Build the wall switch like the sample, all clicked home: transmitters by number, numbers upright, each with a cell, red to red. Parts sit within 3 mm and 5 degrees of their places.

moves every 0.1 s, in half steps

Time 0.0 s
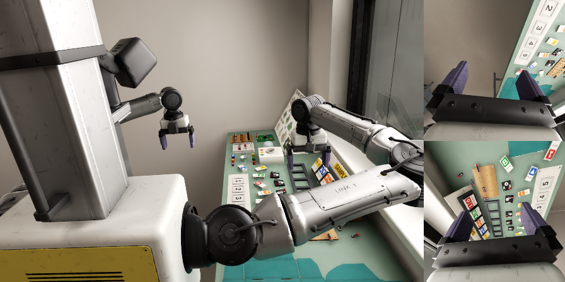C522 R560613443500600500400500508094e587581368 L454603487500600500600500492094e380569454

hold
R500498500 L500498500
R500492500e500492500 L500492500e500492500
R500484500e500484500 L500484500e500484500
R500478500e500476500 L500476500e500476500
R500472500e500470500 L500472500e500470500
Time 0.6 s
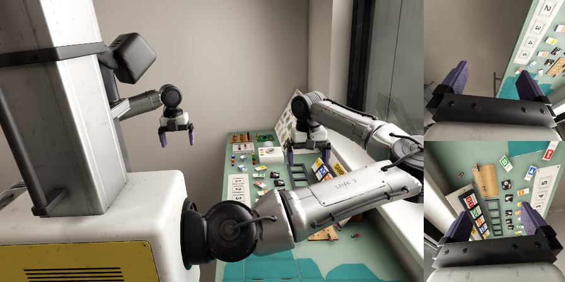C522 R560609443500600500400500508094e587578368 L454600487500600500600500492094e380566454

R500464500e500464500 L500464500e500464500
R500456500e500460500 L500456500e500458500
R500450500e500456502 L500450500e502454500
R500448500e500452502 L500448500e502452498
R500454500e500456500 L500454500e502456500
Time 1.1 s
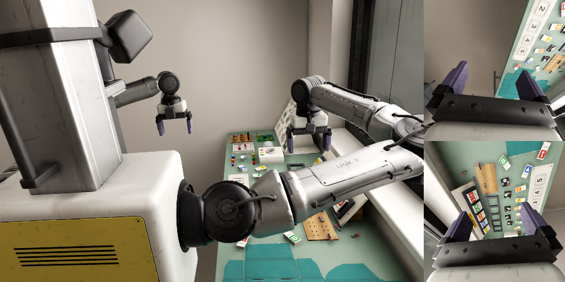C522 R559598443500600500400500508094e587567368 L454588487500600500600500492094e381555454

R500456500e500458500 L500456500e500458500
R500458500e500458500 L500458500e500458500
R500460500e500458500 L500460500e500460500
R500460500e500460500 L500460500e500460500
R500462500e500460500 L500462500e500462500
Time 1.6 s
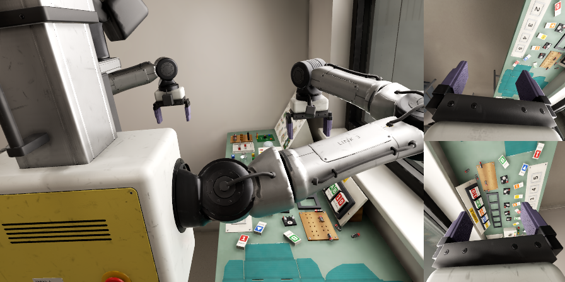C522 R559586443500600500400500508094e587556368 L454577487500600500600500492094e381543454

R500462500e500462500 L500462500e500462500
R500462500e500462500 L500462500e500462500
R500462500e500462500 L500462500e500460500
R500462500e500460500 L500462500e500460500
R500462500e500462500 L500462500e500462500
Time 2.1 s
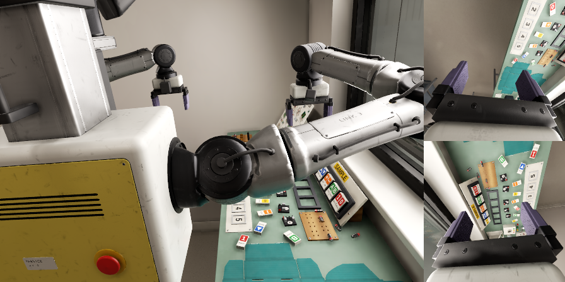C522 R559576443500600500400500508094e587546368 L454566487500600500600500492094e381533454

R500460500e500462500 L500460500e500462500
R500460500e500462500 L500460500e500462500
R500464500e500462500 L500464500e500462500
R500464500e500462500 L500464500e500464500
R500462500e500462500 L500462500e500462500
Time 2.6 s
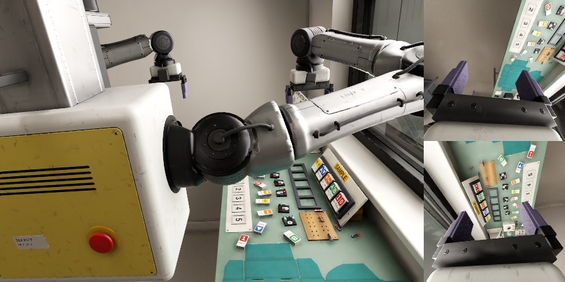C522 R559566443500600500400500508094e587535368 L454556487500600500600500492094e381523454

R500460500e500462500 L500460500e500460500
R500462500e500462500 L500462500e500462500
R500462500e500462500 L500462500e500462500
R500462500e500462500 L500462500e500462500
R500464500e500462500 L500462500e500462500
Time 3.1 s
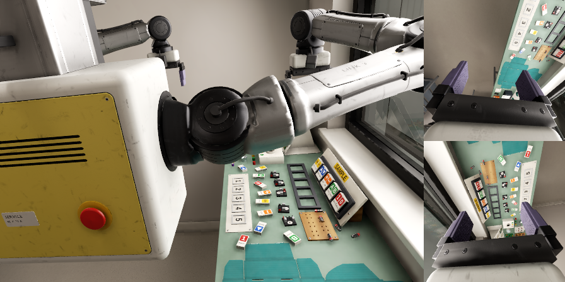C522 R559555443500600500400500508094e587525368 L454546487500600500600500492094e381513454

R500464500e500462500 L500464500e500464500
R500464500e500464500 L500466500e500464500
R500464500e500464500 L500466500e500464500
R500464500e500464500 L500464500e500464500
R500462500e500464500 L500462500e500464500
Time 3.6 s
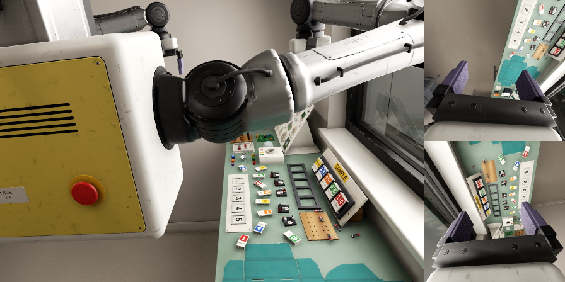C522 R559546443500600500400500508094e587515368 L454536487500600500600500492094e381503454

R500462500e500464500 L500462500e500464500
R500466500e500464500 L500464500e500464500
R500466500e500464500 L500466500e500464500
R500464500e500464500 L500466500e500464500
R500464500e500464500 L500466500e500464500
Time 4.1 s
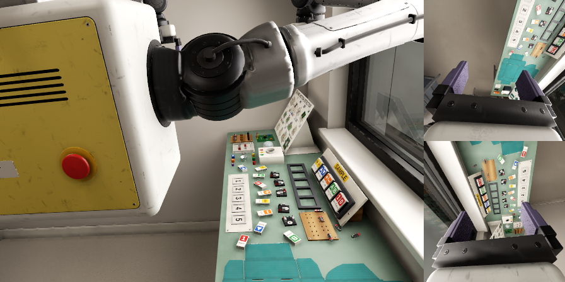C522 R559536443500600500400500508094e587506368 L454527487500600500600500492094e381493454

R500464500e500464500 L500464500e500464500
R500466500e500464500 L500466500e500466502
R500472500e502466500 L500472500e498466502
R500480500e502472498 L500480500e498474502
R500488500e500484498 L500486500e498484500
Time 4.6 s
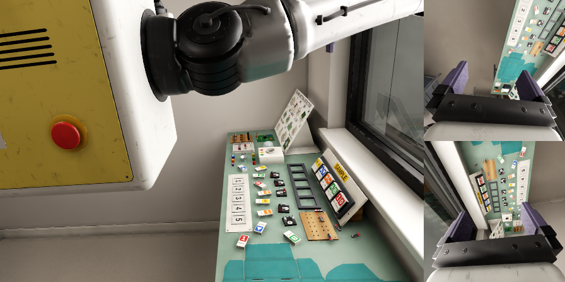C522 R559528443500600500400500508094e587497368 L454519487500600500600500492094e380484454

hold
hold
hold
hold
B503500501
B510500502
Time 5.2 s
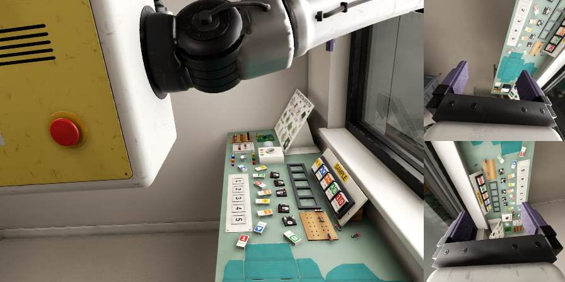C522 R559528444500600500400500508094e587496368 L454518487500600500600500492094e380484455

B521500504
B532500507
B542500509
B550499511
B557499512
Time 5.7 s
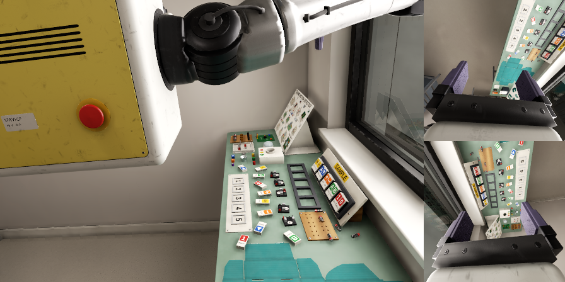C522 R558528461500600500400500506094e588496390 L452518502500600500600500495094e379484471

B563499514
B566497515
B568496515
B569496515
B567496515
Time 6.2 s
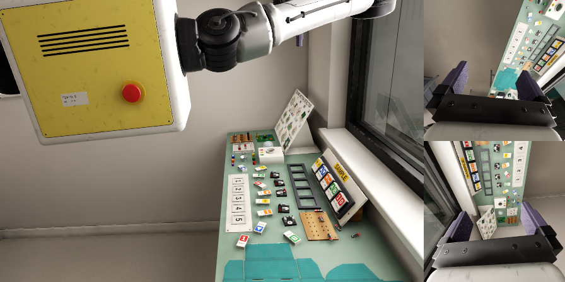C522 R556528506500600500400500500094e590496433 L448518541500600500600500500094e377484503

B563495514
B559494513
B553494511
B545495510
B536496508
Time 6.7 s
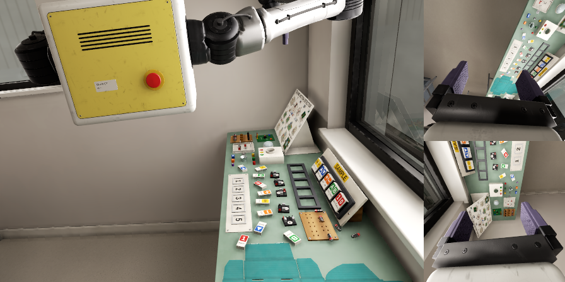C522 R554527542500600500400500495094e591496470 L444518572500600500600500505094e375484530

B527497506
B516498504
hold
L500502498
hold
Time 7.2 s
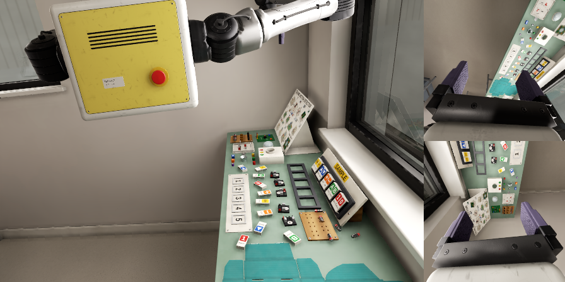C522 R553528551500600500400500494094e591496480 L443518579500600500600500506094e374484537

hold
hold
R500502500500500500460
R500508496500498500460
R499518490500496500460
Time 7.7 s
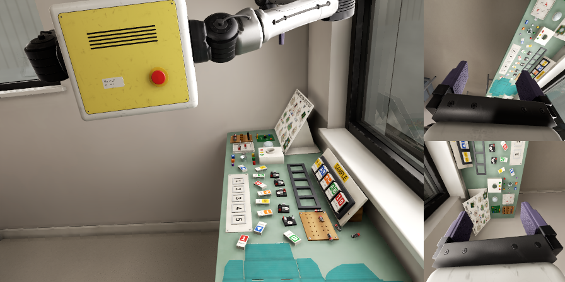C522 R553528550500600500400500494092e591497480 L443518579500600500600500506094e374484537

R498546476500490500460
R497576462500482500463
R496602446500474500500
R495614438500468500500
R495620432500466500500
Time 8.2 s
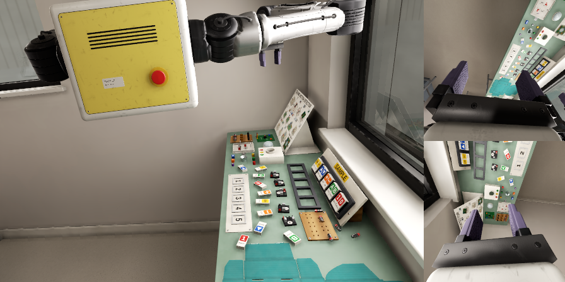C522 R552549540500600500403500475047e594509470 L443518579500600500600500506094e374484537

R494622430500468500500
R495620432500468500500e507536439
R497620432498468500500e504520446
R496620430498466500500e502510454
R494620430500466500500
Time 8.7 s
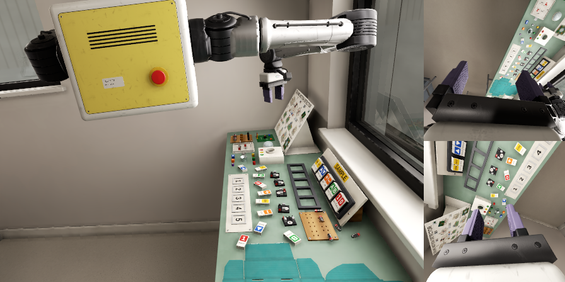C522 R550582521500600500415500447046e596519456 L443518579500600500600500506094e374484537

R495618432500468500500
R497616434500468500500
R497614434500468500500e502490522
R495614434500470500500e502490544
R495616434500470502500
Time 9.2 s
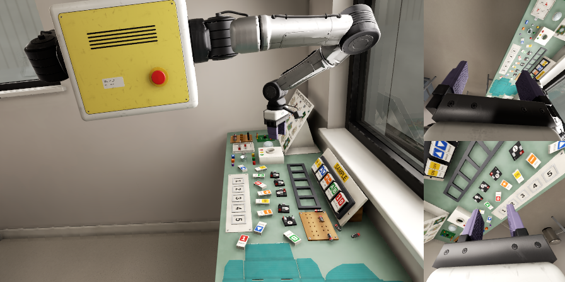C522 R549610505501600500432500426046e596518458 L443518579500600500600500506094e374484537

R495618434500468502500
R497618432500466500500
R495618432500466500500
R495620432500468500500
R495618432500468500500
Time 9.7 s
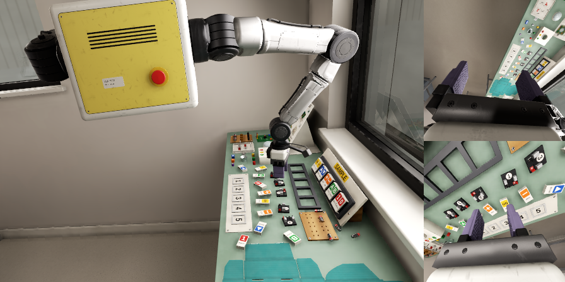C522 R548642487500600500457500410046e590530481 L443518579500600500600500506094e374484537

R495608438500470500500e466592529
R494594450500476500500e474586496
R497564466500484500500e483560483
R501534482e491532487
R502512494500496498500e498512494
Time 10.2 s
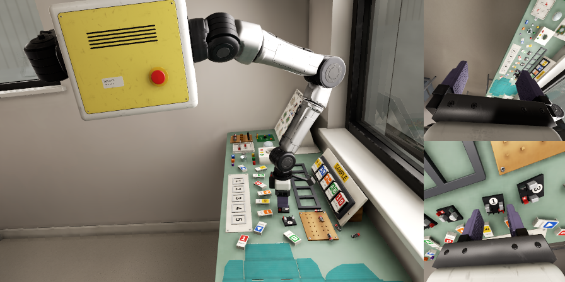C522 R547667474500600500477500403046e584548483 L442518579500600500600500506094e374484537

Re500504498
R500500500500500500500
hold
hold
R502508500
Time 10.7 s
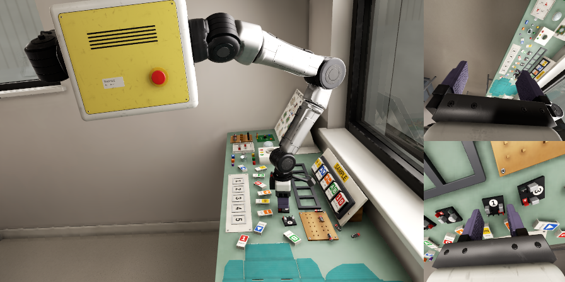C522 R547667474500600500478500402046e584549482 L443518579500600500600500506094e374484537

R502518500
R502522500e494518495
R500520500e495516490
R502514500
R500510502
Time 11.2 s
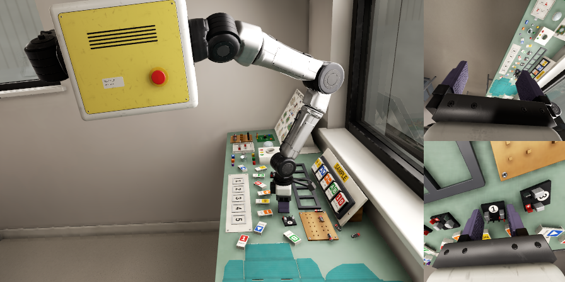C522 R547672474500600500478500402046e583552481 L443518579500600500600500506094e374484537

hold
hold
R500500500500500500477
hold
hold
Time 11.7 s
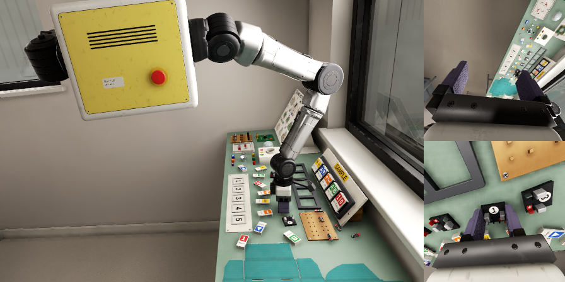C522 R547672474500600500478500402037e582553481 L442518579500600500600500506094e374484537

hold
hold
hold
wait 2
R500482500
R500462500
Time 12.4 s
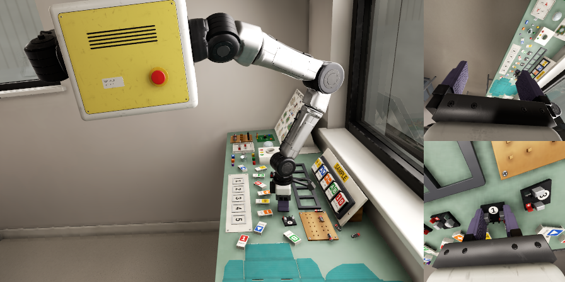C522 R547670474500600500478500402035e583552481 L442518579500600500600500506094e374484537

R498450504
R493450513
R479462536500498500500e510478499
R465478559500496500500
R446492583500494500500
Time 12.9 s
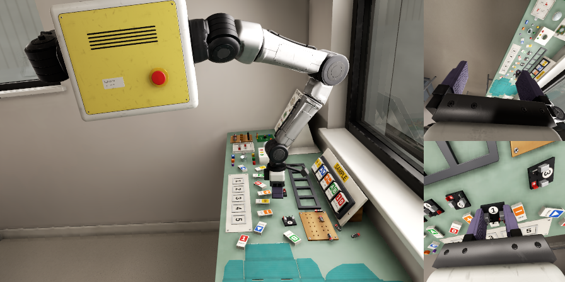C522 R542660483500600500480500402035e586545481 L443518579500600500600500506094e374484537

R438498597500494500500
R436500603500494500500
R436500603500494500500
R434500606500492500500e448516578
R434502606500492500500
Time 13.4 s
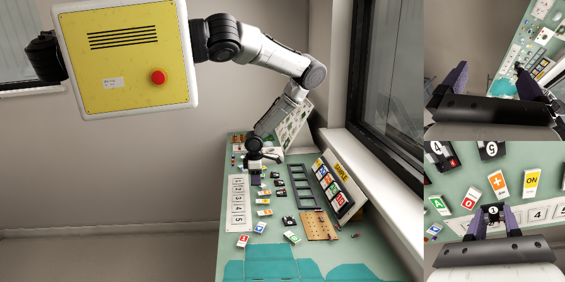C522 R524660511500600500486500401035e576550499 L443518579500600500600500506094e374484537

R434512606502494500500
R438522599502494500500
R445530587500494500500
R456532572500496500500
R471524544
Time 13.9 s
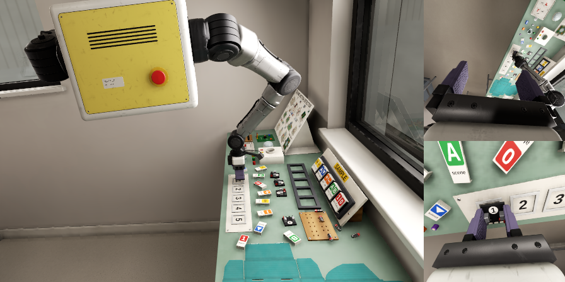C522 R510667534500600500491500400035e559556516 L442518579500600500600500506094e374484537

R486514521
R497506508500498500500
R500502502
hold
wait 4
R500500498
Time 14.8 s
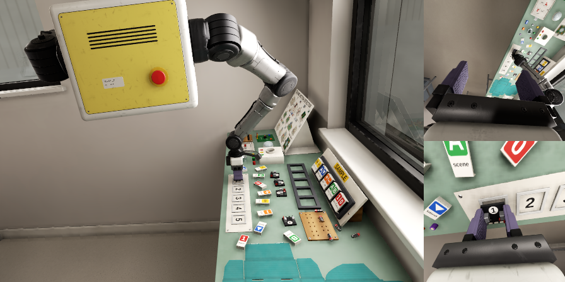C522 R509668536500600500492500400035e556557517 L442518579500600500600500506094e374484537

hold
hold
hold
R500508500
R500514500e488506505
R498516498
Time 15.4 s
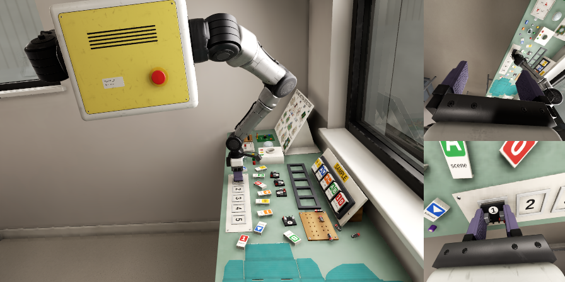C522 R509670535500600500491500400035e555558517 L443518579500600500600500506094e374484537

R500514500
R500520500
R502524500
R502528500
R502528500
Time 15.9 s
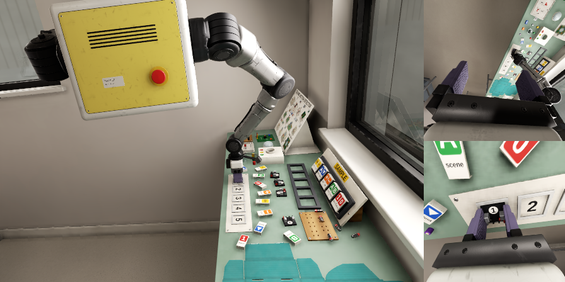C522 R509672535500600500491500400035e553559517 L443518579500600500600500506094e374484537

R502516500
R502502500
R502498500
hold
R502498500
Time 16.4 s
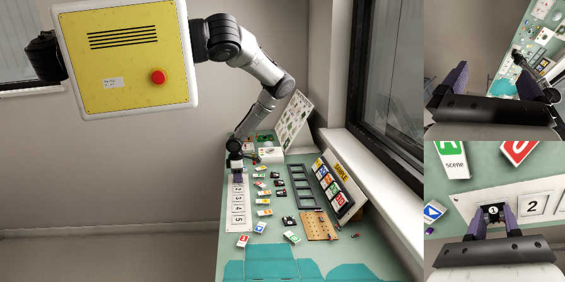C522 R509672535500600500491500400035e554560517 L442518579500600500600500506094e374484537

hold
R502498500500500498510
R502498500500500498508
hold
hold
hold
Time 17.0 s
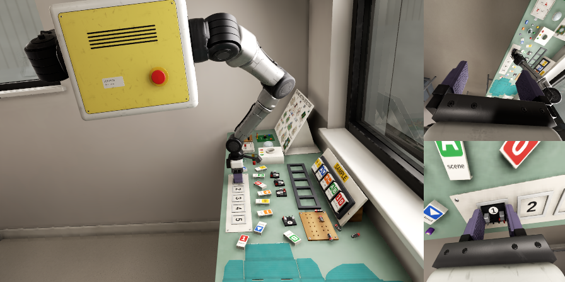C522 R509671535501600500491500400043e554559517 L443518579500600500600500506094e374484537

hold
R500498500
R500486500
R500474500
R502466502
R510464501500500500503
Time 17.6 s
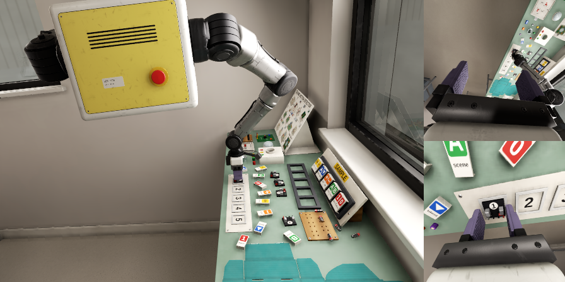C522 R509668535501600500491500400043e556556517 L443518579500600500600500506094e374484537

R530474502500504500500
R557484505500506500500e533474487
R585494509500510500500e539472481
R607500511500512500500e544472472
R621506512500512500500e542476471
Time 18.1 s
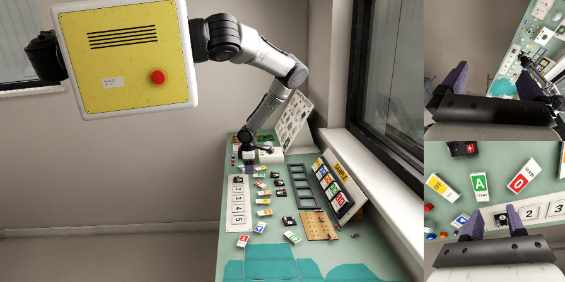C522 R527663537501600500485500401046e566549513 L442518579500600500600500506094e374484537

R619512512500512500500e537490463
R605516512500512500500e527502464
R585518507500510500500
R555514506
R528508504500502500500
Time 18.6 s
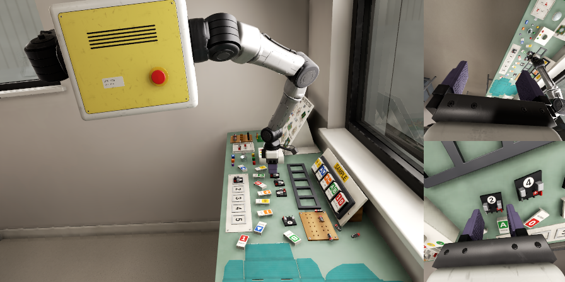C522 R551666540500600500476500403046e572549506 L443518579500600500600500506094e374484537

R510504501
hold
hold
R498510500
R498522500502496500500
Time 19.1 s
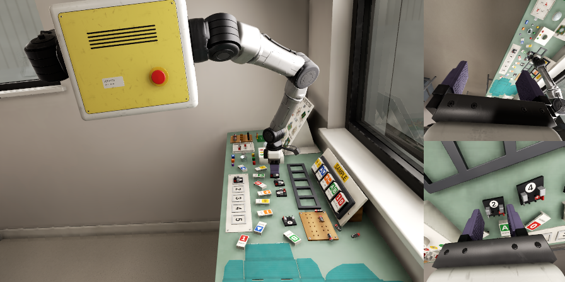C522 R553668540500600500476500403046e571550506 L443518579500600500600500506094e374484537

R498524498
R498520500
R500514500
R500508500
hold
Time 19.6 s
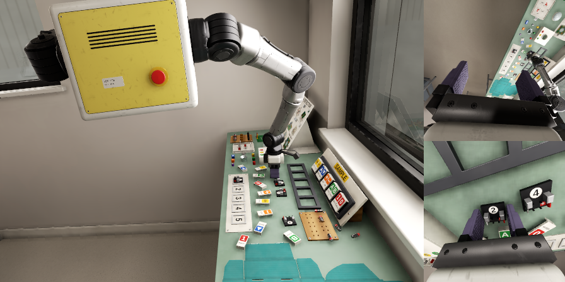C522 R553672540500600501477501403046e569553506 L442518579500600500600500506094e374484537

hold
R498500500500500500478
hold
hold
hold
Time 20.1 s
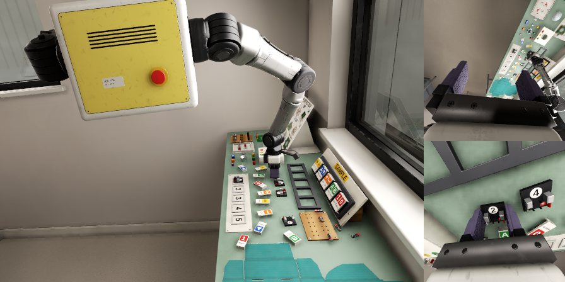C522 R552672540500600501477501403041e569553506 L443518579500600500600500506094e374484537

hold
hold
hold
hold
R500484500498500500500
R500466500
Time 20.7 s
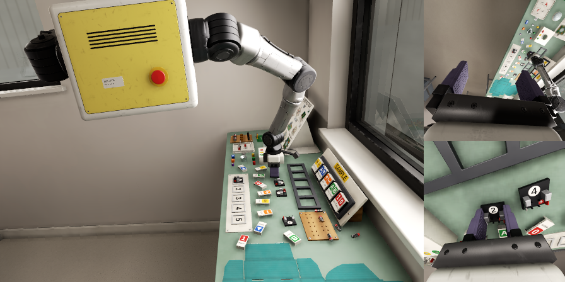C522 R552670539500600500477500403035e569552506 L442518579500600500600500506094e374484537

R498452498
R485452493
R458464479500496500500
R431480467498492500500e502490504
R406494453498490500500e491508509
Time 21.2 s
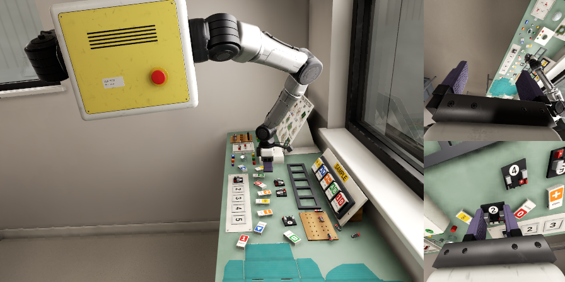C522 R544661535501600499480500402035e574546505 L443518579500600500600500506094e374484537

R389500447500490500500e481524512
R381512439500490500500e471538512
R383520443500490502500e459550515
R398528450500490502500e455552514
R418530458500492500500
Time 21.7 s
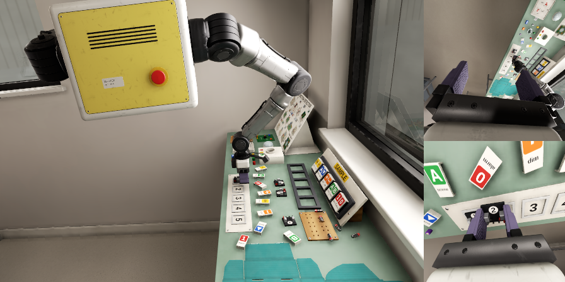C522 R513666520500600500490500400035e566556508 L442518579500600500600500506094e374484537

R448524474
R473514488500498500500
hold
R500500498
hold
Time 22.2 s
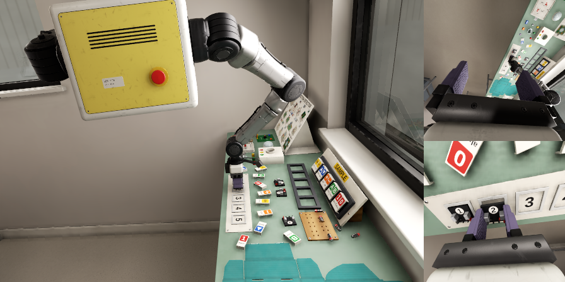C522 R507668518500600500491500400035e561561509 L443518579500600500600500506094e374484537

R500500500
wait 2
R500508500
R500516500
R500516500
R500514500
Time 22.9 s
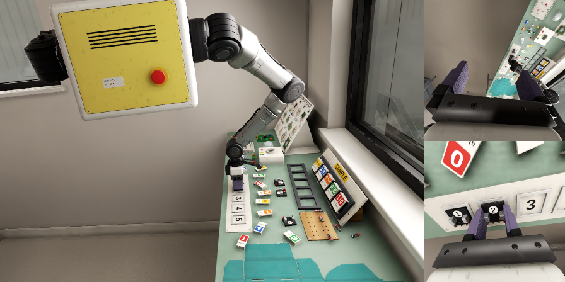C522 R507671518501600499491500400035e560563509 L442518579500600500600500506094e374484537

R500518502
R500524500
R502526500
R502528500
R502516500
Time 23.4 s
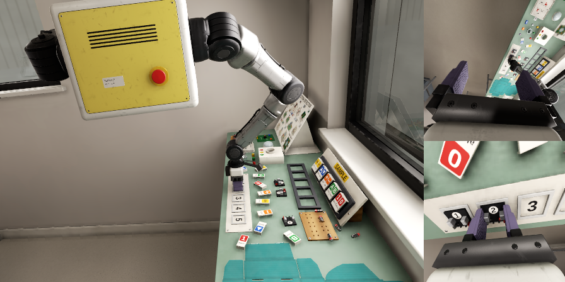C522 R507672518500600500491500400035e559563508 L443518579500600500600500506094e374484537

R502502500500500500500
R502498500
hold
hold
hold
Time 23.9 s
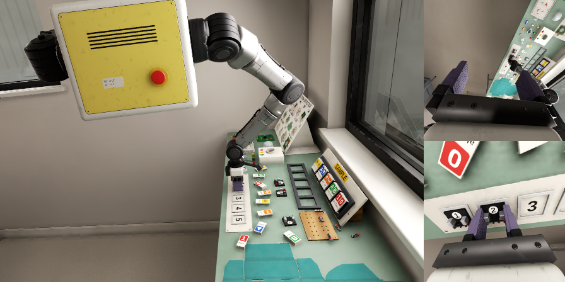C522 R507672518500600500492500400035e560563508 L442518579500600500600500506094e374484537

R500498500500498500510
R502498500500498500508
hold
hold
R498498500
R498486500
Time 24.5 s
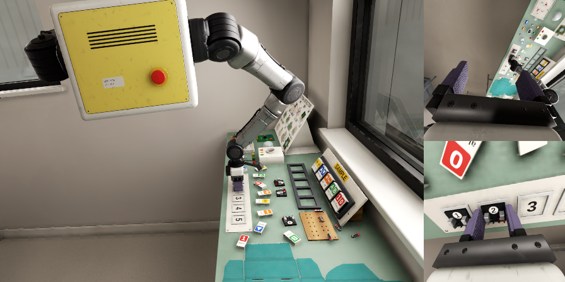C522 R507671518500600500492500400043e560563508 L443518579500600500600500506094e374484537

R500472500
R502462500500502500500
R505460494500506500503
R518470472500518500500e531480481
R532482449500534500500
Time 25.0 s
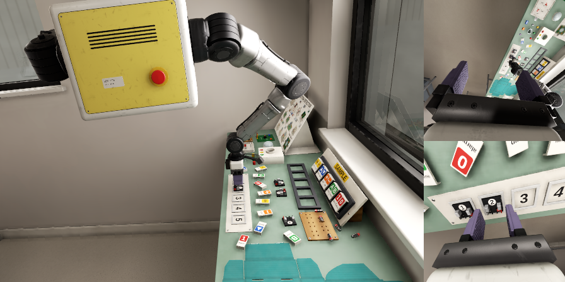C522 R509662516500600500486500401043e565558506 L442518579500600500600500506094e374484537

R548494422498550500500
R562500403500564500500
R572502392500572500500
R571500388500574500500
R571500390500574500500
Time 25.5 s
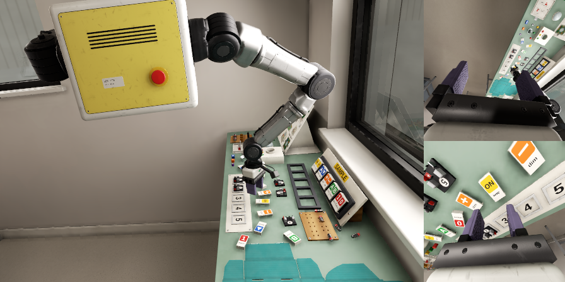C522 R525662490500600500434500424046e580555484 L443518579500600500600500506094e374484537

R571502388500576500500e540472423
R571508390500576500500
R568514394500572500500
R561520405500564500500
R548522422500552500500
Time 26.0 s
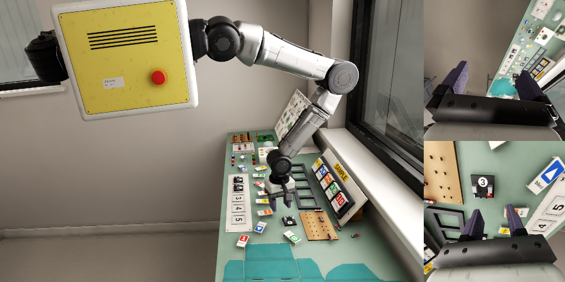C522 R542664464500600500403500475046e587550466 L443518579500600500600500506094e374484537

R532518451500534500500
R518510474500518500500
hold
hold
hold
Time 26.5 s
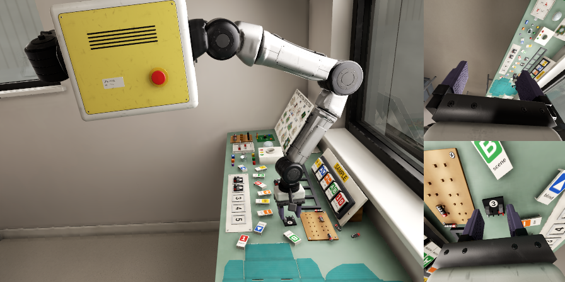C522 R548667455500600500400500497046e588550462 L442518579500600500600500506094e374484537

hold
R500512500
R500522502
R500524502
R500520500
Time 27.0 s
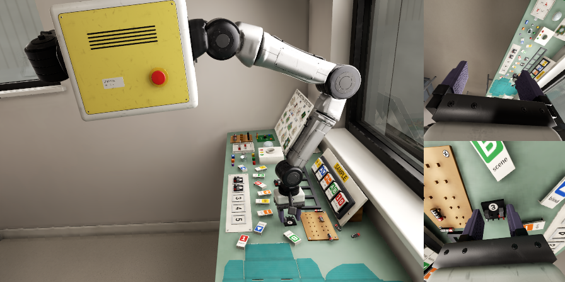C522 R548671455500600500400500497046e586553462 L442518579500600500600500506094e374484537

R502514500
R500508500
hold
hold
R500500500500502500478
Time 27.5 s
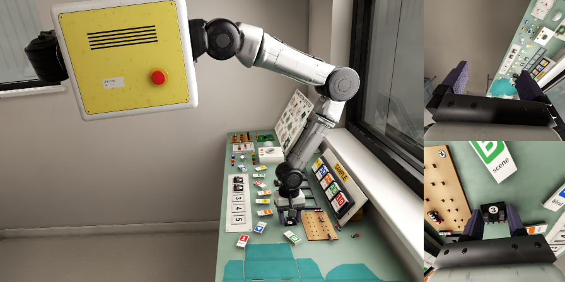C522 R548672455500600500400500497046e586554462 L443518579500600500600500506094e374484537

hold
R500502500500500500500
hold
hold
hold
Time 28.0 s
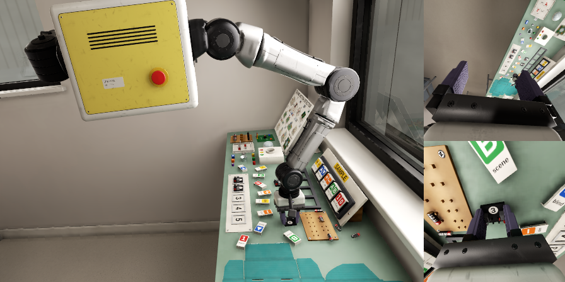C522 R548673455500600500400500497035e586554462 L443518579500600500600500506094e374484537

hold
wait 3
R500480500
R500462500
R498452504500496498500
R489452511500488500500
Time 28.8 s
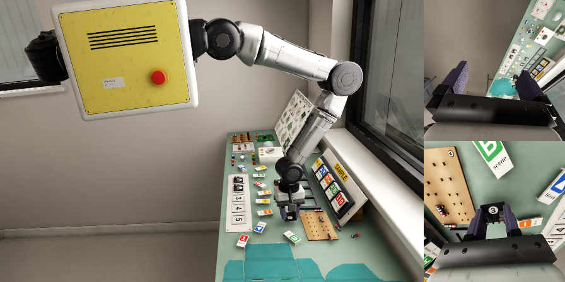C522 R548666456500600500400500496035e588549462 L443518579500600500600500506094e374484537

R471464532500470500500e504484524
R452478554500452500500
R430492574500432500500
R419498585500420500500
R411502593500414500500
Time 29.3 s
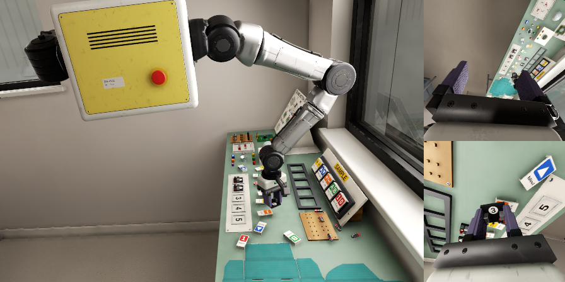C522 R536661468500600500410500457035e585552471 L443518579500600500600500506094e374484537

R411504595500412500500e455542584
R413510591500412500500e443542595
R417520591500416500500
R426528578500426500500
R439532563500440500500
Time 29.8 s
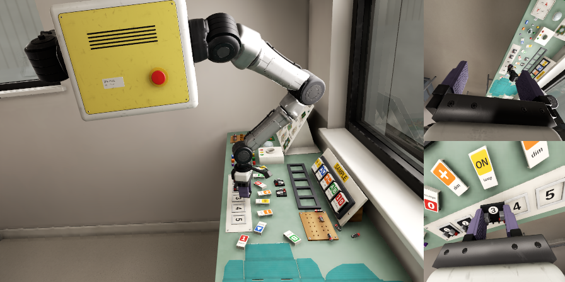C522 R511665494500600500473500404035e571563494 L442518579500600500600500506094e374484537

R463524539500460500500
R482514520500480500500
R496506506500492500500
hold
hold
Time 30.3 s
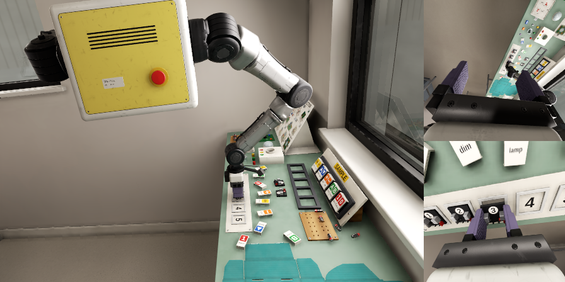C522 R506668500500600500492500400035e564565501 L443518579500600500600500506094e374484537

hold
R500508500
R500516500
R498516498
R500514500
R500518502
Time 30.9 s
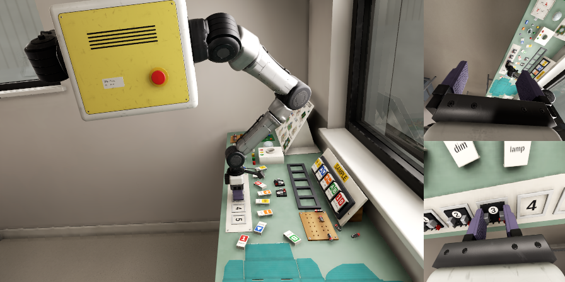C522 R506672500500600500492500400035e563567500 L442518579500600500600500506094e374484537

R500522500
R500528500
hold
R502514500
R502502500
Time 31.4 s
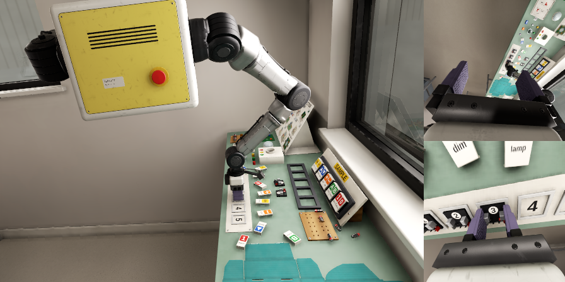C522 R506672500500600500492500400035e563567500 L443518579500600500600500506094e374484537

R502498500
hold
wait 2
R502498500500500500510
R502498500500500500508
hold
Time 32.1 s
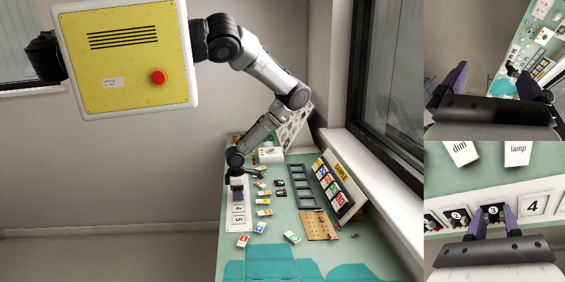C522 R506672500500600500492500400035e563567500 L442518579500600500600500506094e374484537

hold
hold
hold
R498498500
R498486500e503490508
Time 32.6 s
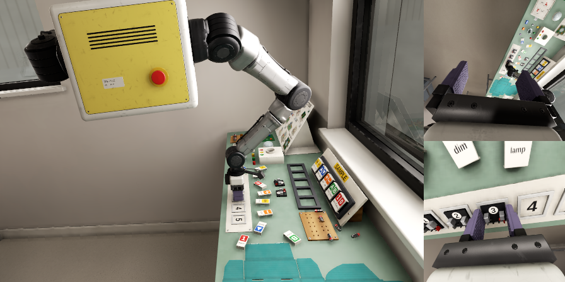C522 R506672500500600500492500400043e563567500 L443518579500600500600500506094e374484537

R500472502
R504462504
R508462503500500500503
R525472510
R546484520
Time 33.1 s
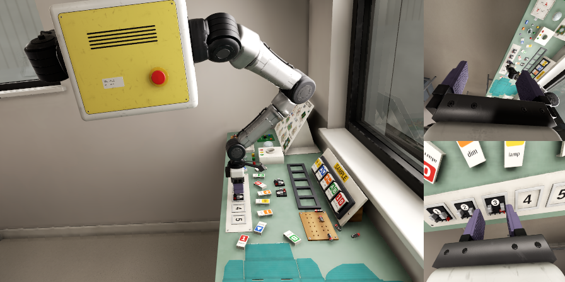C522 R508663501500600500492500400043e568561501 L442518579500600500600500506094e374484537

R573494532500498500500
R590498541
R600500546500498500500
R604502546500496500500e526456496
R604508548e518460503
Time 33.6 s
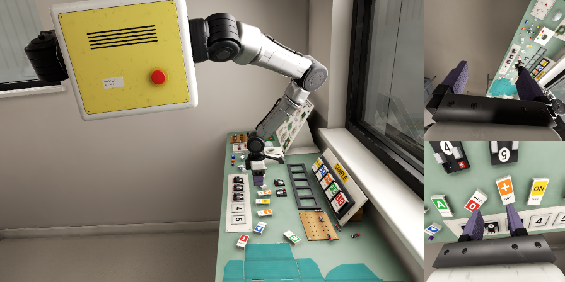C522 R531663511500600500494500400046e577550498 L442518579500600500600500506094e374484537

R602512546500498500500e512472501
R590516541500498498500e508490495
R571518532e504500494
R544516521500498500500
R523510510
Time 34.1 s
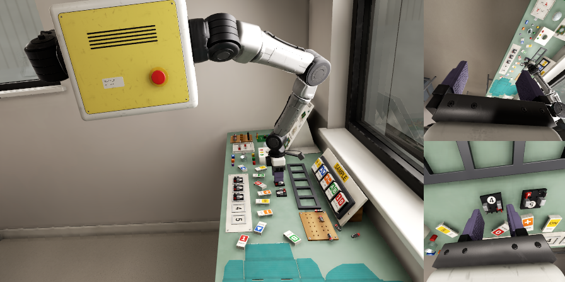C522 R553666521500600500496500400046e578546497 L443518579500600500600500506094e374484537

R508504503
hold
hold
R500510500
R498520498500498500500
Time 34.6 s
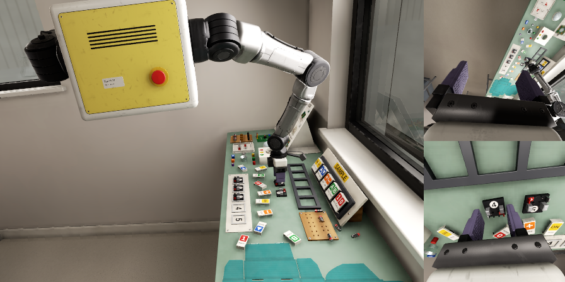C522 R554668521500600500496500400046e578547498 L443518579500600500600500506094e374484537

R498524498
R500520500
R500514500
R500508500
hold
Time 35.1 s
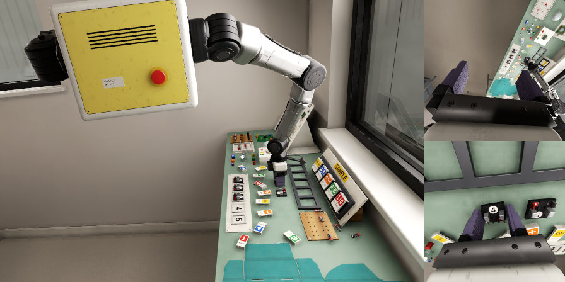C522 R554672521500600500497500400046e575550499 L442518579500600500600500506094e374484537

hold
R500500500500500500478
hold
R500502500
hold
hold
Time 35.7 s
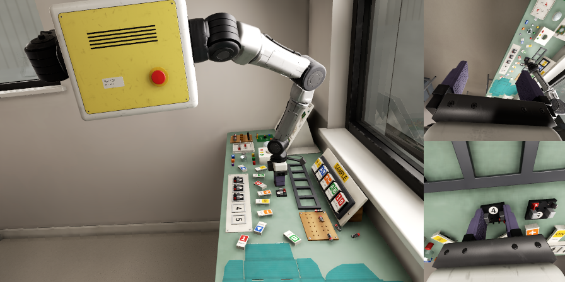C522 R554672521500600500497500400035e575551499 L443518579500600500600500506094e374484537

hold
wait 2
R500482500
R498462498
R496450496
R487452491
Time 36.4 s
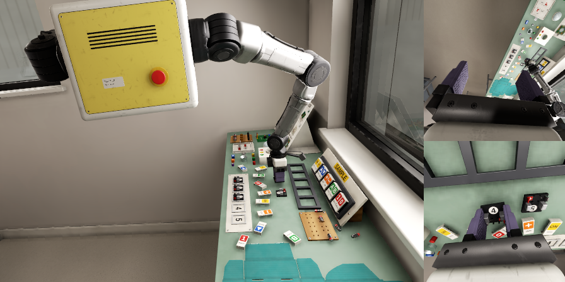C522 R553666521500600500497500400035e579546497 L443518579500600500600500506094e374484537

R466464473
R444478454500502500500
R421492436
R406500425500502500500
R397502418500504500500e482542497
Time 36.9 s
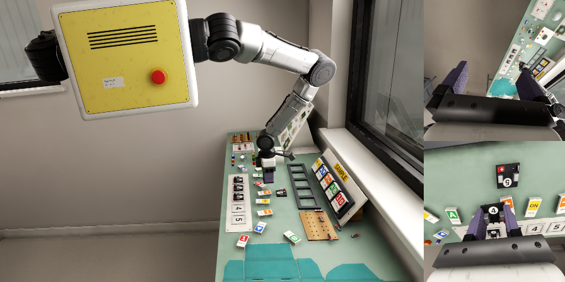C522 R540660510501600500496500400035e580547492 L443518579500600500600500506094e374484537

R399504418
R399510420500502500500
R401520422500504500500
R412530431
R431532445
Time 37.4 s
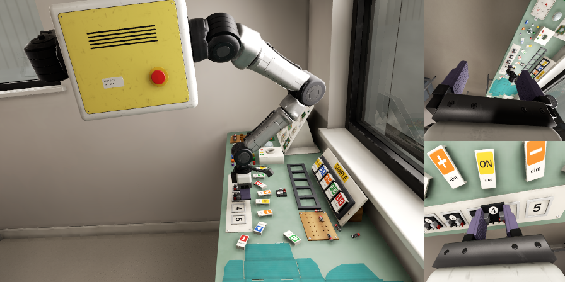C522 R511665487501600500493500400035e571564491 L442518579500600500600500506094e374484537

R457524465
R478514482
R494506495
hold
hold
hold
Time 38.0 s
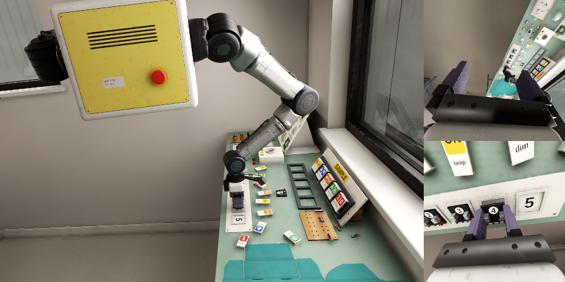C522 R504668482501600500493500400035e566570490 L443518579500600500600500506094e374484537

hold
R500508500498502502500
R500516500e494504504
R500516500e492506505
R500514500e494506502
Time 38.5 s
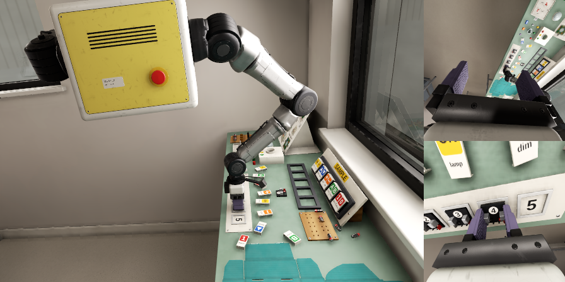C522 R505671482500600499492499400035e566571491 L442518579500600500600500506094e374484537

R500518500e492508501
R500522500e490510499
R500526500e490512499
Re490512501
R500514500
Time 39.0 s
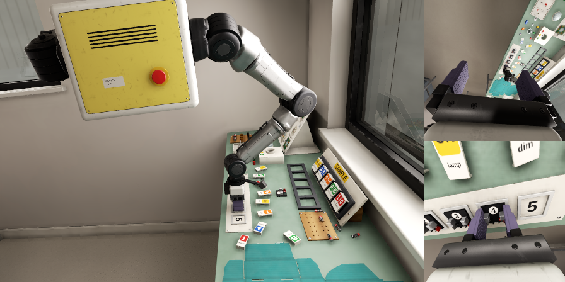C522 R505672482500600500492500400035e565572491 L443518579500600500600500506094e374484537

R500502500
R500498500
hold
hold
hold
R500498500500500500510
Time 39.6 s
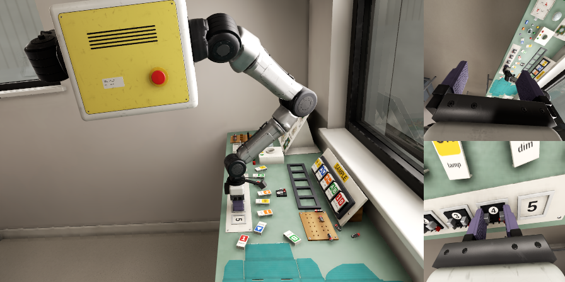C522 R505672482500600500492500400035e565571491 L442518579500600500600500506094e374484537

R500498500500500500508
hold
hold
R502498500
R500486500
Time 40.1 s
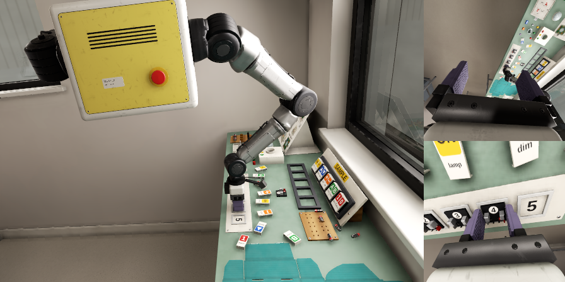C522 R505671482500600500492500400043e565571491 L442518579500600500600500506094e374484537

R500472500
R502464502
R512464505500502500503
R533472513
R560484523500502500500
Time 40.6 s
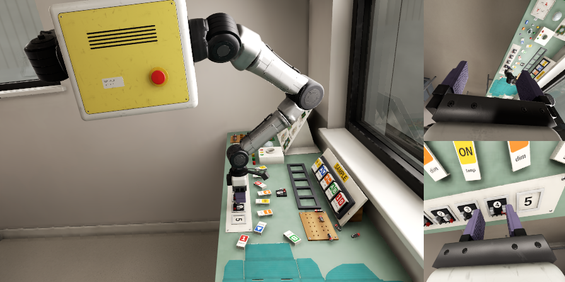C522 R509663484500600500491500400043e571565490 L442518579500600500600500506094e374484537

R591494537500502500500
R616500545500504500500e547432490
R629506552500504500500
R629512554500504500500
R614518547500504500500
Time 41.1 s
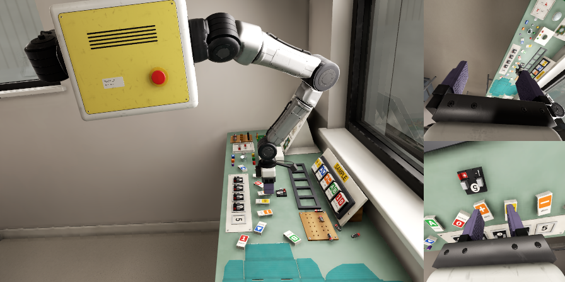C522 R537664495500600500488500401046e582550487 L442518579500600500600500506094e374484537

R591520537
R556514524500502500500
R529508512
R510504503
hold
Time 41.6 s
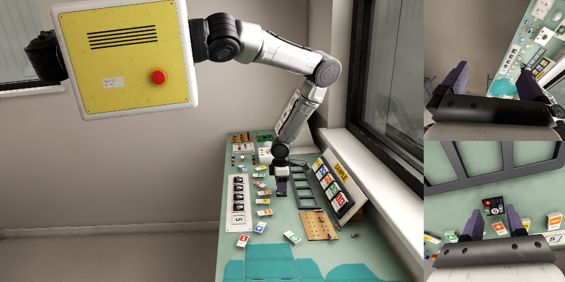C522 R551667501500600500486500401046e583547487 L443518579500600500600500506094e374484537

hold
hold
R500510500
R500522500500498498500
R500524500
R498520498
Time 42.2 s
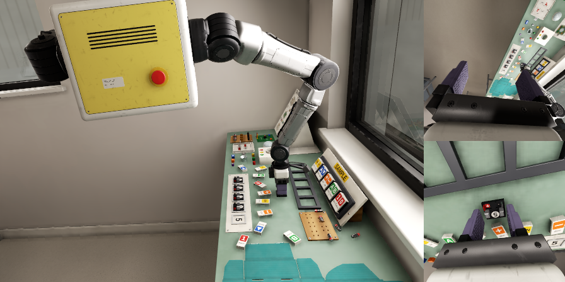C522 R551670501500600499487500401046e581549488 L442518579500600500600500506094e374484537

R500514500
R500508500
hold
hold
R500500500500500500478
hold
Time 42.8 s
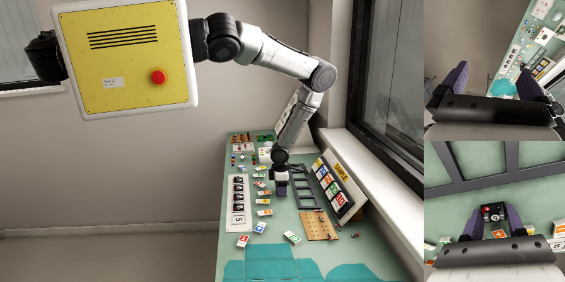C522 R551672501501600500487500401046e580551489 L443518579500600500600500506094e374484537

hold
hold
hold
hold
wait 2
R500482500
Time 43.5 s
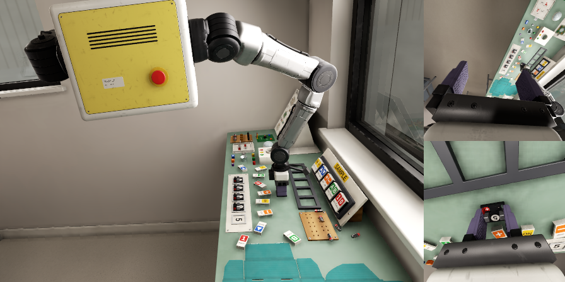C522 R551672501501600500487500401035e580551489 L442518579500600500600500506094e374484537

R500464500
R500452498500504500500
R494452496500510500500
R485464489500526500500
R476480482500544500500
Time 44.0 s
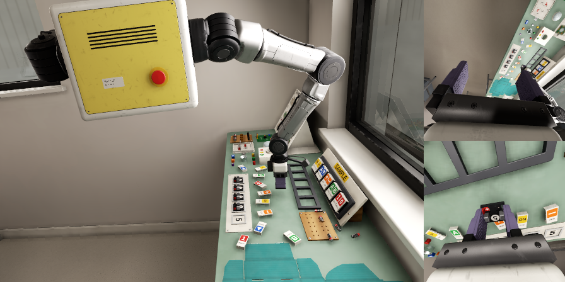C522 R550662500501600500478500403035e585544485 L443518579500600500600500506094e374484537

R466492473500562500500e503508484
R459498469500574500500e499516486
R457500469500578500500e497522482
R457500467500578500500e496522480
R457500467502578500500e496524478
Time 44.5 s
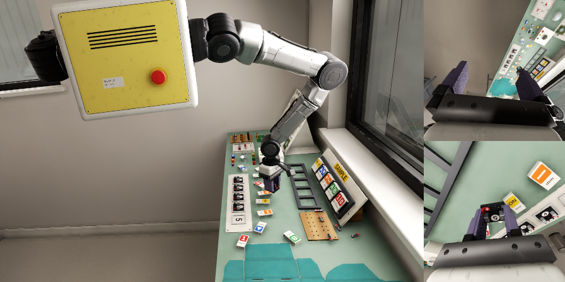C522 R540661492501600499423500436035e585548480 L443518579500600500600500506094e374484537

R457500467502580500500e494526480
R455502465500580502500
R457500467500580502500
R457500467500580500500
R457500467500580500500
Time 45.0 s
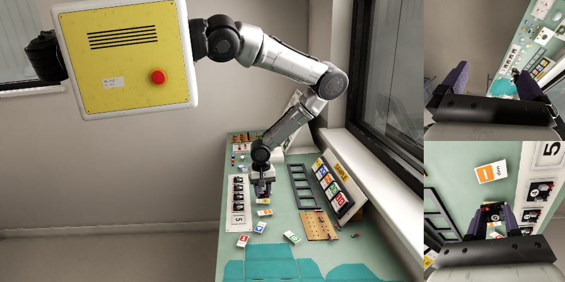C522 R528661484500600500400500504035e583555474 L443518579500600500600500506094e374484537

R455500467500580500500
R459500467500580500500e486530477
R457500467500580500500
R457500469500580500500
R457500467500580500500
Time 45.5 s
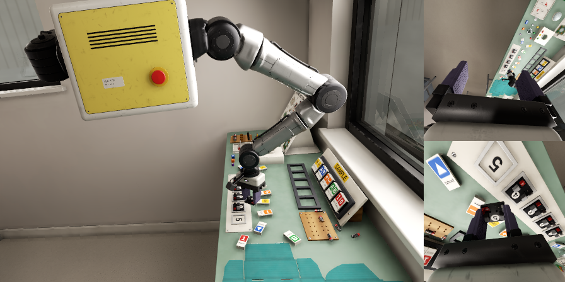C522 R518661476500600500424500565035e580563466 L443518579500600500600500506094e374484537

R457502467500580500500
R457510467500578500500
R457520469500576500500e469544440
R462528473500568500500e464544425
R470532476500554500500e462538421
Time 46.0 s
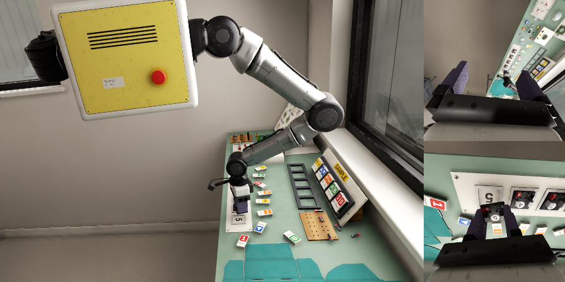C522 R505664467500600500491500600035e572574451 L442518579500600500600500506094e374484537

R483524485502536500500e471526440
R491514493502518500500e483514465
R498506500500506500500e493504487
hold
R500500500
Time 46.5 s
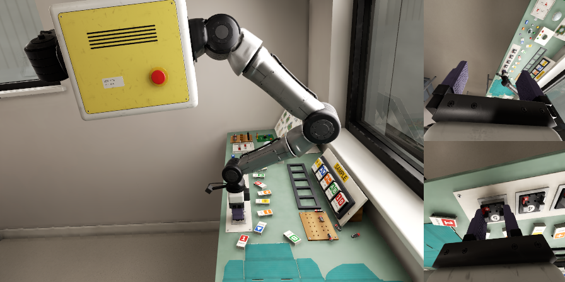C522 R503668465500600500508500600035e568578443 L443518579500600500600500506094e374484537

hold
hold
R500508500
R500514500e491508487
R500516500e488510481
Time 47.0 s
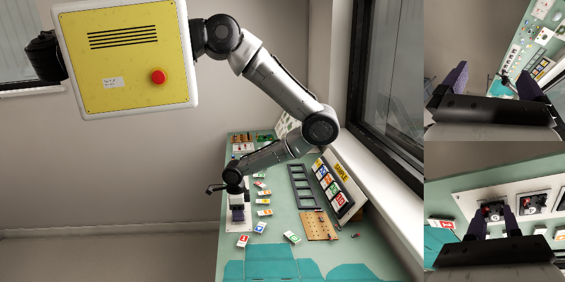C522 R503670465500600500508500600035e567579442 L442518579500600500600500506094e374484537

R500514500e488508481
R500518502e487508485
R500524500e485510485
R500528500e483512485
R500528500e483514483
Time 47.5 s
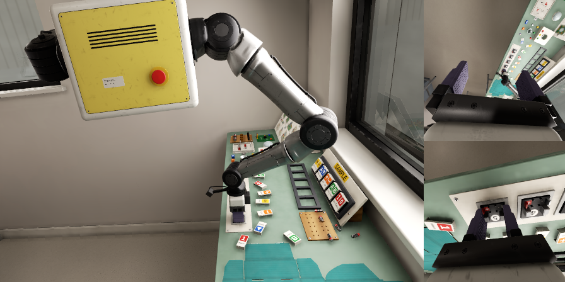C522 R503672465500600500508500600035e565580437 L443518579500600500600500506094e374484537

R500514500e486508479
R500502500e490504475
R500498500
hold
hold
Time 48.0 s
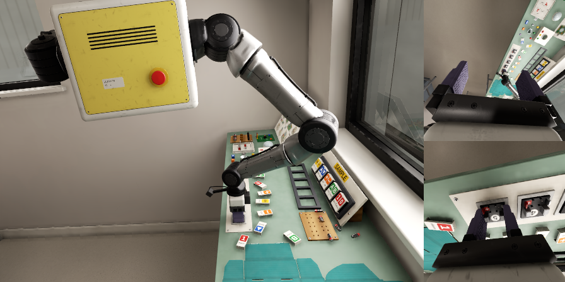C522 R503672465500600500508500600035e563580433 L442518579500600500600500506094e374484537

hold
R500498500500500498510
R500498500500500498508
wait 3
R500500500500500500500
R500498500
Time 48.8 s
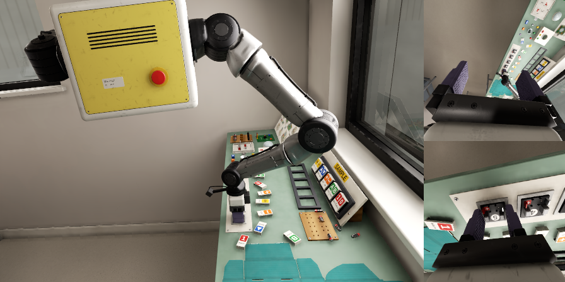C522 R503671465500600500508500600043e563580433 L443518579500600500600500506094e374484537

R500486500e499496486
R500472500e500490472
R502462498500502500500e501486466
R510460497500506502485e505480463
R530468496501518510500e512466451
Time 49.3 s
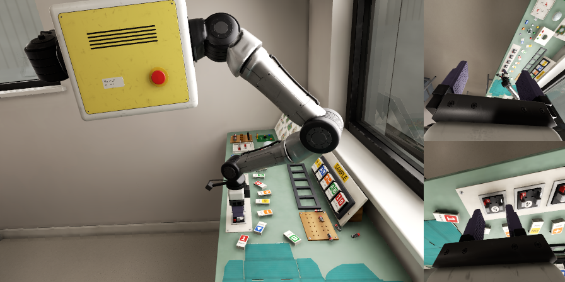C522 R504664465499600500510500600043e564577426 L442518579500600500600500506094e374484537

R553480490503532518500e517448434
R583490485506550526500e524426424
R605494482511564531500e522412420
R619496484519572533500e514412423
R623496484525574532500e509422437
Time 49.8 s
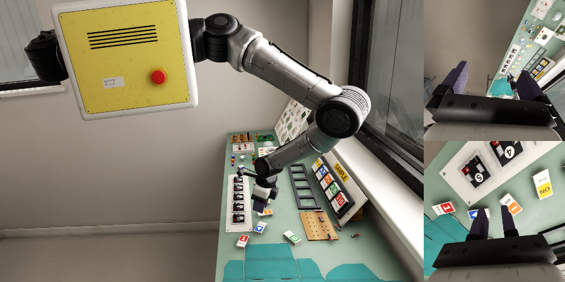C522 R526661461478597514555500584028e569558407 L443518579500600500600500506094e374484537

R625496486528574530500e517432466
R625496488530574526500
R628502490534574517500
R628510490535572513500e543482557
R613516487533564509500e526510552
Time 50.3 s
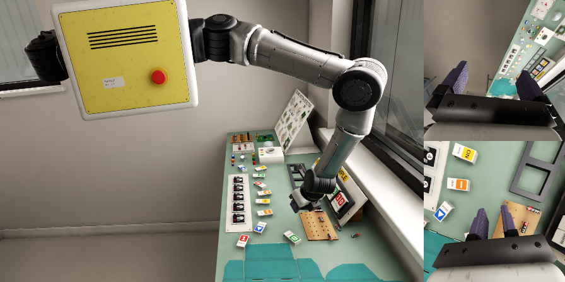C522 R559661457482581555595500531028e578545411 L443518579500600500600500506094e374484537

R598520490529554506500e507528538
R564518493520536502500e495530518
R532512497512520501500e495522508
R510508499
R500504500
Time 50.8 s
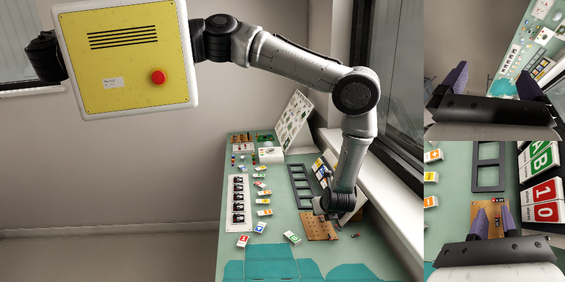C522 R575664456498571571600500502028e579550417 L442518579500600500600500506094e374484537

hold
hold
hold
R502510502500514500491e494510498
R506518504500524500500e488520497
R502520502500518500500e488522497
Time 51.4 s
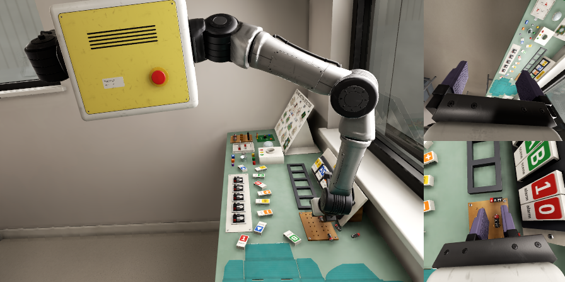C522 R576666456505571571600500494022e578552416 L443518579500600500600500506094e374484537

R500518500e490518499
R500512500e494512500
R500506502e496508500
Re498504500
hold
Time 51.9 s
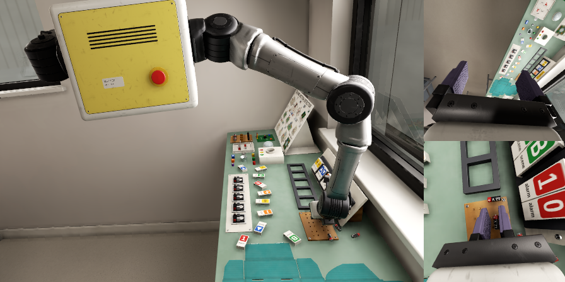C522 R576669456507571570600500491019e576555416 L443518579500600500600500506094e374484537

hold
R500502500500500500481
hold
hold
hold
hold
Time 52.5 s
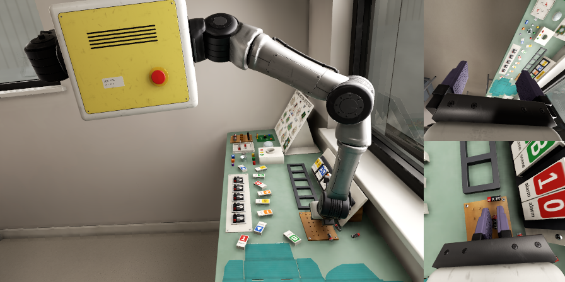C522 R576669456507571570600500491010e576555416 L443518579500600500600500506094e374484537

hold
hold
hold
R500484500
R498466500
R498456500498496498500e529456514
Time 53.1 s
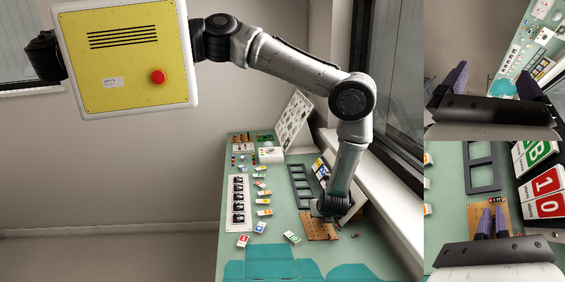C522 R576667456507571570600500491009e578552416 L442518579500600500600500506094e374484537

R490456501496490498500e539454535
R474466504490472501500e540460551
R458482503482454499500e535466555
R442494505478438496500
R430502506475426494500
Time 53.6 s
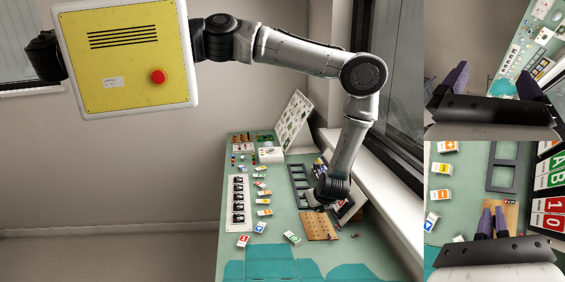C522 R567659457488579560598498522009e587542427 L443518579500600500600500506094e374484537

R426504506477420492500
R428502506481420489500
R436502503485428491500
R446502502491440493500
R450502504493444493500
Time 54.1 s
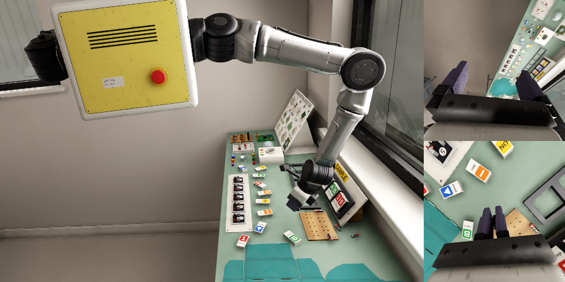C522 R550659458464588530563499578009e589541435 L443518579500600500600500506094e374484537

R450500504496446494500e475522434
R452500502498446496500e476524448
R456500504500446496500
R446500506500436498500
R436500505498426500500
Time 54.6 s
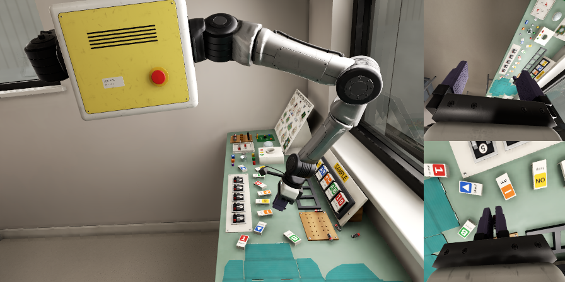C522 R536660459458591507515499599009e585547427 L443518579500600500600500506094e374484537

R432500505498420502500
R432498505498418506500
R432498505497420510500
R434496505493420513500
R434496503489420513500
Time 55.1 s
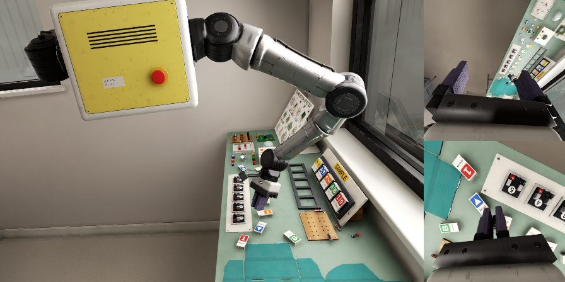C522 R518659460460588473443499582009e581559439 L443518579500600500600500506094e374484537

R436498503485420513500
R438506503481420514500
R440512505477422514500
R448518504477432510500
R460520503478444506500
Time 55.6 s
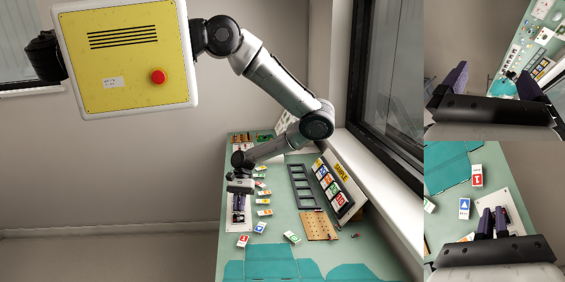C522 R504661461479577440405499531009e567580453 L443518579500600500600500506094e374484537

R478516502486464501500
R488508501492482501500
hold
R500502500500498500500
hold
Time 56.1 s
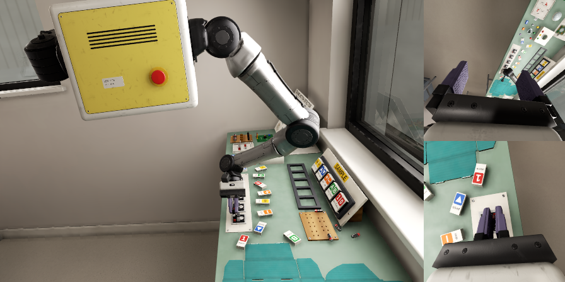C522 R499664462494571430400499508009e560586458 L442518579500600500600500506094e374484537

hold
R500506498
R502512498498502498500
R500514498
R500514502
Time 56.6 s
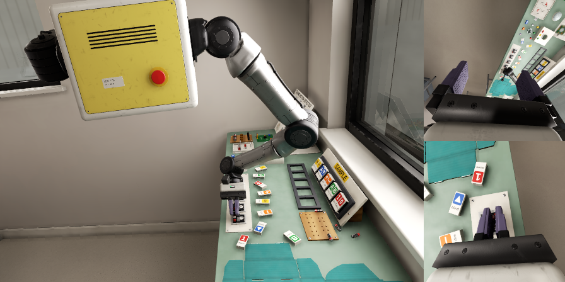C522 R499666461494570429400500509009e559587458 L442518579500600500600500506094e374484537

R500518502
R500522500
R500520500
hold
R500508500
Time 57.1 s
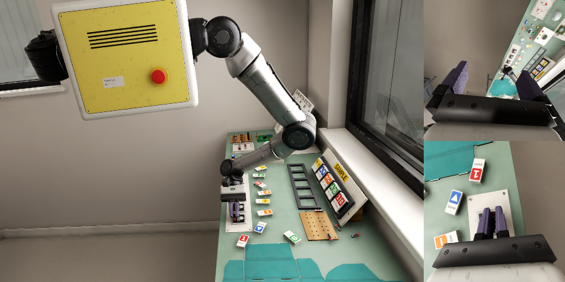C522 R499668462494570428400500509009e557588458 L443518579500600500600500506094e374484537

R498502500
R498500500
hold
hold
hold
R498500500502500500510
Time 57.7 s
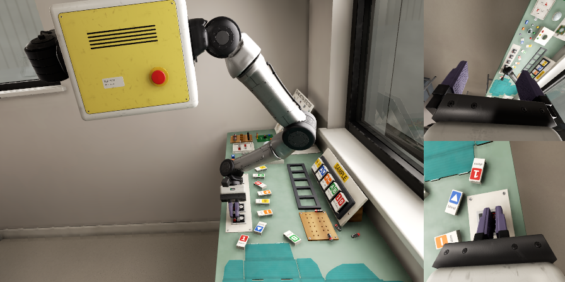C522 R499668462494570429400500509009e557588458 L443518579500600500600500506094e374484537

R498500500502500500505
hold
hold
hold
hold
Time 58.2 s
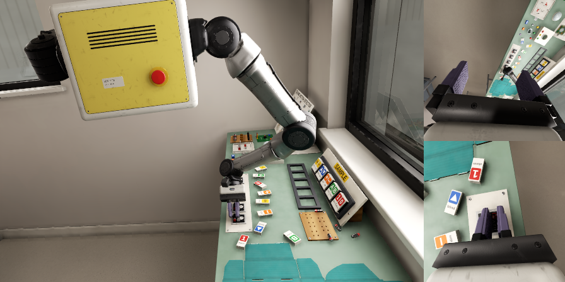C522 R499668462494571429400500509014e557588458 L443518579500600500600500506094e374484537

R502492500
R500478500
R502466500500498500500
R506460500
R522462500498490500514
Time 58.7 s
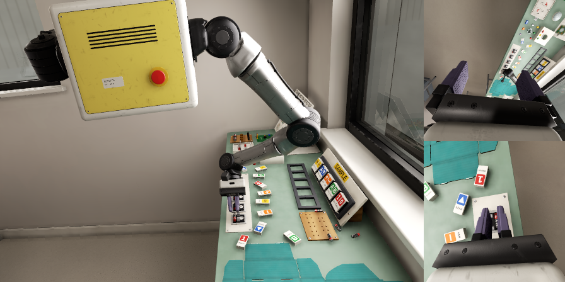C522 R500661461495571429400500507014e561585458 L442518579500600500600500506094e374484537

R550474500498478500500
R584488499500460500500
R616498499500446500500
R637500501500436500500
R645500502500432500500
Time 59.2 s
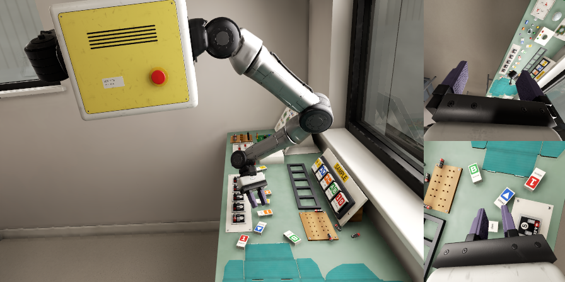C522 R527658461526571434407500463028e570576462 L442518579500600500600500506094e374484537

R649500504500430500500
R649500504500430498500
R645504506500430498500
R643512507500430500500
R631520505500436500500
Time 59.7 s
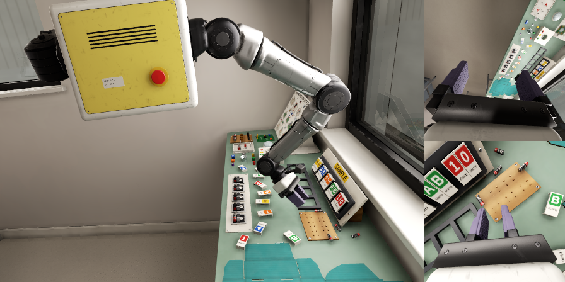C522 R566660463560570463447500415028e581562462 L442518579500600500600500506094e374484537

R611524505500446500500
R577522504500460500500
R542516503500476500500
R518508501502490500500
hold
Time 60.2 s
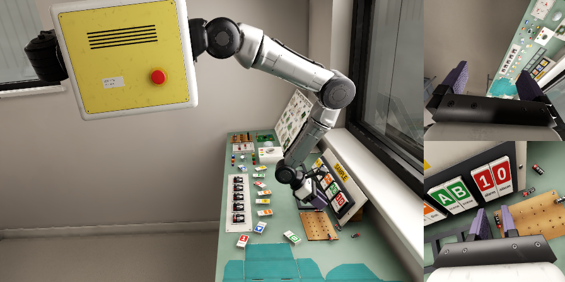C522 R581664463568570480471500404028e583558461 L442518579500600500600500506094e374484537

R500500500500500500500
hold
hold
R500500500
R500500500500498500487
R498502502500480500500
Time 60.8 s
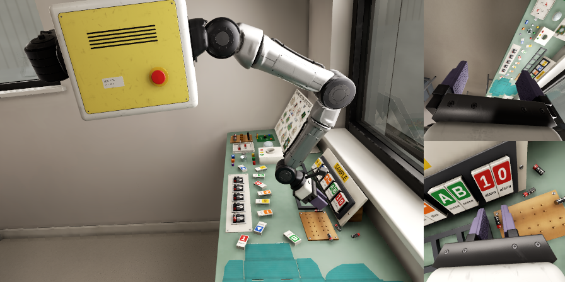C522 R581664464569570481473500404026e583558461 L443518579500600500600500506094e374484537

R496504502500466502500
R496510498500474502500
R498514500500490500500
R498518502
R500518502
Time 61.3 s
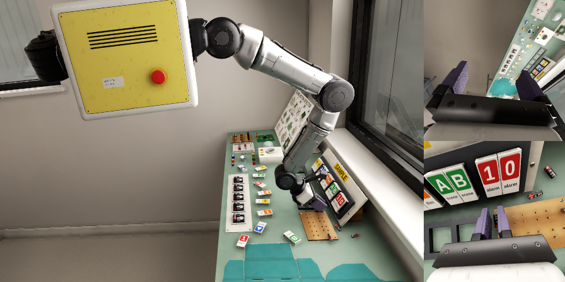C522 R580667464570571491488500401015e582561460 L442518579500600500600500506094e374484537

R502512500
R500506500500500500485
R498504500
hold
hold
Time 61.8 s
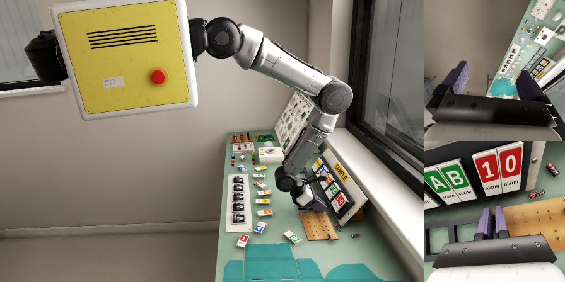C522 R580669464570571491488500401009e581562460 L443518579500600500600500506094e374484537

hold
hold
R500484500
R500466500500498500500
R496456502500496500500
R484456505500490500500
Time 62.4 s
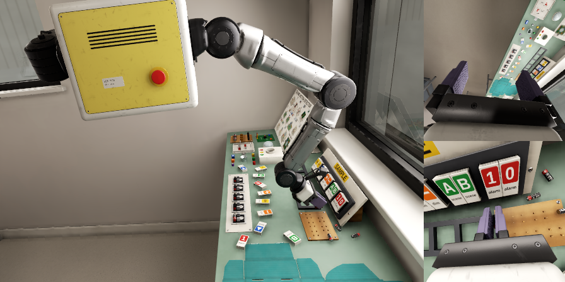C522 R580663464570571492489500401008e584558460 L443518579500600500600500506094e374484537

R457466514500474500500
R430480522500456500500
R398494532500438500500e477540510
R377500538500428500500
R369500541502424500500
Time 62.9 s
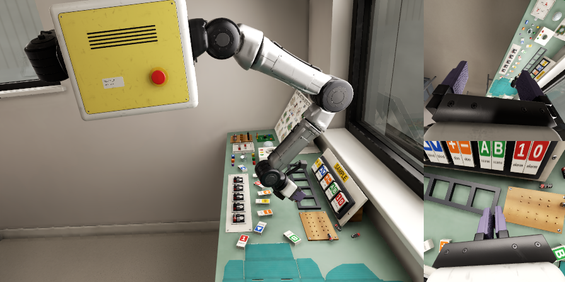C522 R559658471567571523533499406008e581563461 L442518579500600500600500506094e374484537

R367500539502422500500
R365500539502420500500
R363502537500420500500e458546527
R365508537500422500500e457544536
R368516535500424500500e455540538
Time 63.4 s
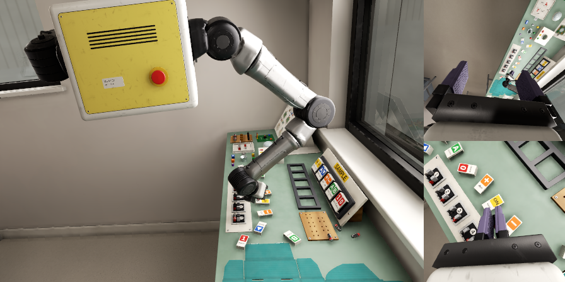C522 R523659481535570562587500451008e569576467 L442518579500600500600500506094e374484537

R384522527500434502500e457534536
R405524522500446502500
R441518515500464500500
R470510506500482500500
R490504503
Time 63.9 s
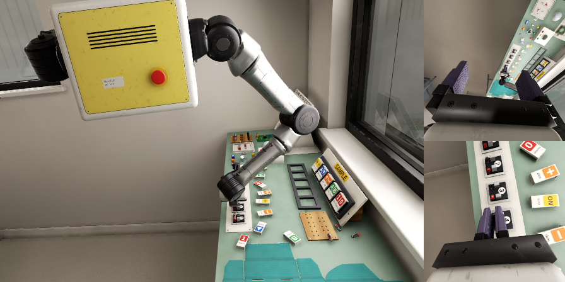C522 R501663486506570571600500491008e561583474 L442518579500600500600500506094e374484537

R498502500498498500500
hold
hold
R502506500500502500500
R502512500
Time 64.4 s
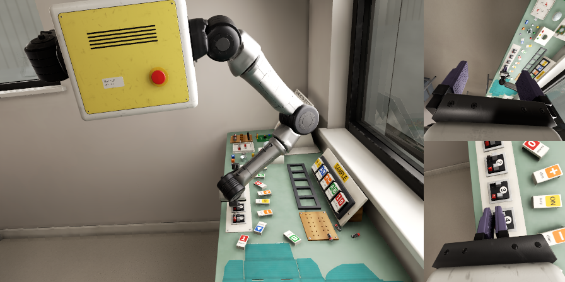C522 R501664486506571570600500492008e561583474 L443518579500600500600500506094e374484537

R500514500500502500500
R500514500
R500518500
R500522500
R500520500
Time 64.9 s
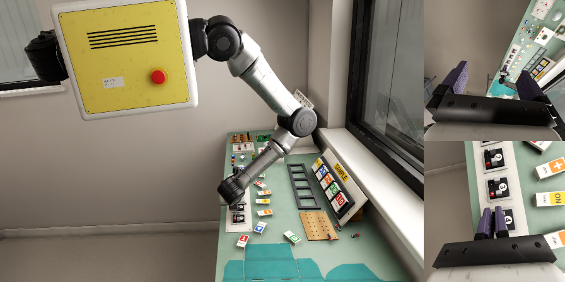C522 R501668486506571571600500491008e559584473 L443518579500600500600500506094e374484537

hold
R498508500
R498500500
hold
hold
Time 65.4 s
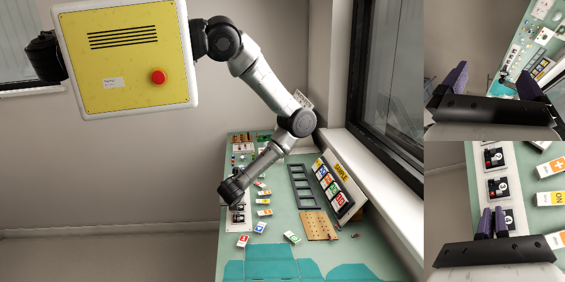C522 R501668486507571571600500491008e559585473 L442518579500600500600500506094e374484537

R498498500500500500510
R498498500500500500506
hold
hold
R500500500
hold
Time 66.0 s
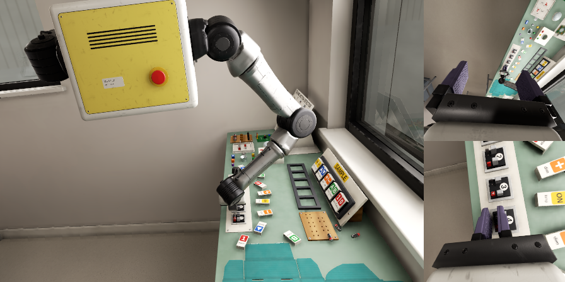C522 R501668486506571571600500491014e559585473 L442518579500600500600500506094e374484537

R502498500
R500484500
R500470500
R502460500500502500500
R506458498500506500514
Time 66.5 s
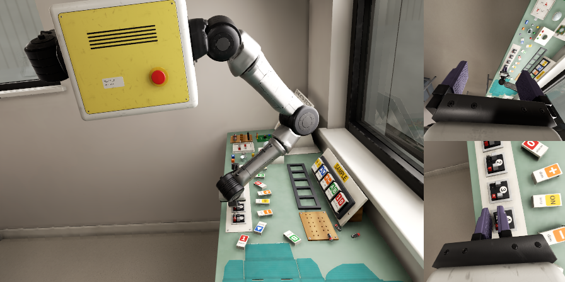C522 R501662486507571570600500491014e561582473 L443518579500600500600500506094e374484537

R519468488500520500500
R534482477500536500500e507500481
R553494464500554500500e504504470
R567498456500570500500e505504457
R576500448500580500500e506502449
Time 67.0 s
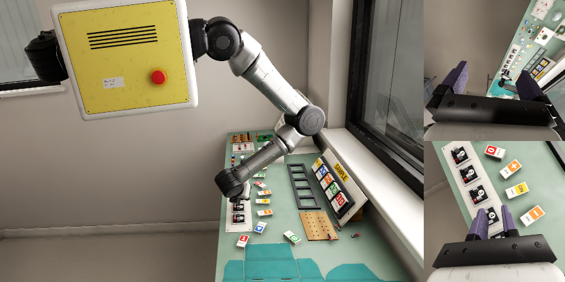C522 R510658480528571565592500460028e564582467 L442518579500600500600500506094e374484537

R576500444500582500500e508498451
R576500444500582498500e512494455
R574500444500582498500e517488459
R572500442500582500500e521482462
R569500440500582500500e523474466
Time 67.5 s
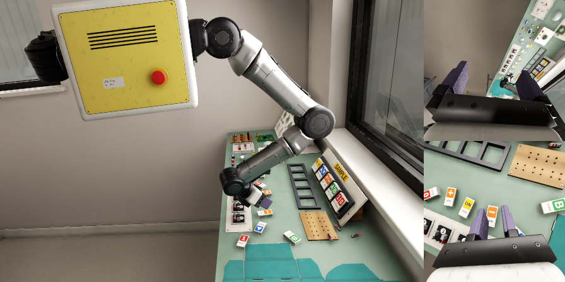C522 R532658464567571523532500405028e568579455 L442518579500600500600500506094e374484537

R569500440500582500500
R567500440500582500500
R565500441500582500500
R563500441498582500500
R562500443498582500500
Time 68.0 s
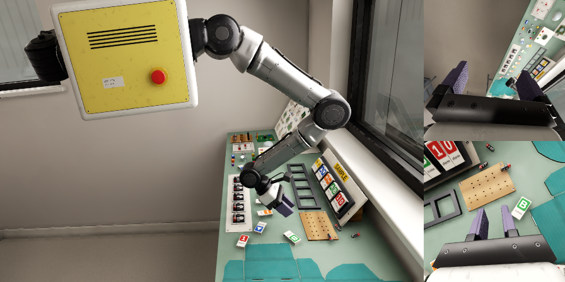C522 R549658448564571470458500409028e577568448 L442518579500600500600500506094e374484537

R562500443500582500500
R560500443500582500500
R558502443498582500500
R556508447498582500500
R552516450500580500500
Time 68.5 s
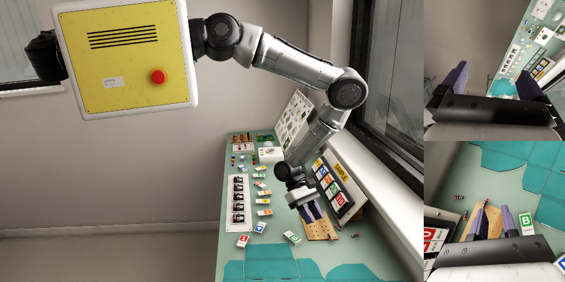C522 R565659433526570434407500463028e585554445 L443518579500600500600500506094e374484537

R547522456500570500500
R537524467500556500500
R522520480500536500500
R509512489500518500500
R502506496
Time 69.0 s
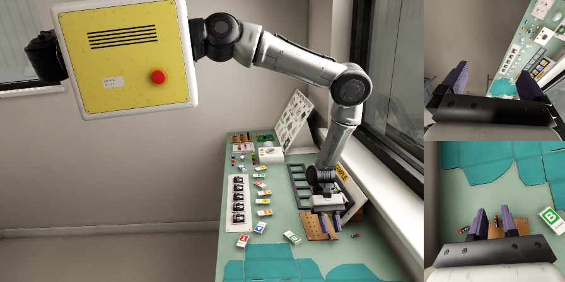C522 R574664425496570429400500506028e586552442 L442518579500600500600500506094e374484537

hold
hold
hold
R500508500500498502491
R502518500
R500522500500498500500
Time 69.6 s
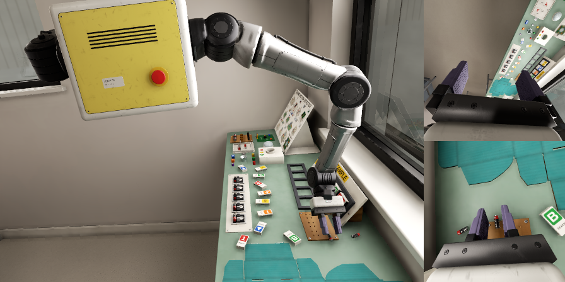C522 R574666425496570429400499506028e585554442 L443518579500600500600500506094e374484537

R500518500
R500512502
R500506502
R500502500
hold
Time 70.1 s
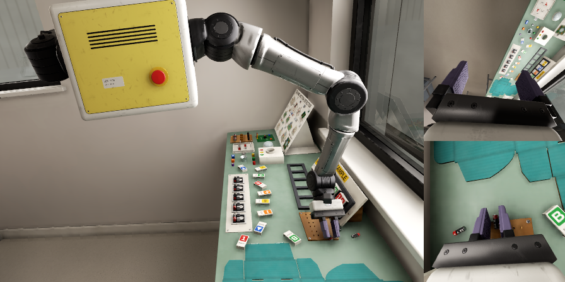C522 R574669425496571429400500505019e583557441 L443518579500600500600500506094e374484537

R500500500500500500481
hold
R500502500
hold
hold
hold
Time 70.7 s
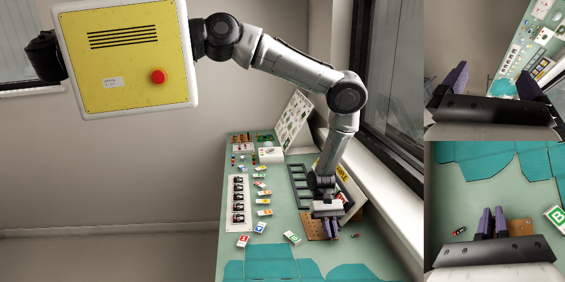C522 R574669425496570429400500505009e583557441 L443518579500600500600500506094e374484537

R500484500
R500466500
R498452504
R489452511
R468464531500500500500
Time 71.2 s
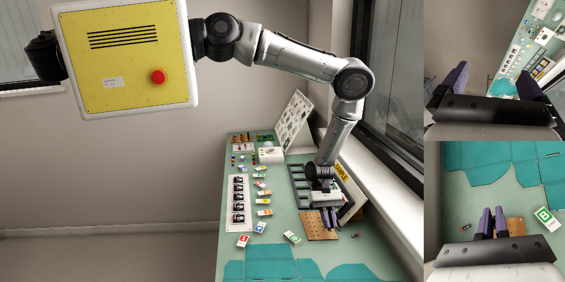C522 R572659427497571429400500505009e588548444 L443518579500600500600500506094e374484537

R450480550
R429492570
R416498581500502500500
R409502590
R409502590
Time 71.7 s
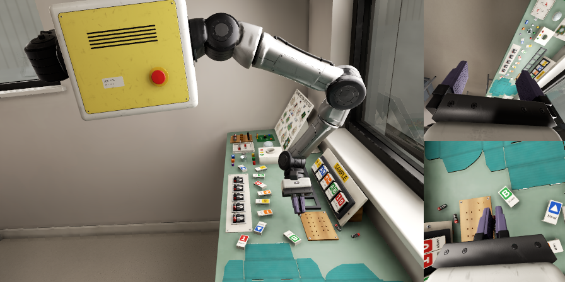C522 R552657447496571429400500506009e585555447 L443518579500600500600500506094e374484537

R409500590
R411500589500502500500
R409500590
R411500589
R411502589
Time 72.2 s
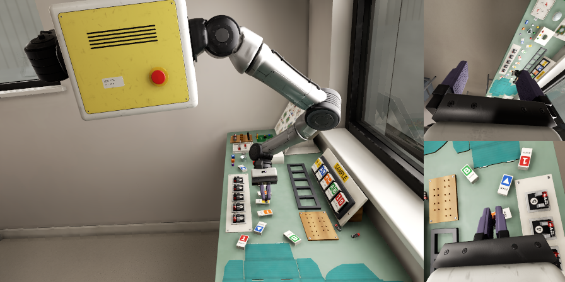C522 R530657469495571429400500507009e574572455 L442518579500600500600500506094e374484537

R411504589
R409510588500502500500
R413516585
R424522574
R439524561
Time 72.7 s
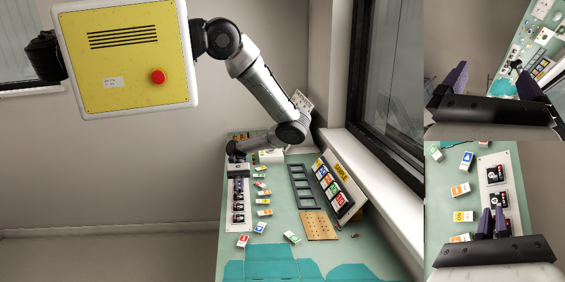C522 R506661493495570429400500508009e556588470 L442518579500600500600500506094e374484537

R463520537
R481512518
R494506504
hold
hold
hold
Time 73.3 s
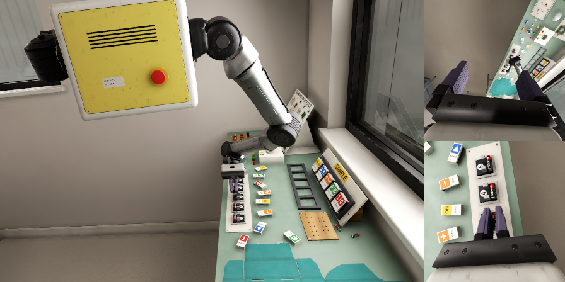C522 R502664497495571429400500508009e549591474 L443518579500600500600500506094e374484537

R502506500500502502500
R502512500
R500514498
R498512500
R500518500
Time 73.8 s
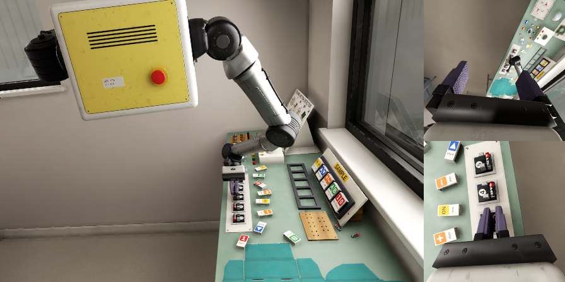C522 R502666497494571429400499509009e548592474 L442518579500600500600500506094e374484537

R502522500
R500520500
hold
R500508500
R498502500
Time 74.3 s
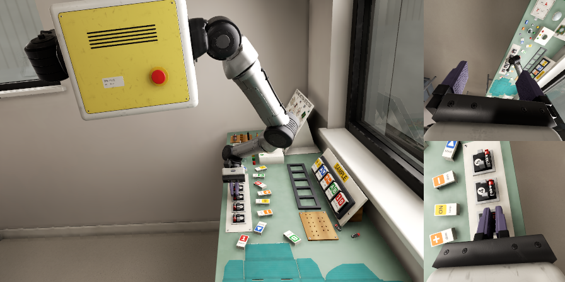C522 R502668497493570429400499508009e547592475 L443518579500600500600500506094e374484537

R498500500
hold
hold
hold
R498500500502500500510
R498500500502500500505
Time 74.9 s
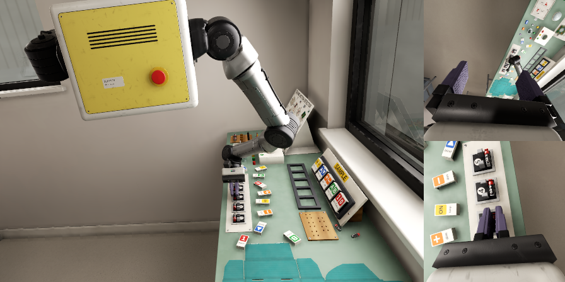C522 R502668497494571430400500508009e547592474 L443518579500600500600500506094e374484537

hold
hold
hold
hold
R502498500
R502484500
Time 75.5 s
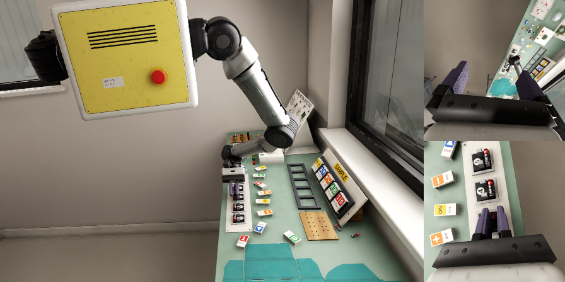C522 R502668497494571430400500508014e547592474 L442518579500600500600500506094e374484537

R502468500
R502456498
R505456494498496500514
R522466474498484500500
R542482452500472500500
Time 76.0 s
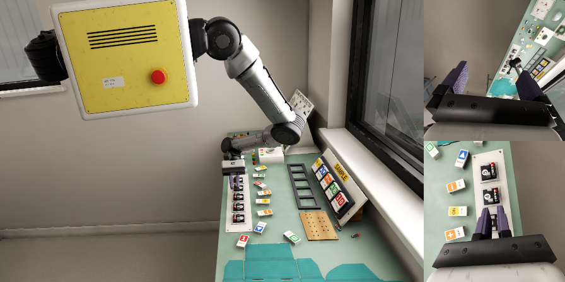C522 R504658495497571430400500503014e553589472 L442518579500600500600500506094e374484537

R566492428500458500500
R583498415500448500500
R597500408498440500500
R601500408498438500500
R603500413500438500500
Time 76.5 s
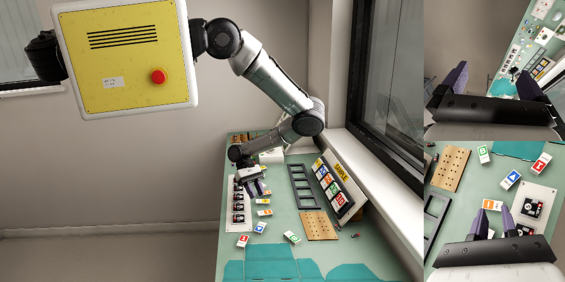C522 R526657473530571436410500457028e568578464 L442518579500600500600500506094e374484537

R606500417500438500500
R608500421500438500500
R610500425500438500500
R611500429500438500500e541446481
R613500433500438498500e535448483
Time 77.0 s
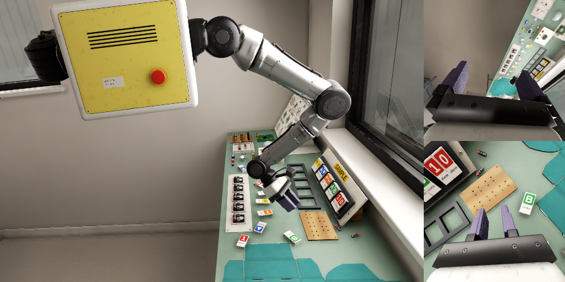C522 R555657452560571463448499414028e580564457 L442518579500600500600500506094e374484537

R613500437500438500500
R613502439500438500500
R616510445502438500500
R614518449502438500500
R601524458500446500500
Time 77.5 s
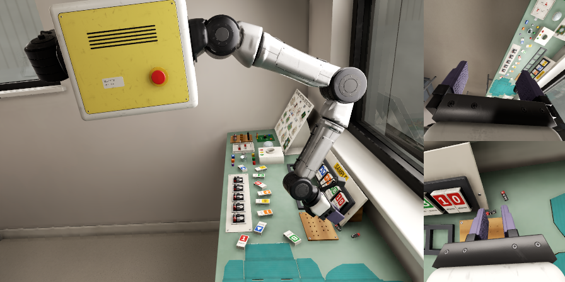C522 R586659436571571502503500400028e586554451 L443518579500600500600500506094e374484537

R580528467500458500500
R549522482500474500500
R525514492500486500500
R508506499
hold
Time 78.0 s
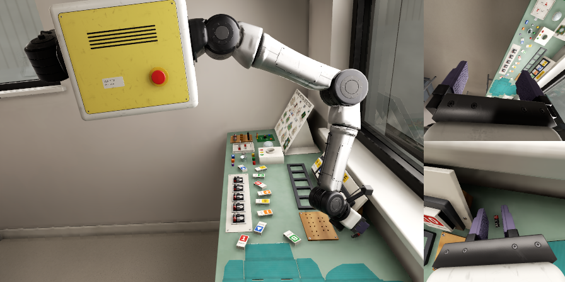C522 R598664431568571518526500403028e585556447 L443518579500600500600500506094e374484537

R500500500
hold
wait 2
R500512502500500500491
R500524502500498500500
R498528502
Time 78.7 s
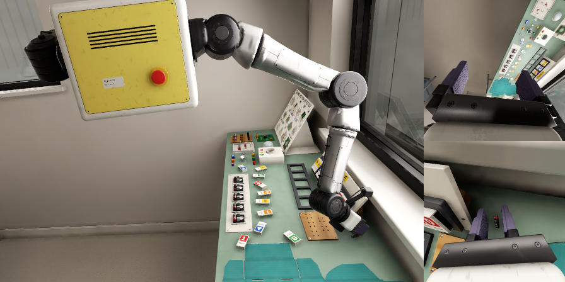C522 R598666431568571518526500403028e584558447 L443518579500600500600500506094e374484537

R500522502
R502516502
R500510500
hold
hold
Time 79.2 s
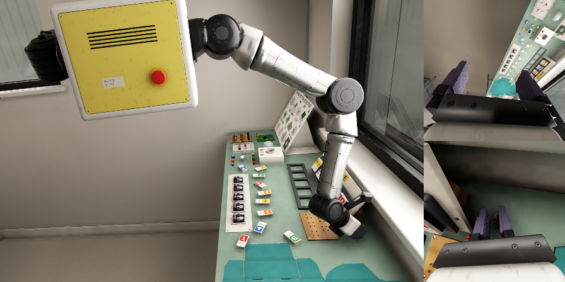C522 R598670431568571518526500404019e582561446 L443518579500600500600500506094e374484537

R500500500500500500481
hold
hold
hold
hold
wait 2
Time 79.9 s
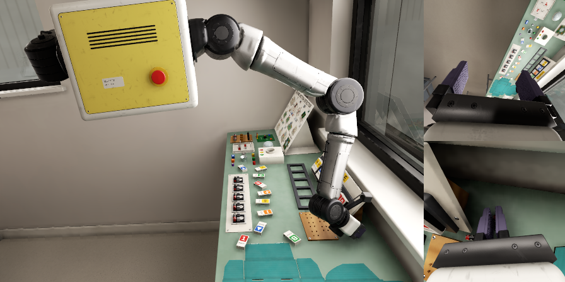C522 R598670431568571518526500404009e582561446 L442518579500600500600500506094e374484537

hold
R500478500
R500456500
R498442504502502500500
R491444513502508500500
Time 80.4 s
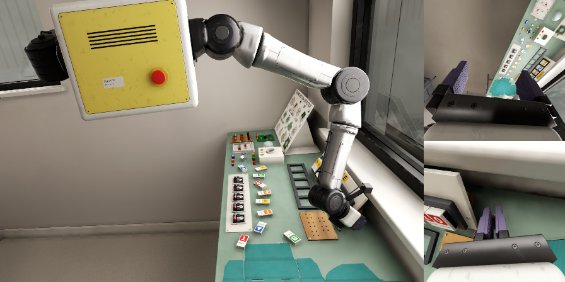C522 R598661432569571518525500403008e585555448 L443518579500600500600500506094e374484537

R471458532500520500500
R452474556500530500500
R432490578500542500500
R419498589500550500500e493516539
R411502595500552500500
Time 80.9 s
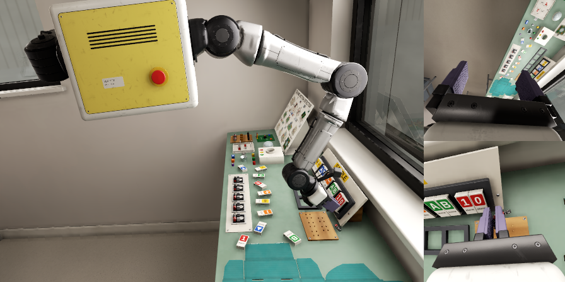C522 R582656450571571493490500400008e588551455 L443518579500600500600500506094e374484537

R410502600500554500500
R409502596500554500500
R410500598500554500500
R410500598500554500500
R408500598500556500500
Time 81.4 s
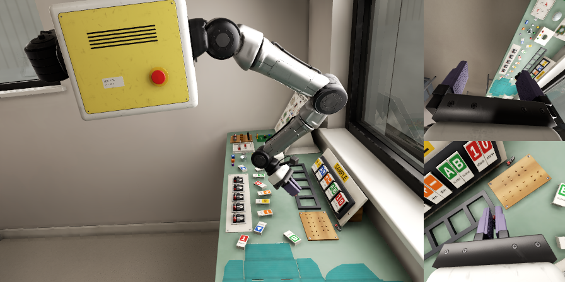C522 R558656476559571460444501417008e580563465 L443518579500600500600500506094e374484537

R406502598500556500500
R406502598500554500500
R406500600500554500500
R408500600500554500500
R406500600500554500500
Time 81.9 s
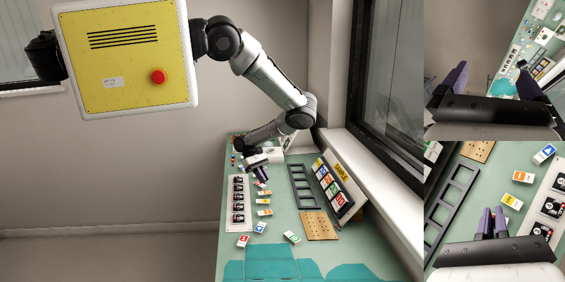C522 R533656503532570436410500456008e564578478 L443518579500600500600500506094e374484537

R406504600500554500500
R406512600500552500500e415536567
R408520600502552500500
R419526587502546500500
R435530569502536500500
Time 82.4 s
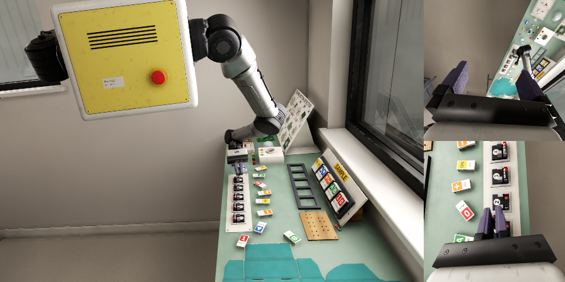C522 R509661528500570429400500500008e541587495 L442518579500600500600500506094e374484537

R459526543502522500500
R480516522502512500500
R496506506
R500502502
hold
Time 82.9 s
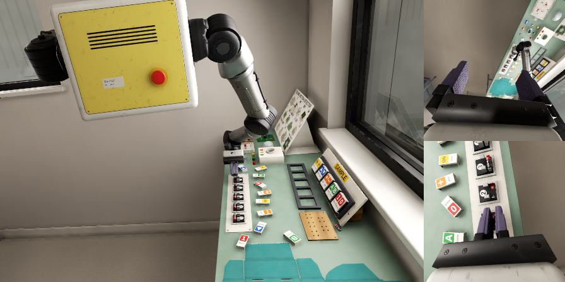C522 R505664532494571430400500508008e533588500 L443518579500600500600500506094e374484537

hold
R502506498
R502512498
R500514498498500500500
R500512500
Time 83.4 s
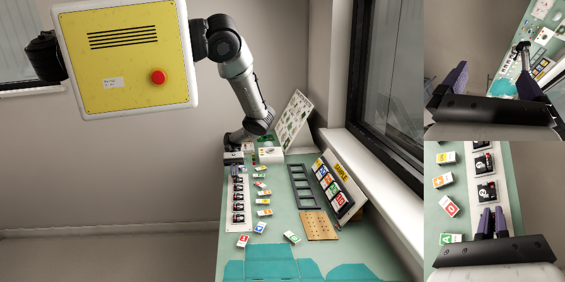C522 R505666532494570429400500508008e531589501 L442518579500600500600500506094e374484537

R500518500500500500500
R500524500
R500520500
hold
R500508498
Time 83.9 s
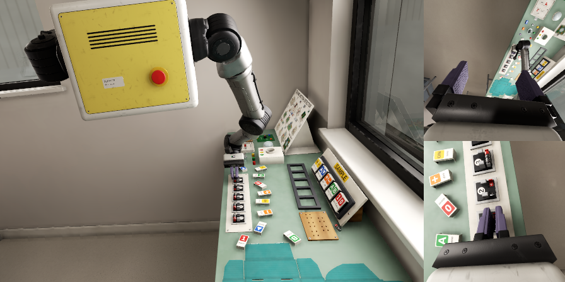C522 R505668532494569428400500508009e528589502 L443518579500600500600500506094e374484537

R498502498
R498500498
hold
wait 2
R498500500500500500510
R498500500500500500505
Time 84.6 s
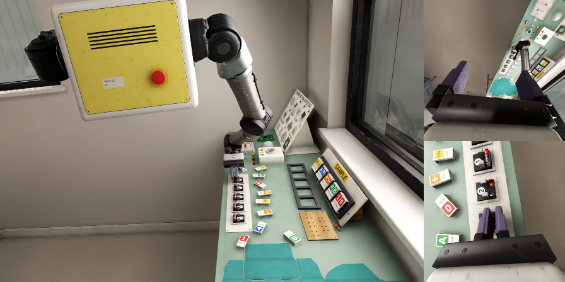C522 R505668532494570429400500508009e529589502 L443518579500600500600500506094e374484537

hold
hold
hold
hold
R502496500
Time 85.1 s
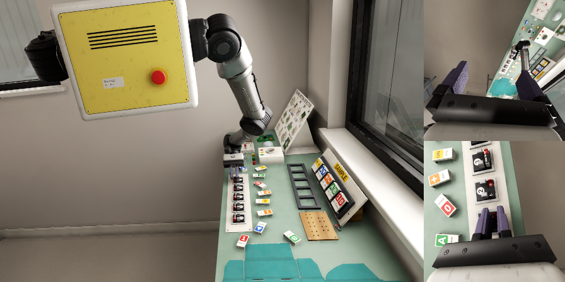C522 R505668532494570429400500508014e529589502 L443518579500600500600500506094e374484537

R502484500
R502468500
R502458498
R505456494502500500486
R520468478506500496500
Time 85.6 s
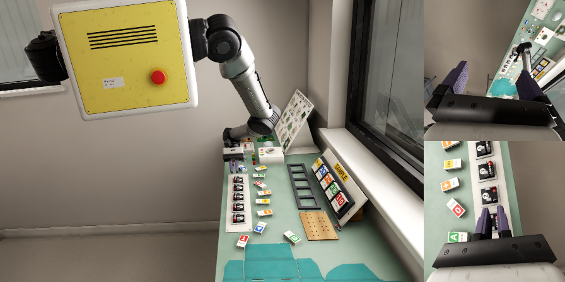C522 R506659531495571430400501508014e536588498 L442518579500600500600500506094e374484537

R539482459509500491500
R561494435515500489500
R576502420521500486500
R585504409523498484500e599464414
R587504407523498484500
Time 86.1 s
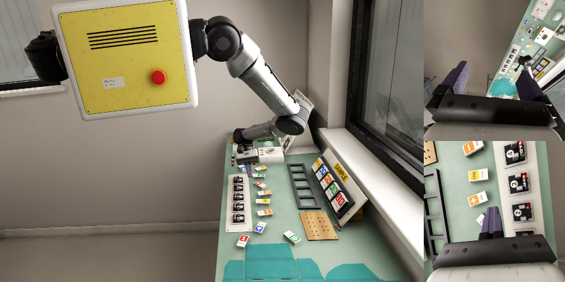C522 R524658512505582443401512508000e558583479 L442518579500600500600500506094e374484537

R589504409523496484500
R589504409525496482500
R587504407525496482500
R587504407523494484500
R587502409523494484500
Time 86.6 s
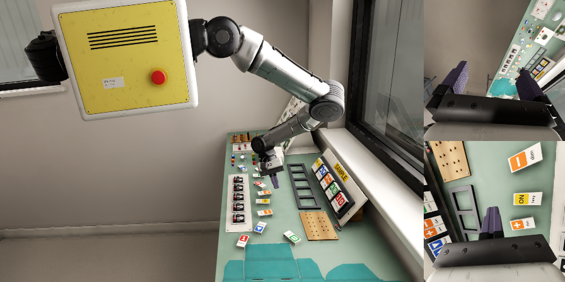C522 R547659487521591463404526508000e578567459 L442518579500600500600500506094e374484537

R589502409523494482500
R589504409523492482500
R587506409523492482500
R587510409523492482500
R585516413521490484500
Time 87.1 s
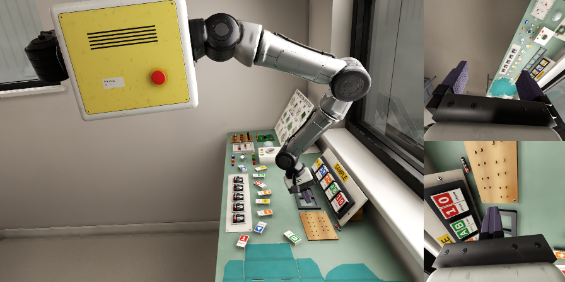C522 R570661463538591485408539508000e588549448 L443518579500600500600500506094e374484537

R572520424517490487500
R559520437515492489500
R537516459509496491500
R518510480506498496500
R508504495
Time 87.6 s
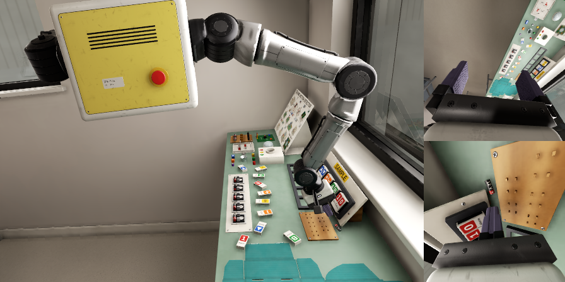C522 R582665451545589496411545508000e588547442 L442518579500600500600500506094e374484537

hold
R500500500
hold
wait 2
R504510502
R510520503
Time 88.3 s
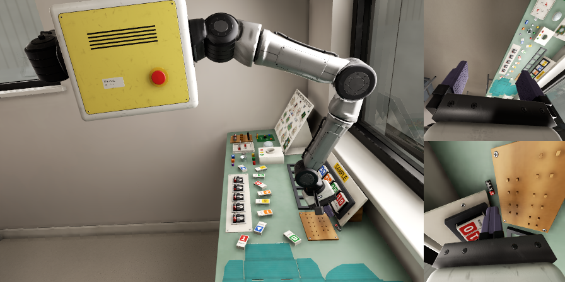C522 R582666451545589496411545508000e588548441 L443518579500600500600500506094e374484537

R512526503
R512524501
R510520499
R510518499
R508514499500498498500
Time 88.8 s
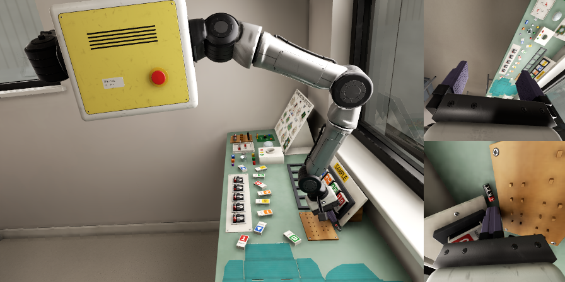C522 R585672451545589496411545507000e585553440 L442518579500600500600500506094e374484537

R504510500
R502504498500500500500
hold
hold
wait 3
R500500498
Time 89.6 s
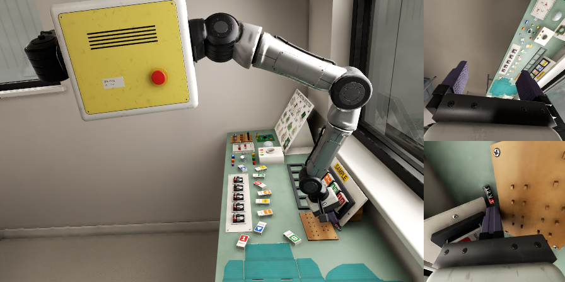C522 R586673451546589496411546507000e585554440 L443518579500600500600500506094e374484537

R500500494
R499500490
R497500488
R497500488
R499500488
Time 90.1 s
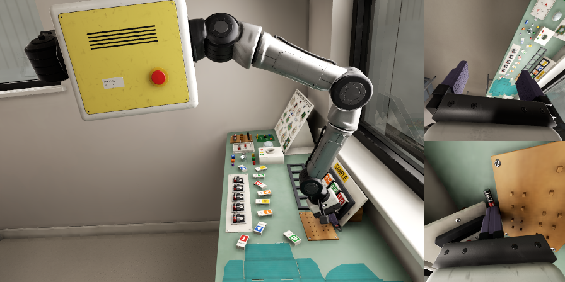C522 R585673449545589496411546507000e585553439 L442518579500600500600500506094e374484537

R499500488
R499500488
R499500488
R499500488
R499500488
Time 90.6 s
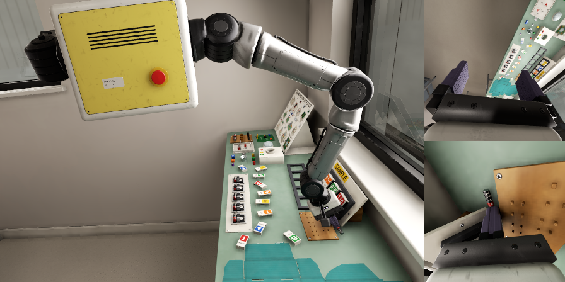C522 R585673445545589496411546507000e585553437 L443518579500600500600500506094e374484537

R499500488
R501500490
R501500488
R499500488
R499500488
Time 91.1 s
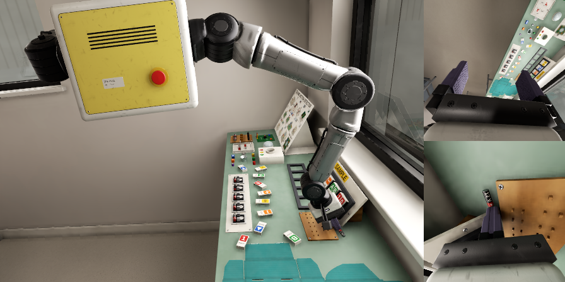C522 R585673442545589496411546507000e584553436 L443518579500600500600500506094e374484537

R499500490
R499500488
R499500488
R499500488e500500504
R499500488
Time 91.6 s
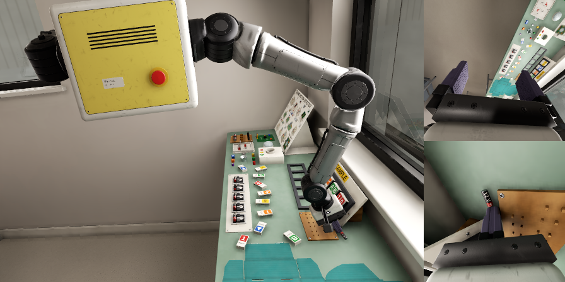C522 R585673439545589496411546507000e584553435 L443518579500600500600500506094e374484537

R499500490
R499500488
R499500488
R499500488
R499500486
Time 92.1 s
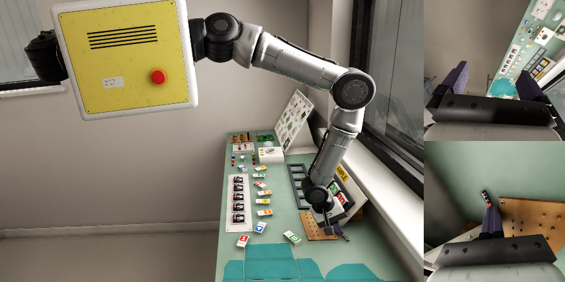C522 R585673436546589496411546507000e584553435 L443518579500600500600500506094e374484537

R499500486
R499500488
R499502488
R499502488
R499502486
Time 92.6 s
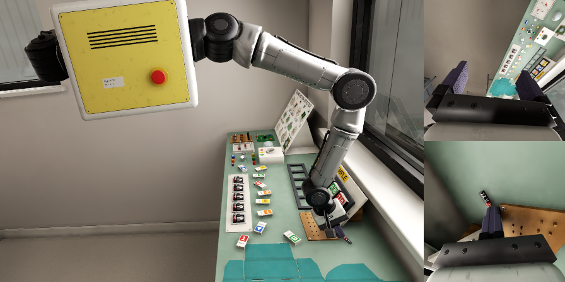C522 R584673434546589496411546507000e584553433 L443518579500600500600500506094e374484537

R499502484
R499502486
R499502492
hold
R500500498
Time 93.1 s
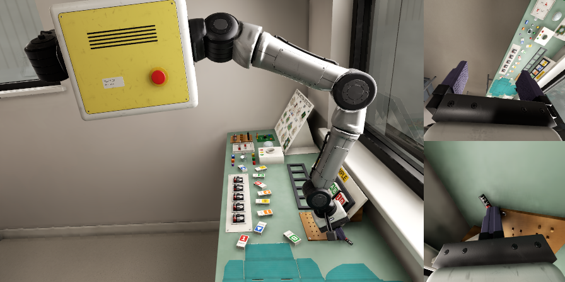C522 R584673431546589496411546507000e584553432 L443518579500600500600500506094e374484537

hold
hold
hold
hold
hold
R500500502
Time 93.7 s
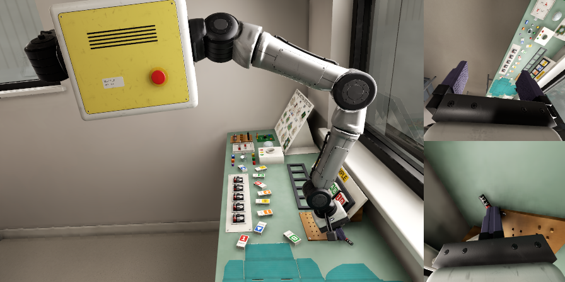C522 R584673431546589496411546507000e584553432 L443518579500600500600500506094e374484537

hold
R500500502
hold
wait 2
R498498504
R496494506500502502500
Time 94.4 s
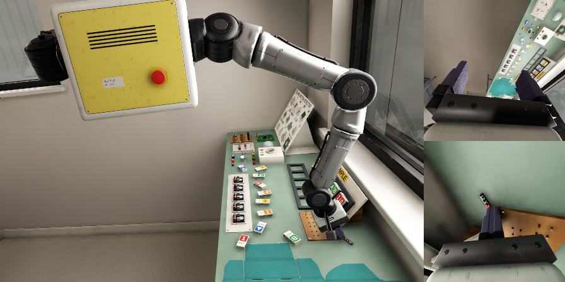C522 R584672432545589496411546507000e584553432 L442518579500600500600500506094e374484537

R495486506
R492480503500500500519
R488476501
R486474501500500502500
R488476501501500516500
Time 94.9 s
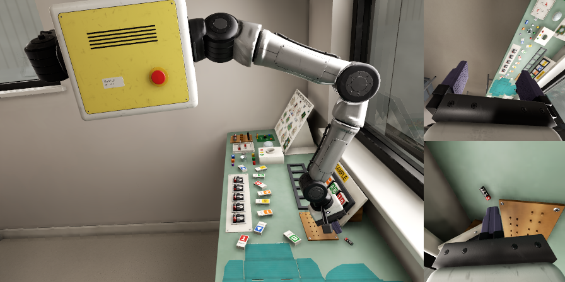C522 R581667432543590496410543508002e586548434 L442518579500600500600500506094e374484537

R492482501502500530500
R494488500503500542500
R492492501504500548500
R492494499504500546500
R492496501503500538500
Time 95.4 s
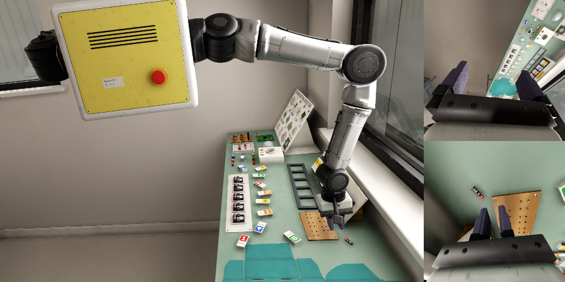C522 R579664433507600499401507508019e591538438 L443518579500600500600500506094e374484537

R494500498500500524500
R498500500
hold
hold
R502500498498498500510
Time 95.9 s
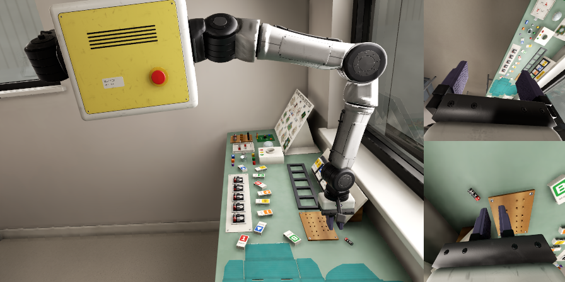C522 R578664433500600499400500508019e591537438 L442518579500600500600500506094e374484537

R504500496494498498500
R507498487482494499500
R511496481472488500500
R516494481468486501500e505504556
R516494477466488501500e502506546
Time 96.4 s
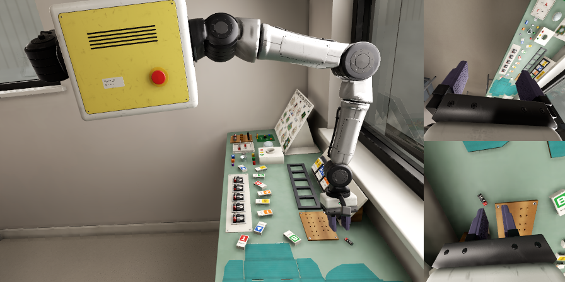C522 R581663429501598479400501500029e592538449 L442518579500600500600500506094e374484537

R514494473464488499500e499508538
R516494475462486497500
R520498468454482496500
R523502464448480496500
R518506468450482496500
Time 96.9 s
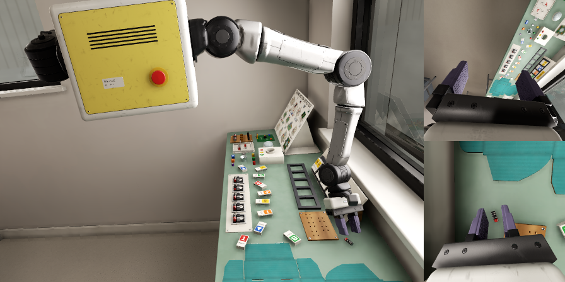C522 R586663421509581443401501485029e591543457 L442518579500600500600500506094e374484537

R514508475459486495500
R509508483476492496500
R505504492488496497500
hold
hold
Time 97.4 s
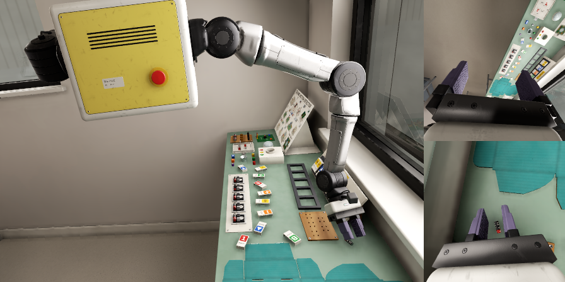C522 R588664418515571431402500479029e588550457 L443518579500600500600500506094e374484537

R502504502500488500490
R504506504500480500500
R500512504500486500500
R498516506
R498518506
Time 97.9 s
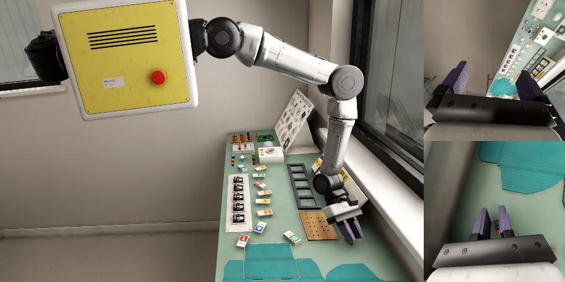C522 R588667419521571432405500470019e587553458 L443518579500600500600500506094e374484537

R498518506
R500516506
R498512506
R500508504
R500506502
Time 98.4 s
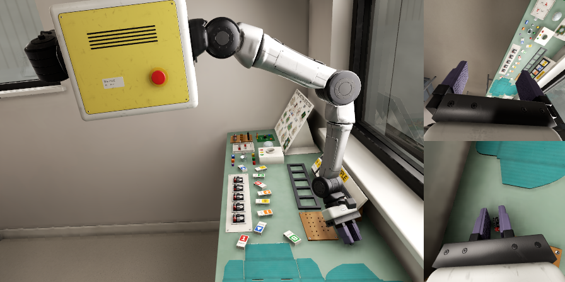C522 R588670420521571432405500470019e585556458 L443518579500600500600500506094e374484537

hold
hold
R500500500500500500481
hold
hold
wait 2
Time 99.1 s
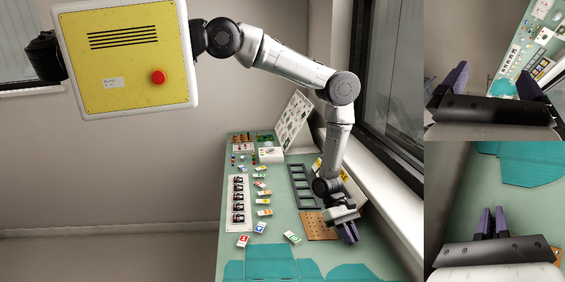C522 R588670420521571432405500470009e585557458 L443518579500600500600500506094e374484537

hold
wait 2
R500498498
R502492496
R502488496
R502484496
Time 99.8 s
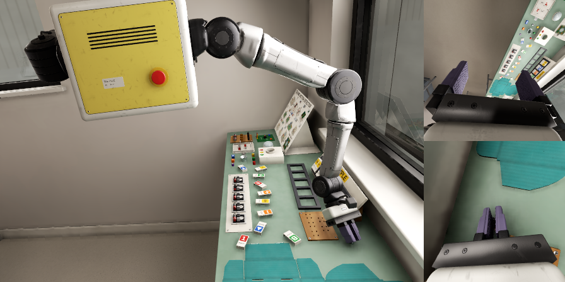C522 R588669419521571432405500470009e585555458 L443518579500600500600500506094e374484537

R502482494
R502480494500498500500
R498482498500496500500
R495484508500490500500
R484486525500476500500
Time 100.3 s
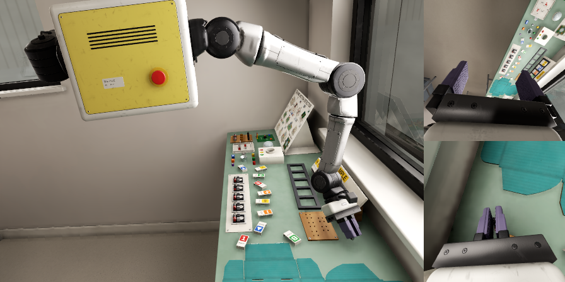C522 R588664420525571434406500465009e587551458 L443518579500600500600500506094e374484537

R469486543500460500500
R456490558500444500500
R451496570500434500500
R448500576502430500500
R444500581502428500500
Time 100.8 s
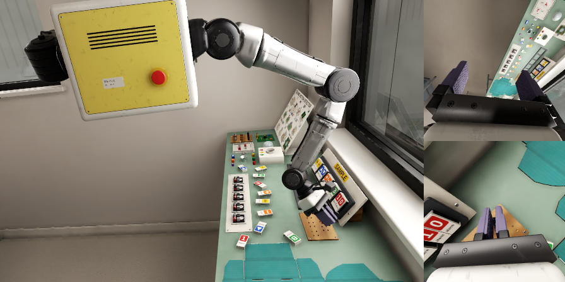C522 R577662435553571454434500425009e585555461 L442518579500600500600500506094e374484537

R444500579500426500500
R442502579500426498500
R442510579500428498500
R444520577500430500500
R449528568500438500500
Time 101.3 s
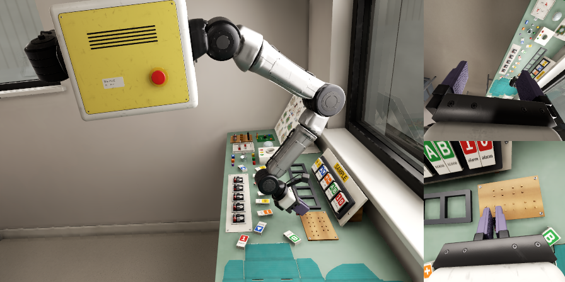C522 R561665458571571501501500400009e578566466 L442518579500600500600500506094e374484537

R458530556502450500500
R473522534502468500500
R487514517500484500500e487512513
R496510506
R500510502
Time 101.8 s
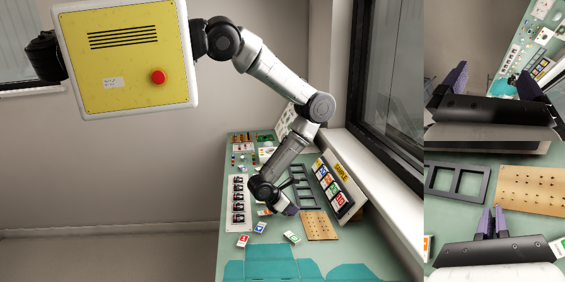C522 R556669465569570515521500402009e572572469 L443518579500600500600500506094e374484537

R500508498
R500506498
hold
hold
R500500500500500502510
R500500500500500502505
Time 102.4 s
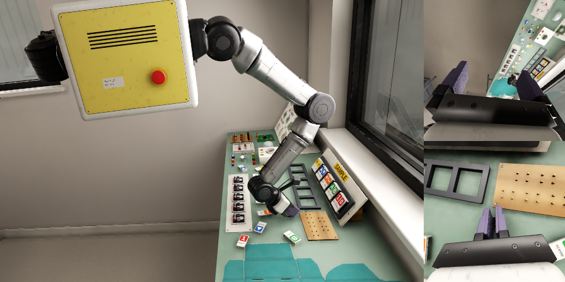C522 R556670464569571515521500402009e572573469 L443518579500600500600500506094e374484537

hold
hold
R500498500
R500484500
R500470500
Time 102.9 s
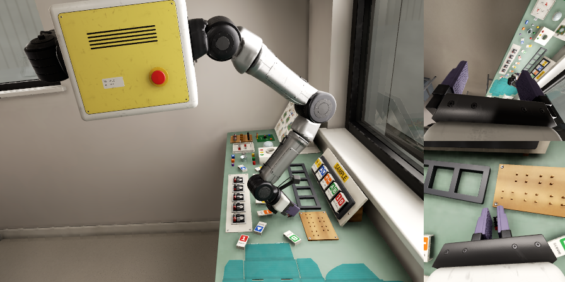C522 R555668464569571515521500402014e573572469 L442518579500600500600500506094e374484537

R500464500
R500466500500500498514
R496482500
R496498500
R494508498
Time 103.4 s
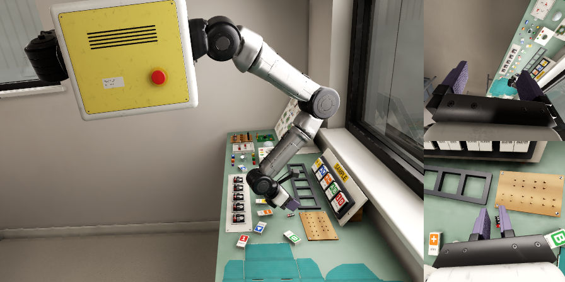C522 R555663464569570515521500402020e575569469 L443518579500600500600500506094e374484537

R496508498
hold
hold
hold
R500512498500506502491
R502524498500512502500
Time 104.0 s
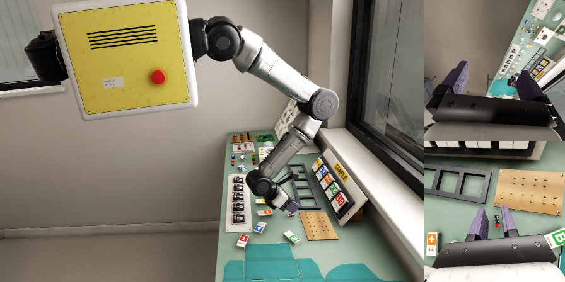C522 R555665464569571514520500402028e574570469 L443518579500600500600500506094e374484537

R500528498500510500500
R500524500
R500516500
R500508500
hold
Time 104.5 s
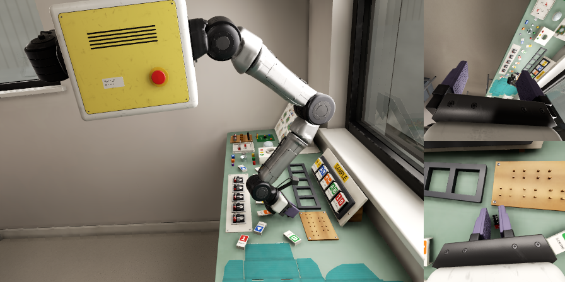C522 R555670464570571511515500401019e572573469 L443518579500600500600500506094e374484537

hold
R500500500500500500481
hold
hold
hold
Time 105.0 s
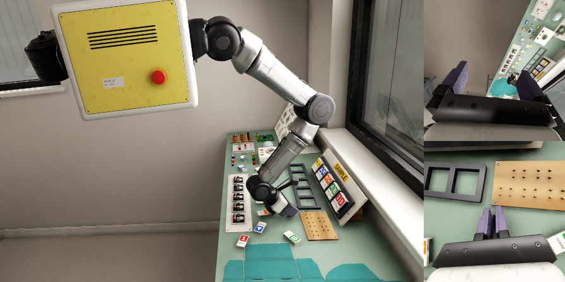C522 R555670464570571511515500401009e572573469 L443518579500600500600500506094e374484537

hold
hold
R500482500
R500464500498500500500
R498452504498498500500
R491450513500492500500
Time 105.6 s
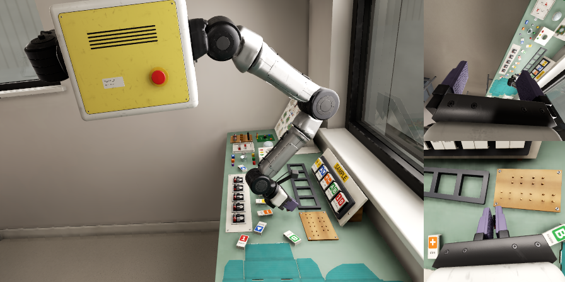C522 R554663465569571511516499401009e575570469 L443518579500600500600500506094e374484537

R473462534500478500500e504490520
R455478558500464498500e488506531
R432492580500450500500e475520538
R421498593500440500500e469522545
R418500599502434500500e466518551
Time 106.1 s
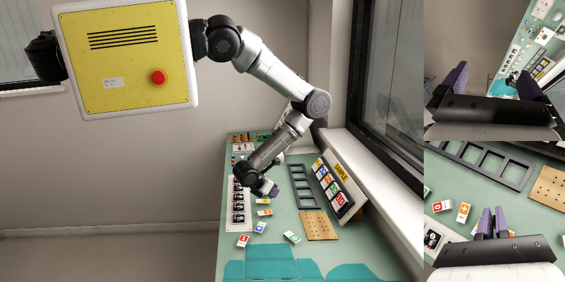C522 R539658483559571538555499417009e572571477 L443518579500600500600500506094e374484537

R414500601502434500500e466512555
R414500599500434500500e468508557
R414502597500434500500e471502559
R413508595500436500500
R415514593500438502500
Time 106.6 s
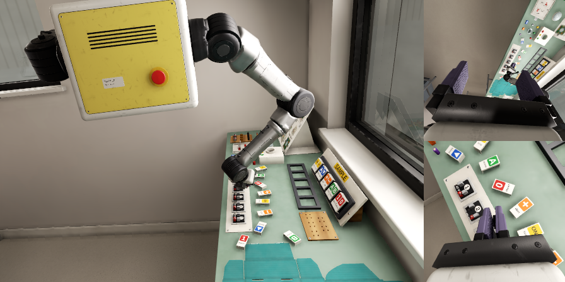C522 R516660509527571565593499462009e563573492 L443518579500600500600500506094e374484537

R424520580500444502500
R441520563500454500500
R461516537500470500500
R482510520500486500500
R495504506
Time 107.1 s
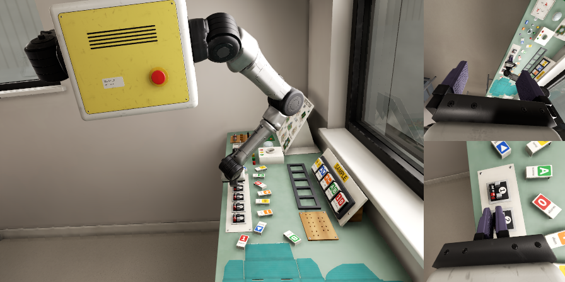C522 R504664522507570571600499491009e557573501 L443518579500600500600500506094e374484537

hold
hold
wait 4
R502500498
hold
hold
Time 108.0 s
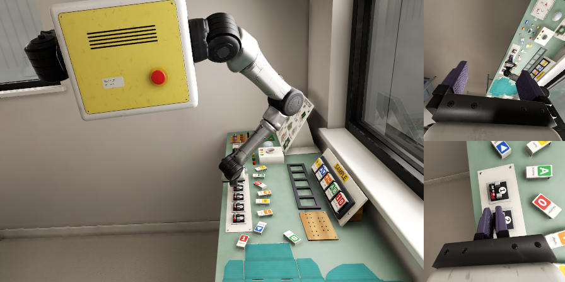C522 R504663521507570571600499491009e557573501 L442518579500600500600500506094e374484537

hold
R498508500498498502500
R498514500e492502505
R500514498e492504505
R500512500
R500518500
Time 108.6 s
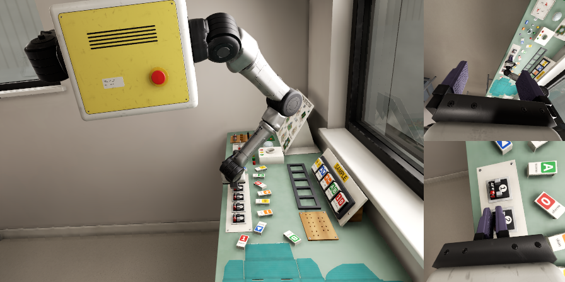C522 R504666521506571570600500492009e556574501 L442518579500600500600500506094e374484537

R500522498
R500520498
R500516498
R498508498
R498502498
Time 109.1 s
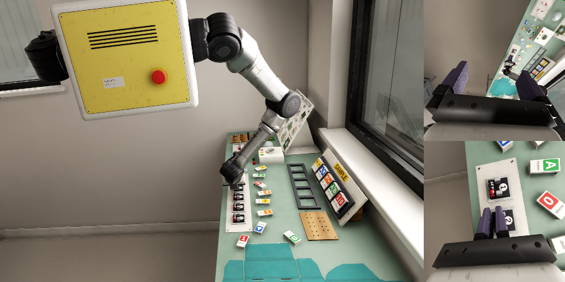C522 R504668522506571571600500492009e555575501 L443518579500600500600500506094e374484537

R498500498
hold
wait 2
R498500498500500500510
R498500498500500500505
hold
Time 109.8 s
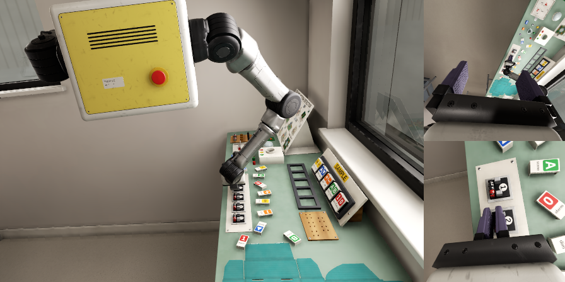C522 R504668522506571571600500492009e555575501 L443518579500600500600500506094e374484537

hold
hold
hold
R500492500
R500478500
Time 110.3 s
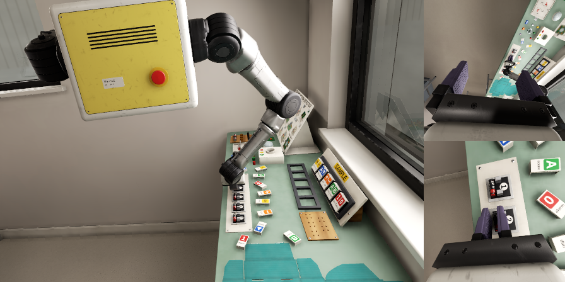C522 R504667521506571570600500492014e555575501 L442518579500600500600500506094e374484537

R502466502
R504460502500502500500
R512466499496512502540
R526478498492528503540
R542490497488546503540e514490495
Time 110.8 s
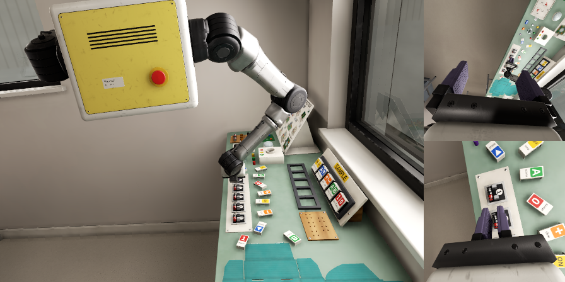C522 R507659521512573567598501482014e560570501 L443518579500600500600500506094e374484537

R560498495486564505540e513492491
R568502495485576507540
R573504490483582509540
R571504490483584513540
R571502490487584515540
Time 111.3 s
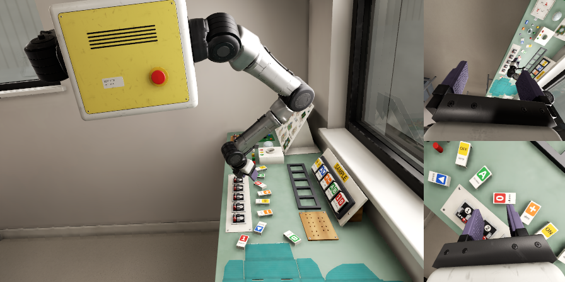C522 R524659519542583536565501424051e566567496 L442518579500600500600500506094e374484537

R569502490489584517537
R567504489492584521500e534472479
R565504491496582520500e534468479
R563502491500582520500e534468475
R561502491502582520500
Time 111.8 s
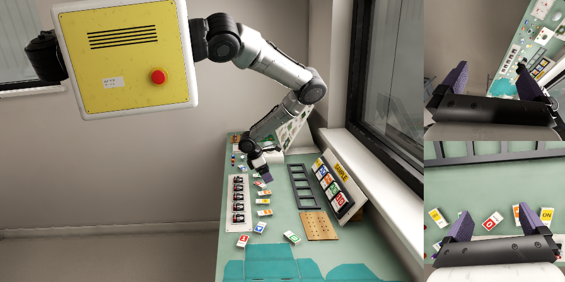C522 R542660516539592498492501400088e575560490 L442518579500600500600500506094e374484537

R562504493504584520500
R562504497508584519500
R562502497511584517500
R562502497513582515500
R562504499515582515500
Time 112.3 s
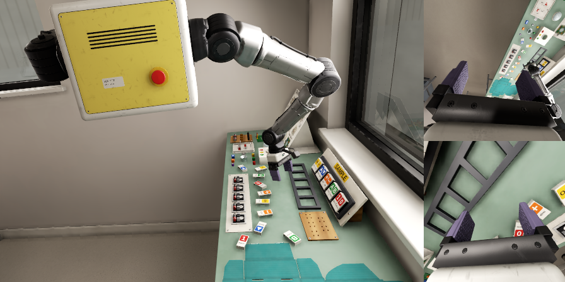C522 R558661515514598485424501435088e583552481 L443518579500600500600500506094e374484537

R562510501519582511500
R564516501521582506500
R556524501518574505500
R548530502516564503500
R536528503512546501500
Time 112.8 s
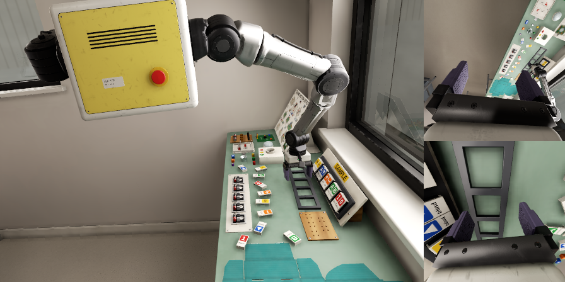C522 R574666516500600497400500500088e585551475 L443518579500600500600500506094e374484537

R522518500506526500500e496506502
R508508499504510500500
R502502502502504500500
hold
hold
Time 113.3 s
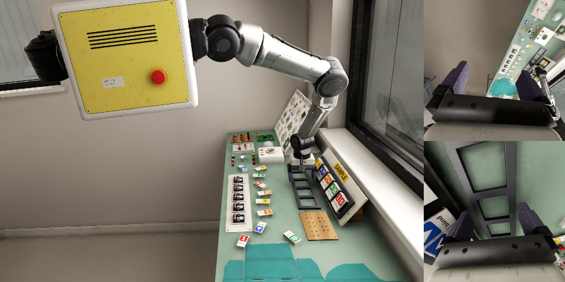C522 R577668516500600500401500513088e585552475 L442518579500600500600500506094e374484537

hold
hold
R500508500
R500516500498498500500
R498520500
R500518500
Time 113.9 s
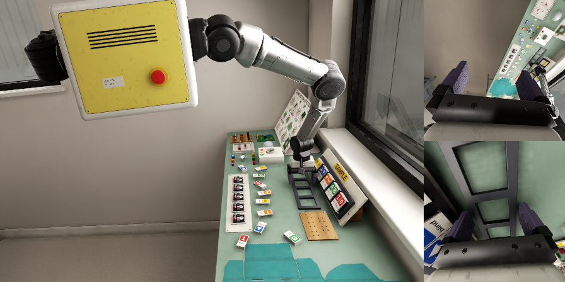C522 R577671516500600499401500512088e583554476 L443518579500600500600500506094e374484537

R500514500
R500510500
R500508500
R500506500
hold
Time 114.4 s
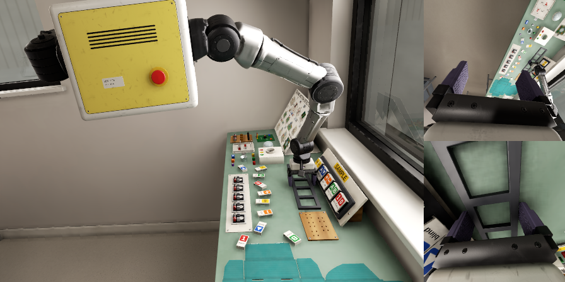C522 R577674516500600499401500512088e582556476 L443518579500600500600500506094e374484537

hold
R500500500500500500484
hold
hold
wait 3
R500496500
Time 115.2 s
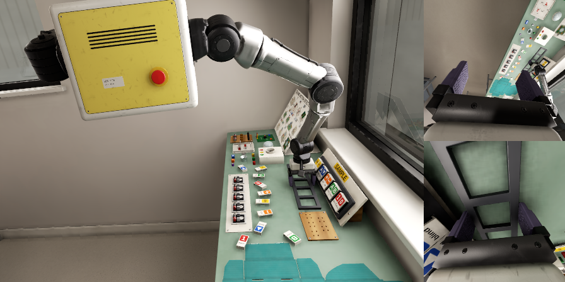C522 R577674516500600499401500512083e582557476 L442518579500600500600500506094e374484537

R500492500
R502488500
R500484500
R500482500
R500478500
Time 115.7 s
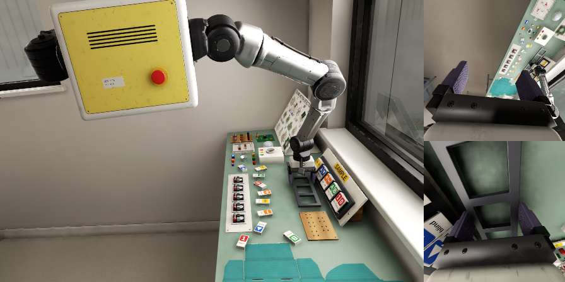C522 R577670516500600499401500512083e583554475 L442518579500600500600500506094e374484537

R496476498
R488474497
R465472493
R443470487
R420478482
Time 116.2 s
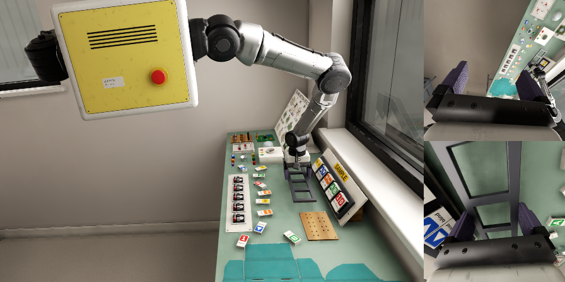C522 R570663514500600500401500512083e586548474 L443518579500600500600500506094e374484537

R406488477500498500500
R396496478
R396498476500498502500
R398500476
R398500476500498500500
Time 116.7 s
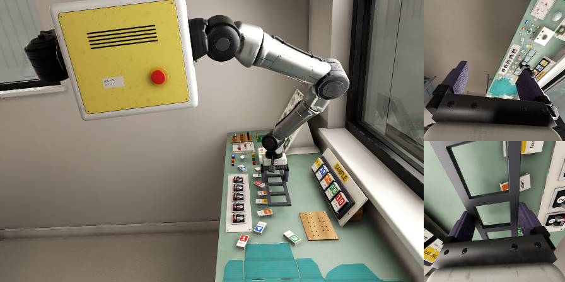C522 R544662508500600500401500510083e584554473 L443518579500600500600500506094e374484537

R398500478e475542508
R398502478500498500500e471546510
R400506478e465552509
R402514476
R414518479500498500500
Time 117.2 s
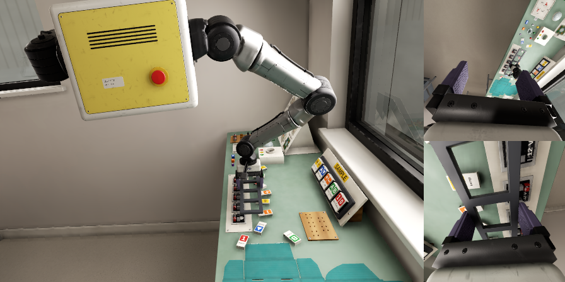C522 R517663502500600500400500509083e575567475 L442518579500600500600500506094e374484537

R431520486
R457516491
R478510496
hold
hold
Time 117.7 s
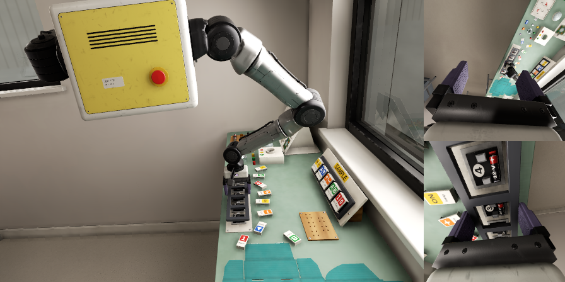C522 R506667500500600500400500508083e569575475 L443518579500600500600500506094e374484537

hold
R500512498
R500522498500498502500
R500524498
R500520500
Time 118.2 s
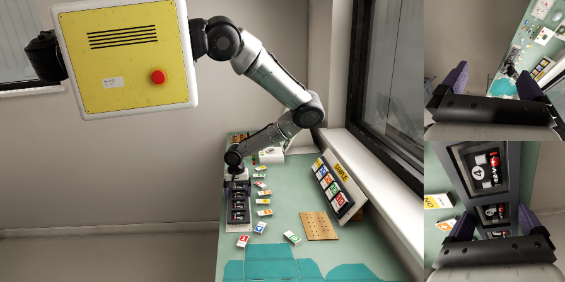C522 R506670500499600500400499508083e567576474 L442518579500600500600500506094e374484537

R500516500
R500512500
hold
hold
hold
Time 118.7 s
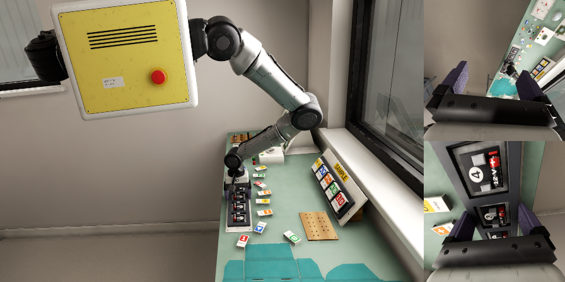C522 R506673500500600500400500508083e566578474 L442518579500600500600500506094e374484537

hold
R500512500
R500522500
R500528498
R500528498
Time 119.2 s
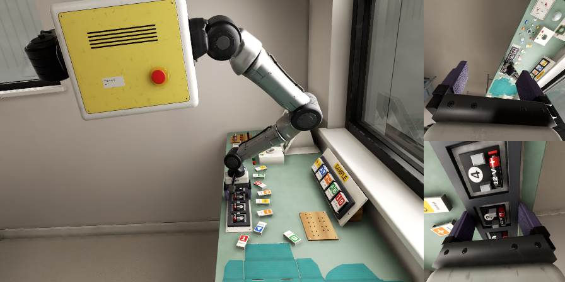C522 R506673500500600500400500508083e566578474 L443518579500600500600500506094e374484537

R500514498
R500502498
R500498498
hold
hold
hold
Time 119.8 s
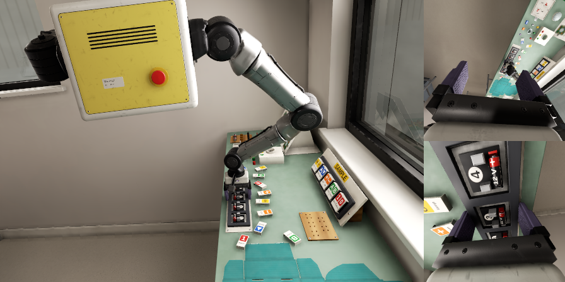C522 R506673500500600500400500508083e566578474 L442518579500600500600500506094e374484537

R500498498500500500510
R500498498500500500508
hold
hold
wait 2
R500498502
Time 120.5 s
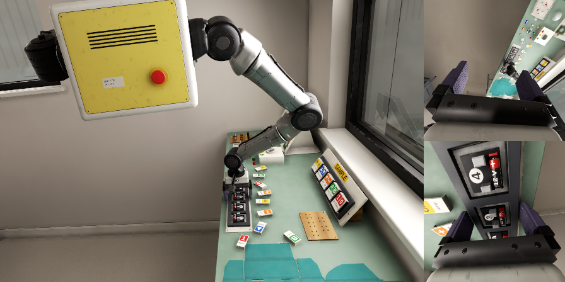C522 R506673500500600500400500508091e566578474 L443518579500600500600500506094e374484537

R500486502e509490507
R502470500
R504460500
R508462495500502500474
R523472488
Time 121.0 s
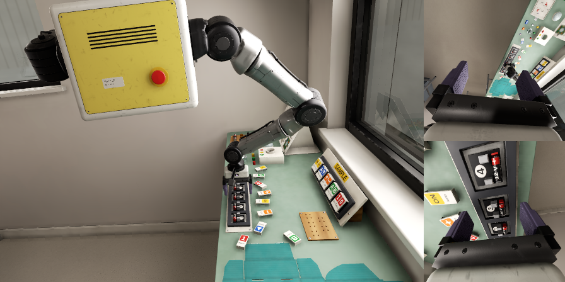C522 R507665500500600500400500508091e570574475 L442518579500600500600500506094e374484537

R544486476500504500500
R567500464500508500500
R579510460500510500500
R579518460500510500500
R566520467500508500500
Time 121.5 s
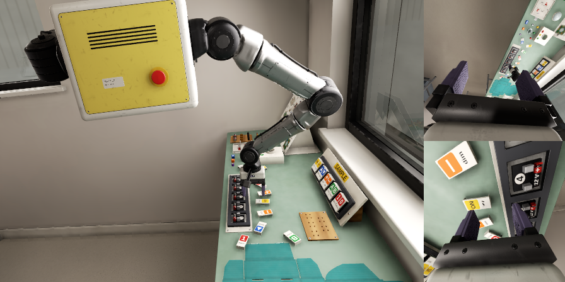C522 R521665492500600500401500514065e579564468 L443518579500600500600500506094e374484537

R542516477
R521510488500502500500
hold
hold
hold
hold
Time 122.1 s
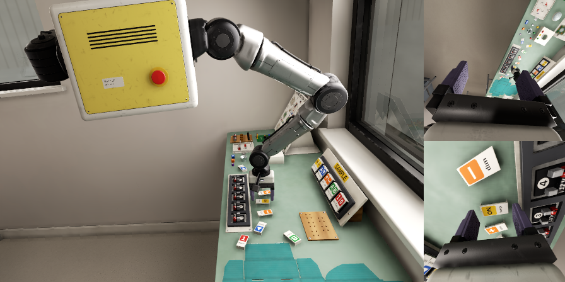C522 R529668488500600500401500517065e581562465 L442518579500600500600500506094e374484537

hold
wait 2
R500512500
R500522500
R498524500
R500520500
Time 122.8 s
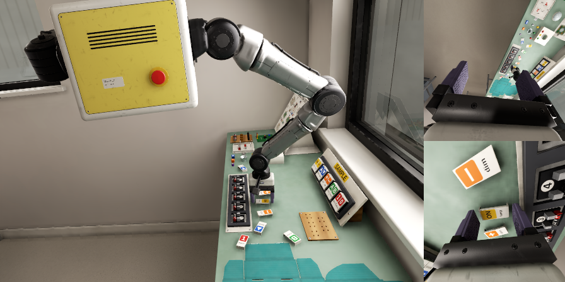C522 R529671488500600500401500517065e579565465 L442518579500600500600500506094e374484537

R500514500e495506506
R500508500
R500504502
hold
hold
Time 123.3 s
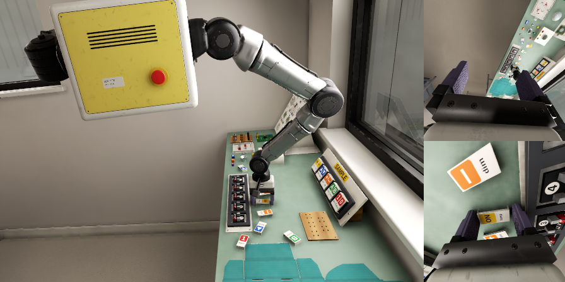C522 R529674488500600500401500517065e578566466 L443518579500600500600500506094e374484537

R500500498500500500478
hold
R500500500
hold
hold
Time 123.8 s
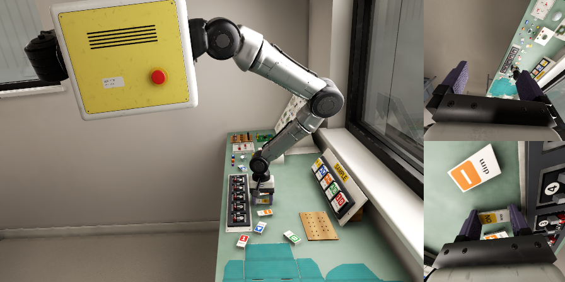C522 R529674488500600500401500517055e578566466 L443518579500600500600500506094e374484537

hold
hold
hold
R500482500
R500464500
R500454506
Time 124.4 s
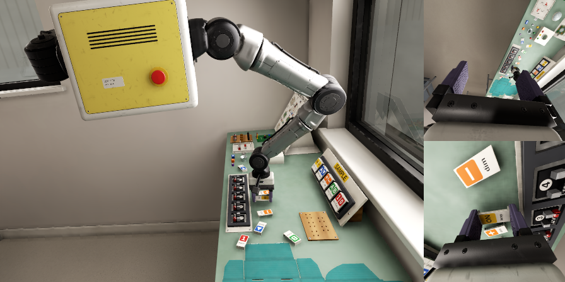C522 R529669488500600500401500517054e580563466 L443518579500600500600500506094e374484537

R495454514
R485464537
R475478560500498500500
R465492583500496500500
R460498600500494500500
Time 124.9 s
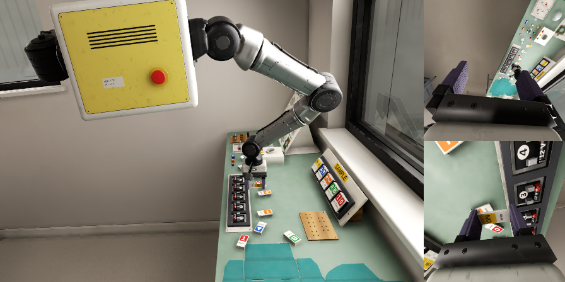C522 R524662502500600500401500515054e579563471 L443518579500600500600500506094e374484537

R459500608500494500500e463532559
R457502608500494500500e457530564
R456506606500494500500
R458510604500494500500
R463514591
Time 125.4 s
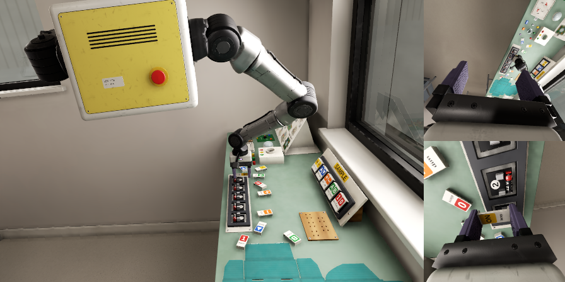C522 R512664530500600499400500510054e567571487 L442518579500600500600500506094e374484537

R472516573502496500500
R481514544
R492508521
R499504508
R500500502
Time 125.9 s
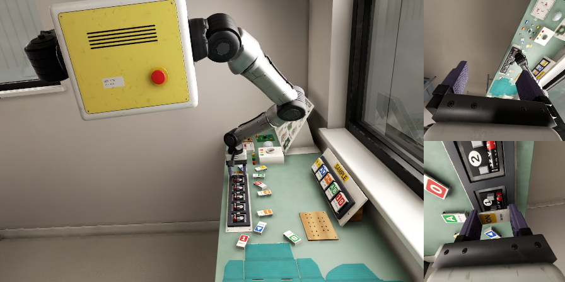C522 R509666539500600500400500509054e560575493 L443518579500600500600500506094e374484537

hold
hold
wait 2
R500506500
R500512500
R500512498
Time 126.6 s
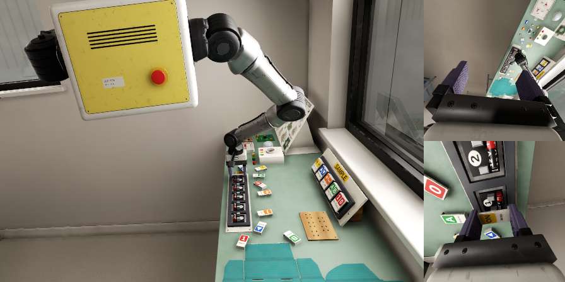C522 R509667539500600500400500509054e559576493 L443518579500600500600500506094e374484537

R500510498
R502506502
R502504502
R498502498
R496502494
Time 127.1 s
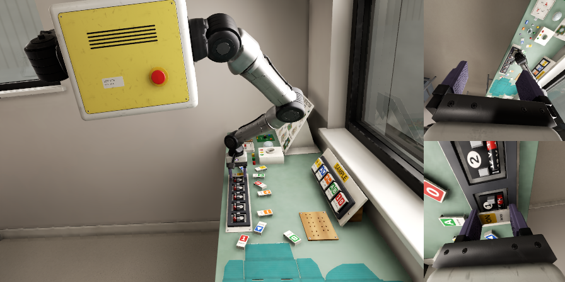C522 R509669539500600500400500509054e559576493 L442518579500600500600500506094e374484537

R496504496
R500506498
hold
R500502498498500500500
hold
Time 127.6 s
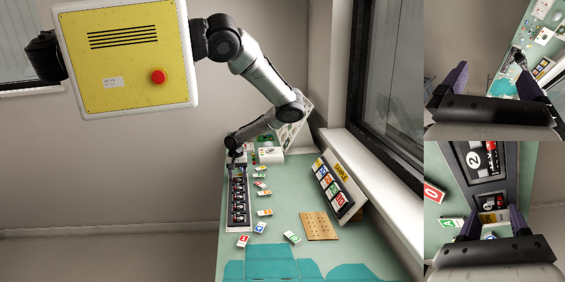C522 R509670539500600500400500509054e558577493 L443518579500600500600500506094e374484537

hold
R500514500
R500526502
R500528502
R500528500
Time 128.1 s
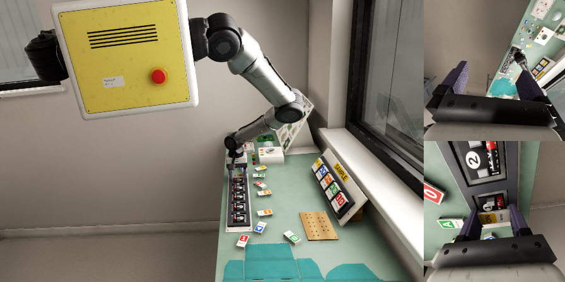C522 R509670539500600499400500509054e557577493 L443518579500600500600500506094e374484537

R500516500
R500504500
R500500500
Re500496506
hold
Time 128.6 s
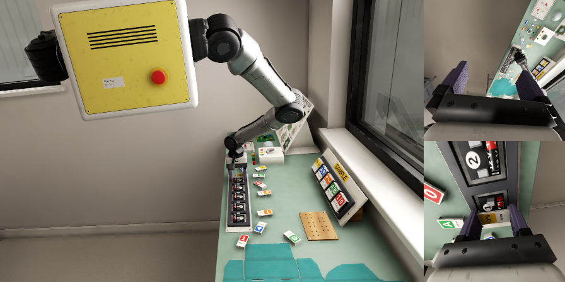C522 R509670539500600500400500509054e558577494 L442518579500600500600500506094e374484537

hold
R500500502500500500510
R500500502500500500508
hold
hold
hold
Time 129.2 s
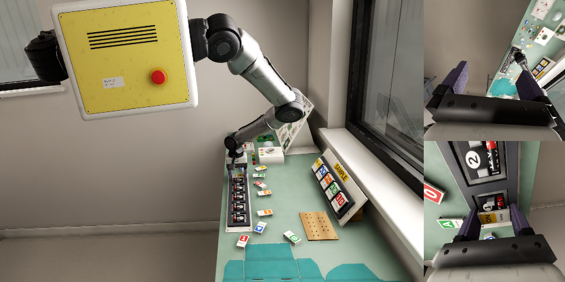C522 R509670539500600500400500509063e558577494 L443518579500600500600500506094e374484537

hold
R500498498
R500490498
R500478500
R502470504500498500500
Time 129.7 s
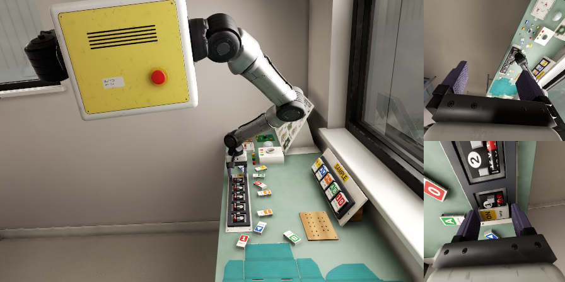C522 R509667539500600500400500508062e559576494 L443518579500600500600500506094e374484537

R511470507500496500503
R532478518500488500500
R555488532500478500500
R586502549500466500500
R603512560500460500500
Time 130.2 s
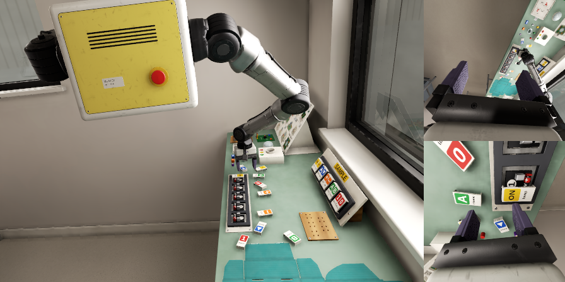C522 R523664547500600500401500489065e564570495 L442518579500600500600500506094e374484537

R601518558500462500500
R584522549500466500500
R555518532500476500500
R527508516500488500500
R510504505
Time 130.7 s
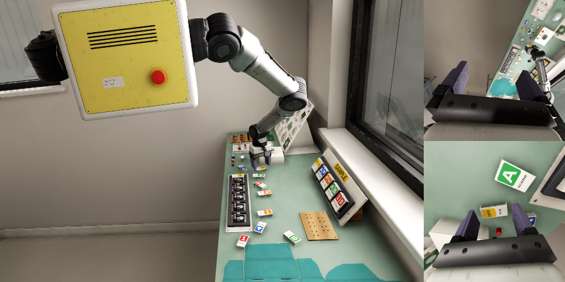C522 R539668556500600499405500468065e563568499 L443518579500600500600500506094e374484537

R502502502
hold
hold
R500512498
R500522498
R498526498
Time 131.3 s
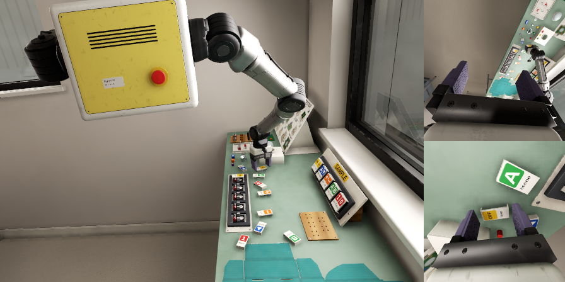C522 R539670556500600499405500468065e561570499 L443518579500600500600500506094e374484537

R500520500
R502514500
R500508500
hold
hold
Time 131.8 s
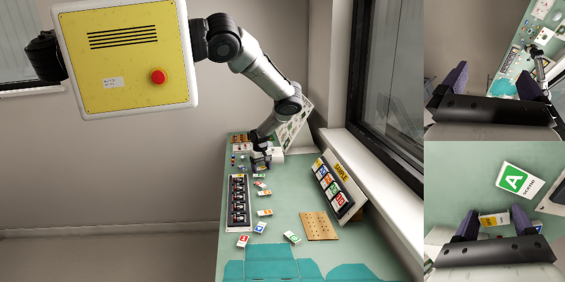C522 R539674556500600499405500468065e559572500 L443518579500600500600500506094e374484537

R502500500502500500478
hold
hold
hold
hold
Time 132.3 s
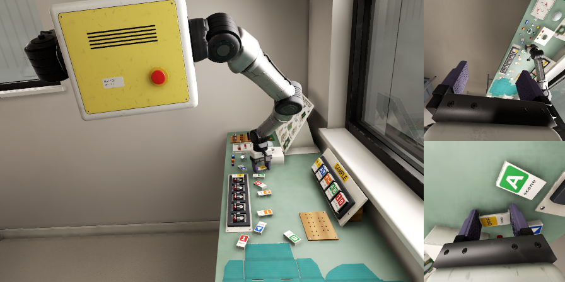C522 R540674556500600500405500468055e559572499 L442518579500600500600500506094e374484537

hold
hold
hold
R500484500e512486505
R498466500
R498454498500502500500
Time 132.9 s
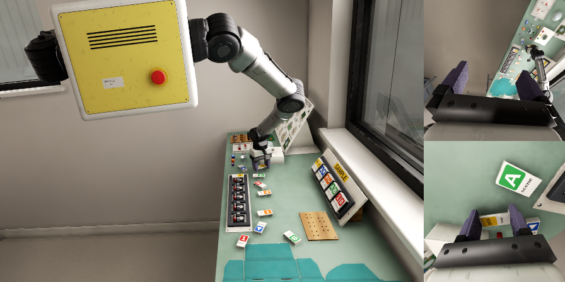C522 R540670556500600501405500468054e562569500 L442518579500600500600500506094e374484537

R489454489498504500500
R470466474498510500500
R453480462500518500500
R435494445500524500500
R422500434500528500500
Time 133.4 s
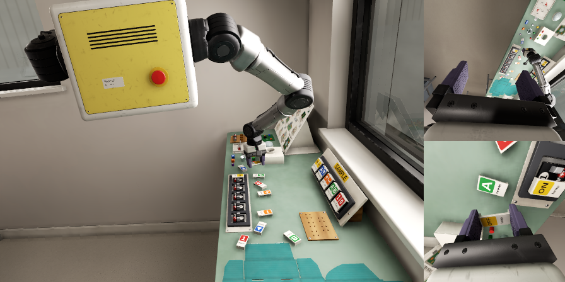C522 R530663548500600500402500480054e567566495 L443518579500600500600500506094e374484537

R416506431498530500500
R418510432498532500500
R429514442500528500500
R444516452500522500500
R463512469500514502500
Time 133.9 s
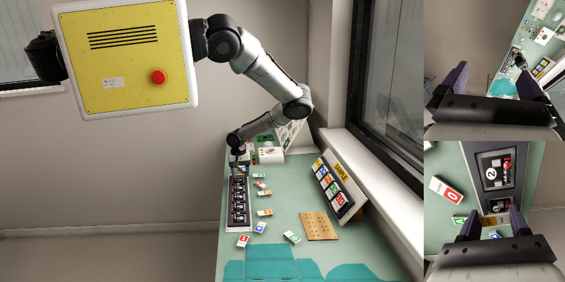C522 R511665532501600499400501505054e563574490 L442518579500600500600500506094e374484537

R483506485e494506500
R496502494500502500500
R498500500
hold
hold
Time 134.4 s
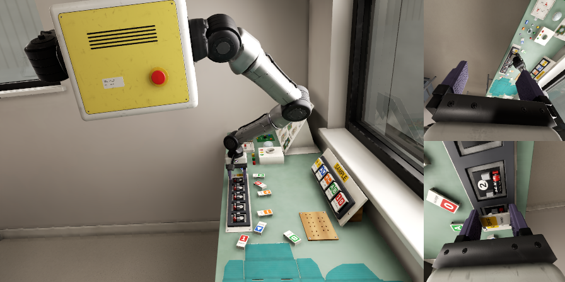C522 R508666530500600499400500508054e563575490 L443518579500600500600500506094e374484537

hold
hold
R500506500
R502510500
R500512500
R502510502
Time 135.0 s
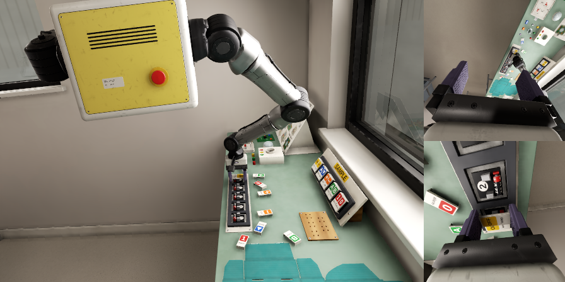C522 R508668530500600499400500508054e562575490 L443518579500600500600500506094e374484537

R502506502
R504504502
R500504498
R496504494
R498504496
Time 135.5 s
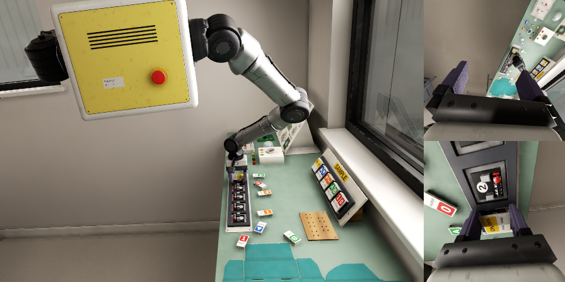C522 R508669530500600500400500508054e561576490 L443518579500600500600500506094e374484537

R500504498
R500504498
hold
hold
R500514500
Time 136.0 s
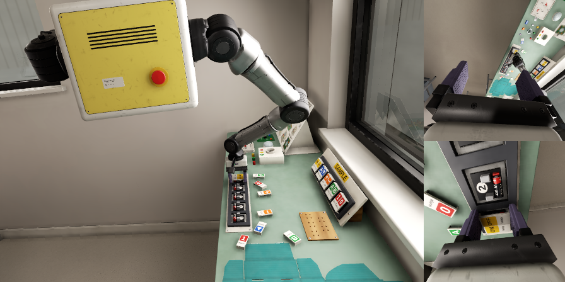C522 R508670530500600500400500508054e561576490 L443518579500600500600500506094e374484537

R500526500
R500526500
R500528500
R500516500
R500502500
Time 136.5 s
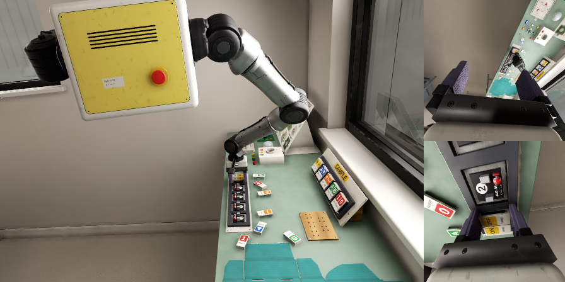C522 R508670530500600500400500508054e561577489 L443518579500600500600500506094e374484537

R500500500
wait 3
R500500500500500500510
R500500500500500500508
hold
hold
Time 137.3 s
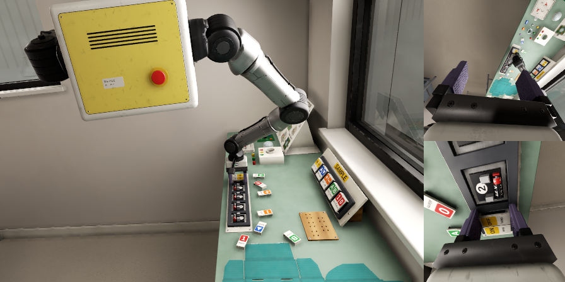C522 R508670530500600500400500508054e561577489 L442518579500600500600500506094e374484537

hold
hold
R500498500
R500486500
R500472500
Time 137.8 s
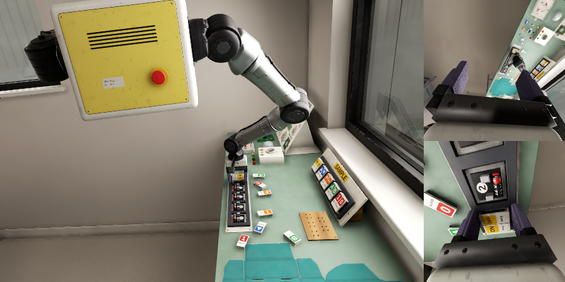C522 R508668530500600500400500508062e561576489 L442518579500600500600500506094e374484537

R502464498
R501464492500496500503
R504474472500488500500
R508484447500480500500
R515494416500468500500e534476473
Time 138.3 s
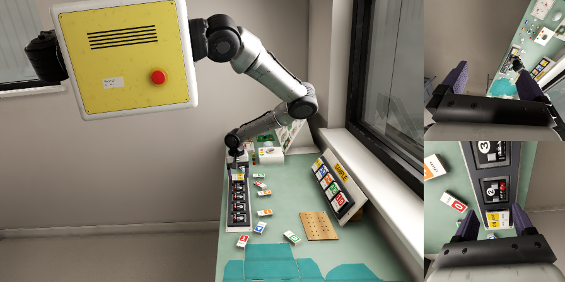C522 R510661522500600500400500497065e567572487 L442518579500600500600500506094e374484537

R518500394500458500500
R519502382500454500500
R518502378498452500500
R518500378498452500500
R518500378500452500500
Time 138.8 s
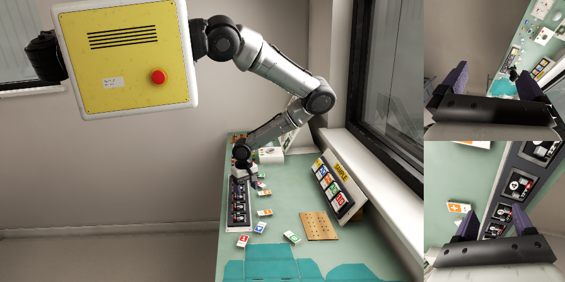C522 R514661491500600500411500455065e576566476 L443518579500600500600500506094e374484537

R518500378500452500500
R518502380500452500500e517486466
R518510380500452500500
R519518384500454500500
R516524396498460500500
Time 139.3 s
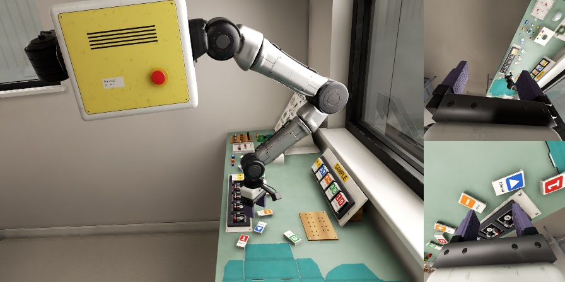C522 R519664459501600500438501421065e580564465 L442518579500600500600500506094e374484537

R514526419498468500500
R506522449500480500500
R504512474500490500500
R501504492500496500500
R502502500
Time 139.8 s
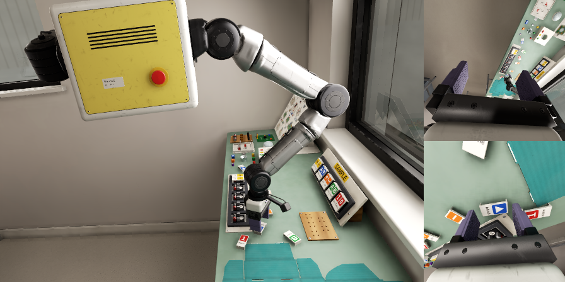C522 R521668449500600500449500414065e579566461 L443518579500600500600500506094e374484537

hold
R500500500
R500502500
R500510500
R500520500500502500500
R500524500
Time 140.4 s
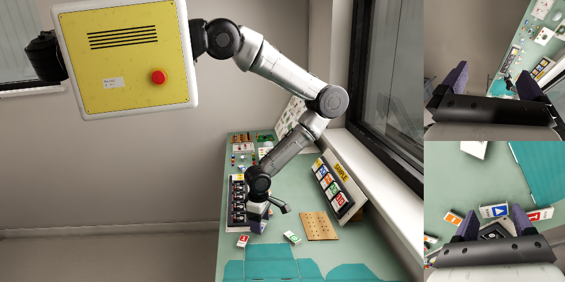C522 R521669449500600500449500414065e578567461 L443518579500600500600500506094e374484537

R500522500
R500516500
R500508500
hold
hold
R500502500500500500478
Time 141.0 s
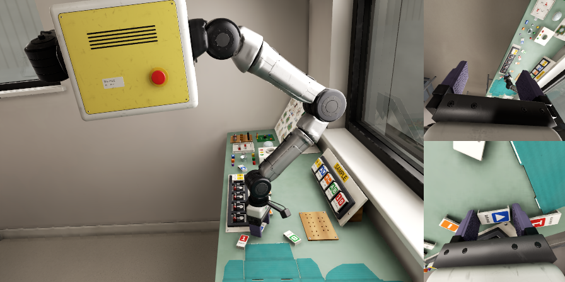C522 R521674449500600500449500414065e576569460 L443518579500600500600500506094e374484537

hold
hold
hold
hold
hold
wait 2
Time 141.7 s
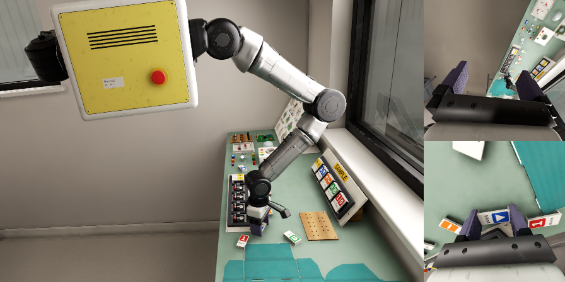C522 R521674449500600500449500414054e576569460 L443518579500600500600500506094e374484537

R500480500e507488509
R500462500
R500450506500496500500
R499450512498488500500
R493462535498472500500
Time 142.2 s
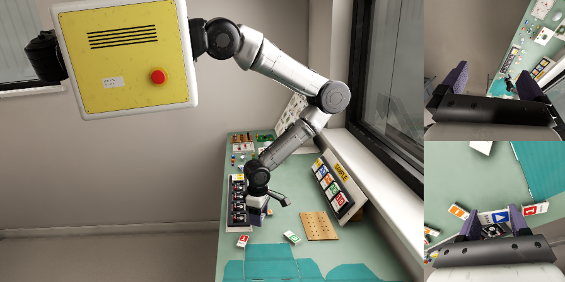C522 R521663451500600499454500411054e580564462 L443518579500600500600500506094e374484537

R489480561500454500500
R485492584500436500500
R482498596500422500500
R480500602500416500500
R480500604500416500500e479496582
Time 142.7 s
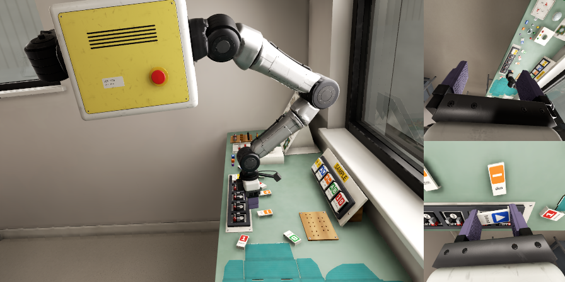C522 R516662474501600500518499402054e578562477 L442518579500600500600500506094e374484537

R482500604500416500500e475490586
R482500606500416500500
R480500604500416500500
R480502604500414500500
R480506604500414500500
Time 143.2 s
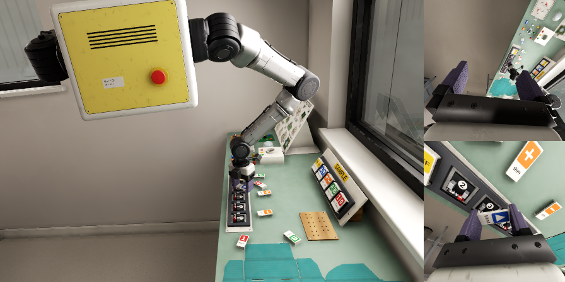C522 R511662502501600500582499442054e570559499 L443518579500600500600500506094e374484537

R482512602500418500500
R485518587500430500500e455490562
R488518569500442500500e461498543
R491514543500462500500
R496508522500480500500
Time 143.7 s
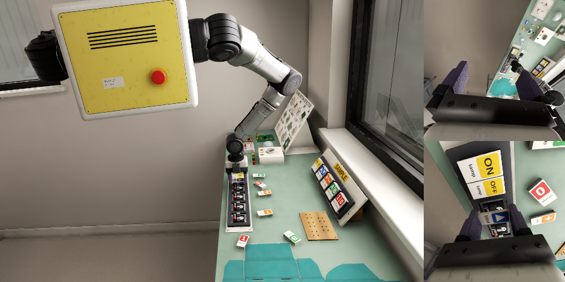C522 R508666521500600500600500490054e559556514 L442518579500600500600500506094e374484537

R499504508
hold
hold
R500500498
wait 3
R502500498
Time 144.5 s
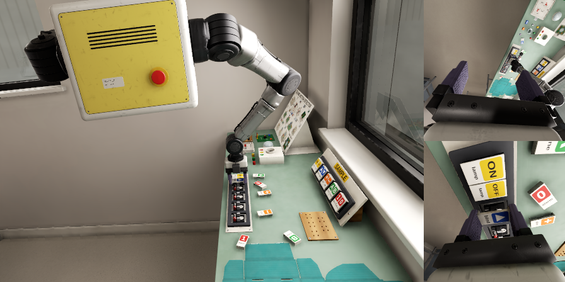C522 R508666521501600500600500492054e558557515 L442518579500600500600500506094e374484537

hold
hold
hold
R498506502500498500500
R498512502500498502500
R498512500
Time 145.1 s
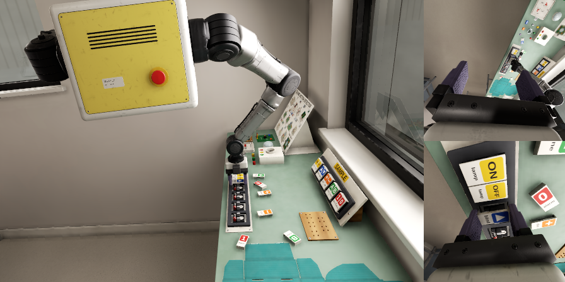C522 R508668521500600500600500492054e558557515 L442518579500600500600500506094e374484537

R500508500
R502506502
hold
R500504498
R496504494
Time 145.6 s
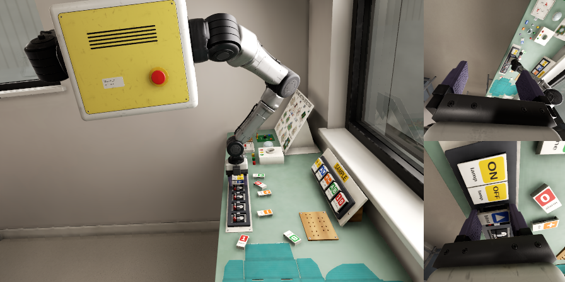C522 R508669521500600500600500492054e557558515 L442518579500600500600500506094e374484537

R498506494
R500506496
hold
R500502498
hold
hold
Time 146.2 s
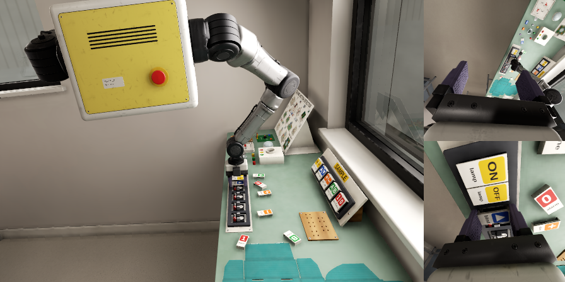C522 R507670521500600500600500492054e557559515 L443518579500600500600500506094e374484537

R500514498
R500526500
R500528500
R500528500
R500516500
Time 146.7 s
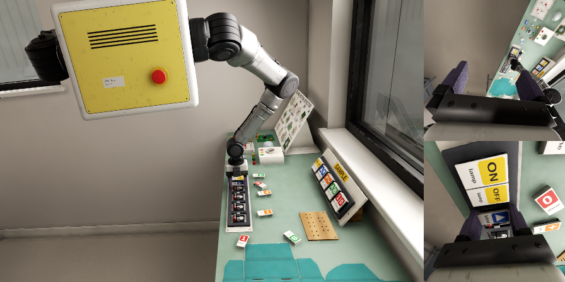C522 R507671521500600500600500492054e556559515 L443518579500600500600500506094e374484537

R500504500
R500500500
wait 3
R500500500500500500510
R500500500500500500508
hold
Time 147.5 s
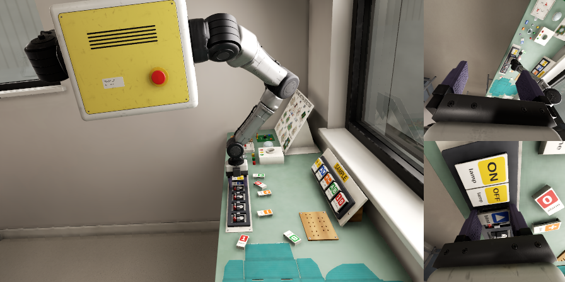C522 R507671521500600500600500492054e557559515 L442518579500600500600500506094e374484537

hold
hold
hold
R500498500
R500488500
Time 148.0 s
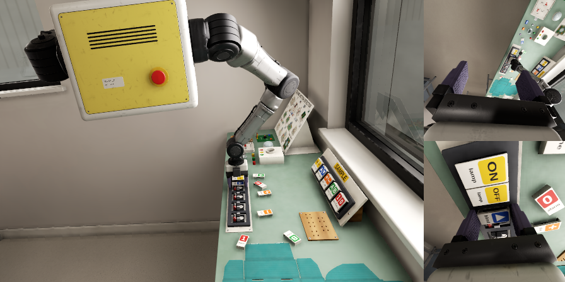C522 R507670521500600500600500492062e557559515 L443518579500600500600500506094e374484537

R500476502
R500468504500502500500
R501468508500506500503
R504476522500518500500
R507486540500530500500
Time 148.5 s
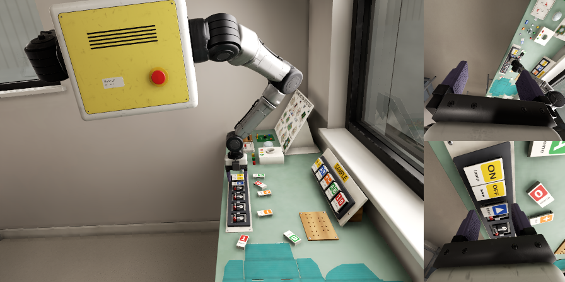C522 R508663523500600500599500486062e560555515 L443518579500600500600500506094e374484537

R511494563500548500500
R515498583500562500500
R515502591500568500500
R516502593500570500500
R516508593500572500500
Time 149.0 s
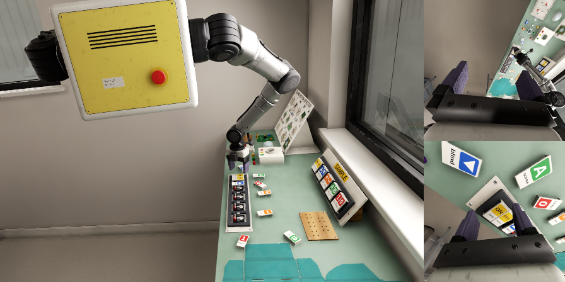C522 R512663544500600500577500436065e558555517 L442518579500600500600500506094e374484537

R517514591500570500500
R512520579500560500500
R511522563500550498500
R507518540500532498500
R504510520502516500500
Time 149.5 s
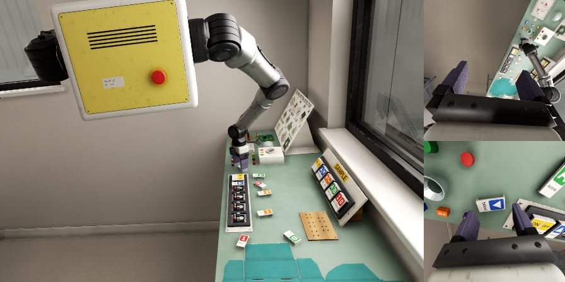C522 R515667563500600499537499407065e549561520 L442518579500600500600500506094e374484537

hold
hold
R500500500
hold
R500502500
R500512500e488504505
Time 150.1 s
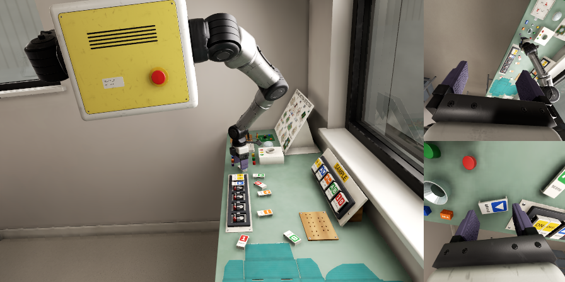C522 R515668564500600500535500406065e548561520 L443518579500600500600500506094e374484537

R500522498500502500500
R498524500
R500522498
R500514500
R500508500
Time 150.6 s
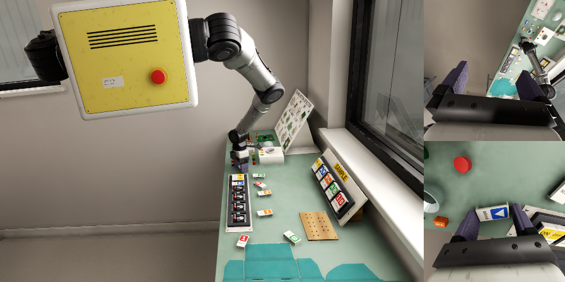C522 R515673564500600500534500406065e545565520 L442518579500600500600500506094e374484537

hold
hold
R500500502500500498477
hold
R500500500
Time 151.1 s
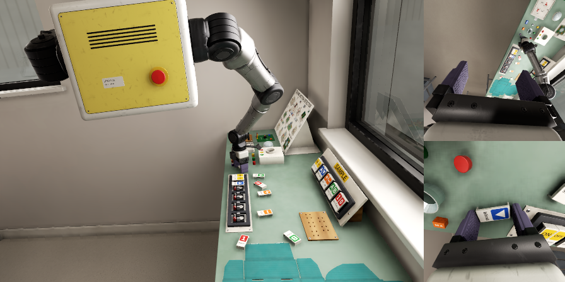C522 R515674564501600500534500406065e544565520 L442518579500600500600500506094e374484537

hold
hold
hold
hold
hold
R500484500
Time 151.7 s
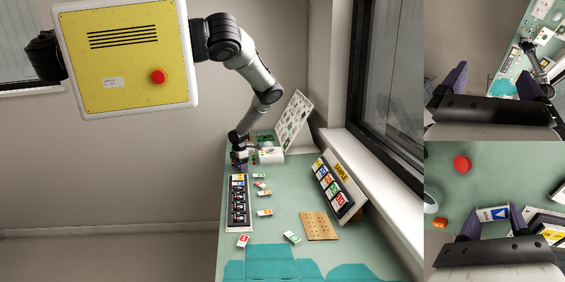C522 R515674564501600500534500406054e544565520 L443518579500600500600500506094e374484537

R500464500
R502452494498496500500
R498454480498488500500
R492466452500470502500
R488480423500450500500e541472489
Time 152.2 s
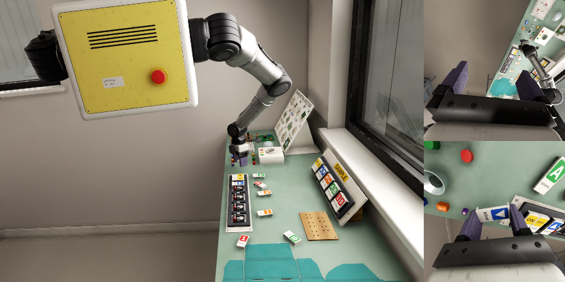C522 R514663559501600500544500410054e553557519 L442518579500600500600500506094e374484537

R483492393498432500500e537480485
R480500373498420500500e532488479
R481506363498416500500e524498478
R479512365498416500500
R481516385498426502500
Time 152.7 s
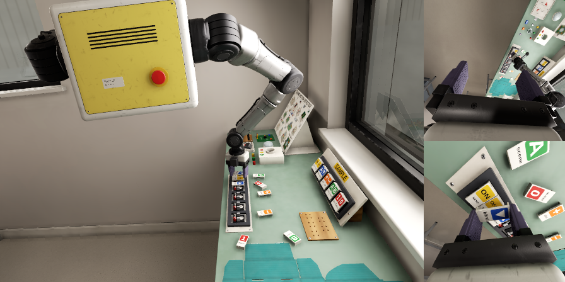C522 R509663527501600500592499461054e560555514 L443518579500600500600500506094e374484537

R486516407498440502500
R491512439500462500500
R493508468500480500500e499512490
Re503506492
R502500500
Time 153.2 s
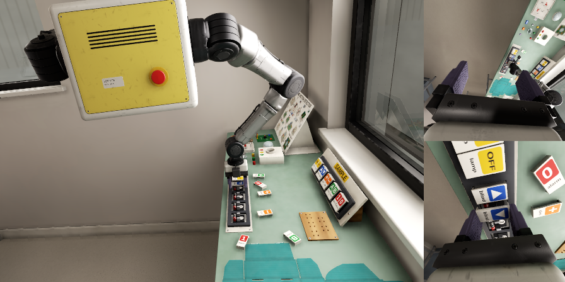C522 R507666512500600500600500492054e561558511 L442518579500600500600500506094e374484537

hold
hold
R498506500
R498512500
R498512502
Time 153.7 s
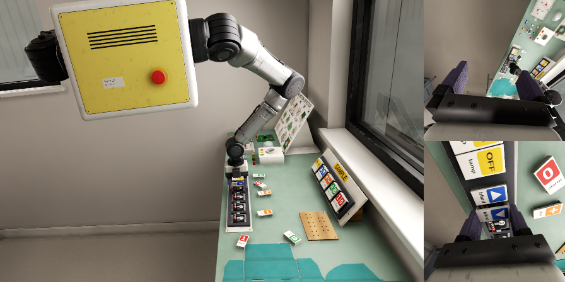C522 R507667512500600500600500492054e560559511 L442518579500600500600500506094e374484537

R500510502
R502506504
R504504502
R500502498
R496504494
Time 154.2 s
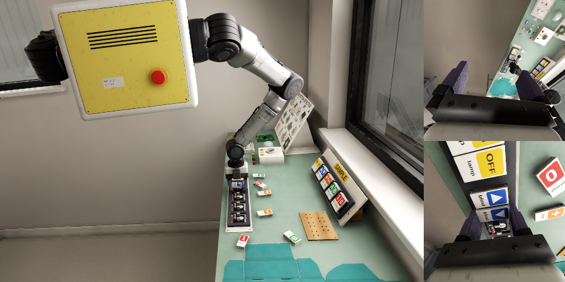C522 R507669512500600500600500492054e559560511 L442518579500600500600500506094e374484537

R498504496
R500504498
R500504498
hold
hold
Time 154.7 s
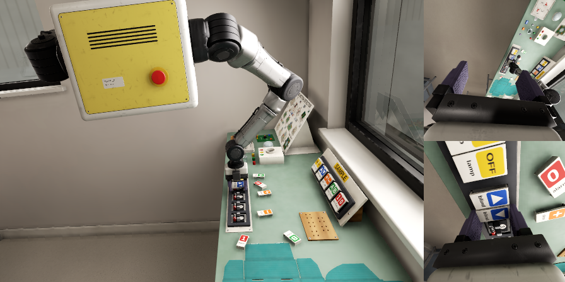C522 R507670512500600500600500492054e559561511 L443518579500600500600500506094e374484537

R500514500
R500526500
R500528500
hold
R500516500
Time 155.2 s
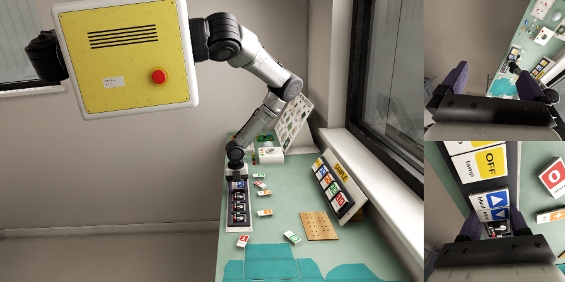C522 R507670512500600500600500492054e558561511 L443518579500600500600500506094e374484537

R500502500
R500500500
hold
hold
hold
R500500500500500500510
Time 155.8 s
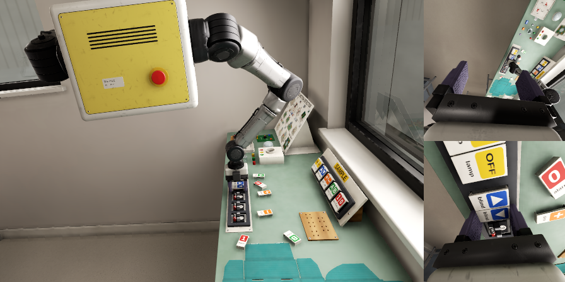C522 R507670512500600500600500492054e559561511 L442518579500600500600500506094e374484537

R500500500500500500508
hold
hold
R500498500
R500488500
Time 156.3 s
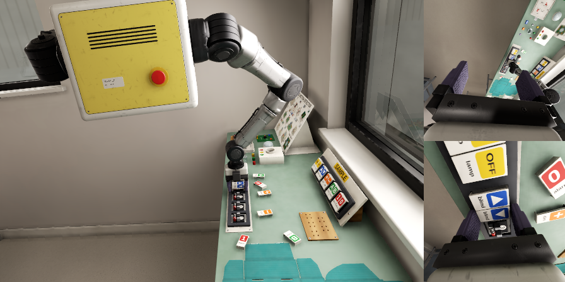C522 R507670512500600500600500492062e559561511 L442518579500600500600500506094e374484537

R502478500
R504472500
R508472497500498500503
R527478490500494500500
R551488482500490500500e541482467
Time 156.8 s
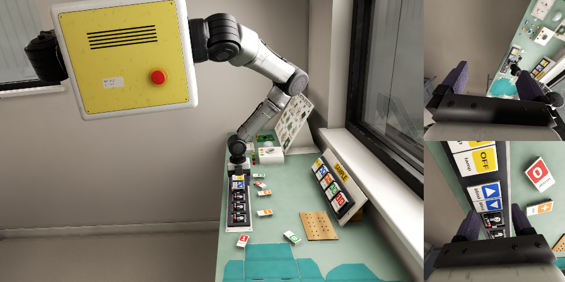C522 R511663511500600500600500495062e564556510 L442518579500600500600500506094e374484537

R576502474500486500500e550482454
R592512467500484500500e548480452
R590518467500484500500e542486450
R576520472500486500500e533492455
R549518482500490500500e518498472
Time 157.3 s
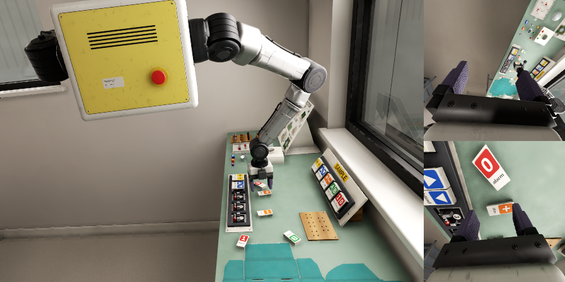C522 R532667503500600500600500508065e575552498 L443518579500600500600500506094e374484537

R525510492
R508504499
hold
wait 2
R500500500
R500502500
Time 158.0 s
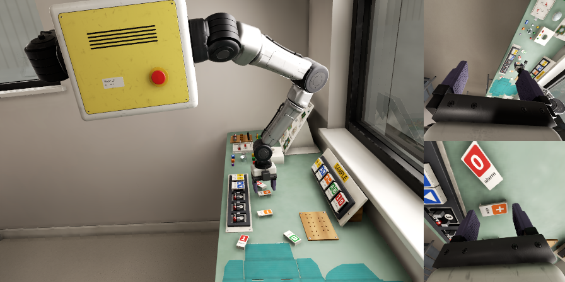C522 R534668503500600500600500509065e576552496 L442518579500600500600500506094e374484537

R500510500
R498520500498500500500
R498524500
R500522500
R502514500
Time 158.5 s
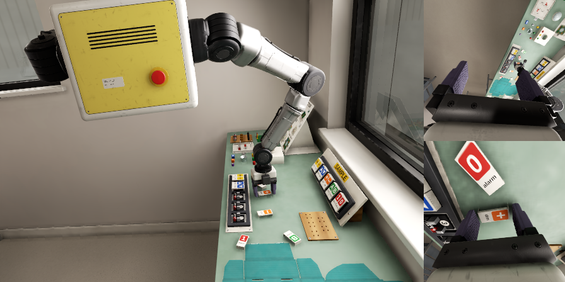C522 R534673502500600499600500509065e574555497 L442518579500600500600500506094e374484537

R500508500
hold
hold
R500500500500500500478
hold
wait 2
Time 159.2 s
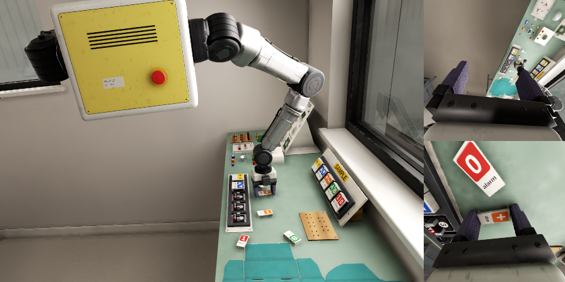C522 R534674503500600499600500509057e573556497 L443518579500600500600500506094e374484537

hold
hold
hold
hold
R500484500
R500466500
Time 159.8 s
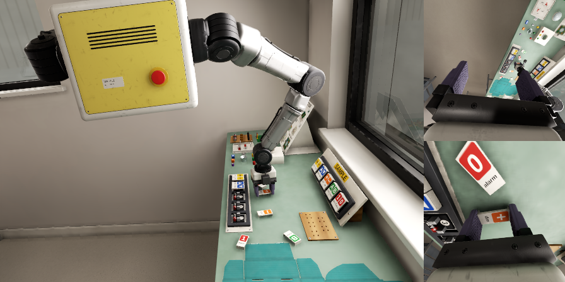C522 R534671503500600500600500509054e574555497 L442518579500600500600500506094e374484537

R496456500
R488456501500502500500
R464468501500506500500
R442482503500510500500
R418498503500514500500
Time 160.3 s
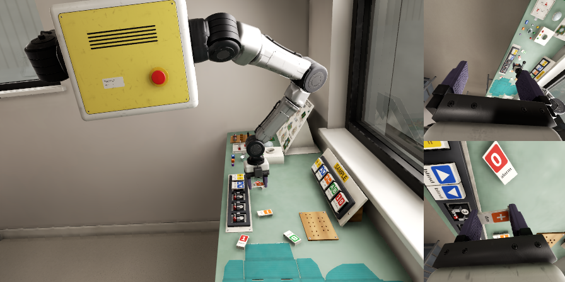C522 R525663503500600500600500503054e576552497 L442518579500600500600500506094e374484537

R408506501500516500500
R414512501502514500500
R430514502502512500500
R456512502500508500500
R478506500500504500500
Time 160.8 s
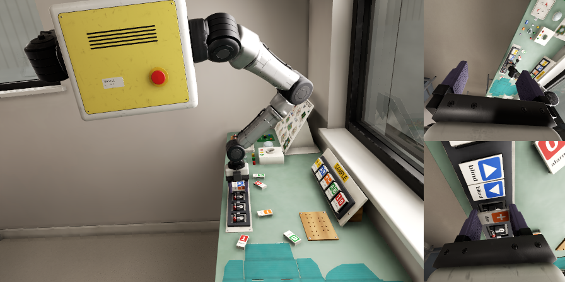C522 R507666503501600500600499493054e565563502 L442518579500600500600500506094e374484537

R494502500
hold
hold
hold
R500506498500502502500
R498510498
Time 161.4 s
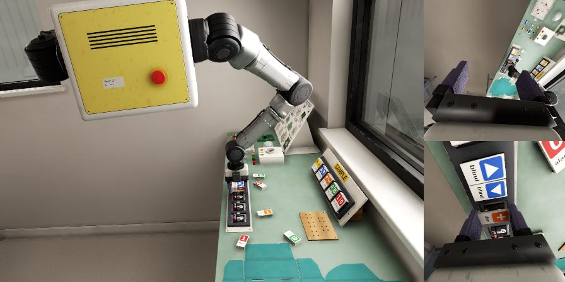C522 R506667503500600500600500492054e565563502 L443518579500600500600500506094e374484537

R498512500
R500510502
R502506502
R504504500
R500502496
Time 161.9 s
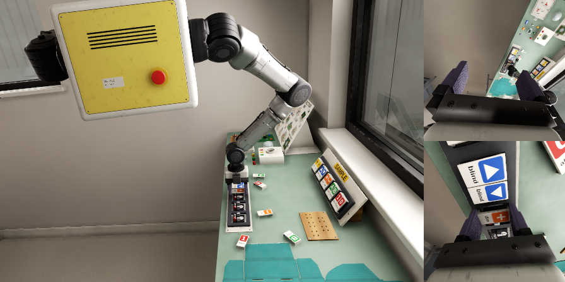C522 R506669503499600500600501492054e564565502 L442518579500600500600500506094e374484537

R496504494
R498506494
R500506496498500500500
hold
hold
hold
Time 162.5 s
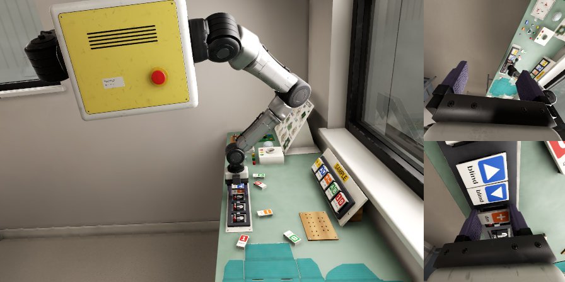C522 R506670503500600500600500492054e563565502 L442518579500600500600500506094e374484537

R500514498
R500526500
R500528500
R500528500
R500516500
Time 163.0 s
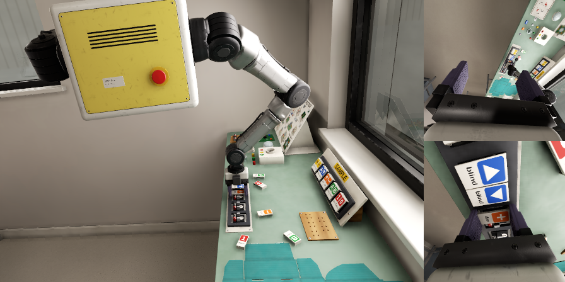C522 R506670503500600499600500492054e563566502 L443518579500600500600500506094e374484537

R500504500
R500500500
hold
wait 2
R500500500500500500510
R500500500500500500508
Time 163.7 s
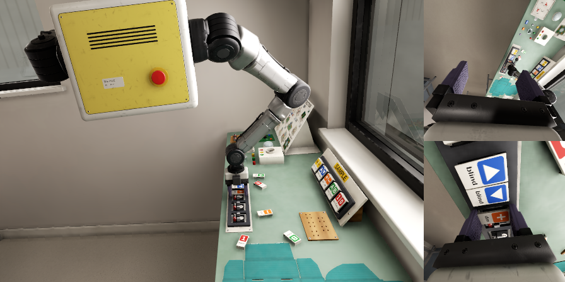C522 R506670503500600500600500492054e563566502 L442518579500600500600500506094e374484537

hold
hold
R500498500
R500488500
R500476500
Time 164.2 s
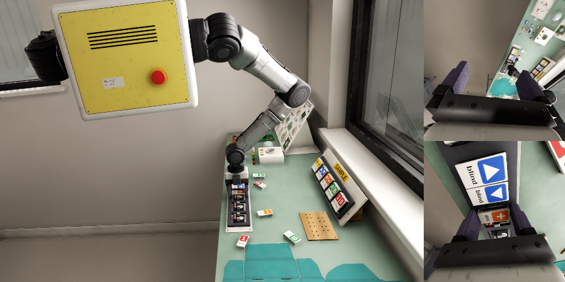C522 R506669503500600500600500492062e563565502 L442518579500600500600500506094e374484537

R502470498
R505470494500498500503
R516478475500496500500
R528486454500494500500
R544494426500490500500
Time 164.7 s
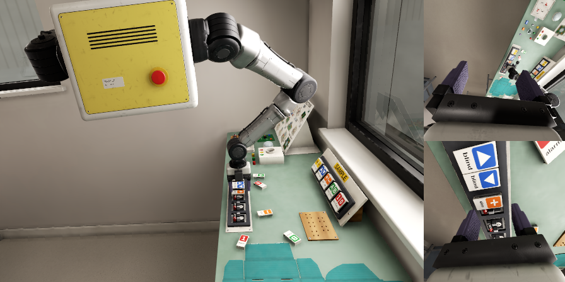C522 R509663498500600500600500494063e569561499 L442518579500600500600500506094e374484537

R557502409500488500500
R564510401500488500500
R562514401500486500500
R553520411500488500500
R544522428500490500500
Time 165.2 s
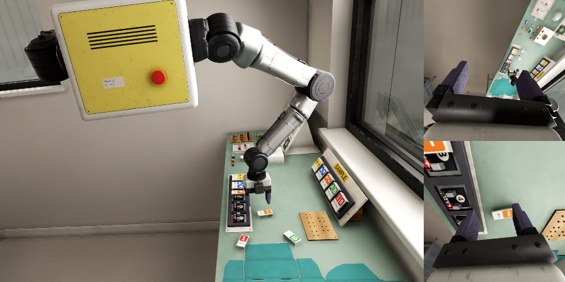C522 R524665474500600500600500506065e578558485 L443518579500600500600500506094e374484537

R529518456
R514510477
R503504492500498500500
hold
R500500500
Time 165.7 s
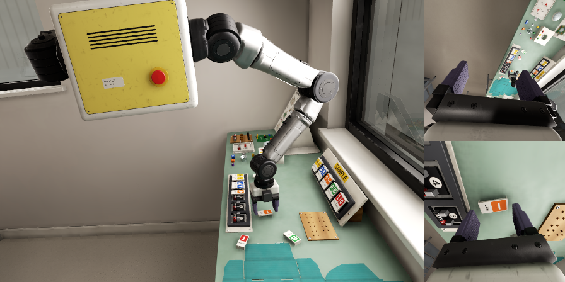C522 R528668467500600500600500509065e579559481 L442518579500600500600500506094e374484537

hold
hold
hold
R500500502
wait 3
R500512500500502500500
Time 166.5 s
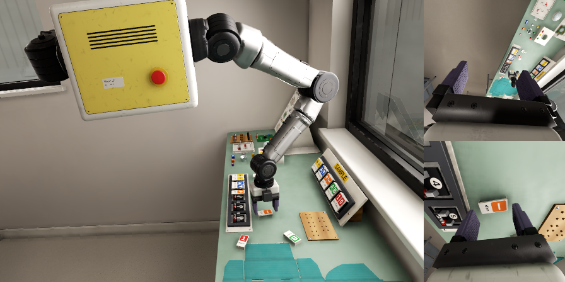C522 R529668467500600500600500509065e579559481 L443518579500600500600500506094e374484537

R498522500e487516509
R498524500
R500520502
R502514500
R500508500
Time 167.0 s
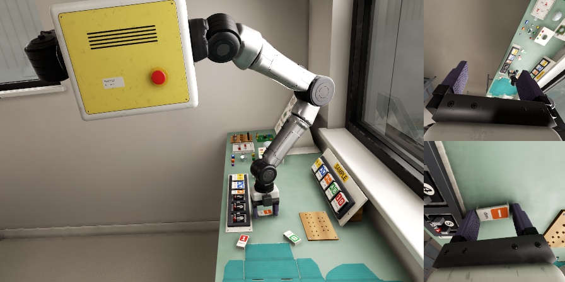C522 R528673467500600500600500508065e576562483 L443518579500600500600500506094e374484537

R500504500
R500502500
hold
R500500500500500500478
hold
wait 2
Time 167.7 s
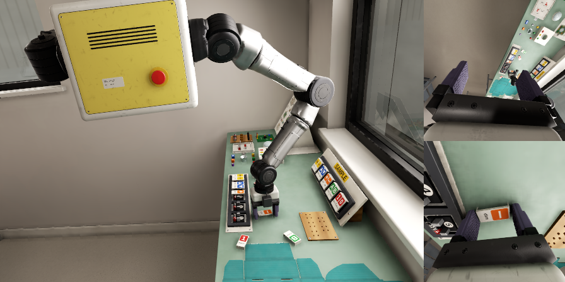C522 R528674467500600500600500508065e576563483 L443518579500600500600500506094e374484537

hold
hold
hold
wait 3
R500484500
R498466500
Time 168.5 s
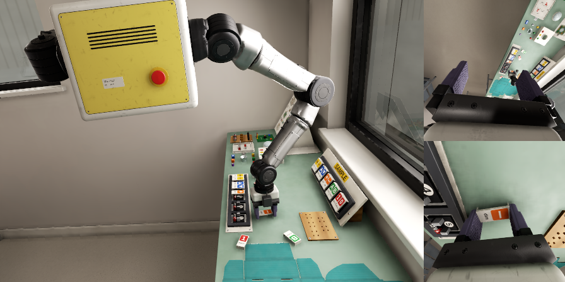C522 R528673467500600500600500508054e577562483 L442518579500600500600500506094e374484537

R496454504500502498500
R489456515
R471466536500506500500
R451482558500510502500
R432496580500514500500
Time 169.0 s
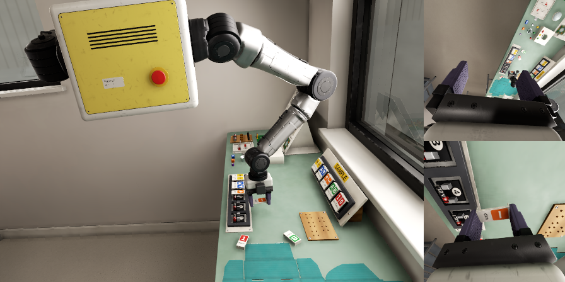C522 R523663474500600500600500504054e578558486 L443518579500600500600500506094e374484537

R423508590500516500500
R429514586500514500500
R440514571500512500500
R462510545500508500500
R482506522
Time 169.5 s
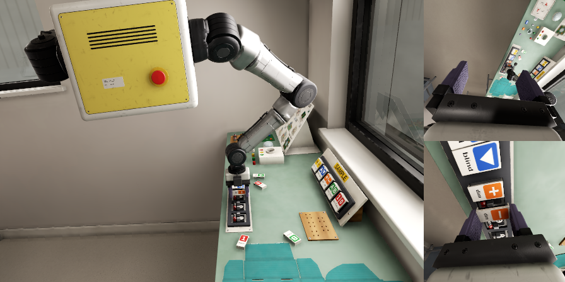C522 R506666494500600500600500492054e567565498 L442518579500600500600500506094e374484537

R495502506
hold
hold
hold
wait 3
R502500498
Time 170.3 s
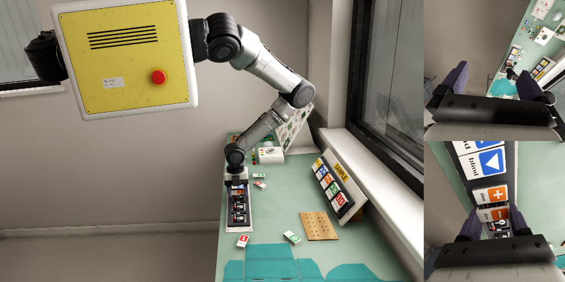C522 R505666495500600500600500492054e566565498 L442518579500600500600500506094e374484537

hold
hold
hold
R500506502
R500512502
R498512502
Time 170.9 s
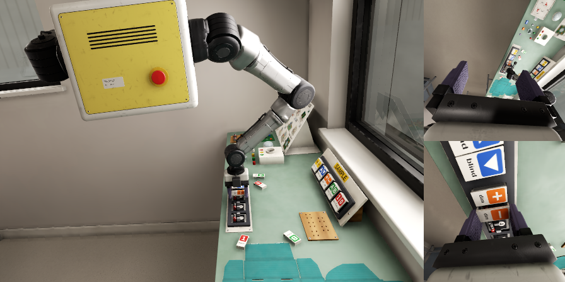C522 R506668495500600500600500492054e566566498 L442518579500600500600500506094e374484537

R498510502
R502506504
R504504502
R500502498
R496504494
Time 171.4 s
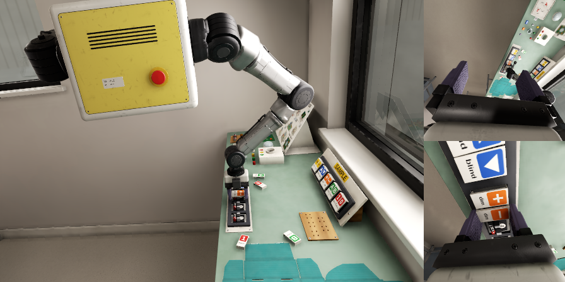C522 R505669495500600500600500492054e565567498 L442518579500600500600500506094e374484537

R498504496
R500506498
R502504498500500502500
hold
hold
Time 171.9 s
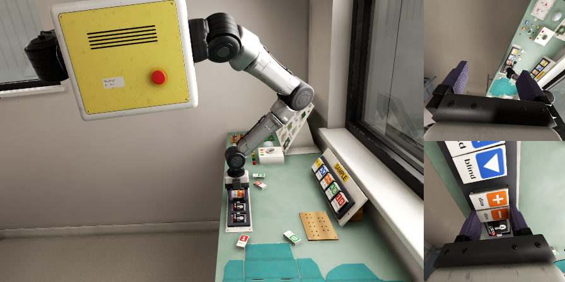C522 R505670495500600500600500492054e565567498 L442518579500600500600500506094e374484537

R500500498
R500502498
R500514500
R500526500
R500528500
hold
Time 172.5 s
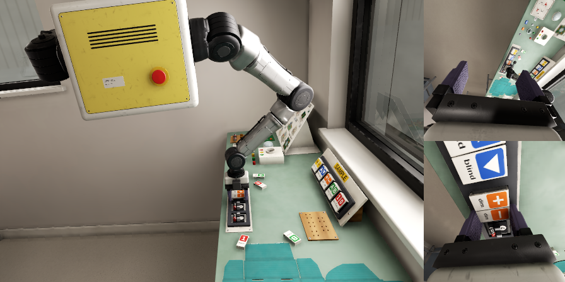C522 R505670495500600500600500492054e564568498 L443518579500600500600500506094e374484537

R500516500
R500504500
R500500500
hold
hold
hold
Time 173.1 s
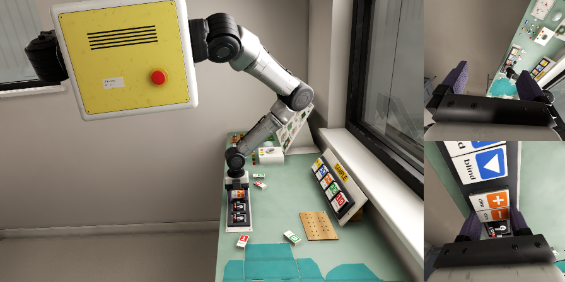C522 R505670495500600500600500492054e564568498 L442518579500600500600500506094e374484537

R500500500500500500510
R500500500500500500508
hold
hold
hold
hold
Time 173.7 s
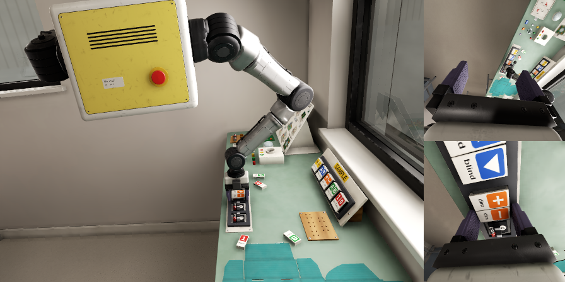C522 R505670495500600500600500492064e564568498 L443518579500600500600500506094e374484537

R500498500
R500488500
R502476502
R502468504e511480509
R505468508500502500503
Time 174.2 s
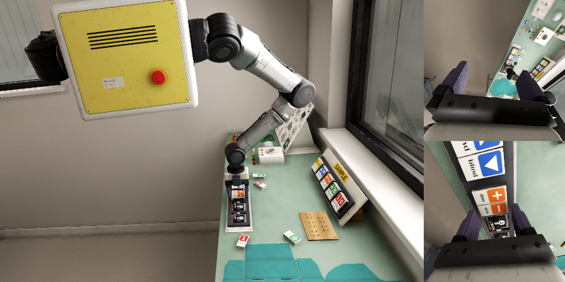C522 R506666495500600500600500492062e566565498 L443518579500600500600500506094e374484537

R514476525
R528486544500504500500
R542494569500506500500
R553498588500508500500
R560500597500510500500
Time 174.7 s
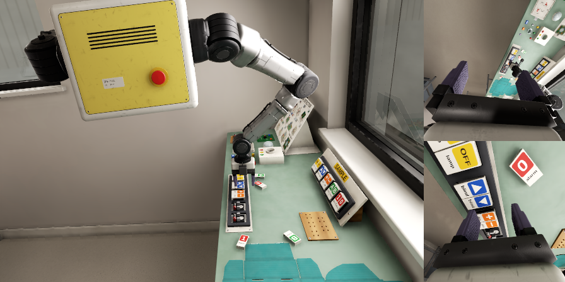C522 R516662512500600500599500486062e570557501 L442518579500600500600500506094e374484537

R562502601500510500500
R562508599500510500500
R558514598500508500500
R551520584500508498500
R542524569500506498500
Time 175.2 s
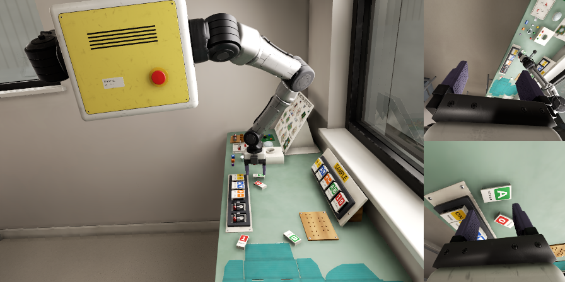C522 R531666536500600500598500478065e568552508 L443518579500600500600500506094e374484537

R527520542500504500500
R514510521
R505504508
hold
hold
hold
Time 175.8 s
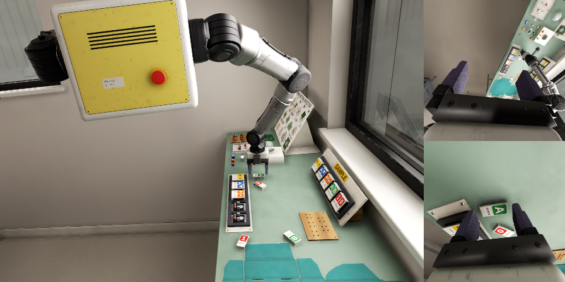C522 R534668541500600500597500477065e566553510 L443518579500600500600500506094e374484537

R500512498500502500500
R500522498
R498524498
R500520500
R500514500
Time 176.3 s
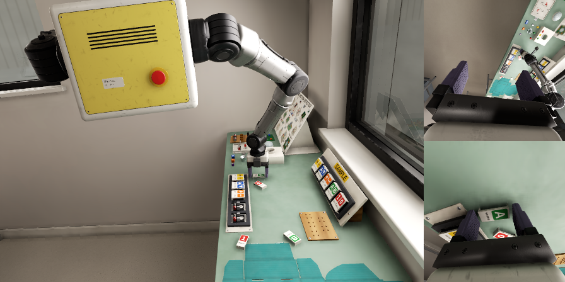C522 R534672540500600500597500476065e564557510 L442518579500600500600500506094e374484537

R500510500
hold
hold
R500500500502500500478
hold
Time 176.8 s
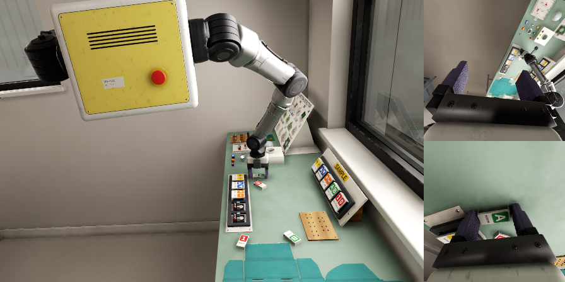C522 R534674540500600500597500476065e563558510 L443518579500600500600500506094e374484537

hold
hold
hold
hold
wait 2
R500482500
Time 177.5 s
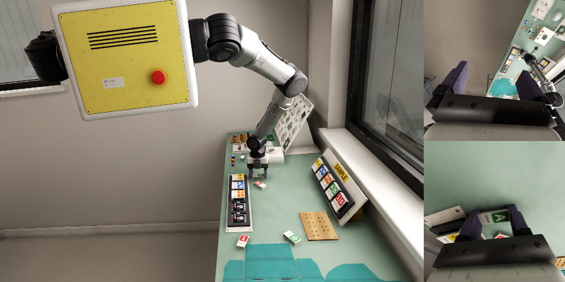C522 R534674540500600501597500476054e563558510 L442518579500600500600500506094e374484537

R500464500500500498500
R500452494
R493452485
R479464462498498500500
R467478436498494500500
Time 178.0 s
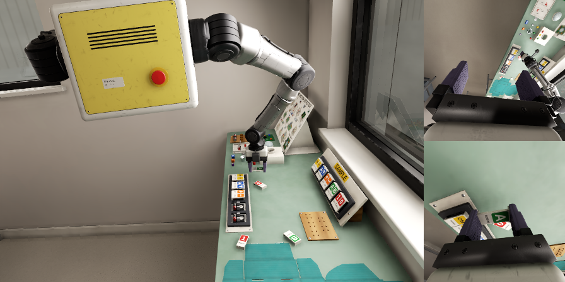C522 R532663537501600500597499477054e569551508 L443518579500600500600500506094e374484537

R453492410500492500500e513504481
R445498394500492500500
R441502386498490502500
R439502385498490502500
R441506386500490500500
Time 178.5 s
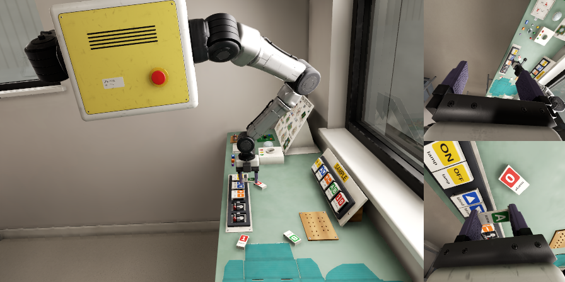C522 R517662509500600500599500485054e571555501 L443518579500600500600500506094e374484537

R441512390500490500500
R448518404500492500500
R460518421498494500500
R476514450
R488508475
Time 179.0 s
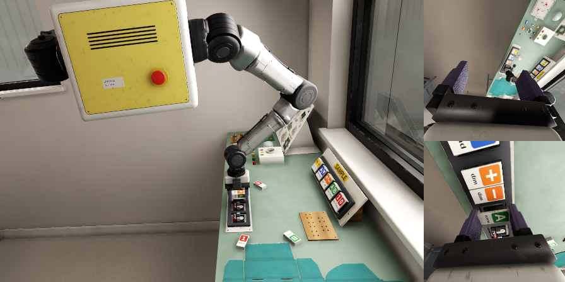C522 R505666487501600499600499491054e567567496 L442518579500600500600500506094e374484537

R495504492500498500500
hold
hold
hold
R502506500
R500510500502500502500
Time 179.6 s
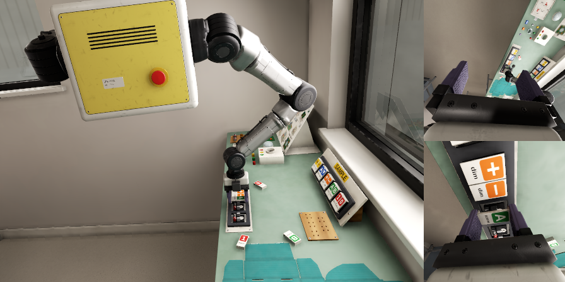C522 R505667486501600500600499492054e566568495 L443518579500600500600500506094e374484537

R500512500
R500510500
R502506502
hold
R500506498
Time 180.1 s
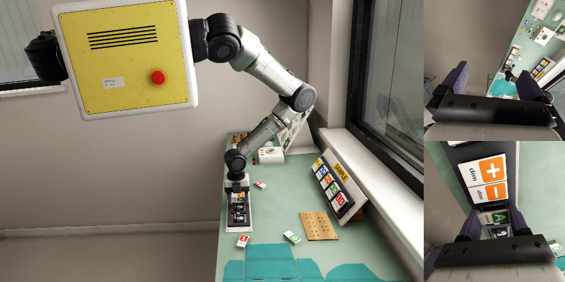C522 R505668486499600500600501492054e566568495 L442518579500600500600500506094e374484537

R496508494
R498510494
R500508498
R502504498498500500500
hold
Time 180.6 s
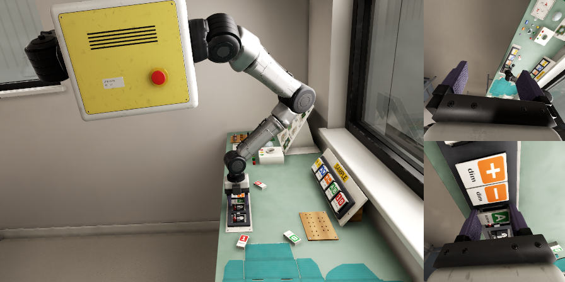C522 R505670486500600500600500492054e565569495 L442518579500600500600500506094e374484537

hold
R500512500
R500524500
R500526502
R500528500
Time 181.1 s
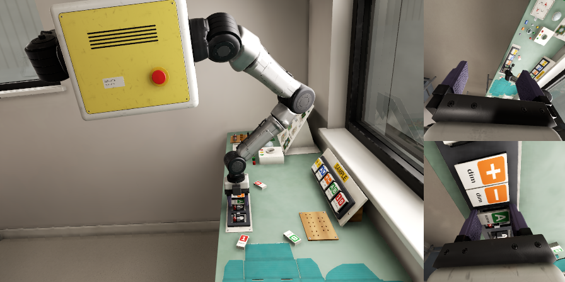C522 R505671486500600500600500492054e564570495 L443518579500600500600500506094e374484537

R500516500
R500502500
R500500500
hold
hold
hold
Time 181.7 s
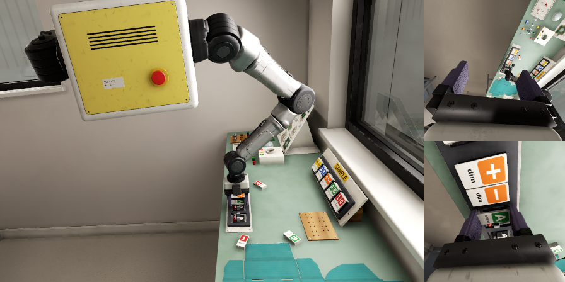C522 R505671486500600500600500492054e565570495 L442518579500600500600500506094e374484537

R500500500500500500510
R500500500500500500508
hold
hold
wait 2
R500498502
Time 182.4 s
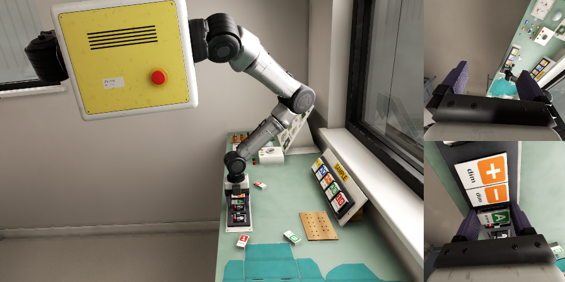C522 R505671486500600500600500492062e565570495 L443518579500600500600500506094e374484537

R500486502
R502474500
R502466498500502500500
R505466492500504500503
R516474477500512500500
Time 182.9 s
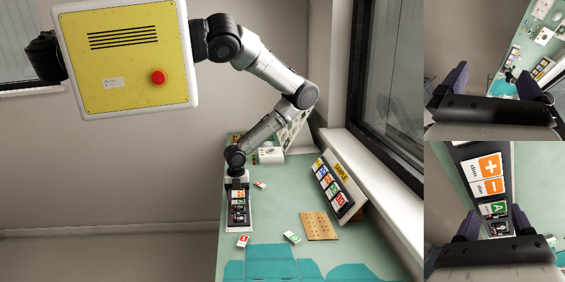C522 R505663485500600500599500489062e568566494 L442518579500600500600500506094e374484537

R531486457500522500500
R547494434500534500500
R560498419500544500500
R567500408500550500500
R569502406500550500500
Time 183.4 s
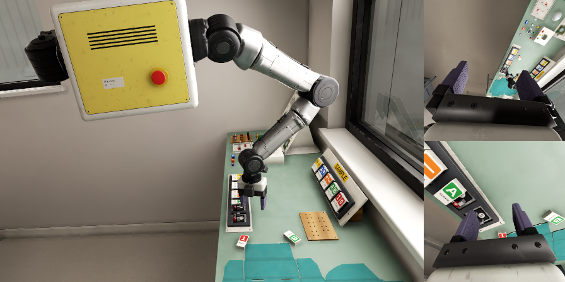C522 R520662465500600500589500454065e578562479 L443518579500600500600500506094e374484537

R567502406500550500500
R569502406500552500500e527472442
R569508406500552500500
R567516408500550500500
R558522419500542500500
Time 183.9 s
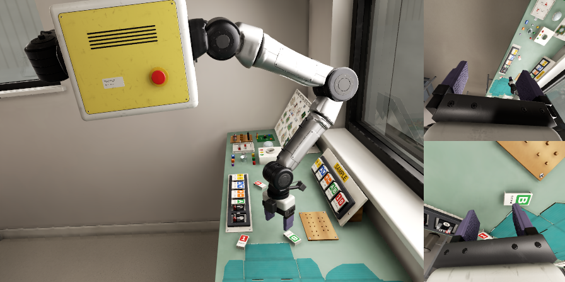C522 R538664440500600500559500420065e585555462 L443518579500600500600500506094e374484537

R547524436500534500500
R529520462500524500500
R515512481498512500500
R504504494498504500500
hold
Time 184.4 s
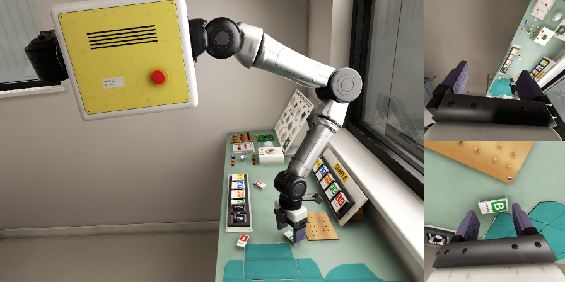C522 R543668433500600500547500412065e585556457 L442518579500600500600500506094e374484537

R500500498
hold
R500502500
R500512502502500500500
R500522502
R498524500
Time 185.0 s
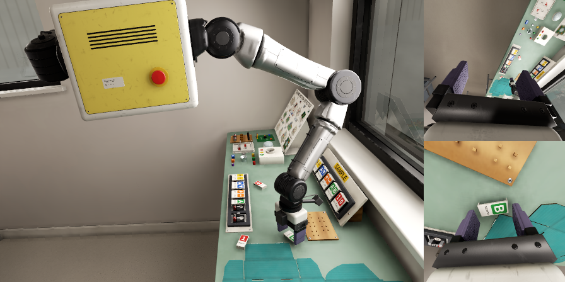C522 R543670433500600500547500412065e584558456 L443518579500600500600500506094e374484537

R500520500
R500514500
R500508500
R500504500
hold
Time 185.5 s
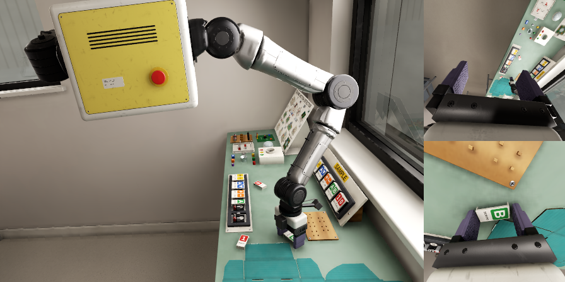C522 R543674433500600500547500412065e583560456 L442518579500600500600500506094e374484537

hold
R500500500500500500478
hold
hold
hold
hold
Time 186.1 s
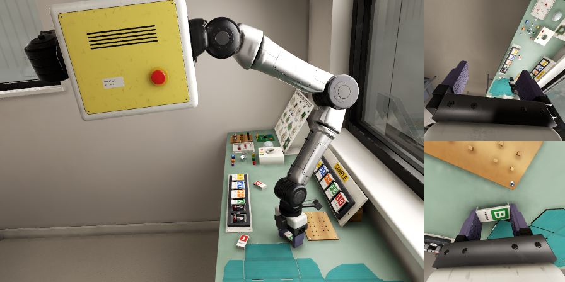C522 R543674433500600500547500412054e583560456 L443518579500600500600500506094e374484537

hold
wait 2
R500482500
R500464502500500498500
R498452504498498498500
R489452513500492500500
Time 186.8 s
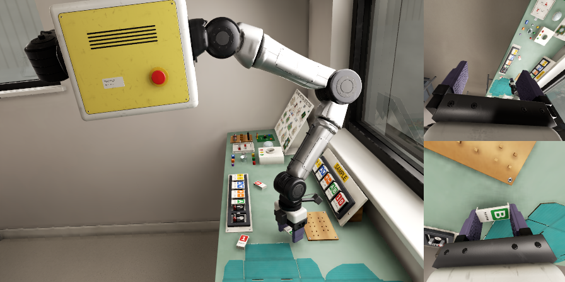C522 R543667433501600500548499412054e585556457 L443518579500600500600500506094e374484537

R470464530500480500500
R454480552500466500500
R436492571500454500500e486522547
R425498584500446500500
R419502591500440500500
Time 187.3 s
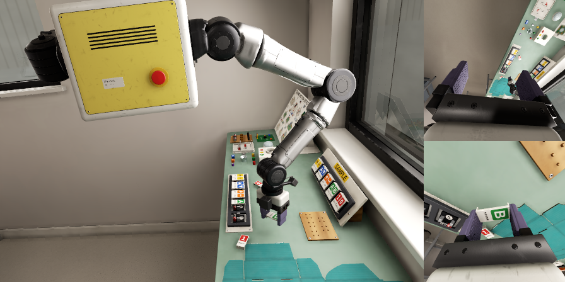C522 R530662448501600500574499432054e584557466 L443518579500600500600500506094e374484537

R417502591500440500500
R419506591500440500500
R421512589500442500500
R430516580500450502500
R445518563500458500500e451524566
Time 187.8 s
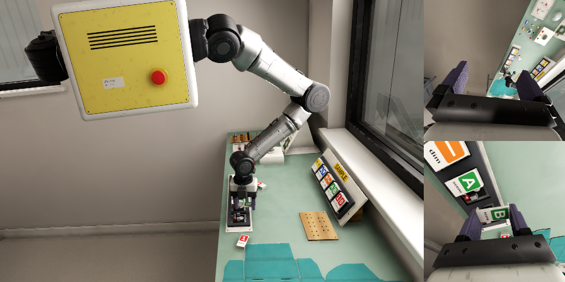C522 R511664470501600501597499475054e572568484 L443518579500600500600500506094e374484537

R467514539500474500500
R482508520500486500500
R494502504
hold
hold
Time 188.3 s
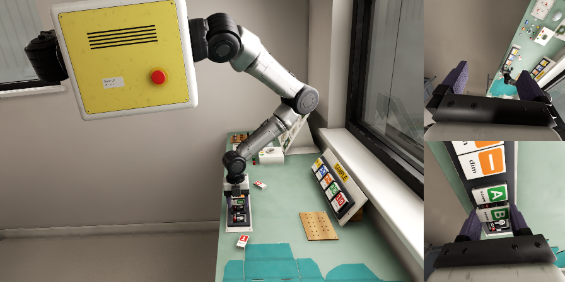C522 R504666477501600501600500492054e567570491 L442518579500600500600500506094e374484537

R500506500
R500512500
R500512502
R500510502
R502506502
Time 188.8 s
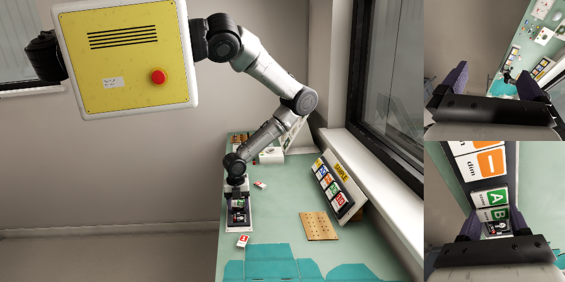C522 R504669477500600500600500492054e566571491 L443518579500600500600500506094e374484537

R504504502
R500502498
R496504494500500500500
R498506496
R500506498
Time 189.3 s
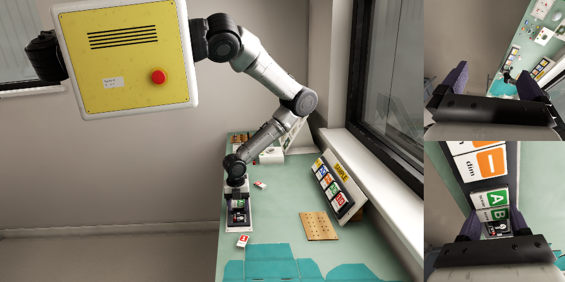C522 R504670477500600501600500492054e565572491 L443518579500600500600500506094e374484537

hold
hold
hold
R500512500
R500524500
R500528500
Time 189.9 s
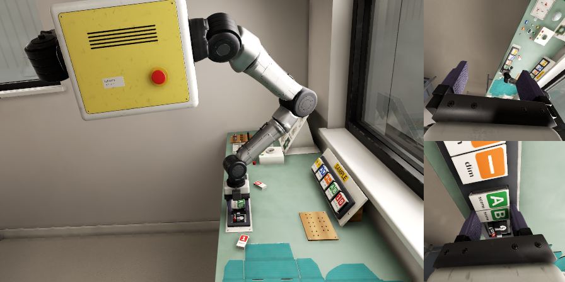C522 R504670477500600500600500492054e565572491 L443518579500600500600500506094e374484537

R500528500
R500516500
R500504500
R500500500
hold
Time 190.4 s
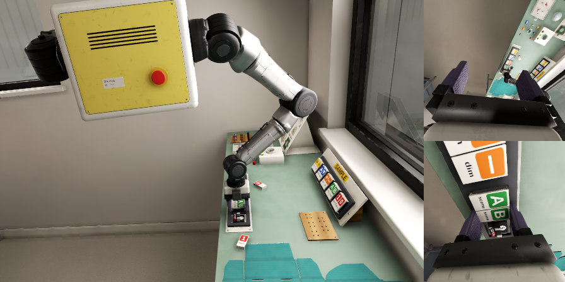C522 R504670477500600500600500492054e565572491 L442518579500600500600500506094e374484537

hold
hold
R500500500500500500510
R500500500500500500508
hold
hold
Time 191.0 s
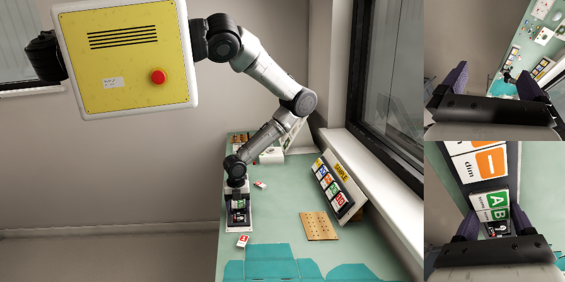C522 R504670477500600500600500492064e565572491 L443518579500600500600500506094e374484537

R500498500
R500488500
R500476500
R502470500500498500500
R502470494500494500503
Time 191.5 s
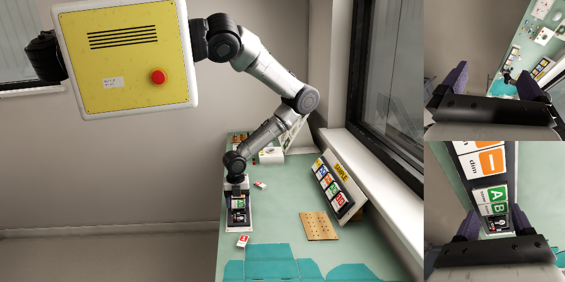C522 R504665477500600500600500493062e567570491 L442518579500600500600500506094e374484537

R500476478500482500500
R499486458500466500500
R499494434500448500500
R499500416500434500500e491520487
R500500406500426500500e493526468
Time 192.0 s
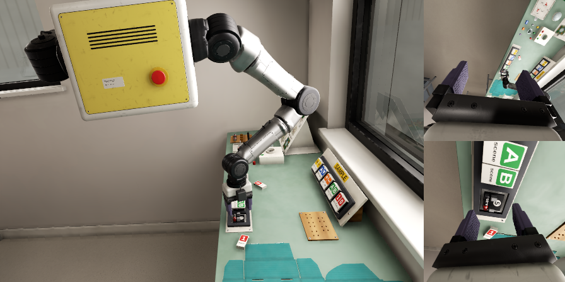C522 R504663462500600500594500535065e567571489 L442518579500600500600500506094e374484537

R500502406500424500500e496528454
R500508406500422500500e496530446
R499514410500426500500e491530443
R500520420500434500500e488530451
R501522434500446500500e488526457
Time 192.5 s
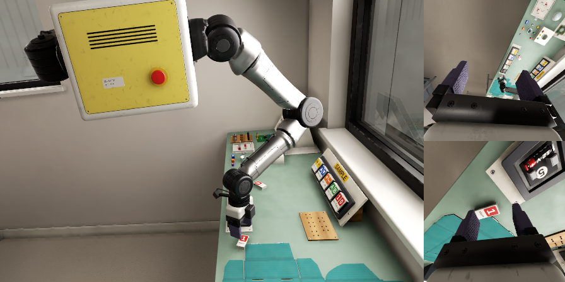C522 R504666438500600501552500585065e565579476 L442518579500600500600500506094e374484537

R501518460500466500500e490518473
R498510480500484500500e493508489
R500504494500494500500
hold
hold
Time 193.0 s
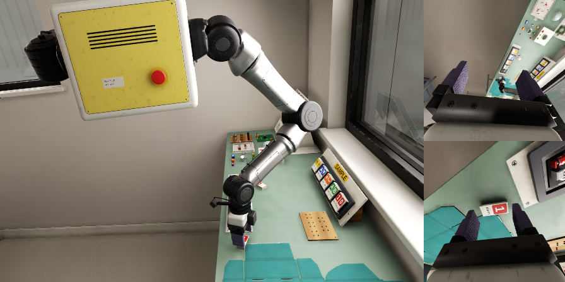C522 R504668434500600500542500591065e563581472 L443518579500600500600500506094e374484537

hold
R500500502
hold
R500500502
hold
R500500502
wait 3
R500512500
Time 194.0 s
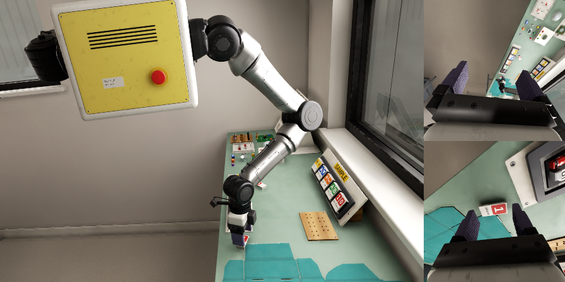C522 R504668434500600500542500591065e563581473 L442518579500600500600500506094e374484537

R500522500498500498500
R498524498
R498520500
R500516500
R500510500
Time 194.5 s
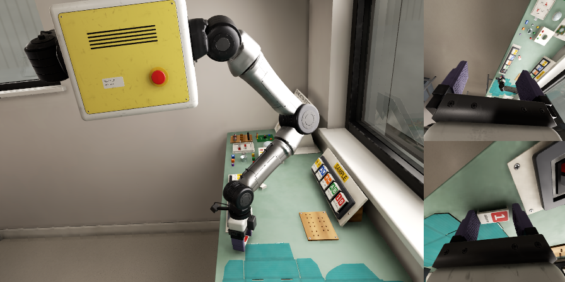C522 R504674434501600499542500591065e561583473 L443518579500600500600500506094e374484537

hold
hold
R500500500500500500478
hold
hold
hold
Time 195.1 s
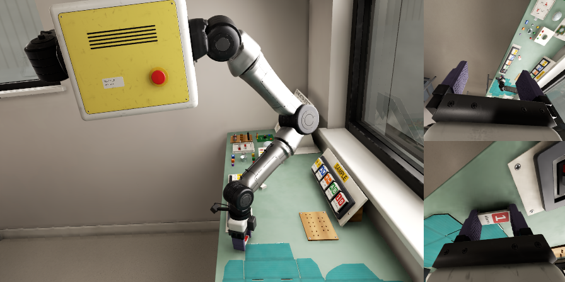C522 R504674434501600499542500591055e561583472 L443518579500600500600500506094e374484537

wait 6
R500500498
hold
hold
hold
R500482500
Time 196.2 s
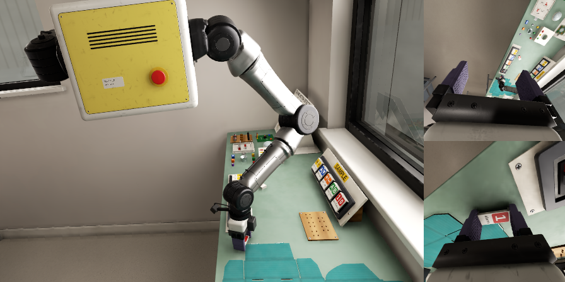C522 R504674434501600499542500591054e560583472 L442518579500600500600500506094e374484537

R500466500
R502456504502504500500
R501456510502510500500
R500466524500526500500
R499480540500542500500
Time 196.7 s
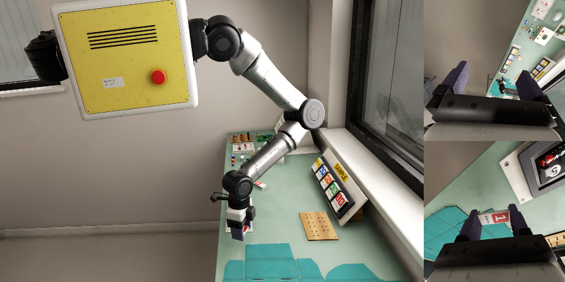C522 R504664436501600500550500587054e566579472 L443518579500600500600500506094e374484537

R499492556500556500500
R499498564500566500500
R500500570500572502500
R500502572502572502500
R500506572500572500500
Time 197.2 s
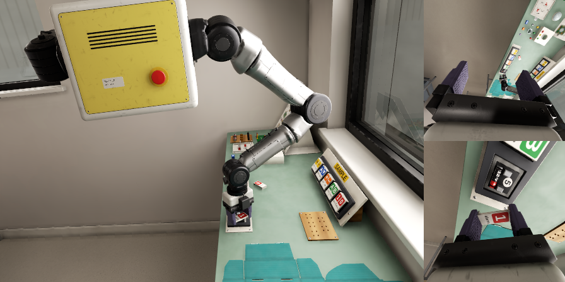C522 R504663453500600500590500543054e571574472 L443518579500600500600500506094e374484537

R497510568500570500500
R499512560502562500500
R500514546500550500500
R500512530500532500500
R499506516500516500500
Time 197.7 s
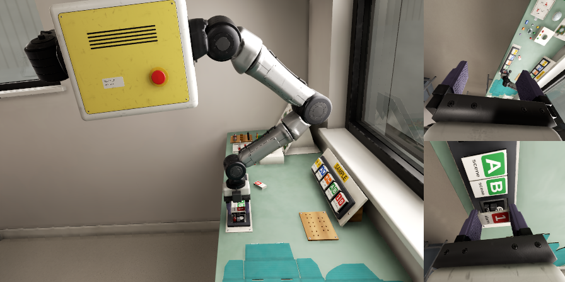C522 R503666467500600500600500496054e571574472 L443518579500600500600500506094e374484537

R500502506
hold
hold
hold
R500506500
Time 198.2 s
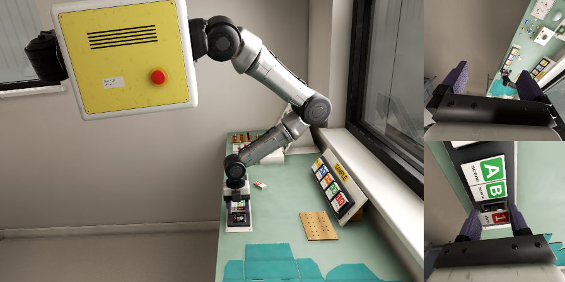C522 R503666468500600500600500492054e571574472 L443518579500600500600500506094e374484537

R500512500
R498512500
R500510500
R502506500
R504504502
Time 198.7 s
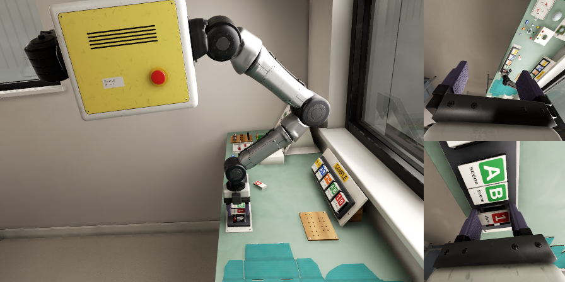C522 R503669468500600500600500492054e570575472 L442518579500600500600500506094e374484537

R500504498
R496504494502500498500
R498504494
R500504496
R500504498
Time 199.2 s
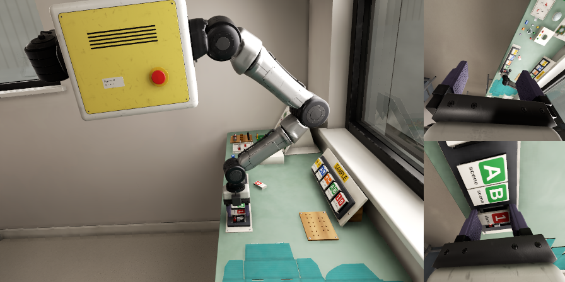C522 R503670468501600501600500492054e569576472 L442518579500600500600500506094e374484537

hold
hold
R500514498
R500526500
R500528500
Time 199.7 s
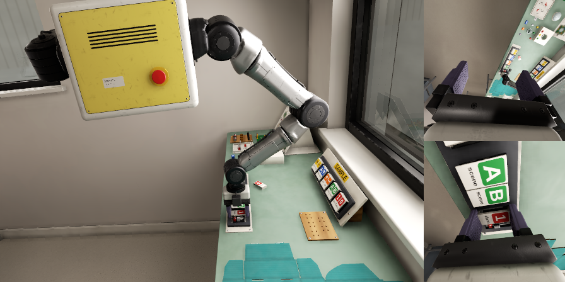C522 R503670468500600500600500492054e568576472 L443518579500600500600500506094e374484537

R500528500
R500516500
R500504500
R500500500
hold
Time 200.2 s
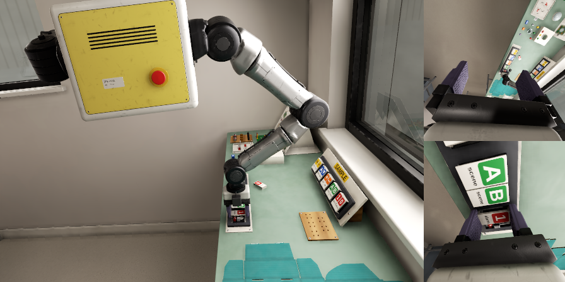C522 R503670468500600500600500492054e569576472 L442518579500600500600500506094e374484537

hold
hold
R500500500500500500510
R500500500500500500508
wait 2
R500498500
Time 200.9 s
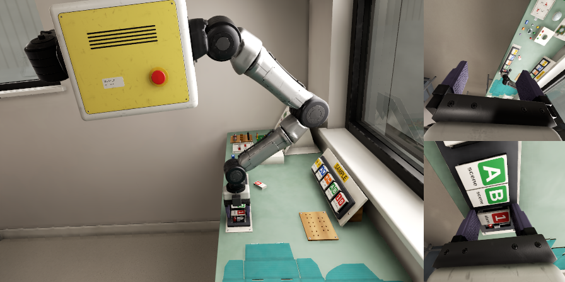C522 R503670468500600500600500492063e569576472 L443518579500600500600500506094e374484537

R500488500
R502476502
R502466504
R505466510500504500503
R514474527500514500500
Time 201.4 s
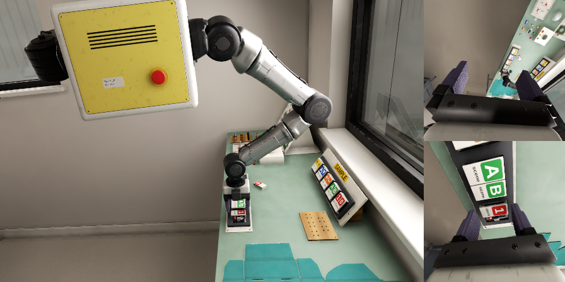C522 R504664469500600500600500491062e572573472 L442518579500600500600500506094e374484537

R528486552500524500500
R545494581500538500500
R558500602500548500500
R565500613500554500500
R566502617500556500500
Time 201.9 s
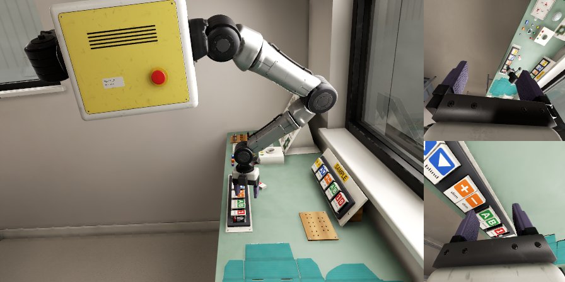C522 R516662491500600500590500456065e577564476 L443518579500600500600500506094e374484537

R564508617500556500500
R563516613500554500500
R554522598500546500500
R544524579500536500500
R528518552500524500500
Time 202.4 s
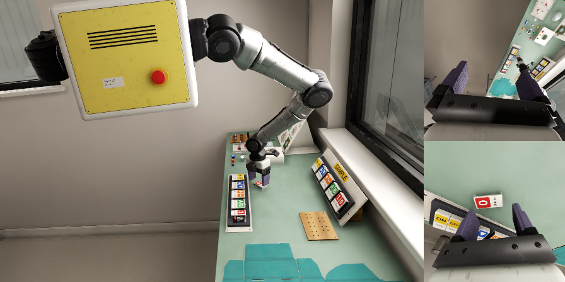C522 R532666518500600500562500421065e576562483 L443518579500600500600500506094e374484537

R514512525500512498500
R505506508500504498500
R500502502
hold
hold
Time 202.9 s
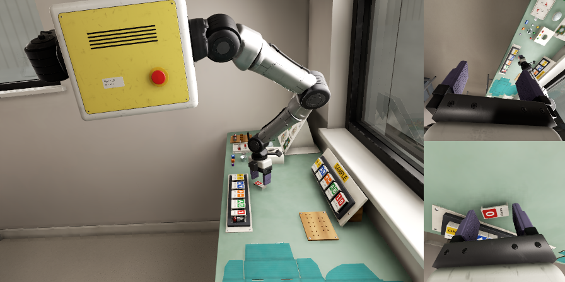C522 R533668522501600499557499418065e575563484 L443518579500600500600500506094e374484537

R500510500502498500500
R500522500
R500526498
R500520498
R500514500
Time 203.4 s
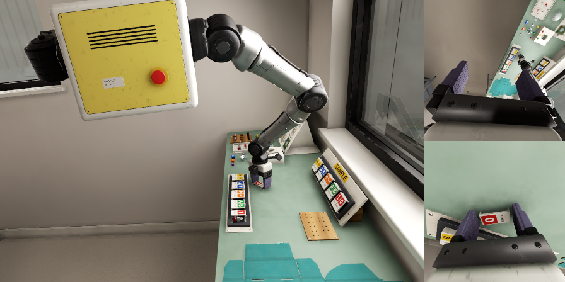C522 R534673522501600500558500418065e573566484 L443518579500600500600500506094e374484537

R500508500
R500504500500500502500
hold
R500500500500500500478
hold
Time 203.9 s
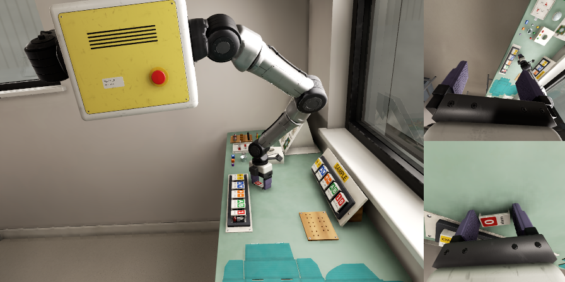C522 R533674522500600500558500418065e573566484 L443518579500600500600500506094e374484537

hold
hold
hold
hold
hold
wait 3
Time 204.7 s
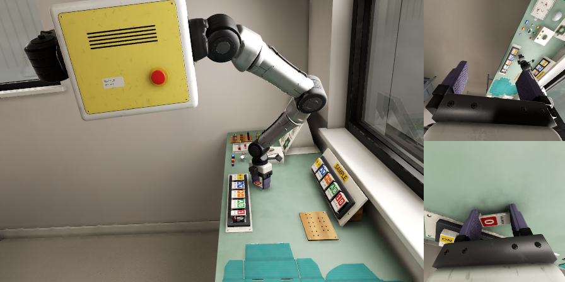C522 R533674522500600500558500418054e573566484 L442518579500600500600500506094e374484537

R500482500
R500462498
R500452496500504500500
R497452490500510500500
R488464475498528500500e519478488
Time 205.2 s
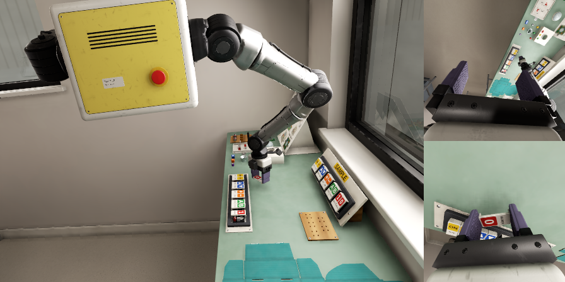C522 R533664521500600501555500416054e577561482 L442518579500600500600500506094e374484537

R479478458498546500500
R469492438500562500500
R464498427500574500500
R462500421500580500500
R460500421500582500500
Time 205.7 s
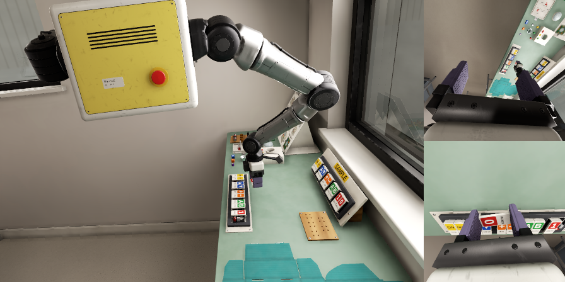C522 R525661505500600500500500400054e579562474 L443518579500600500600500506094e374484537

R460502421500582500500
R462500423500582500500
R464500423500582500500
R462500421500582500500
R462500421500582500500
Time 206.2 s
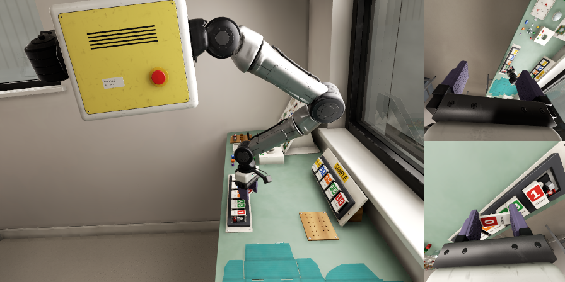C522 R515661484500600500432500427054e577569458 L443518579500600500600500506094e374484537

R462502423500582500500
R462508425500582500500
R462512425500578500500e472524428
R466516432500570500500
R476518448500556500500
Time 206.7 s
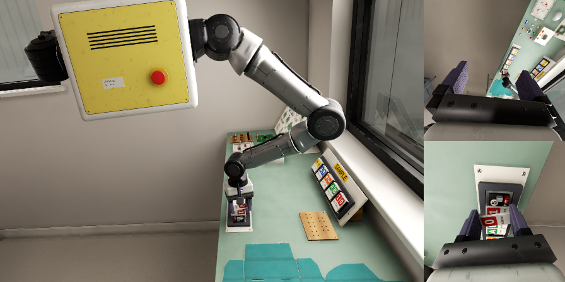C522 R505664464500600500401500490054e570575439 L442518579500600500600500506094e374484537

R483516467500536500500
R491510483500518500500
hold
R500500500500502500500
R500500500
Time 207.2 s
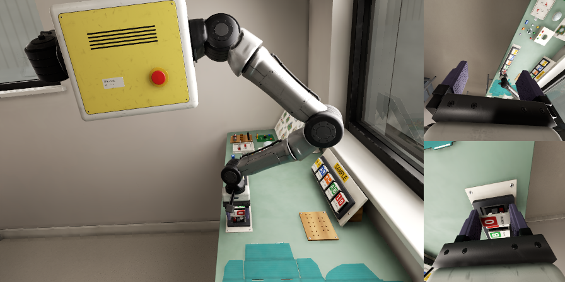C522 R503666459500600500400500508054e567577433 L442518579500600500600500506094e374484537

hold
hold
R500506500
R502510500
R500512500500500502500
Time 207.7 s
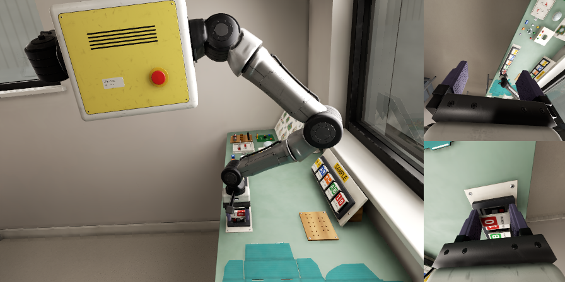C522 R503668459500600500400500508054e566577433 L442518579500600500600500506094e374484537

R502510502
R502506504
R504504502
R500504498
R496504494
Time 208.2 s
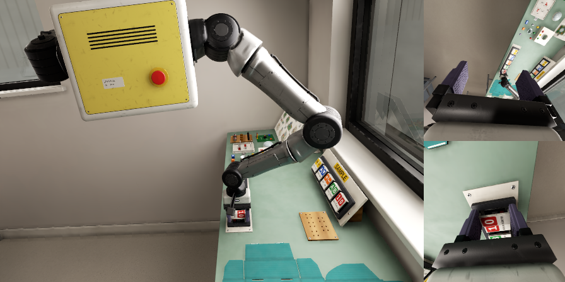C522 R503669459499600500400499508054e566578433 L443518579500600500600500506094e374484537

R498504496
R500504498
hold
hold
hold
R500514500
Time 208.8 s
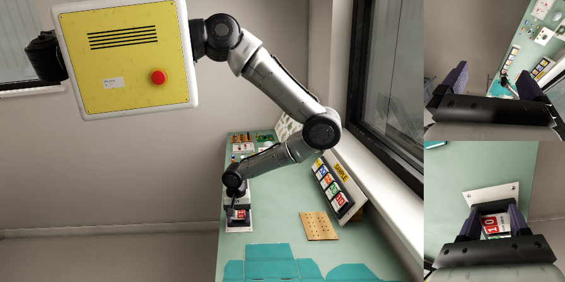C522 R503670459499600500400499508054e566578433 L443518579500600500600500506094e374484537

R500526500
R500528500
hold
R500516500
R500502500
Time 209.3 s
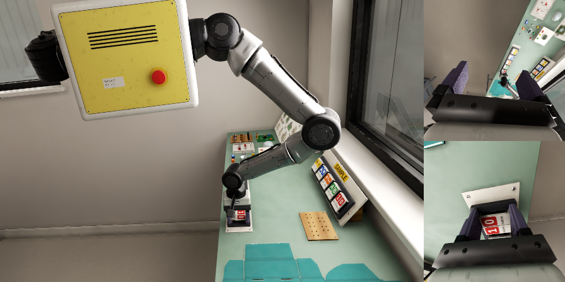C522 R503670459500600500400500508054e565578433 L443518579500600500600500506094e374484537

R500500500
hold
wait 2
R500500500500500500510
R500500500500500500508
hold
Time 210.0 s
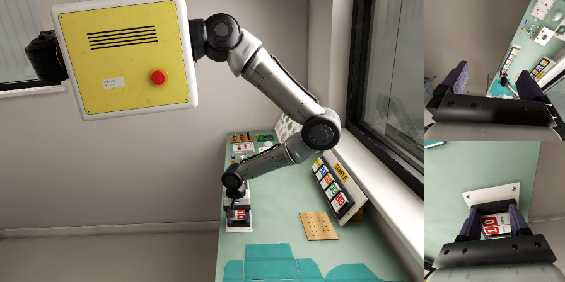C522 R503670459500600500400500508054e565578433 L442518579500600500600500506094e374484537

hold
hold
hold
R500496500
R500480500
R500460500
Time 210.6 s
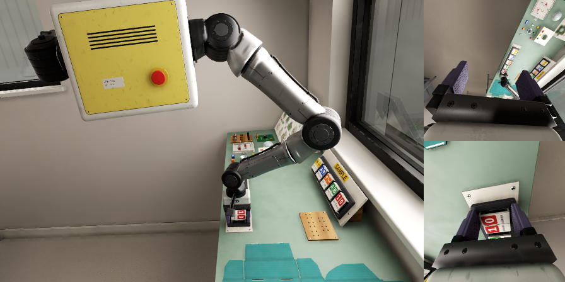C522 R503669459500600500400500508062e566578433 L442518579500600500600500506094e374484537

R502442500
R504432502e529470510
R513432509
R528440518
R557454536
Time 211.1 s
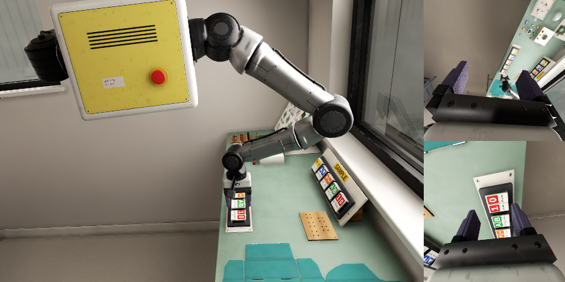C522 R505652461500600500400500508062e574569435 L442518579500600500600500506094e374484537

R585468553
R610484569
R616496571
R606500566
R585500555
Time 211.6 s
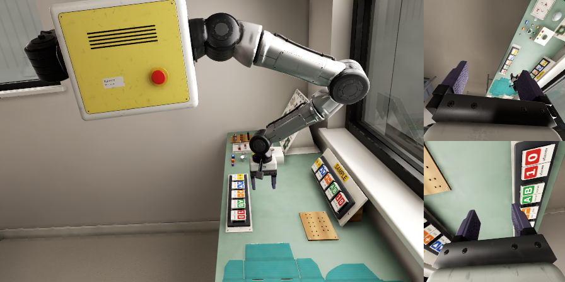C522 R532648477500600500400500508062e588549449 L443518579500600500600500506094e374484537

R553500536
R527500516
R508502503
hold
R500500500
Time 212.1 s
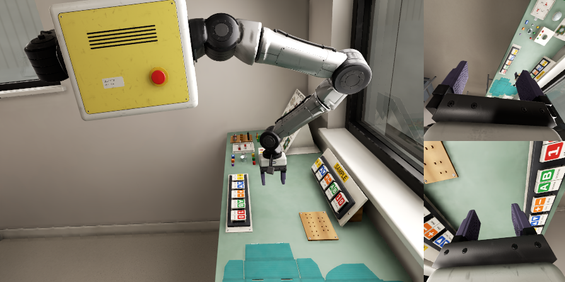C522 R540648482500600500400500508062e590545452 L443518579500600500600500506094e374484537

hold
hold
hold
hold
hold
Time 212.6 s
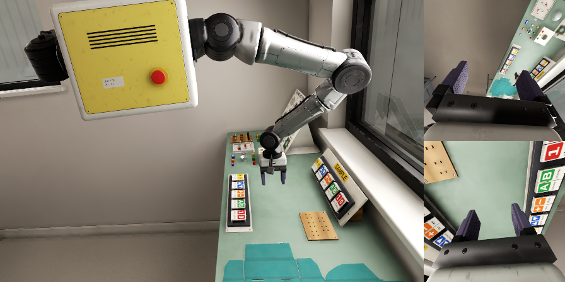C522 R540648482500600500400500508062e590545452 L443518579500600500600500506094e374484537

hold
hold
hold
hold
hold
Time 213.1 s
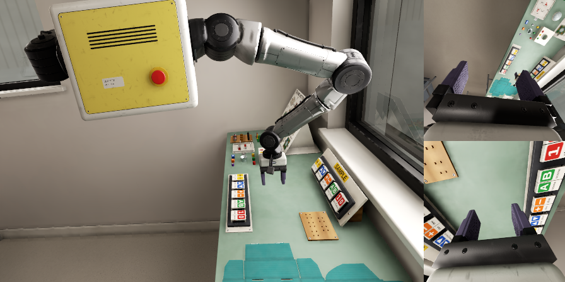C522 R540648482500600500400500508062e590545452 L443518579500600500600500506094e374484537

done
